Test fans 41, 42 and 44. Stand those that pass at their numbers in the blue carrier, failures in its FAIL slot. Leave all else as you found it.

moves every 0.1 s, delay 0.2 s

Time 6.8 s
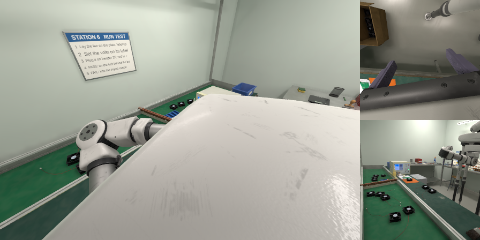C536 R529607298500600500453500412110e441564314 E438536

hold
E509501
E530504
E563508
E597512
E627516
E647519
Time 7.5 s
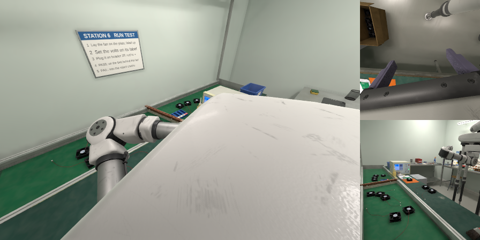C537 R539607294500600500441500419110e454564322 E446537

E655520
E650519
E633517
E604513
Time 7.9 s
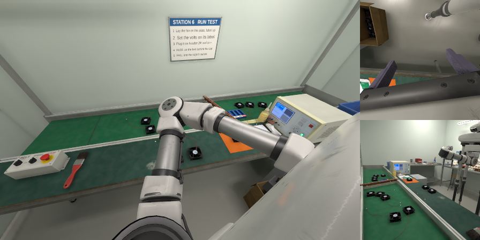C541 R568605263500600499406500465110e512562333 E479542

E567509
hold
hold
hold
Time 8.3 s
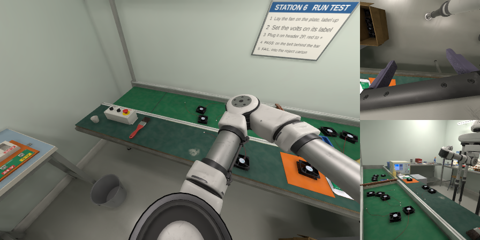C544 R576604233500600499400500506110e554561320 E503545

hold
hold
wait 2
R500504500e500504500
R500512500e500512500
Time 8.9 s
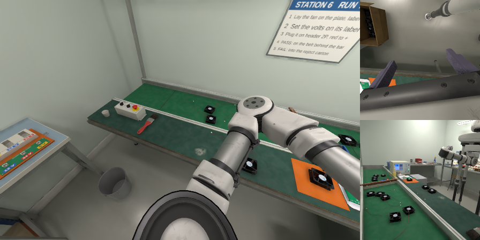C545 R576604231500600499400500509110e556561318 E505545

R500520500e500520500
R500524500e500524500
R500525500e500524500
R500521500e500522500
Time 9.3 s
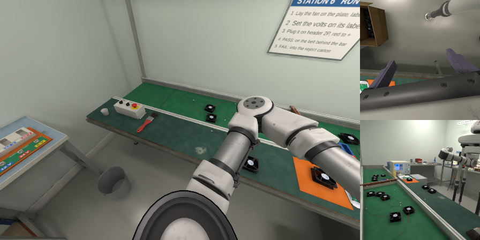C545 R576605231500600499400500509110e556561318 E505545

R500513500e500514500
hold
hold
hold
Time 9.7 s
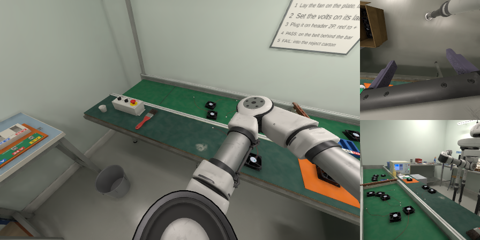C545 R576604231500600499400500509110e556561318 E505545

hold
hold
B502497496
B506492489
B511485481
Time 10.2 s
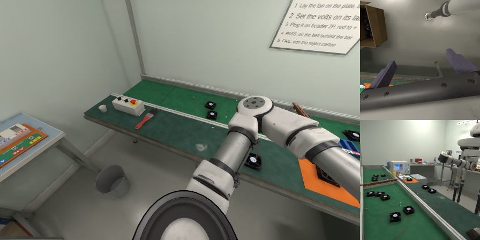C544 R576604231500600499400500509110e557561318 E505545

B515479473
B519473465
B522469458
B525464452
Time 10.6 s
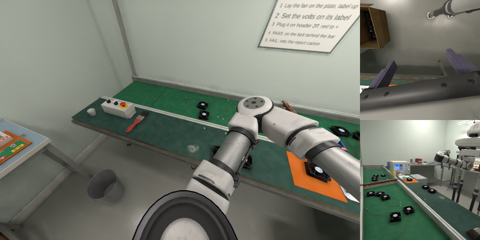C545 R576604231500600499400500509110e557561318 E505545

B527460448
B529456444
B530454441
B531453439
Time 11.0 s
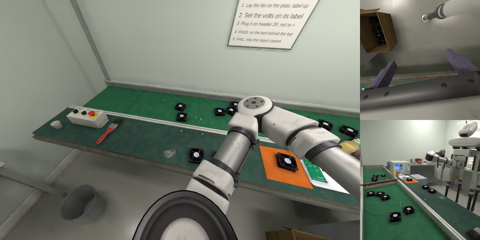C545 R576604231500600499400500509110e556561318 E505545

B532453438
B531454439
B530455441
B529457444
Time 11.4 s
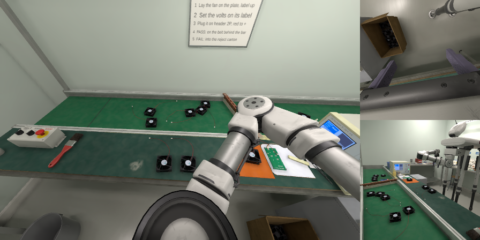C545 R576604231500600499400500509110e556561318 E505545

B527460448
B524464453
B521469460
B518475466
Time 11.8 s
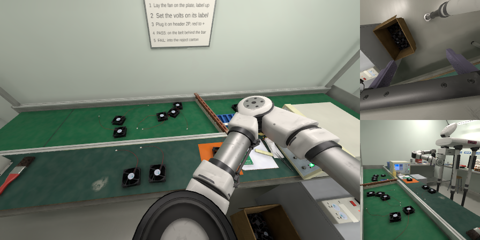C545 R576604231500600499400500509110e556561318 E505545

B514481474
B510486481
B506492490
hold
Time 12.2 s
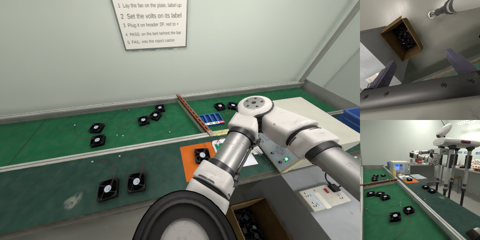C545 R576604231500600499400500509110e556561318 E505545

hold
hold
hold
hold
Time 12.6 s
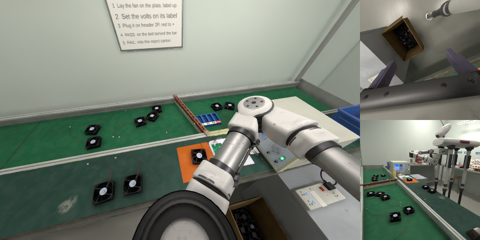C545 R576604231500600499400500509110e557561318 E505545

hold
hold
R498504512499497499460
R496509525497494497460
R494514539495491495460
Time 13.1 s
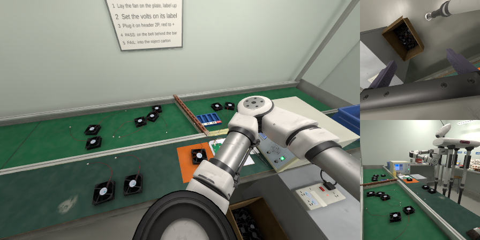C545 R576604231500600499400500509110e555562319 E505545

R494516547494489495500
R495518555493488495460
R496520558492487495460
R494521560491487494460e409553515
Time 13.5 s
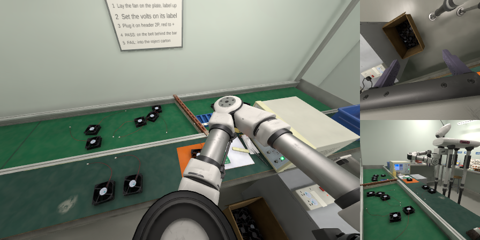C545 R574610247507599493400507495080e530574334 E505545

R491521559492487495461
R489519556492487495500
R488519553492488496500
R488519554491488496500
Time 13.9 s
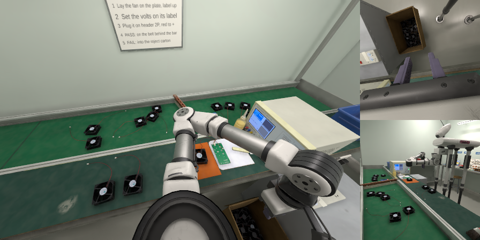C545 R571618270517597482404512477023e494594336 E505545

R489520556490488497500
R491519556490488497500e454533473
R492519553490489497500
R492517548490490496500
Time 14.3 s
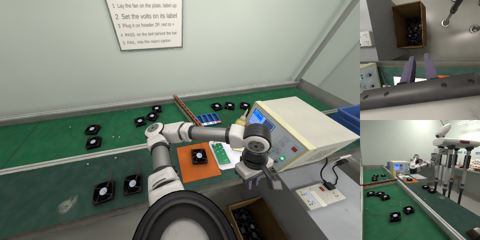C545 R567626292526593473410513459020e469609326 E505545

R492515544490492495500
R493514540491493495500
R494514539491494496500
R494514539490494496500
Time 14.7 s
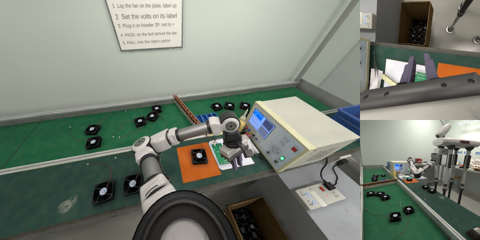C545 R564632311536586464417512446020e461617318 E505545

R494514540490494496500
R493514542490493496500
R493513542489494496500e506509498
R494513540489494496500
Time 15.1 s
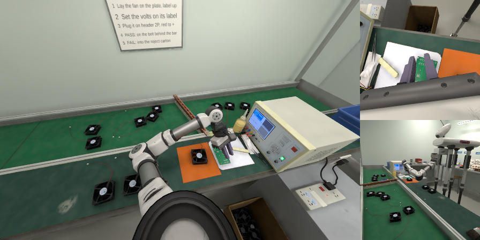C545 R562638327544578455422508438020e460621315 E505545

R495513536490495497500
R495511530492496498500
R496508523494497498500
R498505514497498499500
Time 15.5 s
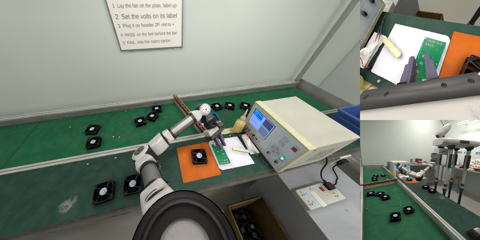C545 R559643343551568448427502431020e463623316 E505545

hold
hold
hold
R502502497501505500493
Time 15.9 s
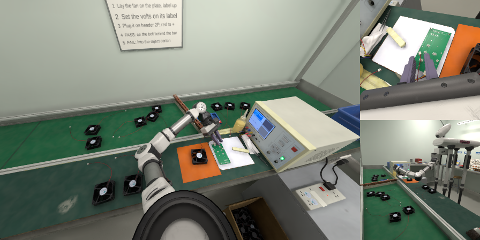C545 R559645348553565446429500430020e465623317 E505545

R505504494501512501500
R508506491501520501500
R509508490500523501500e523479522
R508507491499522500500e519474521
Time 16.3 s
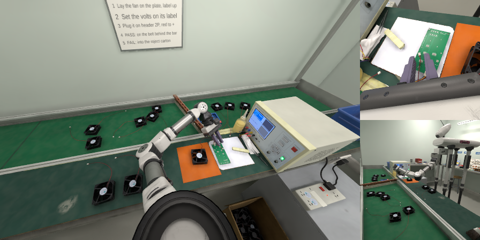C545 R560646347547566442422500438020e469621320 E505545

R505505493499517499500e515476517
R503503496e508487509
R501501499500503500500
hold
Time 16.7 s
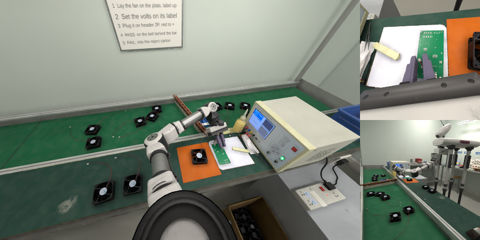C545 R562648343529566430408500462013e475612327 E505545

R500500500
hold
hold
hold
R501502500
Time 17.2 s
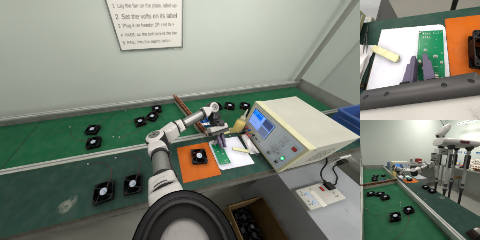C545 R563648343528566430407500462013e475612327 E505545

R501503499
R501504499
R501504499
R501504499
R501504499
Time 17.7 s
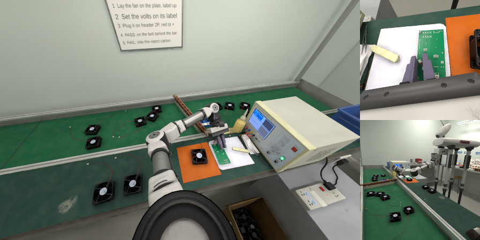C545 R563650343528566430407500462013e476613327 E505545

R501504499
R500500500
hold
hold
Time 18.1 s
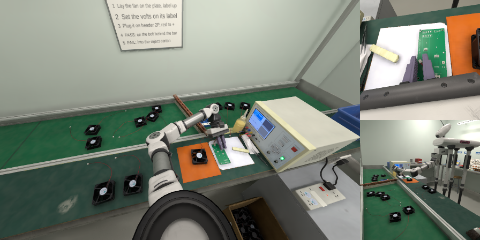C544 R563651343529566430407500462013e476613327 E505545

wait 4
R500500500500500500487
hold
hold
hold
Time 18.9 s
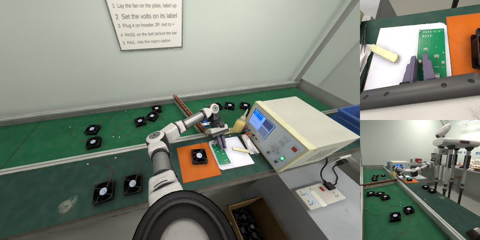C545 R563650343528566430407500462012e476613327 E505545

hold
hold
R500496500500496505508
R500491500499491511500
R500487500499484519500
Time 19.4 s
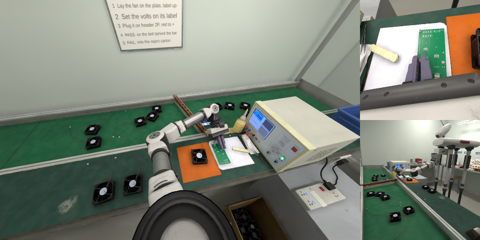C545 R563650342528566431408498461006e476613327 E505545

R500486499498478525500
R500489498497472530500
R499494497496468532500
R499498497497466532500
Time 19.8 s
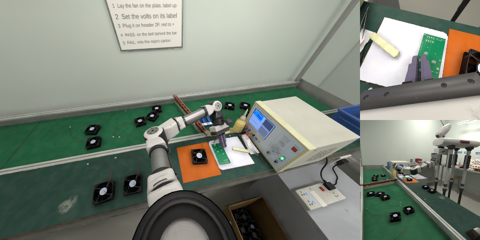C545 R563645342525573436428470437006e474605329 E505545

R499499497497466531500
R499499497498465529500
R499500496498465528500
R499499496498464527500
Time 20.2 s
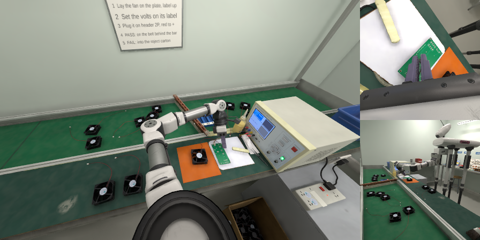C545 R563645341520580443482446418006e472596331 E505545

R499499497499464527500
R499499497500463526500
R499499496500463525500
R498499496500462524500
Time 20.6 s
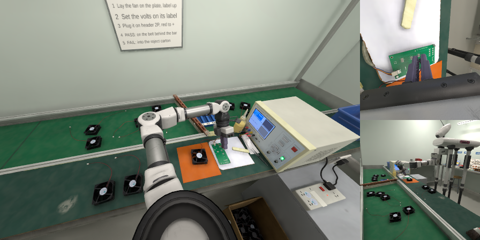C545 R562644339515586451543450425006e471586332 E505545

R498500497501461523500
R499500497502459523500
R499501497502458523500
R499504497502461520500
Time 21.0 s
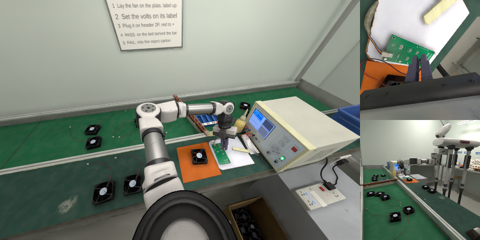C545 R562644338511591459588472462006e471576333 E505545

R499507498502465517500
R499509499502473513500
R500508500501481509500
R500505500501490504500
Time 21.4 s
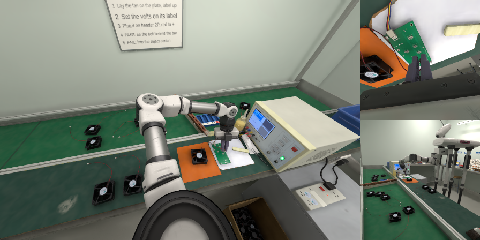C545 R561647337506594465600496508006e474567333 E505545

hold
hold
R500500500500500500500
hold
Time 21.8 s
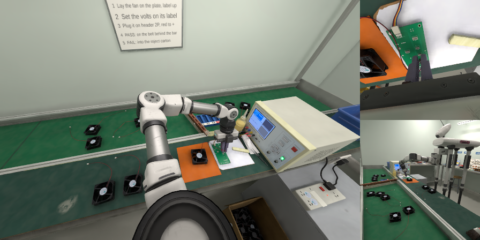C545 R561648337506594467599500517006e474566333 E505545

R499501502
R499502506
R498503510
R498503511
R498504509
R499504504
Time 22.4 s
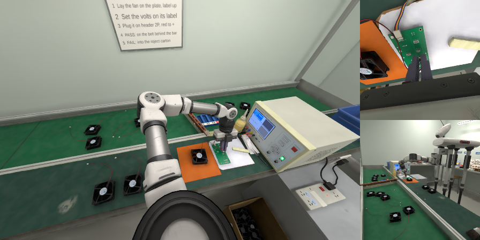C545 R561649339506594466599500517006e475567333 E505545

R500504502
R500504501
R500504500
R500503499
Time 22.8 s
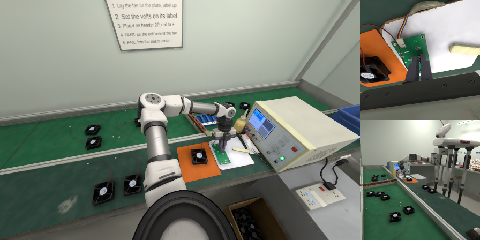C545 R561651341506594466599500517006e475568334 E505545

R500502500501500501500
R500502501502500501500
R500502502504500501500
R500502503506500501500
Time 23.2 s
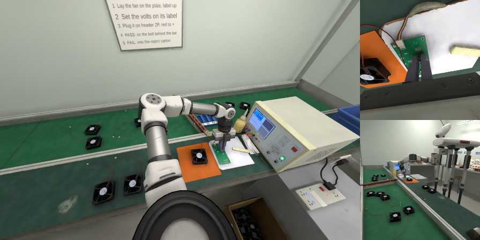C545 R561651341505594467599500517006e476568334 E505545

R500502503506500501500
R500502503506500501500
R500502503506500501500
R499502503506500501500
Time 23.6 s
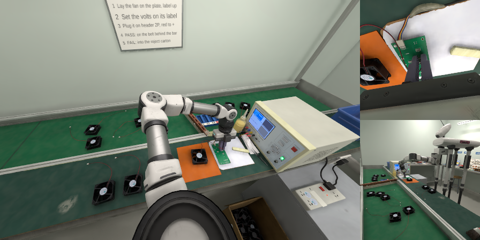C544 R560652341504596473599501517007e476566334 E505545

R500500503503500500500
R500498502498500499500
R500498501495500499500
R500498500
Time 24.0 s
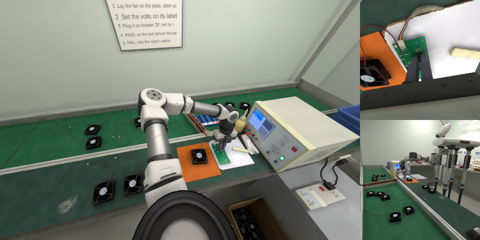C545 R560651342504597478599500517006e476564333 E505545

R500500499
R500502500
R500503500
R500503500
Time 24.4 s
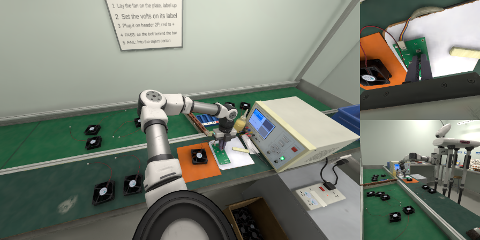C545 R560651342504596474599500517006e476565333 E505545

R500503500
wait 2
R500499500
R500496500
R500495500
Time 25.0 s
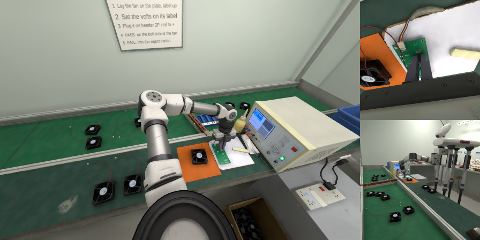C545 R560652342504596474599500517006e476566333 E505545

hold
hold
hold
R501499496502500500500
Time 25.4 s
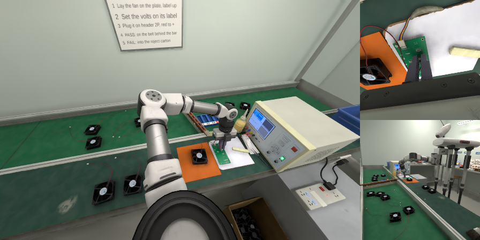C545 R560650342504596474599500517006e475565333 E505545

R501498492504500501500
R502497489505500501500
R502497489505500501500
hold
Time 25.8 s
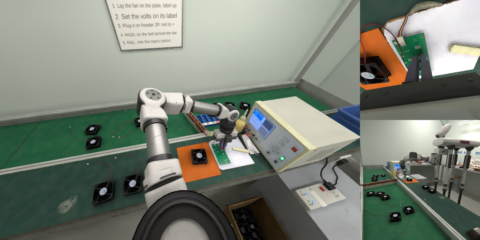C545 R561650340503598478599500517006e476562333 E505545

R500500497
hold
hold
hold
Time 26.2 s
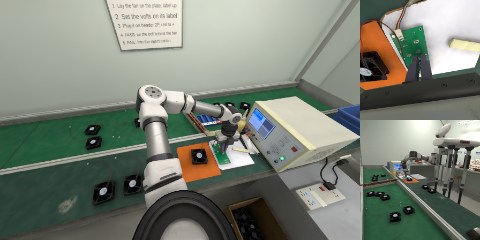C545 R561649338503598481599500517006e476561332 E505545

R500500504499500499500
R499501508498499499500
R498502510
R498502509
R499502506
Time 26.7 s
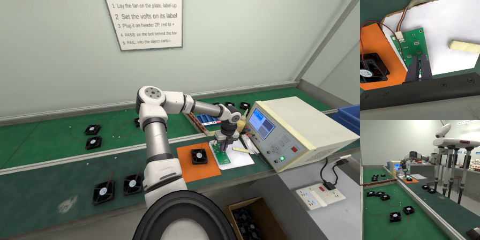C545 R561650340504598479598500518006e475562333 E505545

R500503503
R500504501
R500504500
R500503500
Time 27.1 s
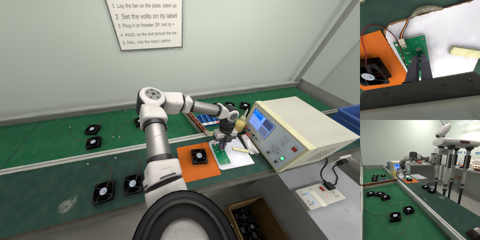C545 R560651342504598479598500518006e475563333 E505545

R500503500
hold
R500502501
R500502501501500500500
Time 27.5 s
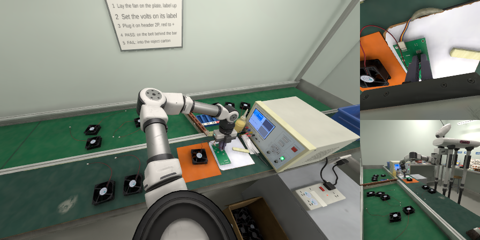C545 R560652342504598479598500518006e476564333 E505545

R500503501
hold
R500503501
R499503501501500501500
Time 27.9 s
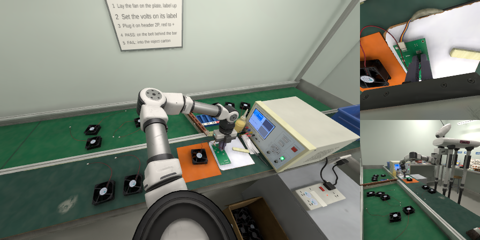C544 R560652342504598480598500518006e476563333 E505545

hold
hold
hold
R500502501
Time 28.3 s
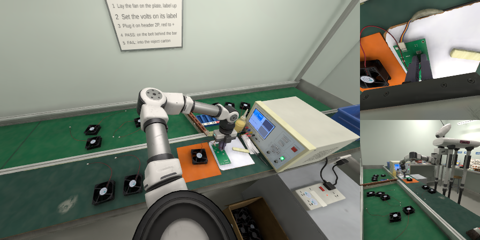C544 R560652342503598480598500517006e476563333 E505545

hold
hold
hold
hold
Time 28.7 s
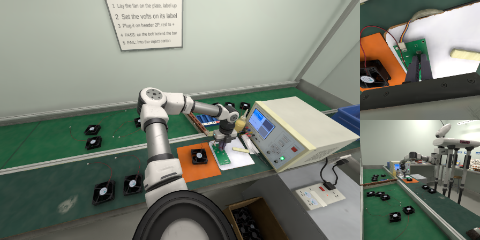C544 R560652342503598480598500517006e476563333 E505545

hold
hold
hold
hold
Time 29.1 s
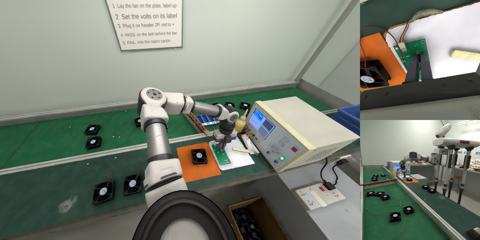C544 R560652342503598480598500517006e476563333 E505545

hold
hold
hold
hold
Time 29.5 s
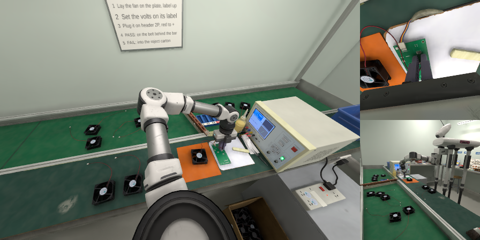C545 R560652342503598480598500517006e476563333 E505545

hold
hold
hold
hold
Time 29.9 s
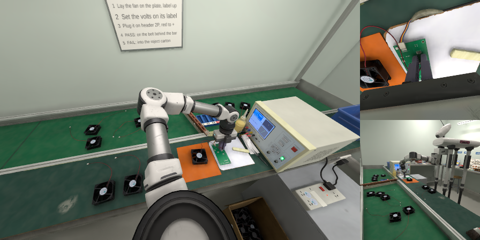C545 R560652342503598480598500517006e476563333 E505545

hold
hold
hold
hold
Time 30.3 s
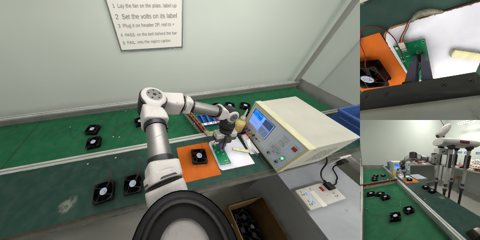C545 R560652342503598480598500517006e476563333 E505545

hold
hold
hold
hold
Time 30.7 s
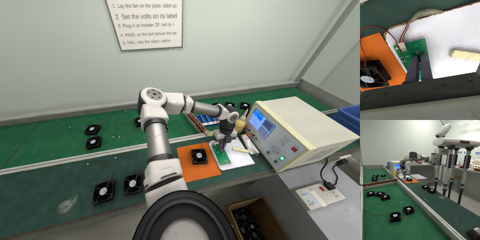C545 R560652342503598480598500517006e476563333 E505545

hold
hold
hold
hold
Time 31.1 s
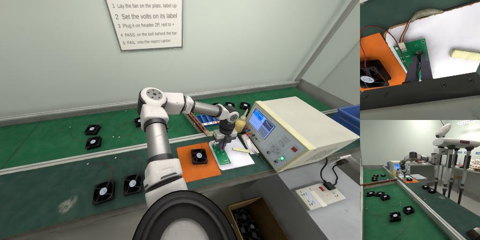C545 R560652342503598480598500517006e476563333 E505545

hold
hold
hold
hold
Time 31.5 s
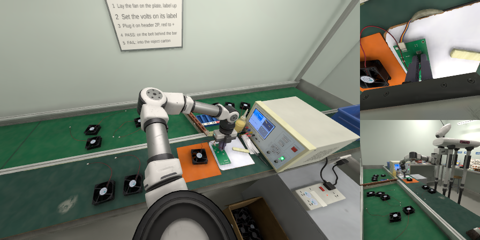C545 R560652342503598480598500517006e476563333 E505545

hold
hold
hold
hold
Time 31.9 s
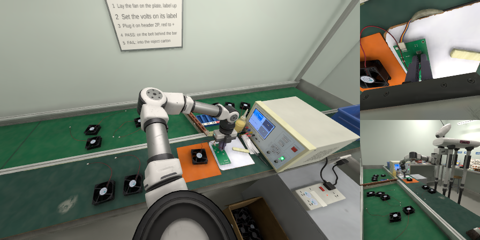C545 R560652342503598480598500517006e476563333 E505545

R499502501501500500490
R499499501
R499495501
R499492499500500500500
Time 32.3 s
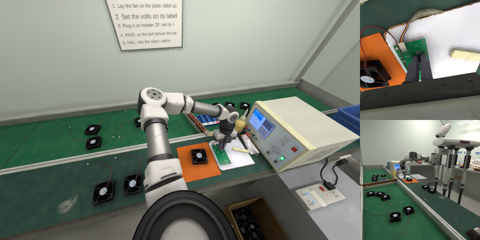C545 R560652342503598481598500517006e476563333 E505545

R497491496
R492495489
R487500484
R487505484
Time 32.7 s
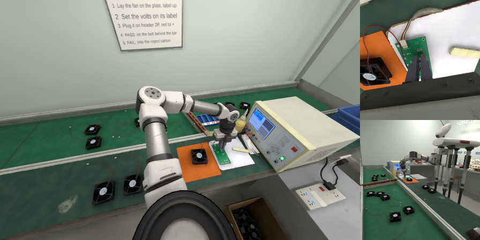C545 R559649341503598481598500517006e474561332 E505545

R491507488500500500514
R496505494
hold
hold
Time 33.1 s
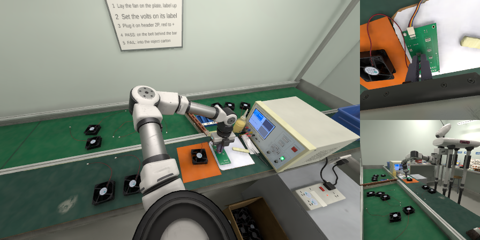C545 R555651336504598481598500517007e470560330 E505545

hold
hold
hold
R499489502500502501500
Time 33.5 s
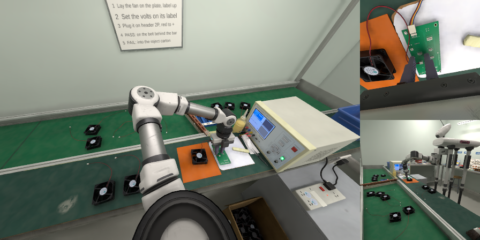C545 R555651336503598481598500517020e470560330 E505545

R498476504500505503540
R497464506501509505540
R496462504501515507540
R493472501500525509540
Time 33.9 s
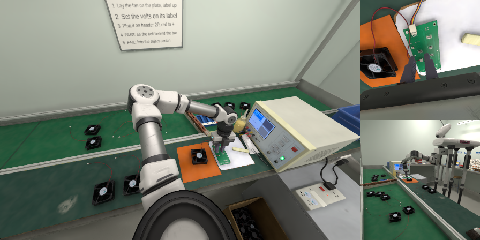C545 R554645337500598481599502513020e471555330 E505545

R489485496498534511540
R487496493496538513540
R487499493494539513540
R488501493490539513532
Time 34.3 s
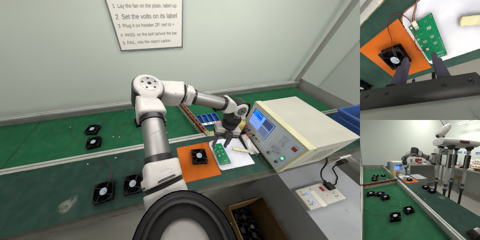C545 R551635336481597484596515476062e479550330 E505545

R487501493487540514500
R487503493485539515500
R487505494483538516500
R486510494480536517500
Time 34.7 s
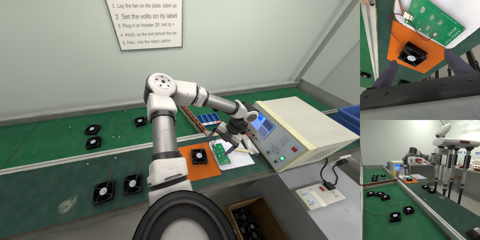C545 R546635334456589489565523427102e488552333 E505545

R485514495479533517500e530509505
R488514496481526514500e527505503
R491510498486518511500
R495506499492510506500
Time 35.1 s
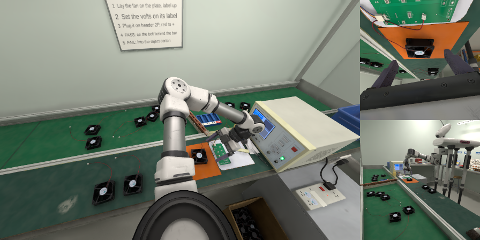C545 R540640331433574494518509402102e500555335 E505545

hold
hold
hold
hold
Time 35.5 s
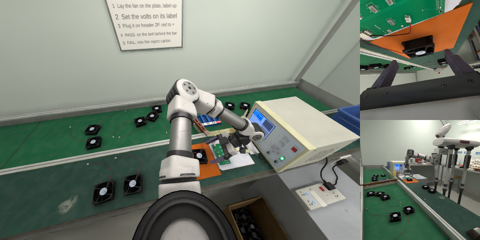C545 R538642331427568496505500400102e502557336 E505545

hold
hold
hold
hold
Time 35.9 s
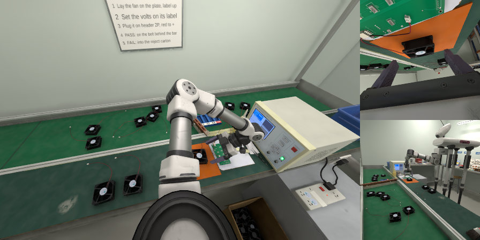C545 R538642331427568496505500400102e502557336 E505545

hold
hold
R497508500500500500497
R494516501500499500500
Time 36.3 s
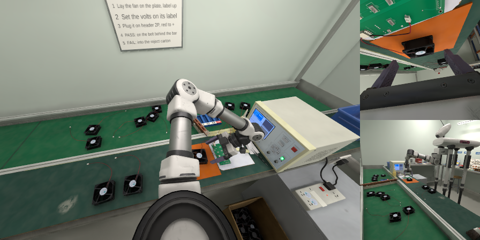C545 R538642331427568496505500400102e502557336 E505545

R492521501
R493519501
R494515500
R496511500
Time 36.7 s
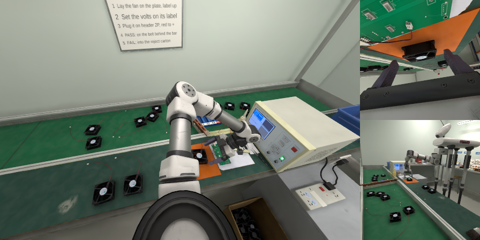C545 R536648331427568495506500400099e501561337 E505545

R498506500
hold
hold
R500500500500500500460
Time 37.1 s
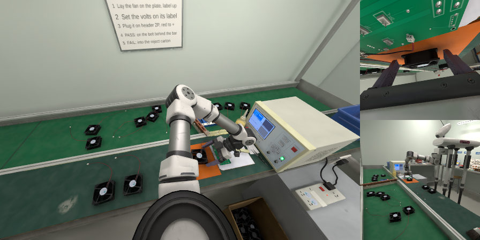C545 R534652331427568495506500400098e501563337 E505545

R500500500500500500460
R500500500500500500460
hold
R500500500500500500460
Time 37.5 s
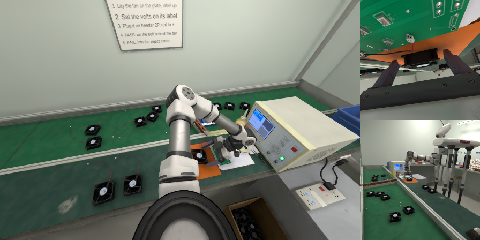C545 R534652331427568495506500400098e501563337 E505545

R500500500500500500460
R500500500500500500490
R500500500500500500490
R500500500500500500490
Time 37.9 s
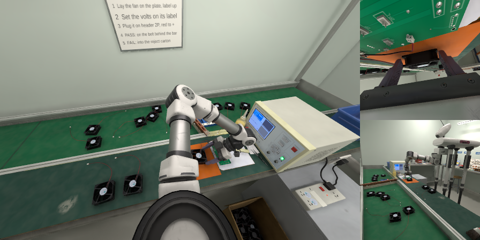C545 R534652331427568495506500400079e501563337 E505545

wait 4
R500492499
R501482499500500499500
R505469498501499496500
R511460497502499492500
R521454494503499484500
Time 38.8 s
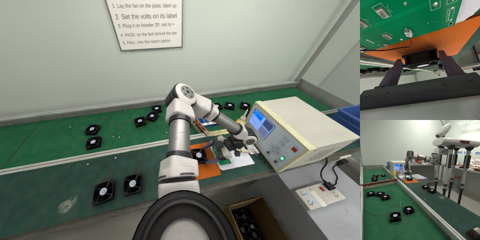C545 R535648331428569496506500400079e499558336 E505545

R529451491504499478500
R534449489505499474500e468475487
R536449489505498472500e465490490
R536448490504498471500e466494490
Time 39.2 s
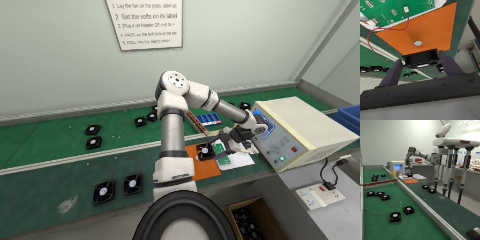C545 R544629328446584499508503400079e489545331 E505545

R536448490504498472500e470503494
R533450493504498473500e474512498
R527455501504498474500e475515498
R514468520503498478500
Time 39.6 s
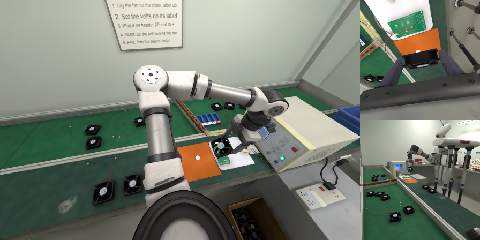C545 R558608324483598504512506401079e477546329 E505545

R501480538502499482500
R490491552501499484500
R485495558502499485500
R484497560502499486500
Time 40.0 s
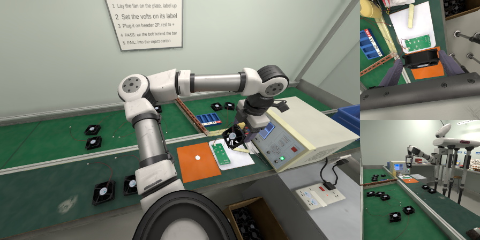C545 R563596334512599507516505401079e464553326 E505545

R484497560502499487500
R485497559502499487500
R485497556502499487500
R485497556502499487500
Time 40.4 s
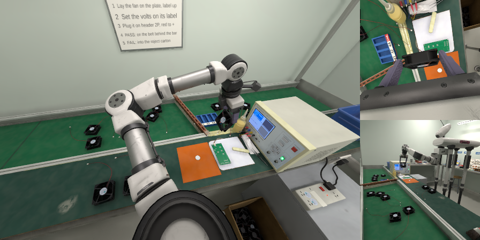C545 R557594358531594510518504402079e455564324 E505545

R484497558502499487500
R484497560502499487500
R484498560501499486500
R485498559501499486500
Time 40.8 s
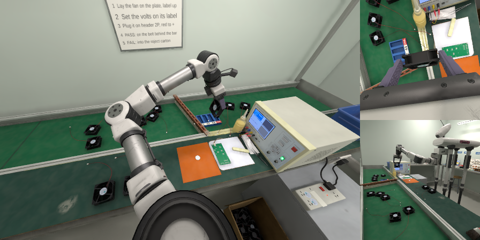C545 R550593381548587512520503402079e454573324 E505545

R486499556502499487500
R489504547502499490500
R492512535501500493500
R496520523500500496500
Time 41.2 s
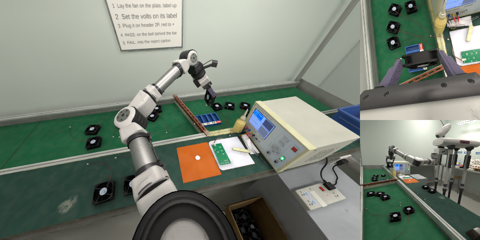C545 R544592404563576514521500402079e459579327 E505545

R498525514
R499528509
R499530507
R499536505
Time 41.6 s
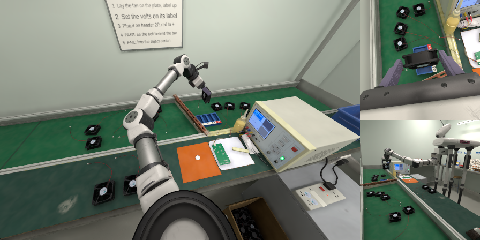C545 R542600413567573514522499402079e462585329 E505545

R499541503
R499546501
R500546500
R500539499
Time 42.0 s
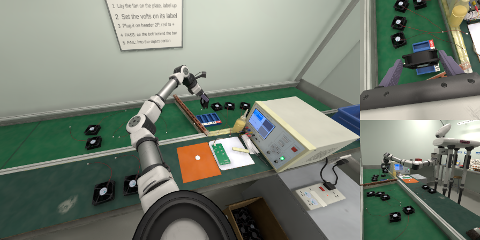C545 R542615415567573514522499402079e462593328 E505545

R500529499
R500515500
hold
R500500500
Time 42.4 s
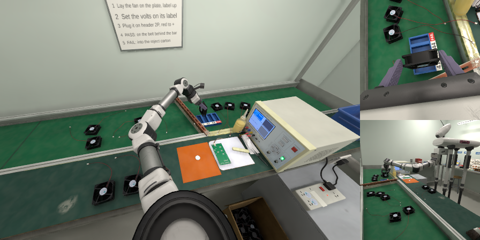C545 R542630415567573514522500402079e463599326 E505545

hold
hold
hold
hold
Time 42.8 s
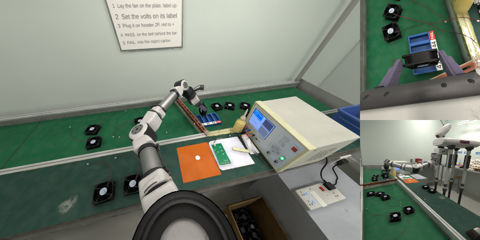C545 R542631415567573515522500402079e463599326 E505545

hold
R497505502502500501500
R495512503503500502500
R495520503
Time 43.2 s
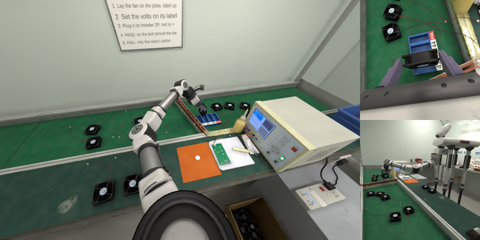C545 R541631416566573515522501402079e462599326 E505545

R498524502
R499524501
R500520499
R499511500
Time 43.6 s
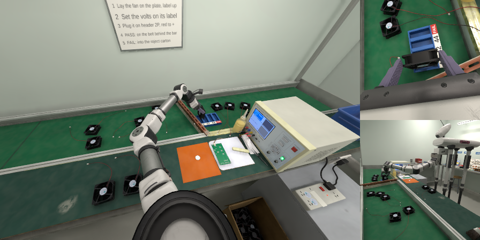C545 R540640416565574516522502402079e463603325 E505545

R500504500
hold
hold
hold
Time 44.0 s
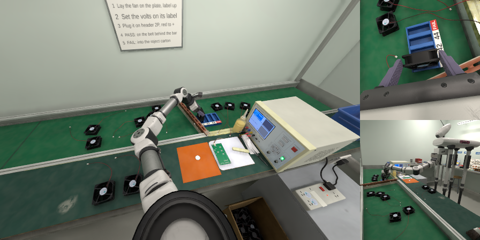C545 R540643416565574516522502402079e463605325 E505545

hold
hold
hold
hold
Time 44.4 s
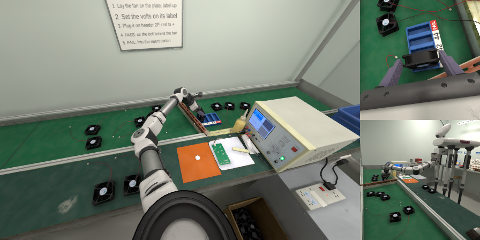C545 R540643416565574516522502402079e463605325 E505545

hold
hold
hold
hold
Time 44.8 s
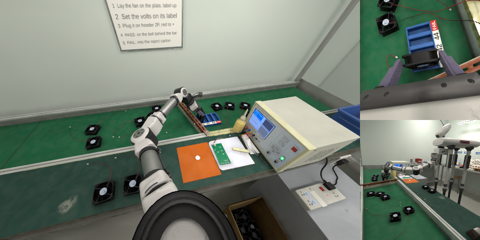C545 R540643416565574516522502402079e463605325 E505545

R500502500
R500504500
R500505500
R500505500
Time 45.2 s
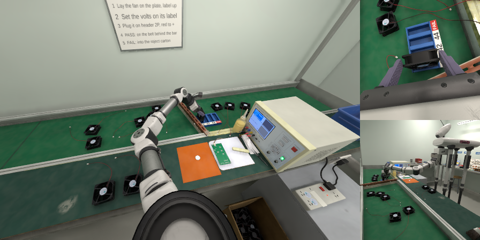C545 R540643416565574516522502402079e463605325 E505545

R500505500
R500506500
R500506500
R500506500
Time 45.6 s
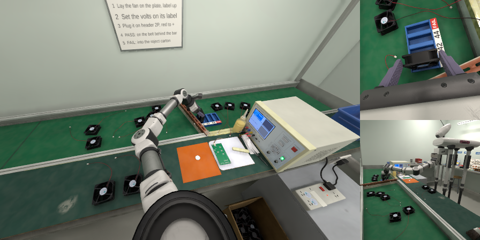C545 R540646416565574516522502402079e464606325 E505545

R500506500
R500506500
R500506500
R500506500
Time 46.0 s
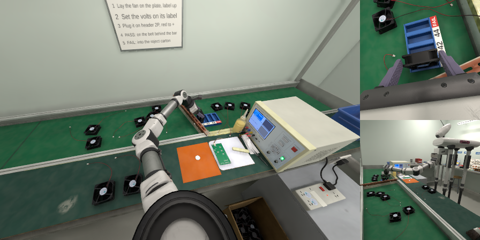C545 R540648416565574516522502402079e464607325 E505545

R500505500
R500506500
R500508500
R500501500500500500500
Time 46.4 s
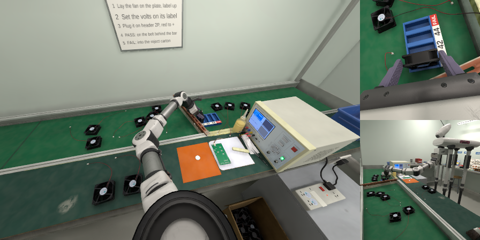C544 R540649417566573517522503402079e464608325 E505545

hold
hold
hold
hold
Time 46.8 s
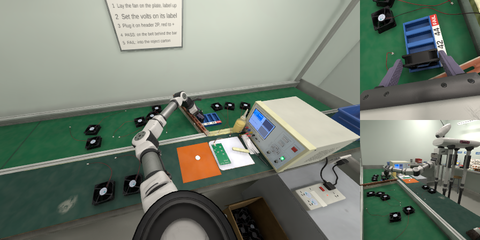C545 R540649416566573517522503402079e464608324 E505545

hold
R500501501500500501521
hold
hold
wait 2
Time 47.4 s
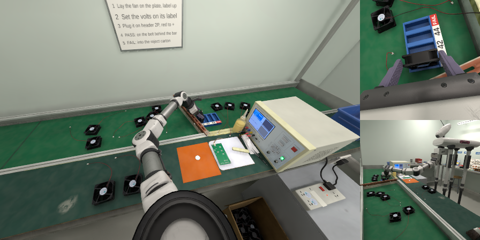C545 R540649416565574517522503402090e464608324 E505545

hold
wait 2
R498493499
R495486499
R490477499501501501500
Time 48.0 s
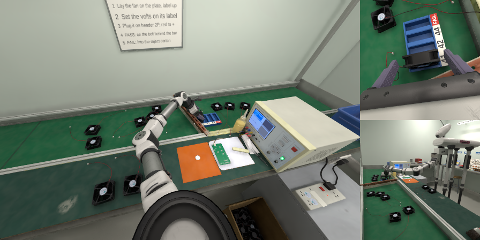C545 R540649416565574517522503402100e464607324 E505545

R483474499502503503500
R470478500507508508500
R457487501512514513500
R448495503515519517500
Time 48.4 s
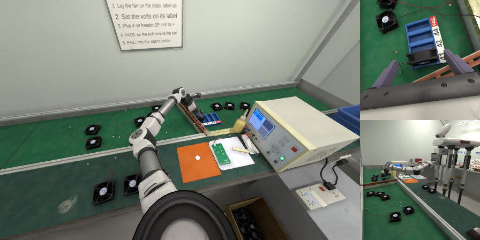C545 R535640416563575517519506402100e459602324 E505545

R445499504516521519500
R444501504515522520500
R444501504513523521500
R444501504512524521500
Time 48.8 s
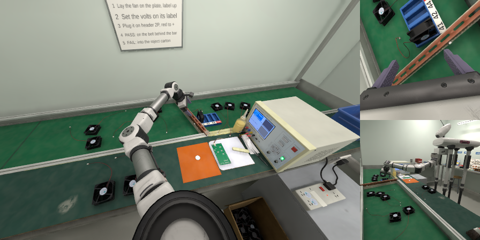C545 R514639417549585520489528405100e452596321 E505545

R444501504511525521500
R444501504509525521500
R444500504508525521500
R442500504507526522500
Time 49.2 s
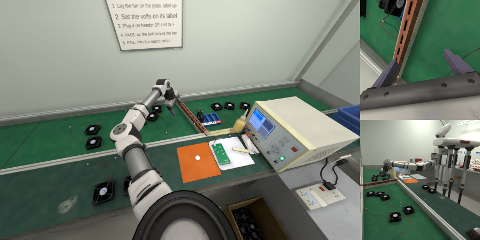C545 R492639419530593521450534420100e448589320 E505545

R441501504506528523500
R442500504504527522500
R446501504502525521500
R457500503501520517500
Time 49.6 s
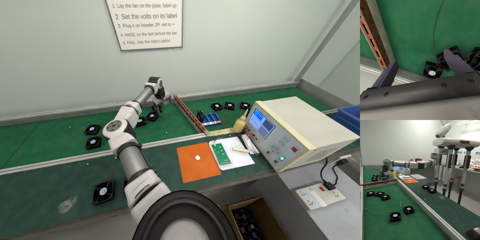C545 R469640421509597523417520448100e445584318 E505545

R469501502500515513500
R483500501500508507500
hold
hold
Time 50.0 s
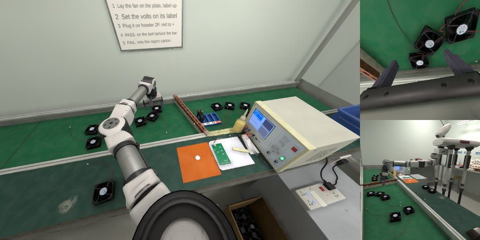C545 R452640422494597524404501472100e445581318 E505545

hold
B504501500
B516504499
B532508497
B546511496
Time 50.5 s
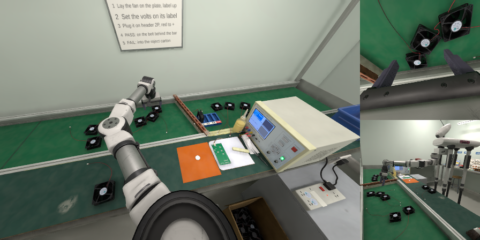C544 R452639422493597525404500473100e444582319 E505545

B551512496
B547511496
B535508497
R500498499 B518504498
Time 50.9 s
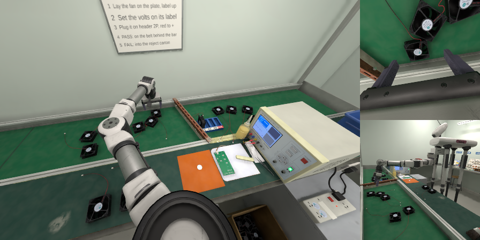C545 R452640422493597524404500473100e445581320 E505545

hold
hold
hold
hold
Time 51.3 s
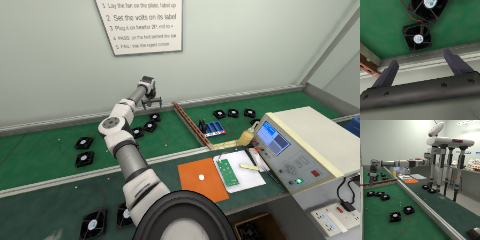C545 R452640422493597524404500473100e445581317 E505545

hold
hold
R500514501500500500497
R500529503
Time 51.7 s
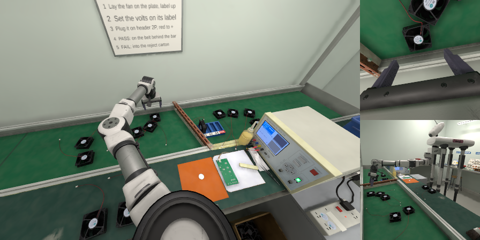C545 R452640422493597525404500473100e445581318 E505545

R500544504
R500548504
R499545503
R499535502
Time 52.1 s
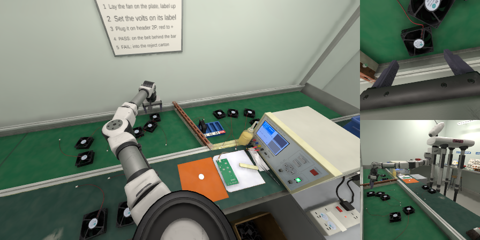C545 R452652423493597524404500473097e448589319 E505545

R500525501
R500519500
R500511500
R500504500
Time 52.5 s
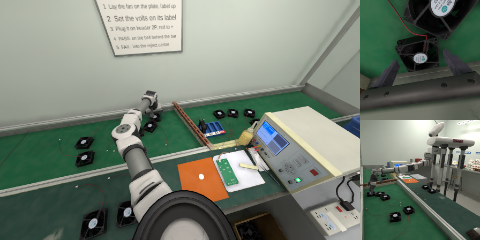C545 R452666424493597524404500473097e450594320 E505545

hold
R500500500500500500460
R500500500500500500460
R500500500500500500460
hold
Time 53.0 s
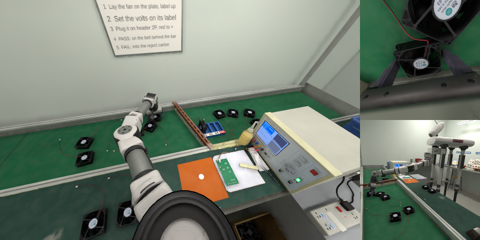C545 R452668424493597525404500473097e451595320 E505545

R500499500500500500460
R500500500500500500490
R500500500500500500490
R500500500500500500490
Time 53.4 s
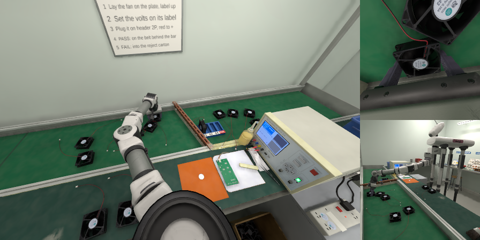C545 R452668424493597525404500473079e450595320 E505545

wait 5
R500491500
R500482500
R501467498500499500500
R503458495498496501500
R507452490496492502500
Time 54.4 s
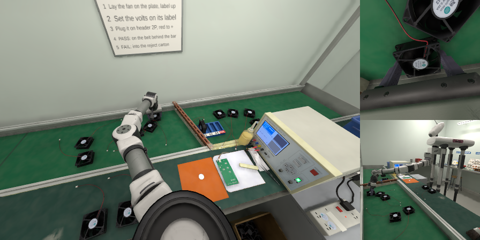C545 R452663423493597525404500473079e449592320 E505545

R512451484493488502500
R514449480492485503500
R515447478491483504500
R516447477491483505500
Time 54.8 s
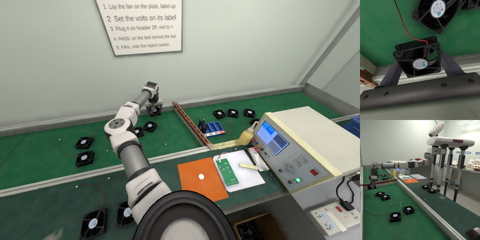C545 R455644419488598517408496461079e447580320 E505545

R516449477492483505500e509474505
R518452476493483505500
R522456474495483505500
R530466472497484504500e503474497
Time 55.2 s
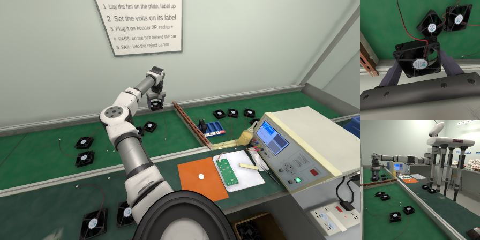C545 R461623410479598503420485442079e450569321 E505545

R537478470500485502500e498475493
R543486467502486501500e497473491
R546489464503486501500e498473491
R547490463503486500500e499480493
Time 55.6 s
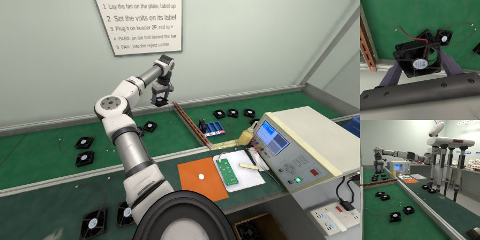C545 R474611398475597496435480426079e449558319 E505545

R546491465503486500500e502485496
R547492465503486500500
R549491464503485500500
R548490464503486500500
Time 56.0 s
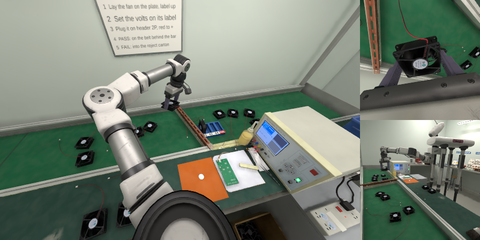C545 R492607384474596495451483415079e450551316 E505545

R546490465504486500500
R547490465504486500500
R548490464503486500500
R548490464503486500500e519495510
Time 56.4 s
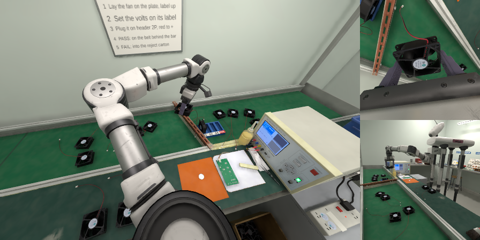C545 R510603369474597495469487406079e454546317 E505545

R546491465503486501500
R546491465503486501500
R548490464504486500500
R547489464504486500500
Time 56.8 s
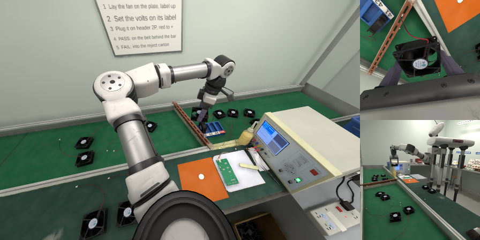C545 R529599355474596495488491401079e463542321 E505545

R545490466504487500500
R545490466503487500500e534499512
R545491466503487500500e535502513
R537493472502488500500e531499508
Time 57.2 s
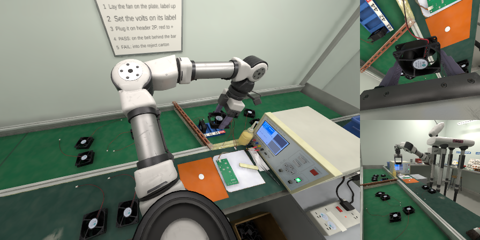C545 R548595341474597495507497400079e476537324 E505545

R526494480502491501500
R513496490
hold
R500500500
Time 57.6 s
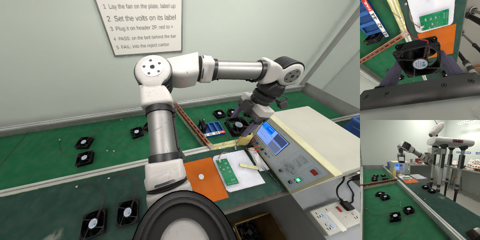C545 R561592330474596495521500402079e486536326 E505545

hold
hold
hold
hold
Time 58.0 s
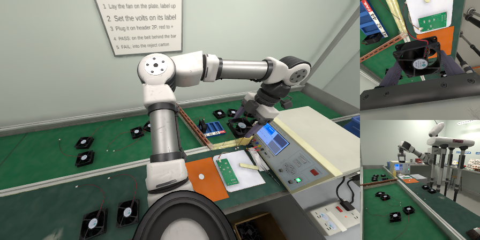C545 R561592330474596495521500402079e486536326 E505545

B498499500
R500500500 B488497500
B473492500
B458488501
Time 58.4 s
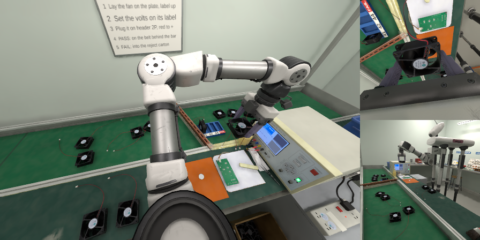C545 R561592330474596494521500402079e486536325 E505545

R501498497501500500500 B449486501
B449486501
B458488500
B474492500
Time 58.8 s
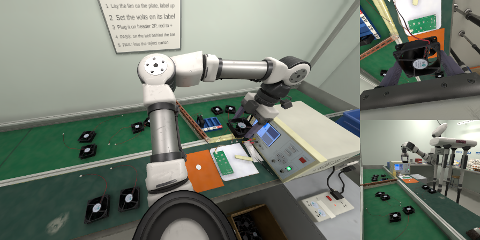C544 R561592330474597495521500402079e487536324 E505545

hold
hold
R499501502
hold
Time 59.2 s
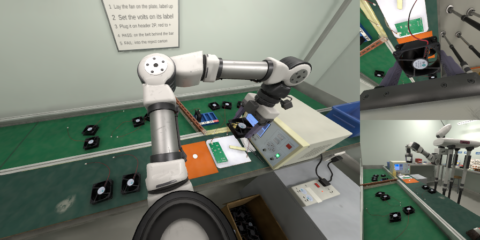C544 R561592330474597495521501402079e486536327 E505545

hold
hold
hold
hold
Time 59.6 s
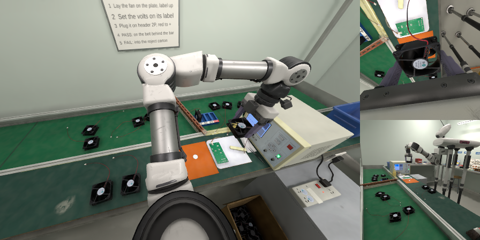C545 R561592330474597495521500402079e486536326 E505545

hold
hold
hold
hold
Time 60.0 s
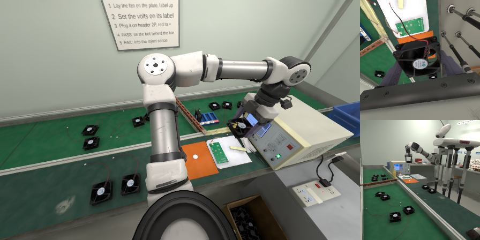C545 R561592330474597495521500402079e486536326 E505545

hold
hold
hold
hold
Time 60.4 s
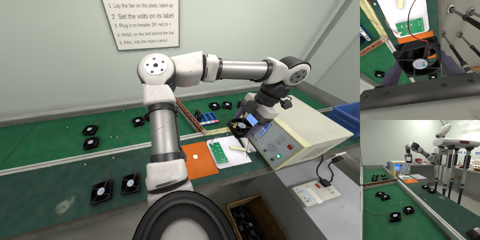C545 R561592330474597495521500402079e486536326 E505545

hold
hold
hold
hold
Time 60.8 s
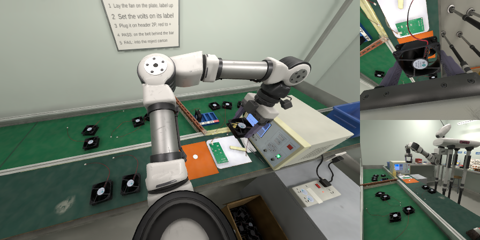C545 R561592330474597495521500402079e486536326 E505545

hold
hold
hold
hold
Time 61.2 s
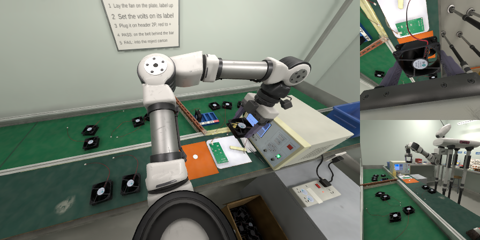C545 R561592330474597495521500402079e486536326 E505545

hold
hold
hold
hold
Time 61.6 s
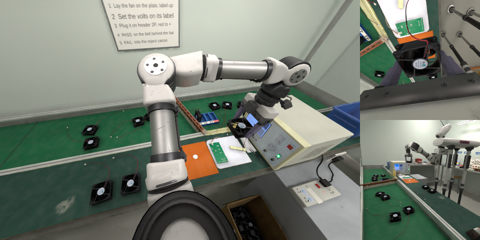C545 R561592330474597495521500402079e486536326 E505545

hold
hold
hold
hold
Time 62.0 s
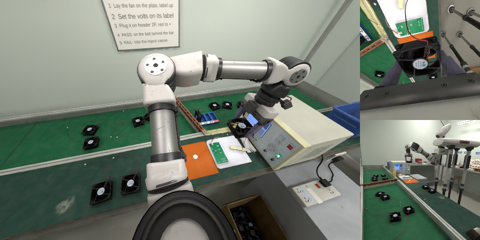C545 R561592330474597495521500402079e486536326 E505545

hold
hold
R500501500
R499506499
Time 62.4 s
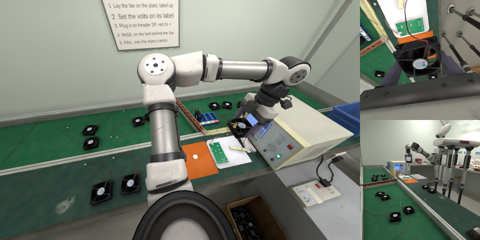C545 R561592330474597495521500402079e486536326 E505545

R499513497
R497522495
R495529495
R489532496
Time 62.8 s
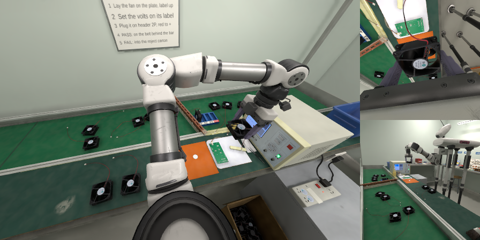C545 R561596329474597495521500402079e486538327 E505545

R481531497
R469528497
R460525498
R453524499
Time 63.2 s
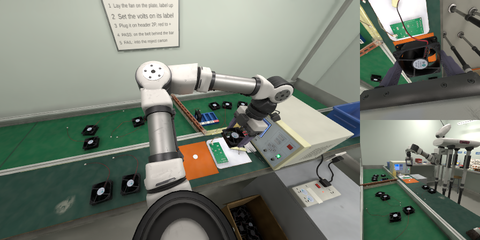C545 R555608327474597495521500402079e479543327 E505545

R452526499
R452531498
R454537498
R458539499
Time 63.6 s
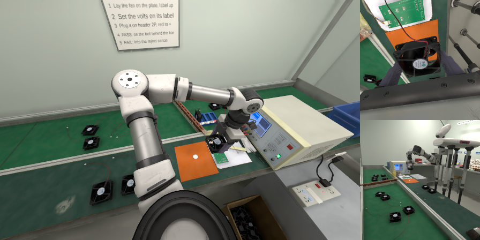C545 R537619327475597495521500402079e461547322 E505545

R462538499
R469536499
R476535499
R482533499
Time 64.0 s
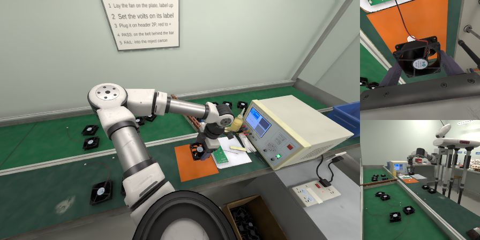C545 R521634326475597495521500402079e448554316 E505545

R486531500
R489525500
R493518500
R496509500
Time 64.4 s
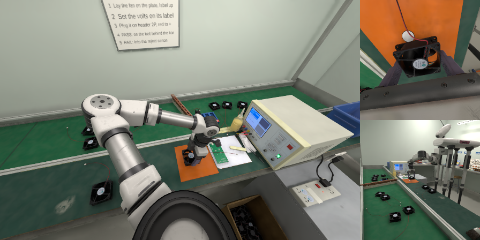C545 R514647326475597495521500402079e444560315 E505545

R499503500
hold
hold
hold
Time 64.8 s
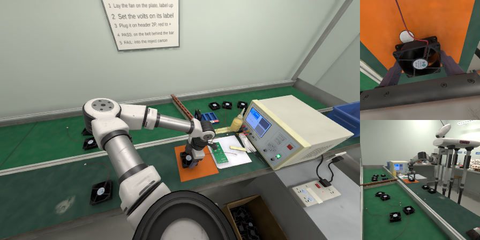C545 R512651326475597495521500402079e444561315 E505545

R500500500
R500502500
R500504500
R500505500
R500505500
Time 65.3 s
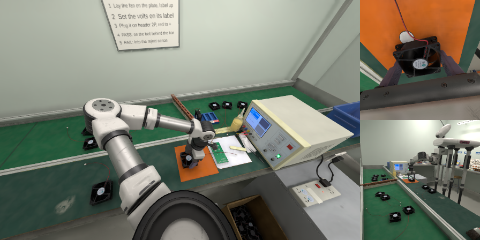C545 R512652326475597495521500402079e444562315 E505545

R500505500
R500500500
hold
hold
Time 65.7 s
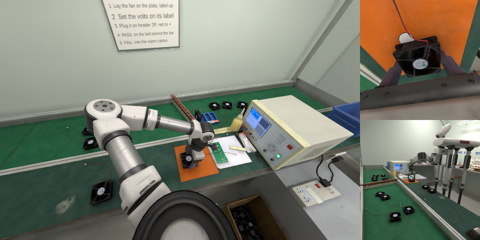C544 R512653326476597495522500402079e444562315 E505545

hold
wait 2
R500500500500500500519
hold
hold
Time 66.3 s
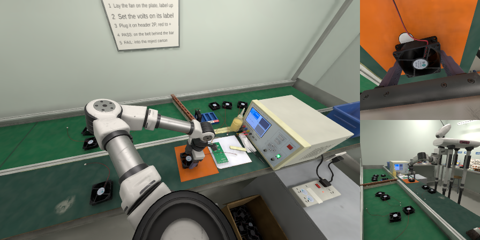C545 R512653326475597495521500402079e444562315 E505545

hold
hold
hold
R500489500
R503478501499500499460
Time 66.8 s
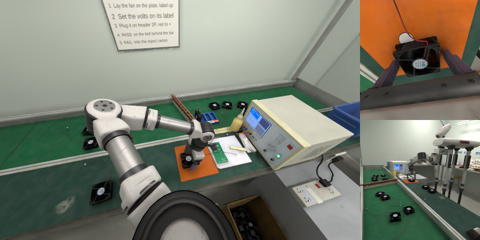C545 R512653326475597495521500402098e444562315 E505545

R513472502498502495460
R525475504496506490460
R540484507495510483460
R552493510494513478460
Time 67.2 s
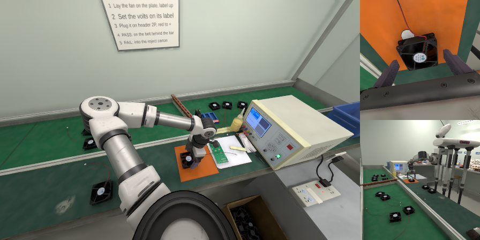C545 R516644326479598494519498402089e444559314 E505545

R559499511495514475460
R560501511496514473462
R557502510497513472500
R553504510498512472500
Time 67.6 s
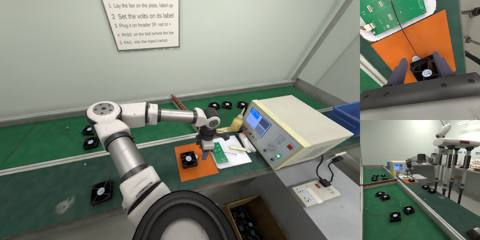C545 R536641330507599488499488401043e445571318 E505545

R549506509499510472500
R545507508499508472500
R542507508499506472500
R539508508500505473500
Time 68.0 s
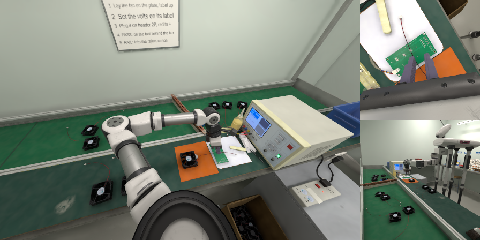C545 R557643334541589481479489403020e447590318 E505545

R533507506500504477500
R525505504501503482500
R514502502501502490500
hold
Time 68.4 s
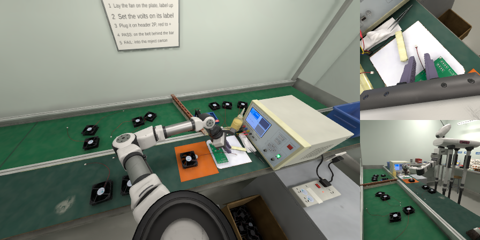C545 R572645337568570477470497405020e449609315 E505545

hold
hold
R503503499500499500493
R507507498
R513511495499498500500e507509501
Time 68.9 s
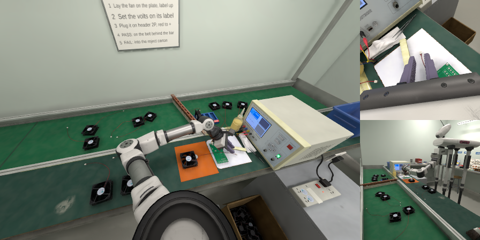C545 R574645337571566477469500405020e450610314 E505545

R515513495
R514512495500498499500
R510509496
R505504498
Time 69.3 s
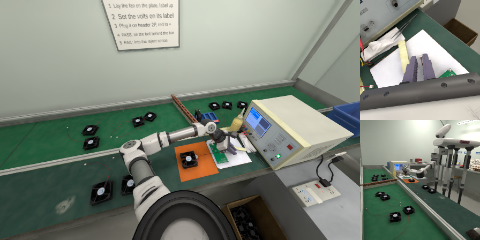C545 R579650336572566477471499404013e453614315 E505545

R502501499500499500500
hold
R500500500
hold
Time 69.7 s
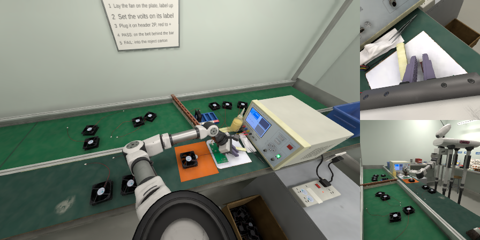C545 R581651335573565479472500404013e454615315 E505545

R500501500
R500502500500501501500
R501504500
R501504501
R500500500
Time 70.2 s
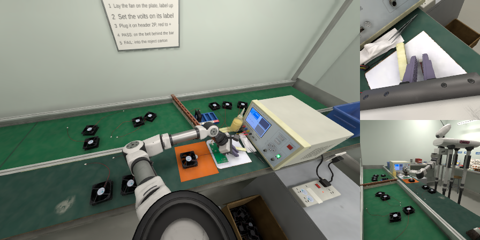C545 R581652335572566478472500404013e454614316 E505545

hold
hold
hold
hold
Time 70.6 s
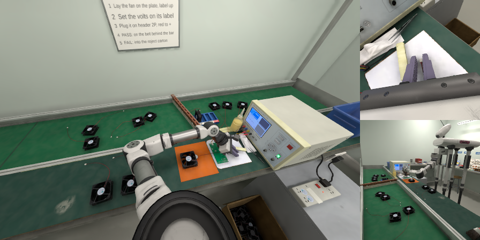C545 R581652335572566478472499404013e454614316 E505545

hold
hold
R500500500500500500487
hold
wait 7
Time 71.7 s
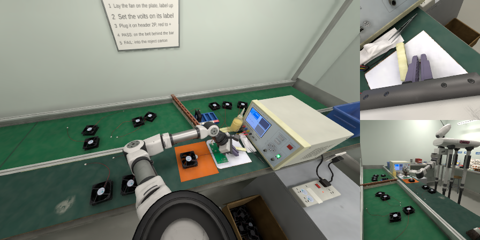C545 R581652335572566478472499404006e454614316 E505545

hold
R500493500496496505508
R499487501490491510500
R496484502483484517500
R491487503478479521500
R485491503476473524500
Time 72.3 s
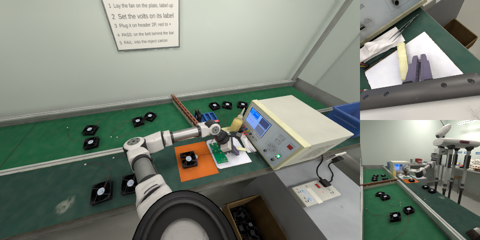C545 R581649335569569478477492403006e455610318 E505545

R481495503475468526500
R478498503475464528500
R478499503476463529500
R478499504480463528500
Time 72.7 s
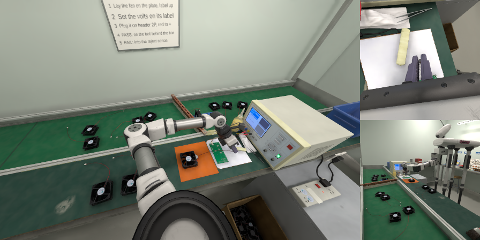C545 R575646336550582474526457414006e459592326 E505545

R478498503483464527500
R477499503485462528500
R477500503486461529500
R481502502489462528500
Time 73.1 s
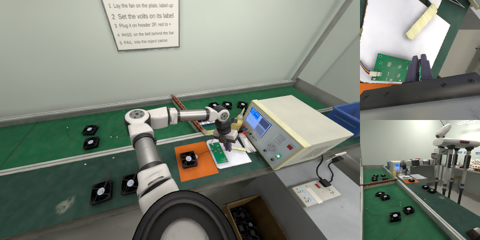C545 R566645337530591471579459454006e463577329 E505545

R485505502492466525500
R491509501495473520500
R496510501497480515500
R499507500499488508500
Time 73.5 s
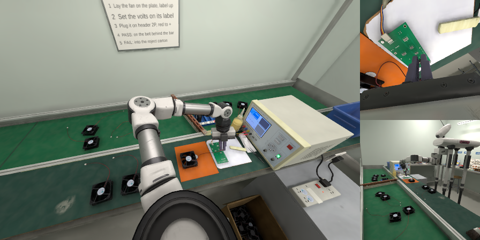C545 R558647338511594467599489504006e469568331 E505545

hold
hold
hold
hold
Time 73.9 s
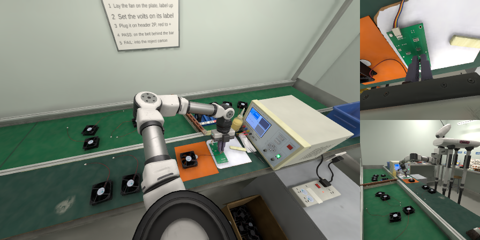C545 R558649338507594467598500519006e472566332 E505545

R500501504499500500500
R499502509
R498502511
R499502510
R500503507
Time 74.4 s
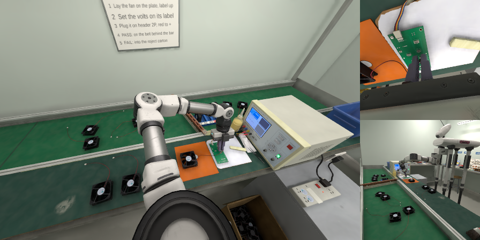C545 R558650341507594466598500519006e472567332 E505545

R500504504
R500504501
R500503500
R500503500
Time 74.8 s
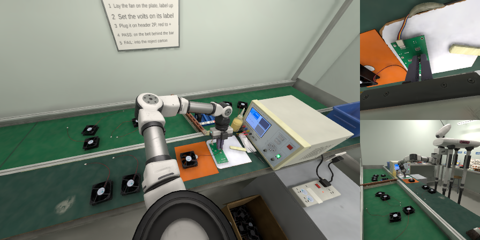C545 R557651343507594466598500519006e473568333 E505545

R500503500
R500503500501500501500
R500503501504500501500
R500503501505500501500
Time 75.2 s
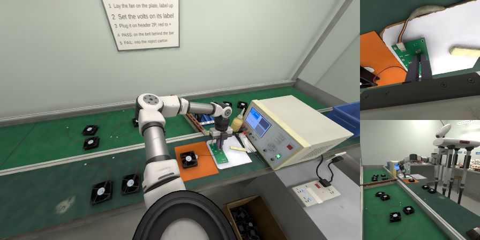C544 R557652343507594466598500519006e473569333 E505545

R500503502506500501500
R500503502506500501500
R500503502506500501500
R500502501506499501500
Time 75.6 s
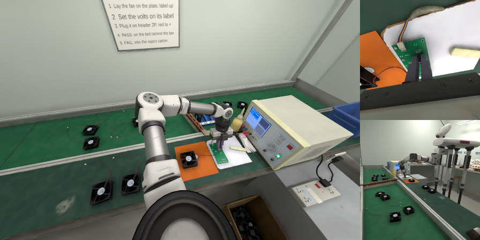C544 R557652343505596472598500518007e473566333 E505545

R500502502505500501500
R500500501502500500500
R500499501498500500500
R500498501
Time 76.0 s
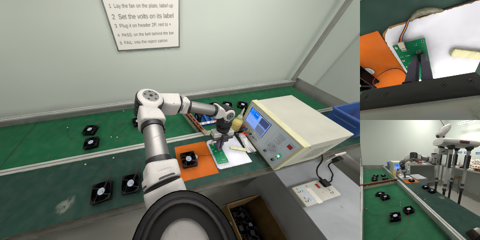C544 R557652344504598479598500518006e473564332 E505545

hold
R500501500
R500503500
R500504500
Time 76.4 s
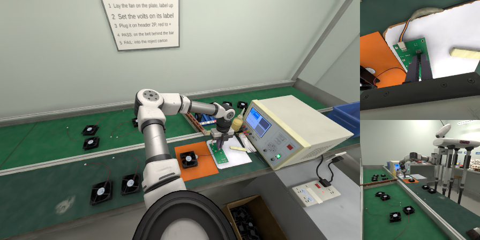C545 R557651344504597477598500519006e473564332 E505545

R500503500
hold
hold
hold
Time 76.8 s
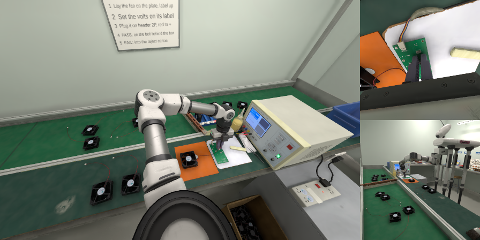C544 R557652344504597476598500519006e474565333 E505545

hold
hold
hold
R500503500
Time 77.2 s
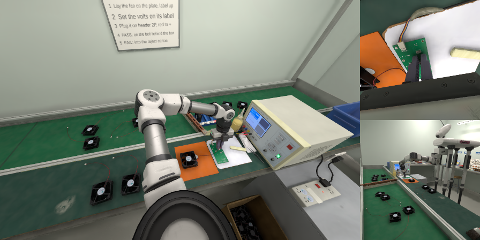C544 R557652344504597476598500519006e474565333 E505545

hold
hold
hold
hold
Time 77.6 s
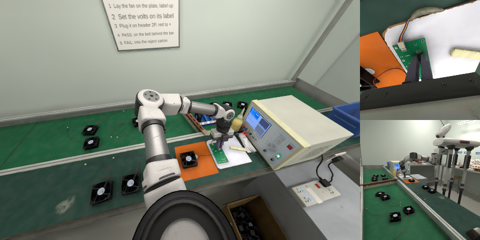C544 R557652344504597476598500519006e474565333 E505545

hold
hold
hold
hold
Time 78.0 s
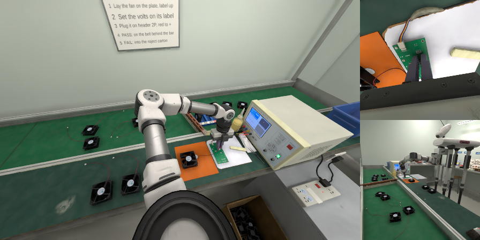C544 R557652344504597476598500519006e474565333 E505545

hold
hold
hold
hold
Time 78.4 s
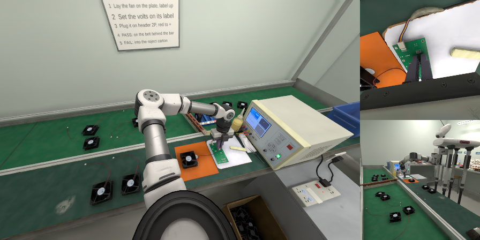C544 R557652344504597476598500519006e474565333 E505545

hold
hold
hold
hold
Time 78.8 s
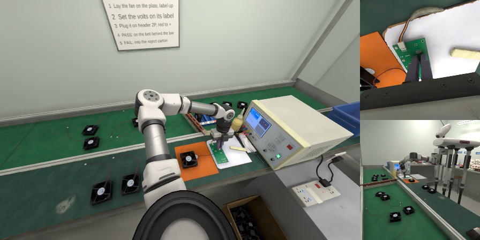C544 R557652344504597476598500519006e474565333 E505545

hold
hold
hold
hold
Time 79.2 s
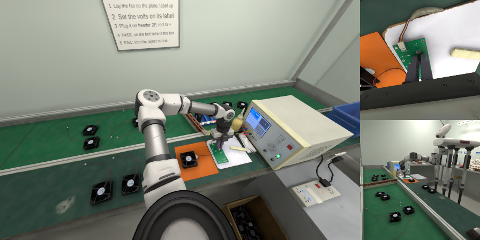C544 R557652344504597476598500519006e474565333 E505545

hold
hold
hold
hold
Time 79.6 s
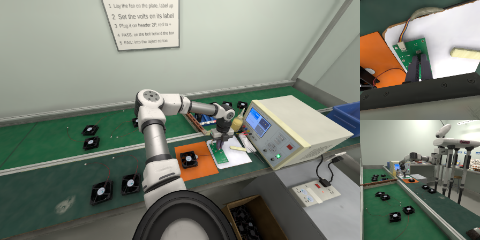C544 R557652344504597476598500519006e474565333 E505545

hold
hold
hold
hold
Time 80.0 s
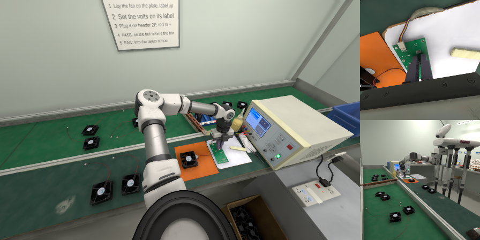C544 R557652344504597476598500519006e474565333 E505545

hold
hold
hold
hold
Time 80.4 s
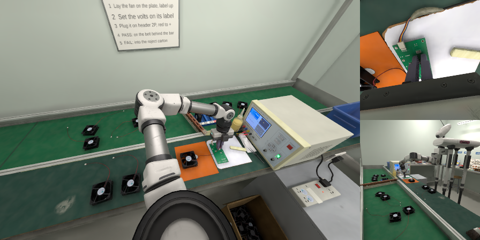C544 R557652344504597476598500519006e474565333 E505545

hold
R500500500500500500490
R499496500
R498492498
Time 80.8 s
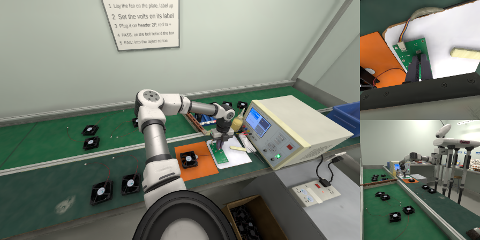C544 R557652344504597476598500519006e474565333 E505545

R496490495
R492494489
R488499484
R488505484
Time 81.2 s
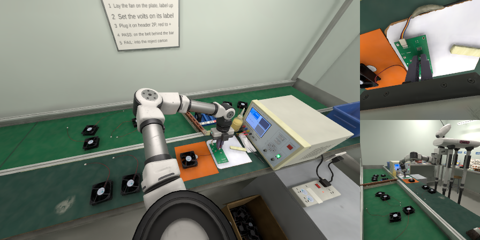C545 R556649342504597477598500519006e471562331 E505545

R492507488500500500514
R496506494
hold
hold
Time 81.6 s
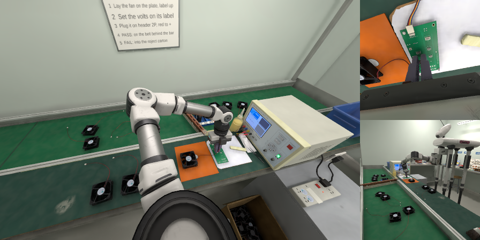C545 R552651337504597477598500519006e468562330 E505545

hold
hold
hold
hold
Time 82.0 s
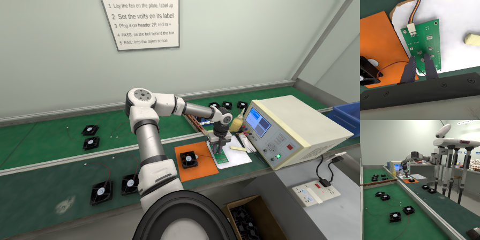C545 R552651337504597477598500519020e468562330 E505545

hold
R499489502499500499500
R498476504497500499540
R493464506494499499540
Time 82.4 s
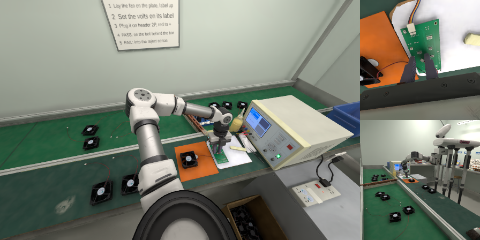C545 R552651337504597476598500519020e467561330 E505545

R486461505491499498540e483495491
R472471501486499497540
R459486496482499496540
R448498493479499496540
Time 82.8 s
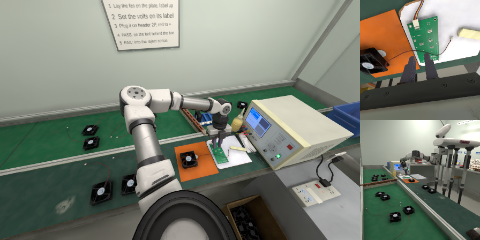C545 R548637339507594468598500519034e461559326 E505545

R443504492478499495540
R442510493479499496540
R445515495481499496539
R455516497485499498500
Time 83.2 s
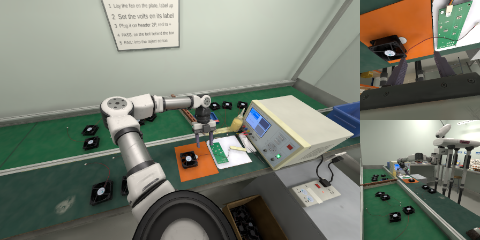C545 R527636336513581443598499521071e446568318 E505545

R466514498489500498500
R482508499
R493503500498500500500
hold
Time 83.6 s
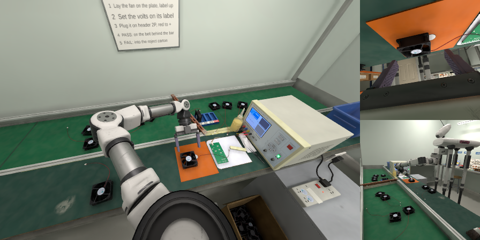C545 R511642335517568429598499522102e441575314 E505545

hold
hold
hold
hold
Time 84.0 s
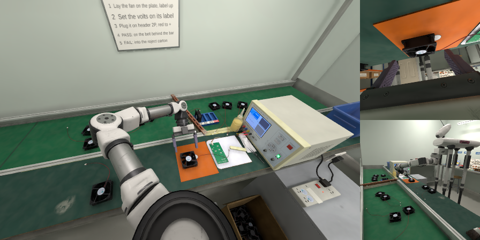C545 R510642335516568428598500522102e441575315 E505545

hold
hold
hold
hold
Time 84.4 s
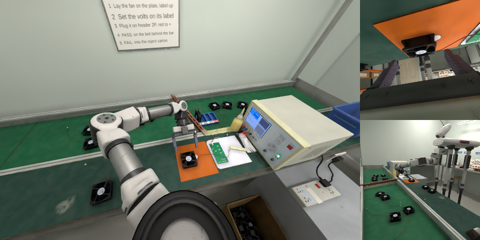C545 R510642335516568428598500522102e441575315 E505545

hold
R501508497500502500496
R503515494500503500500
R504520492500503501500
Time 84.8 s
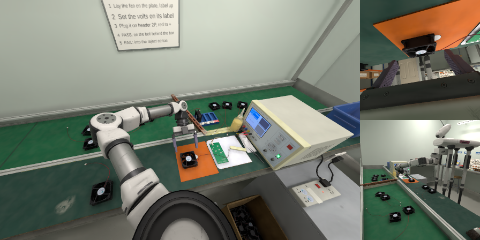C545 R510642335516568428598500522102e441575315 E505545

R503520492500502501500
R502517493500502500500
R501512495
R500506498
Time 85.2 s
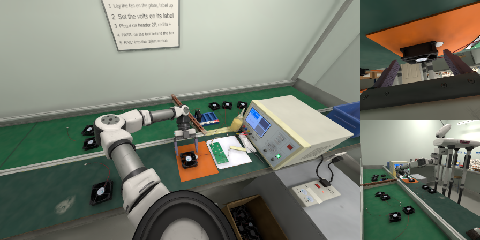C545 R512650332513568428598501518098e443579316 E505545

R500502499
hold
R500500500500500500460
R500500501500500500460
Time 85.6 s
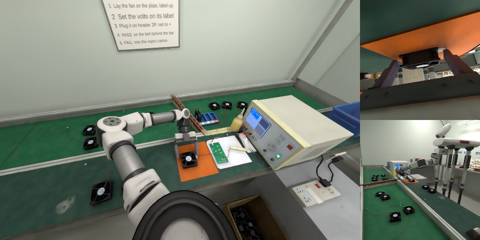C545 R512652331513568428599500517098e443580316 E505545

R500500500500500500460
hold
R500500500500500500460
R500500500500500500460
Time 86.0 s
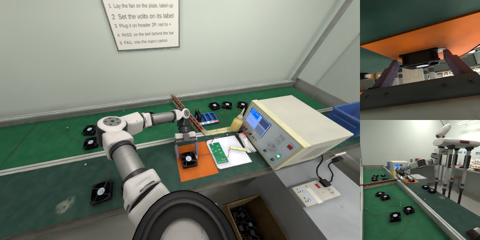C545 R512652331513568428599500517085e443580316 E505545

R500500500500500500490
R500500500500500500490
R500500500500500500490
hold
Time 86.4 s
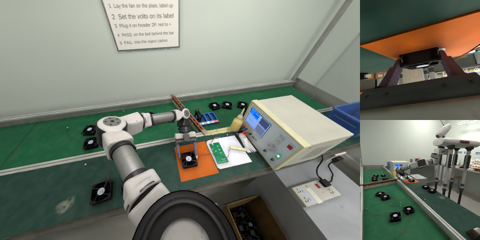C545 R512652331513568428599500517080e443580316 E505545

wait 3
R500493500
R501484501501500500500
R504473504503501497500
R509467508506504492500
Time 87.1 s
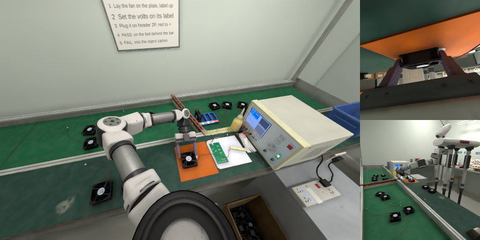C545 R512650331513568428599500517080e442578316 E505545

R518465517512508484500
R527465525518512478500
R535462532523516474500
R539458536526519473500
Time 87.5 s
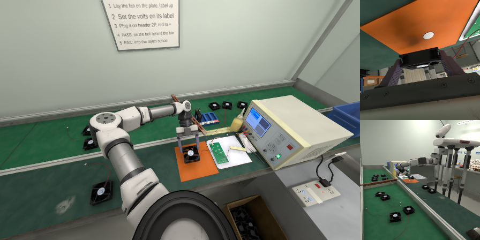C545 R517638336518574435598484509080e441574314 E505545

R541455536528519474500
R541452534528519476500
R542447533529520477500
R542444534531520479500
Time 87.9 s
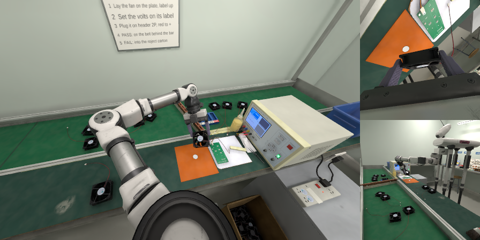C545 R532621350533585458584454473080e444572317 E505545

R535449536530518482500
R526458539527516486500
R516471546524514489500
R510479552522512490500
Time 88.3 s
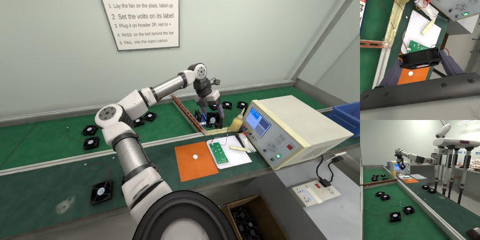C545 R547599364549586483558454433080e450570321 E505545

R507485553521511491500
R506487551521511493500
R505491550521510494500
R503497549520509495500
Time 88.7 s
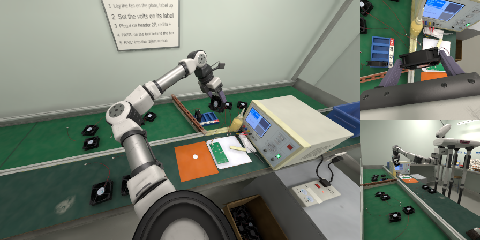C545 R552591384558581500539471413080e456571325 E505545

R500514542515507496500
R497531533510504498500
R495546528506502499500
R494552526505502499500
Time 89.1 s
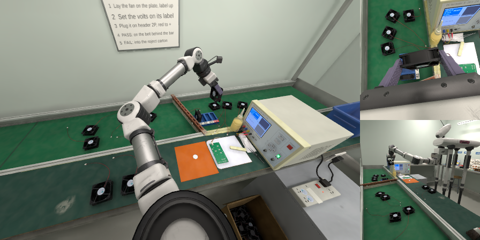C545 R553592402564576512527492404080e461577329 E505545

R494554525504502499500
R493552524503501499500
R494549522503501499500
R494546519
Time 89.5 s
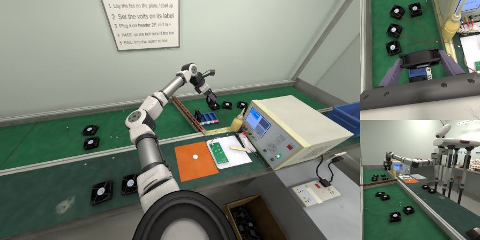C545 R550612413566574515524498403080e465588330 E505545

R496536515
R497523510
R499511504501500500500
hold
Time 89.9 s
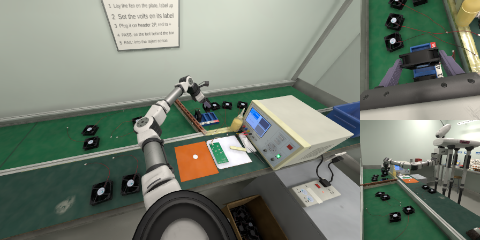C545 R549629420566573516523500403080e469595330 E505545

hold
R500499500
hold
hold
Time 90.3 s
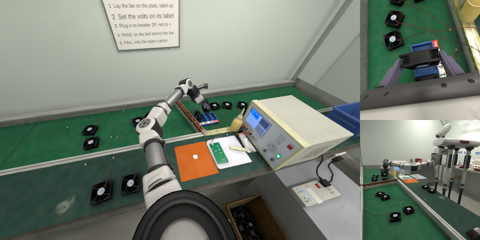C545 R548631421566573516523500403080e469595330 E505545

R497507500500500501500
R495515499501500501500
R495523499
R497526499
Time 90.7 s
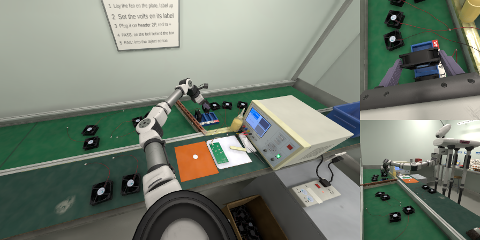C545 R548632421566574516523501403080e469596330 E505545

R499525500
R500522500
R500513500
hold
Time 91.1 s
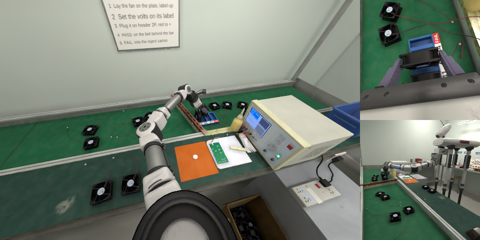C545 R547642421566573517523501403080e469601329 E505545

hold
hold
hold
hold
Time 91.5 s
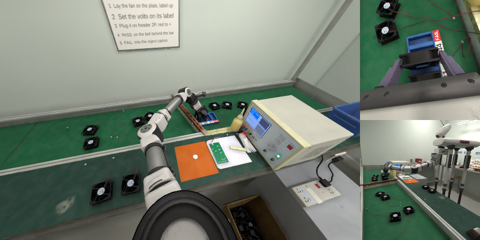C545 R547645421566573517523501403080e469602329 E505545

hold
hold
hold
hold
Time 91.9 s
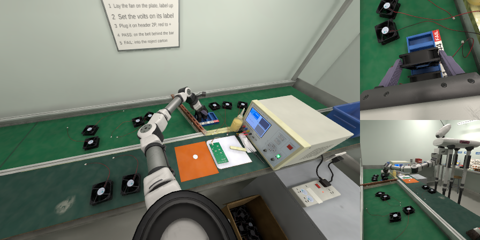C545 R547645421566573517523501403080e469602329 E505545

hold
hold
hold
R500502500
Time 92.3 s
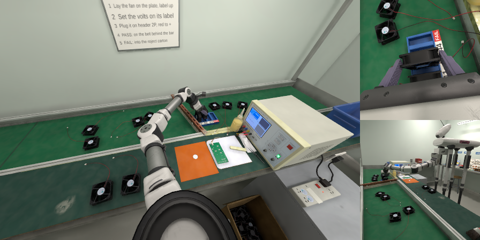C545 R547645421566573517523501403080e469602329 E505545

R501504499
R501505499
R500505500
R499505500
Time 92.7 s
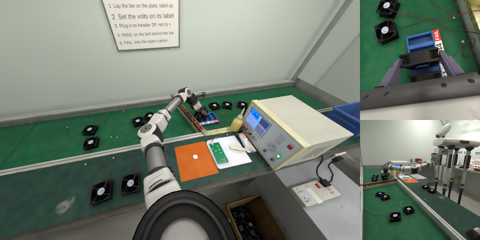C545 R547646420566573517523501403080e470603329 E505545

R500506500
R500506500
R500506500
R500506500
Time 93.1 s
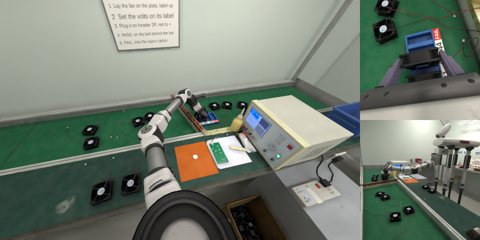C545 R547648420566573517523502403080e470604328 E505545

R500506500
R500506500
R499506500
R499506500
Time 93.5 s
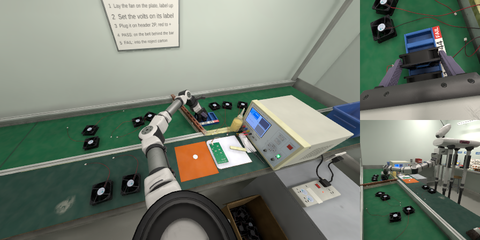C545 R547650420566573517523501403080e470605328 E505545

R500506500
R500505500500501501500
R500505500
R500507500
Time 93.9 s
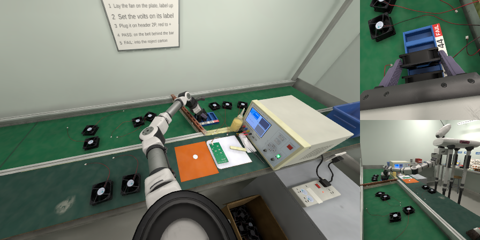C545 R547653420566573517523501403080e471606328 E505545

R500509499
R500501500500500500500
hold
hold
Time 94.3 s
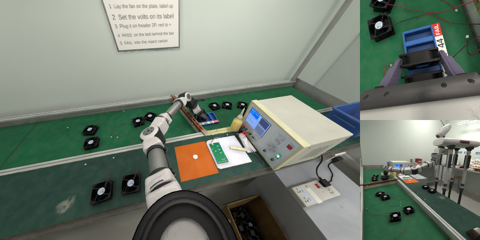C544 R547653421566573517523502403080e471606328 E505545

R500501500500500501500
hold
hold
R500501500500500500520
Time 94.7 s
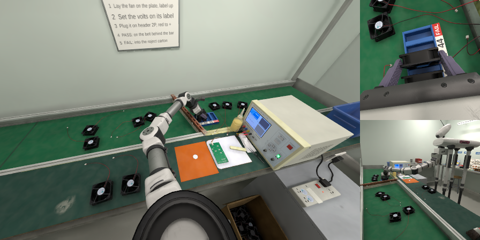C545 R547653420566573517523502403080e471606328 E505545

hold
hold
hold
hold
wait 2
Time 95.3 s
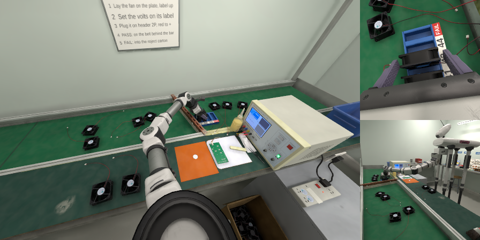C545 R547653420566573517523501403100e471606328 E505545

hold
R497492499
R494483498
R488475497500499501500
R482474496498498501503
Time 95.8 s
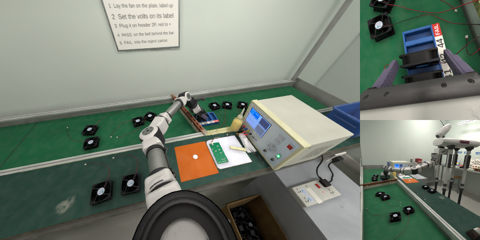C545 R546650420566573517523502403100e469605328 E505545

R468480493495495503500
R455487490492492505500
R445495487490490506500
R442497486489489506500
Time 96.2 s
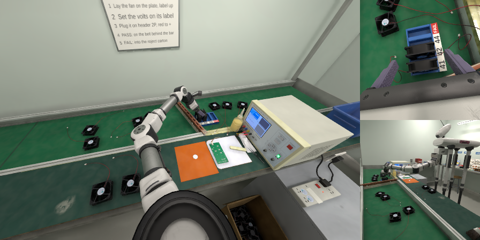C545 R534642417561577517529497404103e460599325 E505545

R442499486489488507500
R444498487490488507500
R444499487490488507500
R442499486490488507500
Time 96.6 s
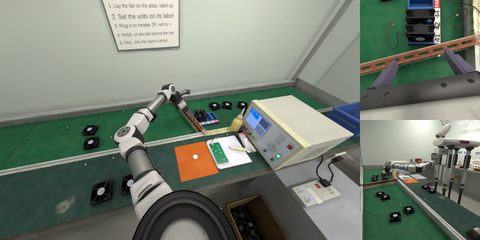C545 R511641412552584514545487412103e449595319 E505545

R443499486491487507500
R444499487491487507500
R444499486492487508500
R442499486492487508500
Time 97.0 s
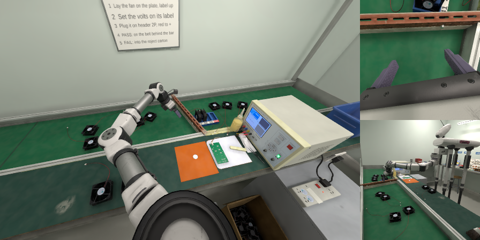C545 R488641406541590511561481423103e440590313 E505545

R440498486492486508500
R440499486492486508500
R443498487494486508500
R445499486494487508500
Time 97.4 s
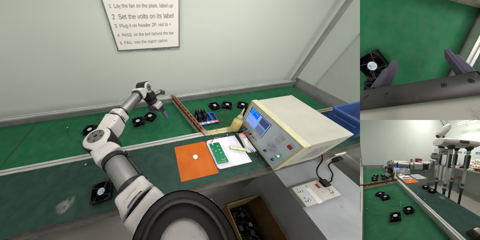C545 R464640401529595508577481439103e434585307 E505545

R444498486495486508500
R441499486495485509500
R440499486495485509500
R441499486495485509500
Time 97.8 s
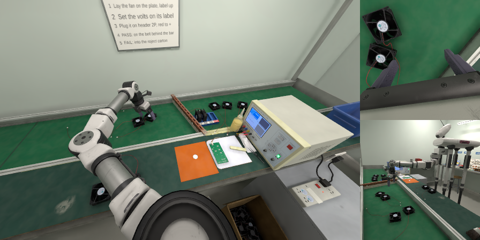C545 R441640395517598505589487456103e430581302 E505545

R443499486496486509500
R447498487497487508500
R456499489498489507500
R466499492498491506500
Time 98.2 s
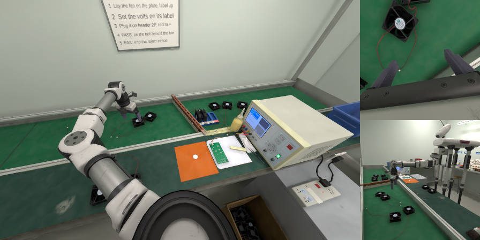C545 R418640390505600502597496475103e428578300 E505545

R481499496
hold
R500501500
hold
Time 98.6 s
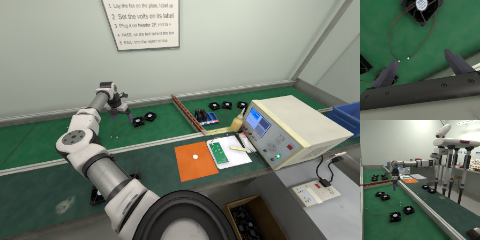C545 R409639388500600500599500483103e428577299 E505545

hold
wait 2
B503504503
B507512508
B512521515
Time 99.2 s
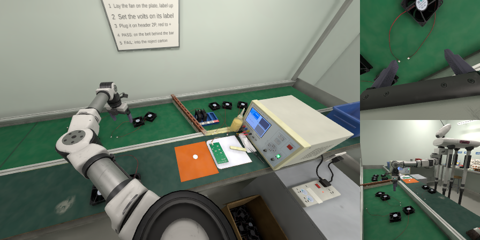C545 R409639388500600500599500483103e427577300 E505545

B516529520
B520535524
R500500500 B523539527
B524541529
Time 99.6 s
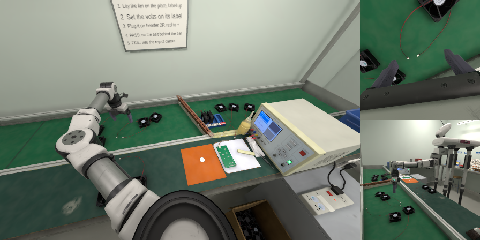C544 R409639388500600500599500483103e425577300 E505545

B524541529
B522539527
B519535524
B516528520
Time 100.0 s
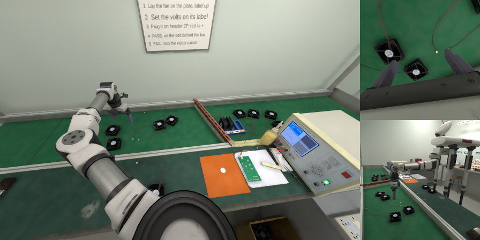C545 R409639388500600500599500483103e425577300 E505545

B512520514
B507511508
hold
hold
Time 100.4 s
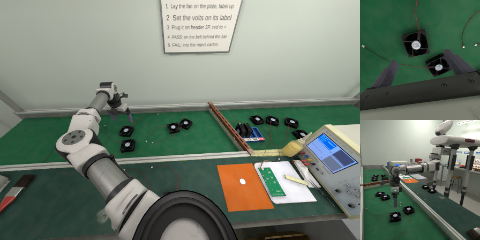C545 R409640388500600500599500483103e427577299 E505545

hold
hold
hold
hold
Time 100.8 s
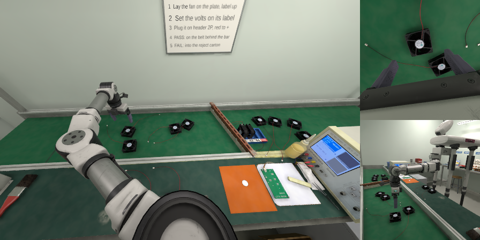C545 R409639388500600500599500483103e428577299 E505545

hold
R500515500500500500495
R499530500
R499546500
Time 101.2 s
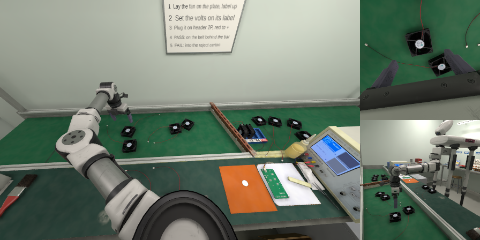C545 R409641388500600500599500483103e428577299 E505545

R499551501
R500547501
R500536500
R499525500
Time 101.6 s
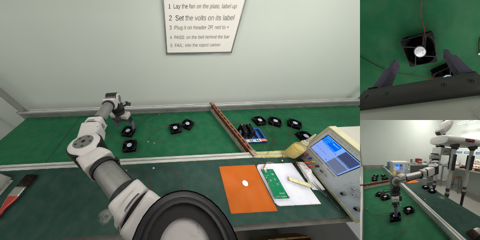C545 R409660388500600500599500483098e430587301 E505545

R500519500
R500510500
R500504500
hold
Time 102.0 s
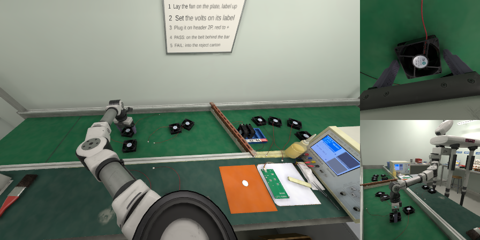C545 R409668388500600500599500483098e431591302 E505545

R500500500500500500460
R500500500500500500460
R500500500500500500460
hold
R501500500500500500460
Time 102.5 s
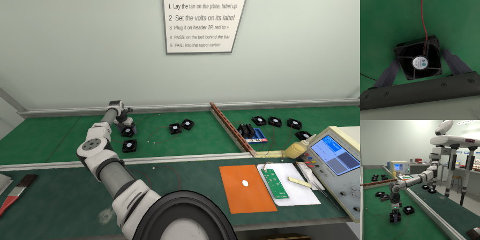C545 R409668388500600500599500483097e431591302 E505545

R500500500500500500490
R500500500500500500490
R500500500500500500490
hold
hold
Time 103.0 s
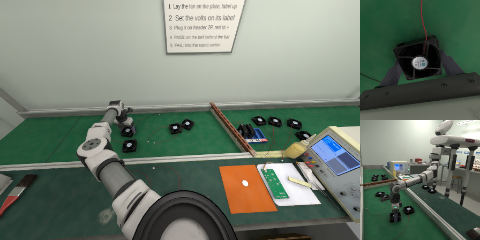C545 R409668388500600500599500483079e431591302 E505545

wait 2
R500490500
R500479500
R501466501500501500500
R504459502500503500500
R509451504500507499500
R513445505500510499500
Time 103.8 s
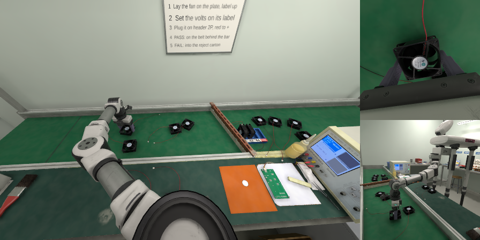C545 R409659388500600500598500482079e429585301 E505545

R515444506500512500500
R517446507500513500500
R518446508500513500500
R519445507500513499500
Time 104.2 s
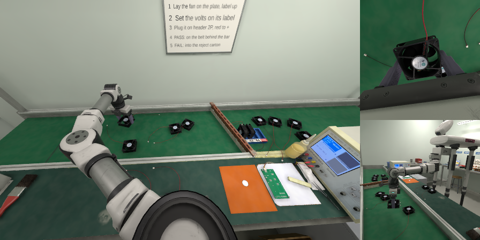C545 R414637390500600500595500469079e429574301 E505545

R523450502500513500500
R528460497499512500500
R538474488499511500500
R548484482500510499500
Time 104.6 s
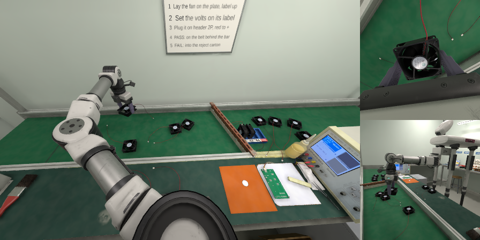C545 R423617392500600501588500452079e431564301 E505545

R554490476500509499500
R555491475500509499500
R554492476499509500500
R552492476499509500500
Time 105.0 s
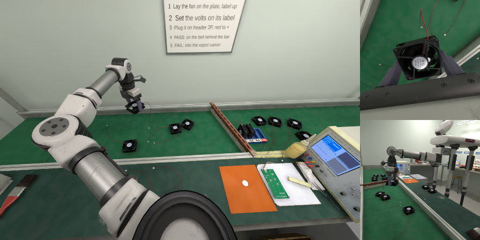C545 R442610384500600500580500440079e427560295 E505545

R553492476500509499500e499496497
R554492475500509499500e500496498
R553492476500509499500e502497502
R553492477500509500500
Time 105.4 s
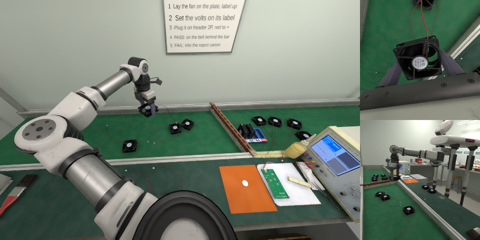C545 R463607374500600500572500430079e426557292 E505545

R553492477500509499500
R555492476499509500500
R556491475499509499500
R556491475500509500500
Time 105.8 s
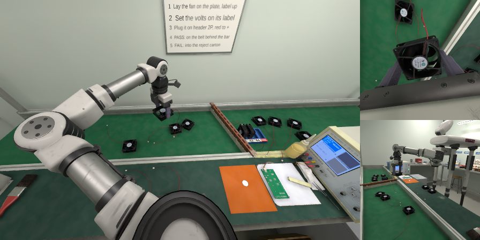C545 R484603365500600501562500422079e429555295 E505545

R554491476500509499500
R553491477500509500500
R553492476500509499500
R554492475500510500500
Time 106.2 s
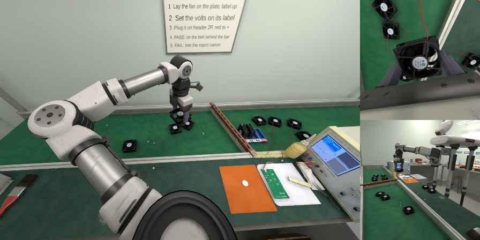C545 R507600355500600500552500414079e435550302 E505545

R554491476500510499500
R553491477500509500500
R553491476500509499500
R554491475500509500500
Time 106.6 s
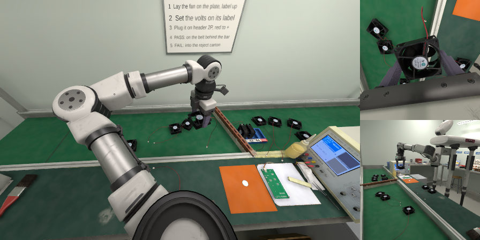C545 R528597345500600500540500408079e446546311 E505545

R553492476499509500500e542500528
R550492478500508500500e541507528
R541494481500507499500e535508522
R532495486500505499500e528499513
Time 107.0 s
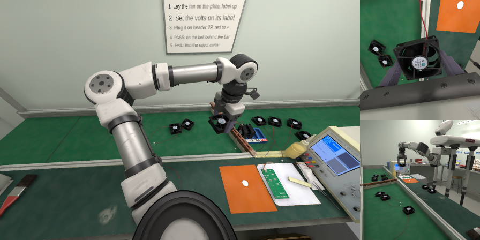C544 R549593335500600500528500404079e463545322 E505545

R518497492500503499500
hold
hold
hold
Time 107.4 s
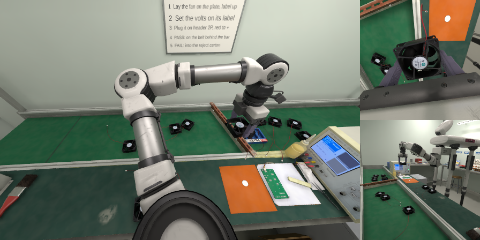C545 R560592330500600500522500403079e470545325 E505545

hold
hold
B498497498
B495491494
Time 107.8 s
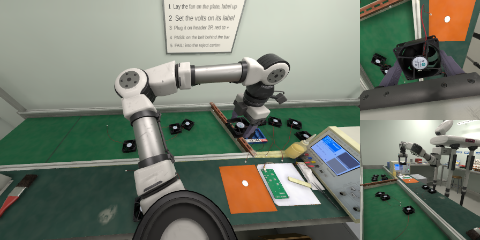C545 R560592330501600500522500403079e470545325 E505545

B490482488
R502499499500500501500 B484474482
B480467477
B477463474
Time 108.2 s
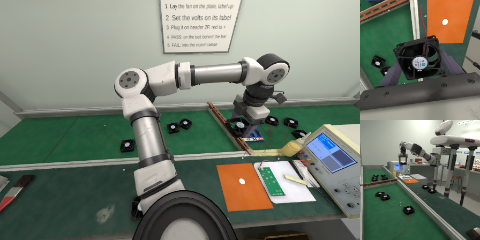C545 R560592330501600500522500403079e473544324 E505545

B476461472
B475460471
B476461472
B478464475
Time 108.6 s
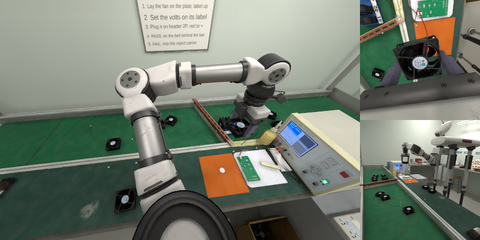C545 R560592330500600500522500403079e474544324 E505545

B482470478
B486476483
B491484489
B495493495
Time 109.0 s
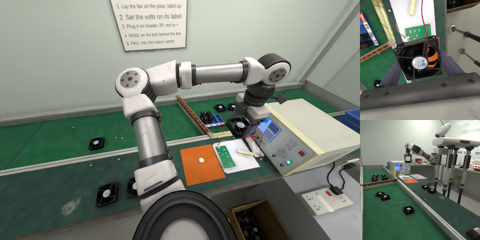C544 R560592330500600500522500403079e472544325 E505545

hold
hold
hold
hold
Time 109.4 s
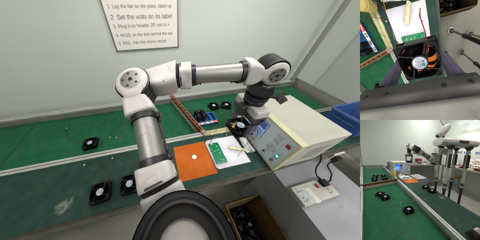C545 R560592330500600500522500403079e471544325 E505545

hold
hold
hold
hold
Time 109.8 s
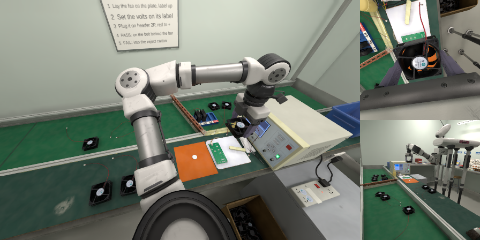C545 R560592330500600500522500403079e471544325 E505545

hold
hold
hold
hold
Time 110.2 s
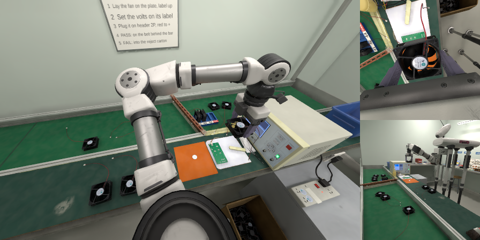C545 R560592330500600500522500403079e471544325 E505545

hold
hold
hold
hold
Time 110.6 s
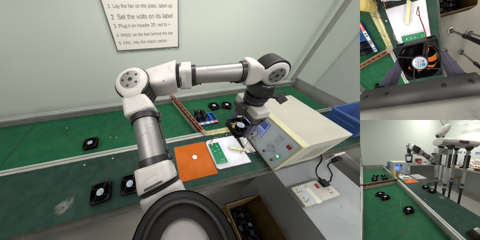C545 R560592330500600500522500403079e471544325 E505545

hold
hold
hold
hold
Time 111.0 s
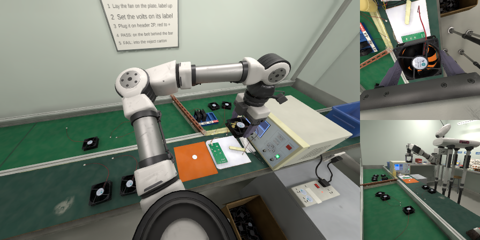C545 R560592330500600500522500403079e471544325 E505545

hold
hold
hold
hold
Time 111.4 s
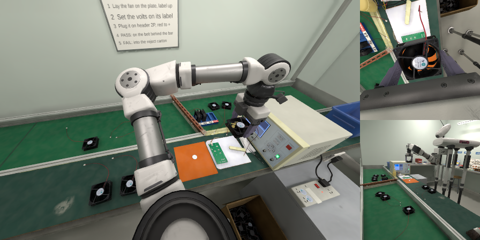C545 R560592330500600500522500403079e471544325 E505545

hold
hold
hold
hold
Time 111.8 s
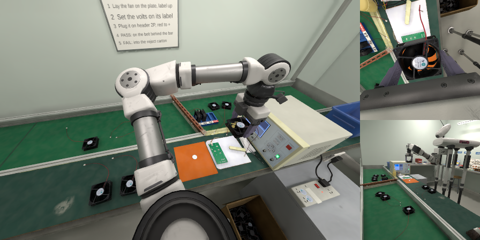C545 R560592330500600500522500403079e471544325 E505545

hold
R499502501
R498504502
R497507503
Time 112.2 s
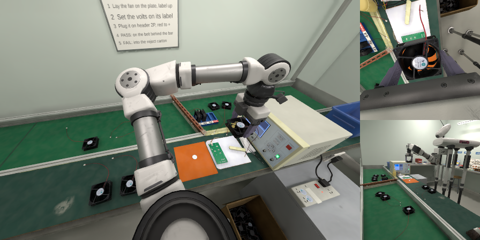C545 R560592330500600500522500403079e470544326 E505545

R496510504
R495511505
R495511505
R495511505
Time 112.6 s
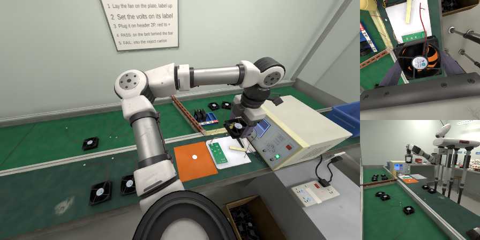C545 R559595331500600500522500402079e469546326 E505545

R494513504
R490518502
R483522500
R471525497
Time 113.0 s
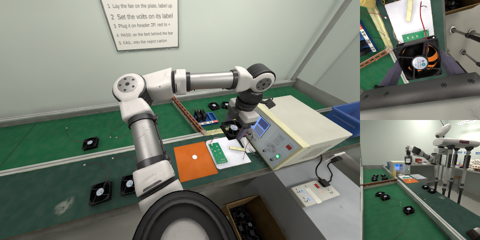C545 R556601333500600500522500403079e466549326 E505545

R460527493
R454529492
R454529492
R457533492
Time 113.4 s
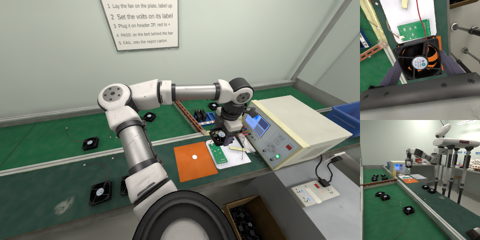C545 R542612331501600500522500403079e452556319 E505545

R460537493500500501500
R462542493
R463544494
R469542494
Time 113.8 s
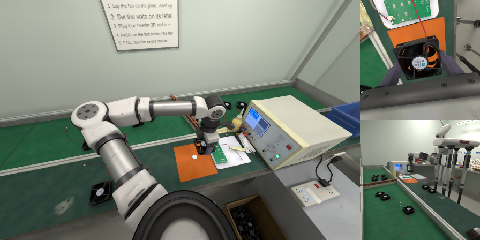C545 R525627328500600500522500402079e437564309 E505545

R475538496
R482536497e487519486
R485534498e491519489
R489527498e494514492
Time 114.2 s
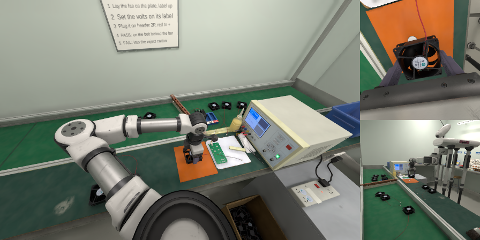C545 R515643326500600500522500402079e429572300 E505545

R492519498e496509494
R496509499e498505499
hold
hold
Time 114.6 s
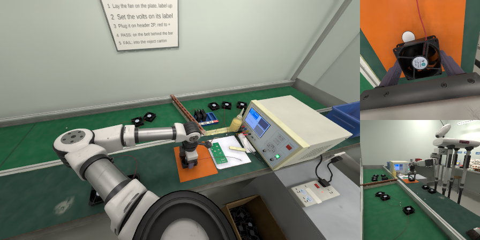C545 R512651326500600500522500403079e427577298 E505545

hold
hold
R500501500
R500503500
R500504500
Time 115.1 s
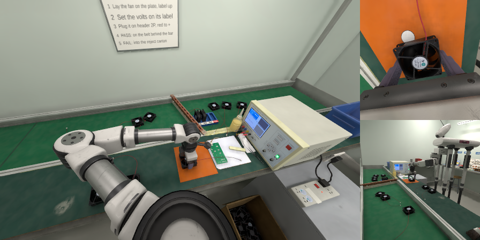C545 R511652326500600500522500403079e427577298 E505545

R500505500
R500505500
R500505500
R500500500
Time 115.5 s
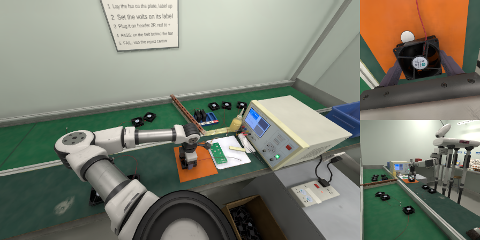C545 R511653326500600500522500403079e427578298 E505545

hold
hold
hold
hold
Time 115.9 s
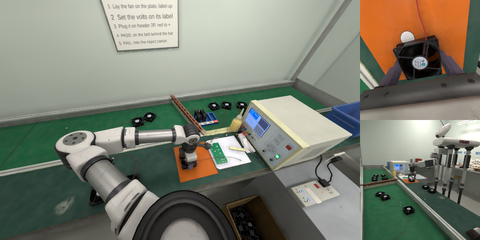C545 R512653326500600501522500403079e427578298 E505545

hold
R500500500500500500519
hold
hold
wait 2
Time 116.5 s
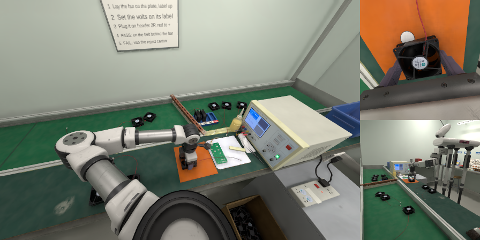C545 R512654326500600501522500403095e427578298 E505545

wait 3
R500491500
R502481500499501500460
R510473501499503497460
R522473501498505494460
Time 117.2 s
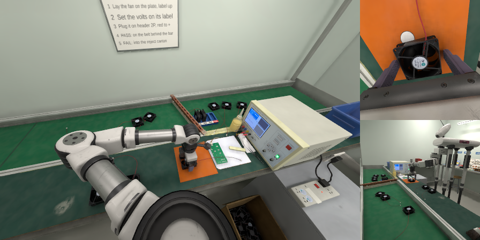C545 R512651326500600500522500403098e427576298 E505545

R536481502497509490500
R547491502496512486460
R553498502497513484460
R555499502497513483462
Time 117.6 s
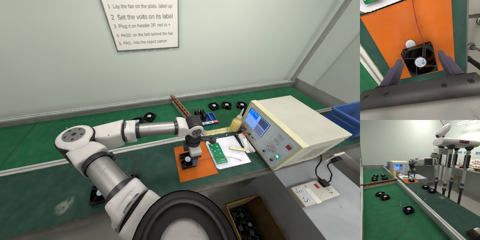C545 R522642326510599497513495401063e431577303 E505545

R556500502498513482500e522534520
R556501502498513481500
R552503502499512481500
R546504502499510481500
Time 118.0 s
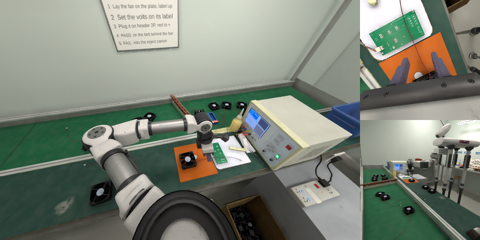C545 R544642327532594489493491401034e439590311 E505545

R541505502499508481500
R538506502499506481500
R538507502499506481500
R538507501499506482500
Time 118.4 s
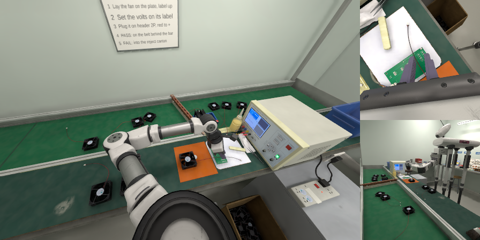C545 R562643328553583482477493403020e445603313 E505545

R532506501499505485500
R522504501500503489500
R511502500500501494500
hold
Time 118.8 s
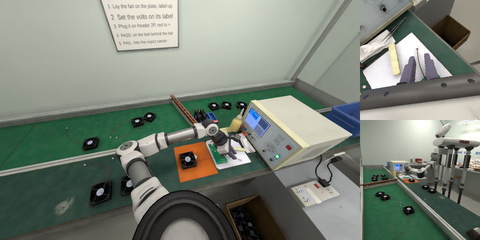C545 R576646328569569476469498405020e451615312 E505545

hold
hold
R503503500500501499493
R507506498
R513511496501501500500
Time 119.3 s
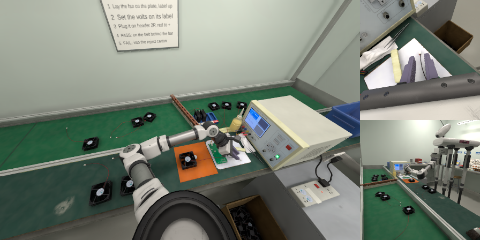C545 R578646328571566476469499405020e452617312 E505545

R515513495501502500500
R514512496
R510509497
R506504498
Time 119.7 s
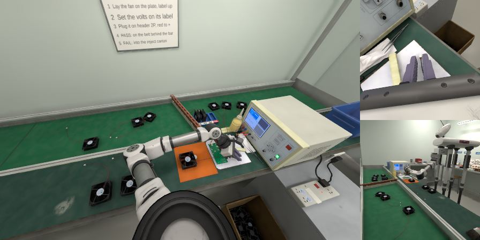C545 R583650327571566474466500406013e456619314 E505545

hold
hold
hold
R500501501
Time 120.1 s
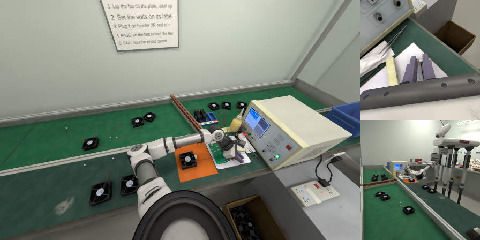C545 R585652326571566474466500406013e457620315 E505545

R500502500500501500500
R501503500
R501503500
R500500500
hold
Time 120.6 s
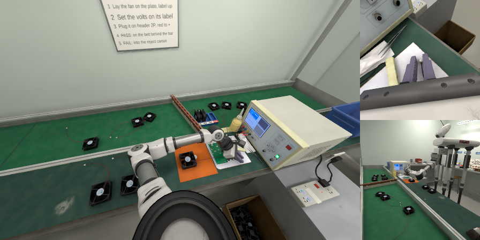C545 R585652326571566474465500406013e458620315 E505545

hold
hold
hold
hold
hold
R500499500500500500487
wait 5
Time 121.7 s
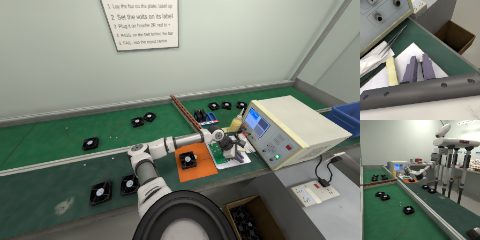C545 R585652326571566474465500406011e457620315 E505545

hold
hold
R500493501497497503508
R500485501493494507500
R498478502489490513500
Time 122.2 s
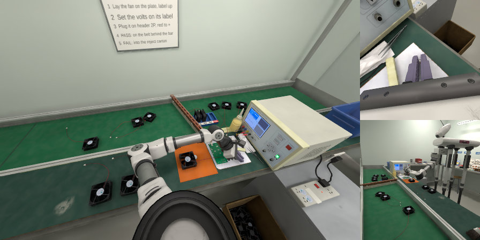C545 R585652326571566474465500406006e458619315 E505545

R495478502485485517500
R488484506480478521500
R482492508476472524500
R478497510476469526500
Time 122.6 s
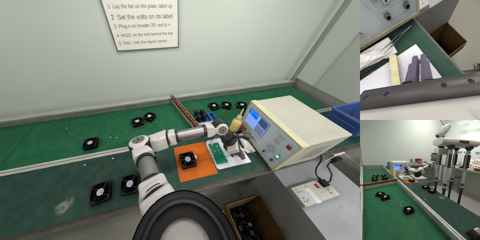C545 R584644327562574473484478404006e460607323 E505545

R477499510478467527500
R475501511480465528500
R474502511481463528500
R474501511483463528500
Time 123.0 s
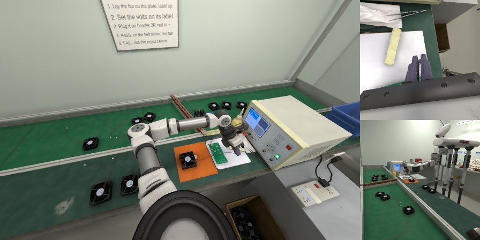C545 R575643331545584470536452420006e461594327 E505545

R475501510485463528500
R475501509487463528500
R476502509490462528500
R480507507492465526500
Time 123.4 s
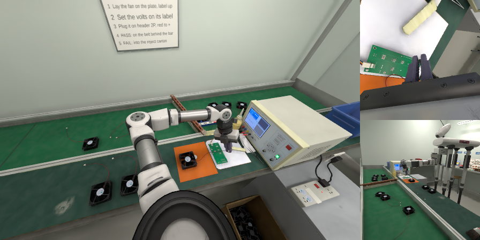C545 R565644335526591468585462463006e463581329 E505545

R487512505495470522500
R493515502497478516500
R497513501499484511500
R499508500499492505500
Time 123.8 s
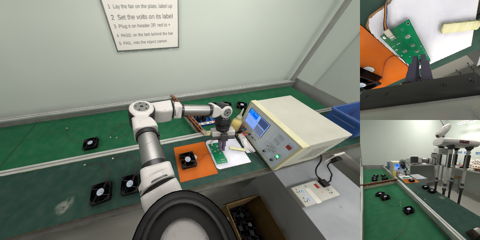C545 R558646338511594467599490505006e467574331 E505545

R500503500500497502500
hold
R500500500500500500500
hold
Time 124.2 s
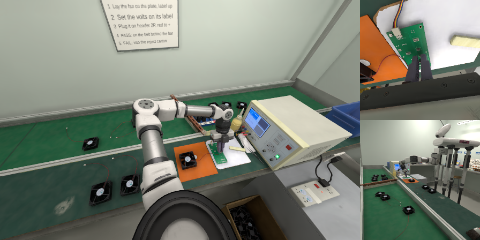C545 R557650338507594467598500519006e469573332 E505545

R500500503
R500501507
R499502511
R498502511e502505501
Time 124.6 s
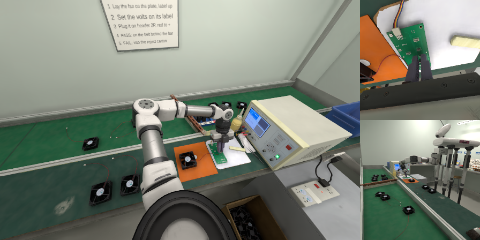C545 R557650339507594466598500519006e469573332 E505545

R499502509e499507500
R500503505e500504500
R500504502
R500503501
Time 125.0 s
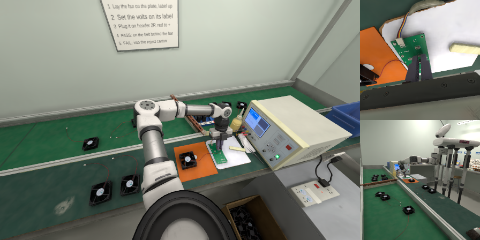C545 R557651342507594466598500519006e470576332 E505545

R500502500
R500504500
R500504500501500500500
R500503501503500500500
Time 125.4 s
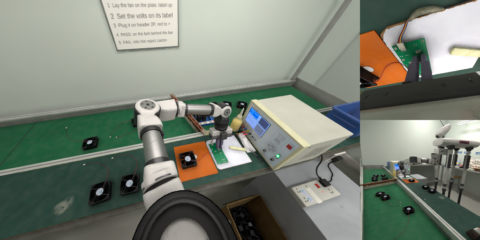C545 R557651343507594466598500519006e470575332 E505545

R500503501505500501500
R500503501505500501500
R500503501505500501500
R500502501506500501500
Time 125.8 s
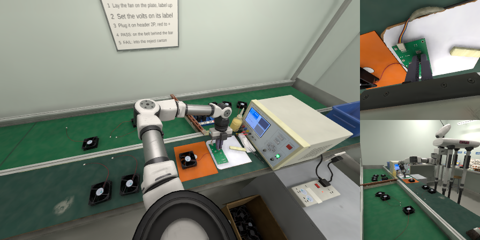C544 R557651343506595470598500519007e470573332 E505545

R500503502506499501500
R500503502506500501500
R500501502
R500499501501500500500
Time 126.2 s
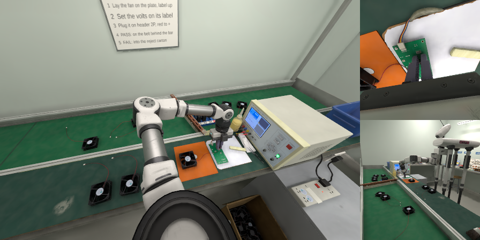C544 R557651343505597477598500520007e470571332 E505545

R500498501499500500500
hold
R500500500499500500500
R500502500
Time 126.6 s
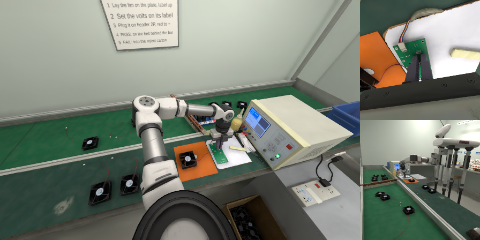C545 R557651344505597478598500519006e470570332 E505545

R500503500
R500503500
R500503500
R500503501
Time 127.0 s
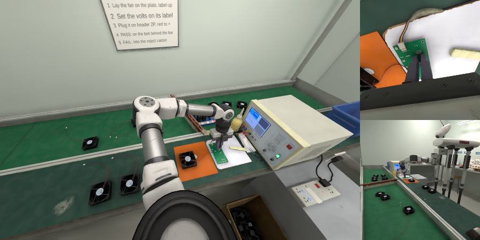C545 R557651343505597477598500519006e470571332 E505545

hold
hold
hold
hold
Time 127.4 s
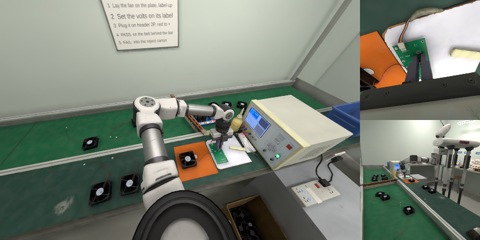C544 R557651344505597477598500519006e470571332 E505545

hold
hold
hold
hold
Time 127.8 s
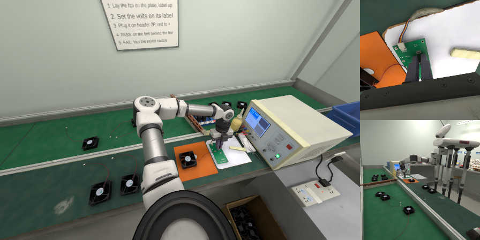C544 R557651344505597477598500519006e470571332 E505545

hold
hold
hold
hold
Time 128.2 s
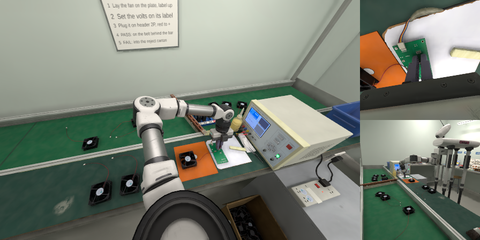C544 R557651344505597477598500519006e470571332 E505545

hold
hold
hold
hold
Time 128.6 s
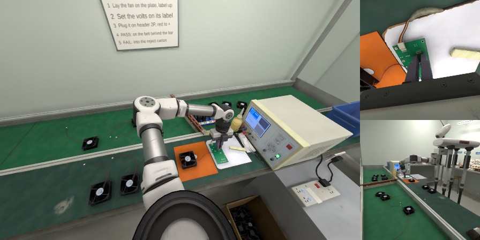C544 R557651344505597477598500519006e470571332 E505545

hold
hold
hold
hold
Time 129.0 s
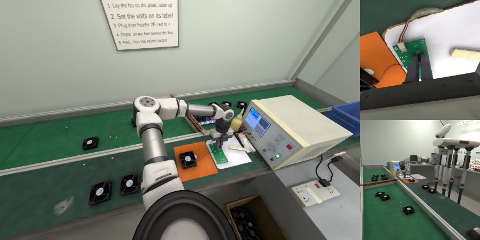C544 R557651344505597477598500519006e470571332 E505545

hold
hold
hold
hold
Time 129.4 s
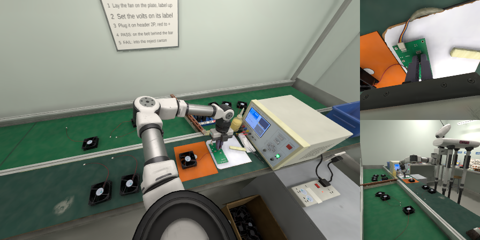C544 R557651344505597477598500519006e470571332 E505545

hold
hold
hold
hold
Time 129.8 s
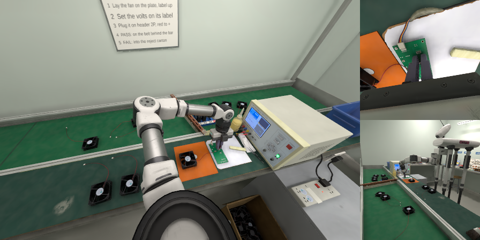C544 R557651344505597477598500519006e470571332 E505545

hold
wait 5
R500500501501500500490
R499496500
R498492499
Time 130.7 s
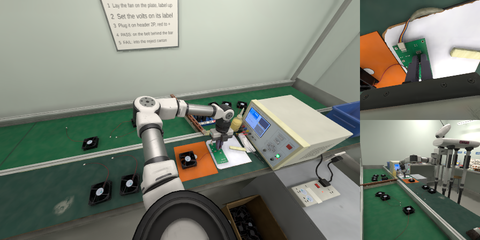C545 R557651344505597477598500519006e470571332 E505545

R497490495
R493494489
R488500483
R487505484
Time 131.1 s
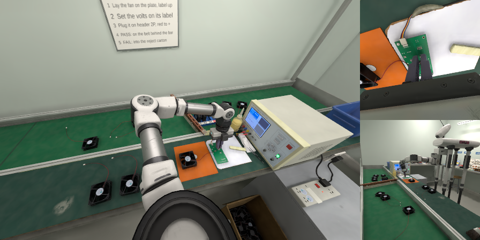C545 R555648342505597478598500519006e468568331 E505545

R491507488499500500514
R496506494
hold
hold
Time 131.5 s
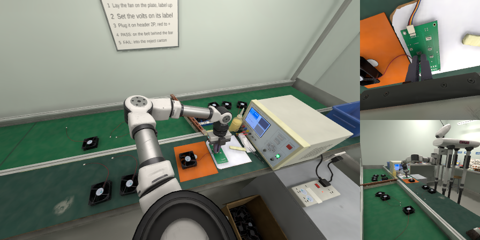C545 R551650336505597477598500519006e464569329 E505545

hold
hold
hold
hold
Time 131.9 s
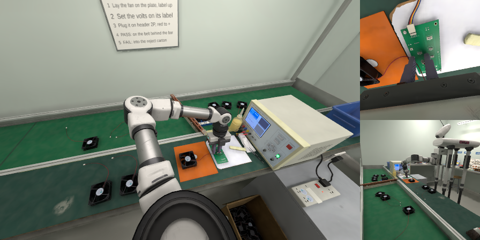C545 R551651336505597477598500519020e464569329 E505545

hold
R500488502499500500500
R498475504498500499540
R493464506495499499540
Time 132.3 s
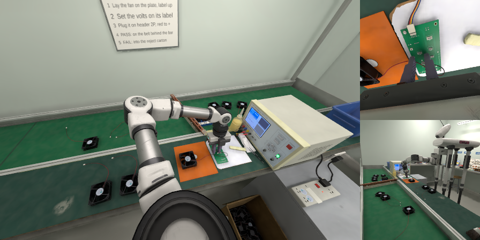C545 R551649336505597476598500519020e464568329 E505545

R486462504491499498540
R473472500486499497540
R459486496482499496540
R447498493479499496540
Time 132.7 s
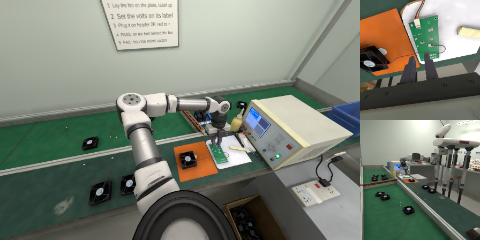C545 R546636338508594466598499520034e458565326 E505545

R442504492477499495540
R442510493478499496540e469529479
R445514495481500496540e475528481
R455515497486500498540e483519486
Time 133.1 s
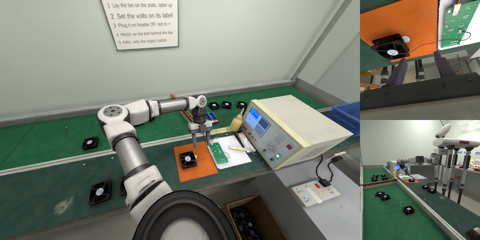C545 R524636336514579440598499522060e444574317 E505545

R466513498490500499527
R482508499
R493503500498500500500
hold
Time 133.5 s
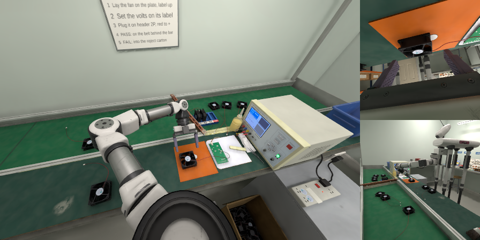C545 R510641335516569429597500522102e439580313 E505545

hold
hold
hold
hold
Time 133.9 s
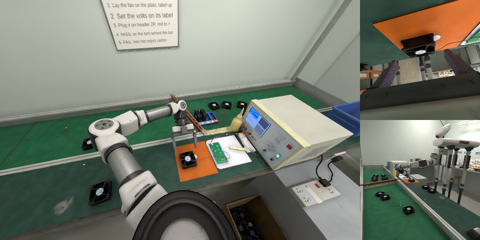C545 R509641335516568429597500522102e439580313 E505545

hold
hold
R501508497500500500496
R502516494500501500500
R502521492
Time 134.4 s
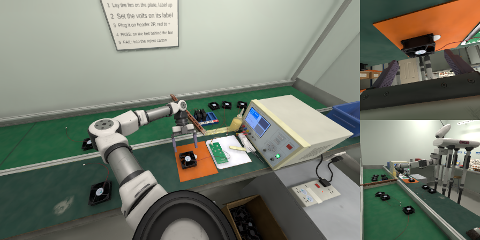C545 R509641335516569429597500522102e439580313 E505545

R502520492
R501516493
R501511495
R501506498
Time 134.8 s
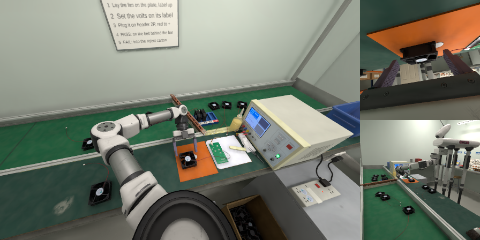C545 R510649332516568429598500522098e439584312 E505545

hold
R500500500
R500500500500500500460
R500500500500500500460
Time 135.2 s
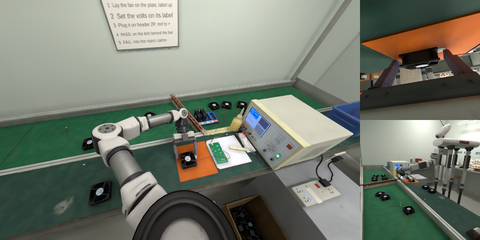C545 R510651331516569429598500522098e439585312 E505545

R500500500500500500460
hold
R500500500500500500460
R500500500500500500490
R500500500500500500490
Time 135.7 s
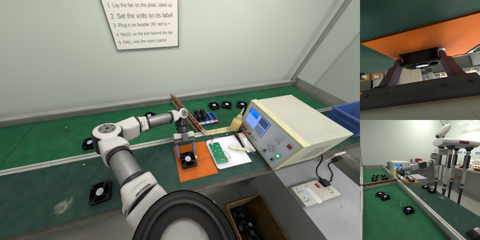C545 R511651331516569429598500522079e439585312 E505545

R500500500500500500490
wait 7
R500493500
R500485501500500499500
R503474504503502496500
R509467509506504492500
R520463518513509484500
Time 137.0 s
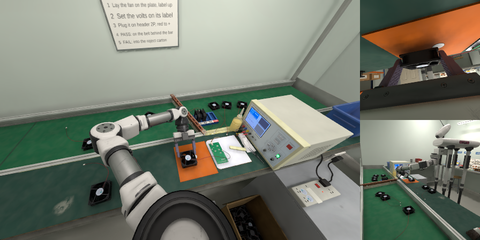C545 R510647331516569429598499521079e439583312 E505545

R530463527520514476500
R536462533525517473500
R538460534526518474500
R539457534527519476500
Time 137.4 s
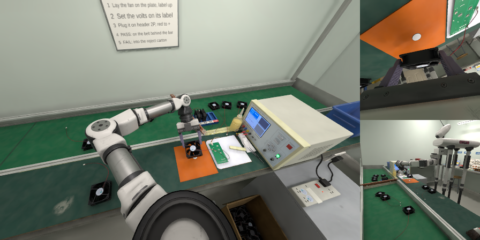C545 R521631341527579445595468499079e439579313 E505545

R540453533528519477500
R541447534530520479500
R542444534531520480500
R541449536529519483500
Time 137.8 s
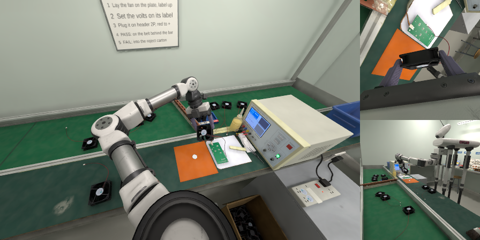C545 R537612355541585468575448458079e444577317 E505545

R538459539526516486500
R533473543521512490500
R529483544518510492500
R526488545516509494500
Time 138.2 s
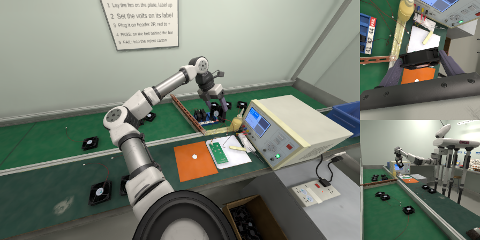C545 R552595370553584489551457426079e454574324 E505545

R526489545516508494500
R526490547517508495500
R527491549518508495500
R525495548518508495500
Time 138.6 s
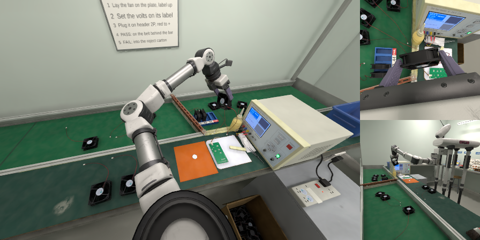C545 R563589388560580500538472412079e466573330 E505545

R521503544516507496500
R512519537512505497500
R503534531508503499500
R497546526505502499500
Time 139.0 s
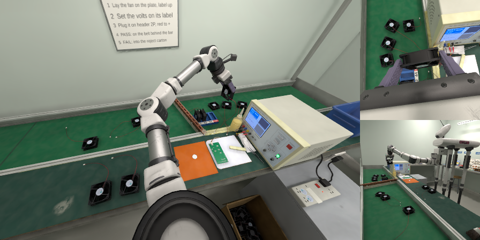C545 R572590406565575511527491404079e477574335 E505545

R494550524503501499500
R493553523503501499500
R493553523504501500500
R495551522504501500500
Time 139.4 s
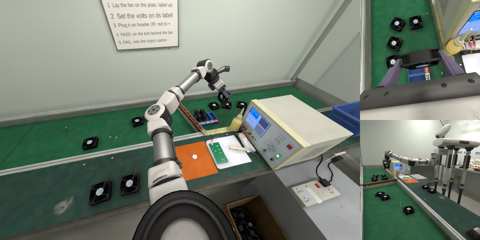C545 R570609416566574514525496403079e481584335 E505545

R495546520503501500500
R496536515
R497524510
R499511504
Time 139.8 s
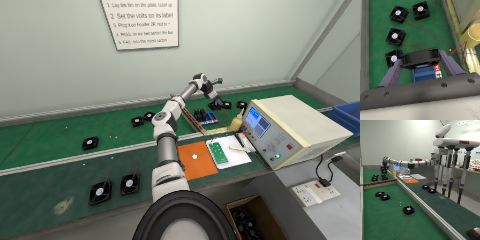C545 R568626424566573515523500403079e485591336 E505545

hold
hold
hold
hold
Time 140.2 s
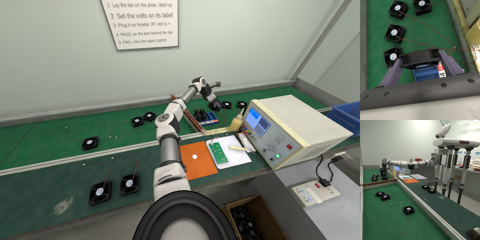C545 R568631425566573516523500403079e488593336 E505545

hold
hold
hold
hold
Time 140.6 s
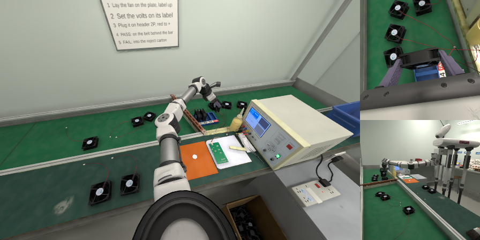C545 R568631425566573516523500403079e487593336 E505545

hold
hold
hold
R498506500
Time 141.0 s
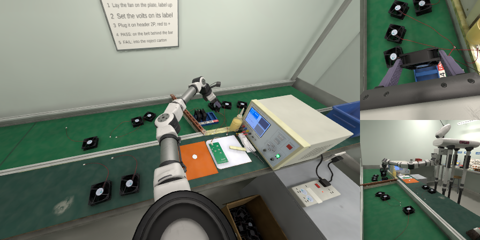C545 R568631425566573516523500403079e487593336 E505545

R496514500
R495523500
R497527500501500500500
R499526500
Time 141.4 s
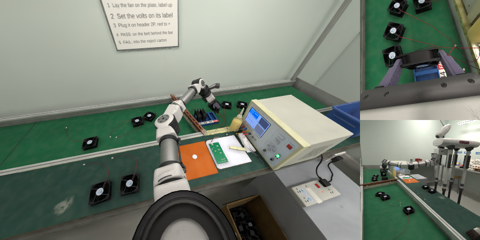C545 R567635425566573516523500403079e487596335 E505545

R500521500
R500511500
hold
hold
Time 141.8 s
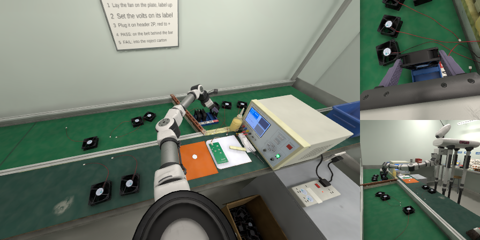C545 R566644425566573516523501403079e488599335 E505545

hold
R500500500
hold
hold
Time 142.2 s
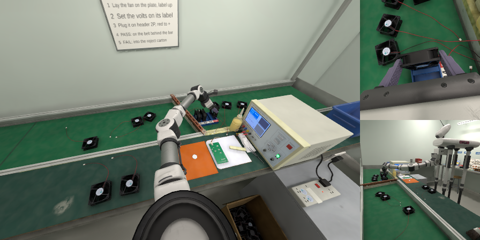C545 R566644425566573516523501403079e488600334 E505545

hold
hold
hold
hold
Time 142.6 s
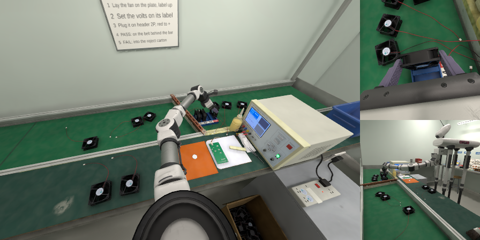C545 R566644425566573516523501403079e488600334 E505545

hold
R500500500
R500502500
R500504500
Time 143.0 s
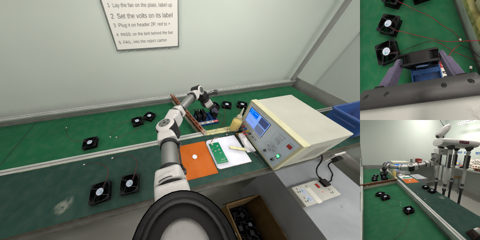C545 R566644425566573516523501403079e488600334 E505545

R500505499
R500505499
R500506500
R500506500
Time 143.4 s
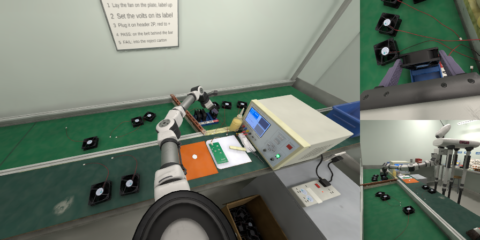C545 R566646425566573516523501403079e488601334 E505545

R500506500
R500506500
R500506500
R500506500
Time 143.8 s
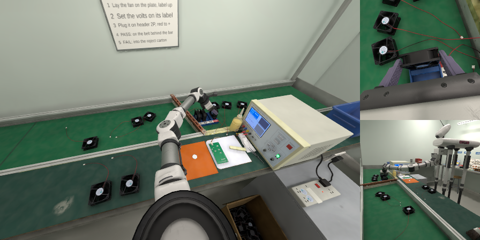C545 R566648425566573516523501403079e488602334 E505545

R500505500
R500505500
R500505500
R500506500
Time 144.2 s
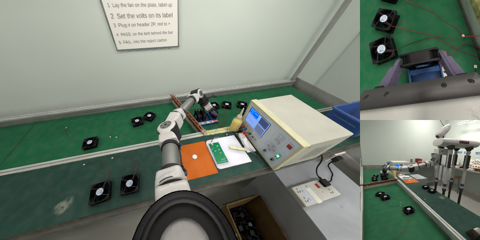C545 R566651425566573516523501403079e489603334 E505545

R500506500
R500506500
R500508500
R501510500
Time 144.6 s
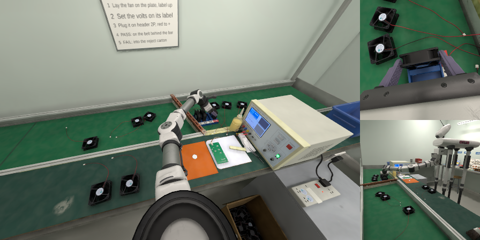C544 R566652426567573516523501403079e490603334 E505545

R500501500
hold
hold
R500501500500500500500
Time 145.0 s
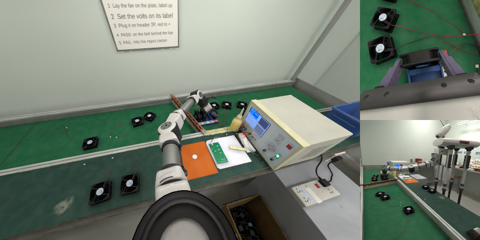C545 R566652425567573516523500403079e489603334 E505545

hold
hold
R501501500500500501521
hold
hold
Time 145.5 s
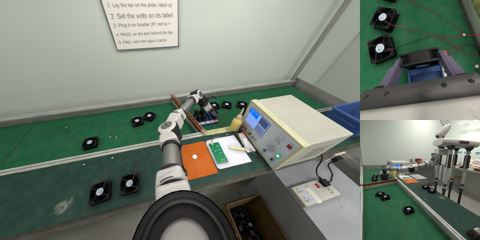C545 R566652425567573516523500403079e490603334 E505545

hold
hold
hold
hold
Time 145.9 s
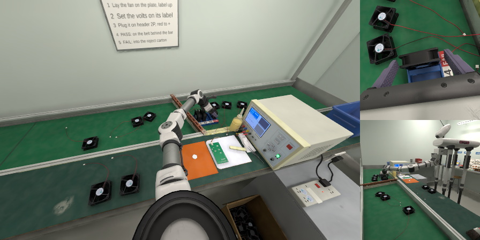C545 R567652425566573516523500403100e490603334 E505545

hold
R497492499
R494483498
R491471495500500502500
R490463491499501506500
R492458483496501514500
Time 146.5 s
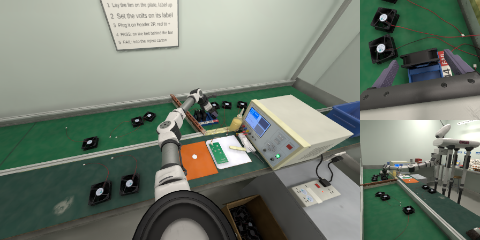C545 R565648425566573516523500403100e486601334 E505545

R493455476494500522500
R494455470493500528500
R494455468493500529500
R496462472494500525500
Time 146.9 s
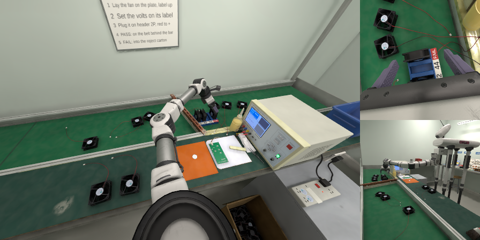C545 R562631417548587512523500403100e483584336 E505545

R498472479495500519500
R499485489497500511500
hold
hold
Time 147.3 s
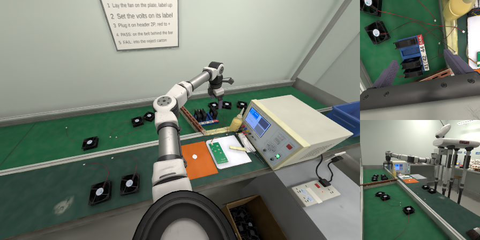C545 R560618407519598505523500403100e490570337 E505545

R500500500
hold
hold
hold
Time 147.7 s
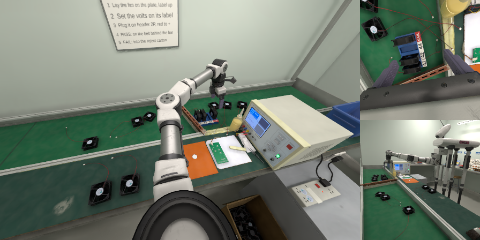C545 R560617407517598504523500403100e490570337 E505545

hold
hold
hold
hold
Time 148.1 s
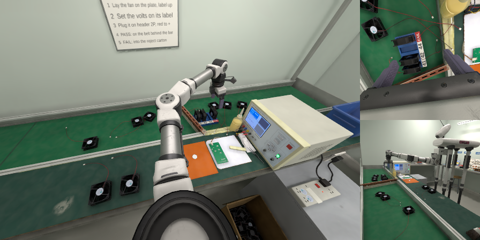C545 R560617407517598504523500403100e490570337 E505545

hold
hold
hold
hold
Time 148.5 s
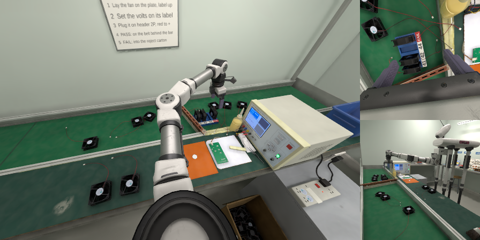C545 R560617407517598504523500403100e490570337 E505545

done
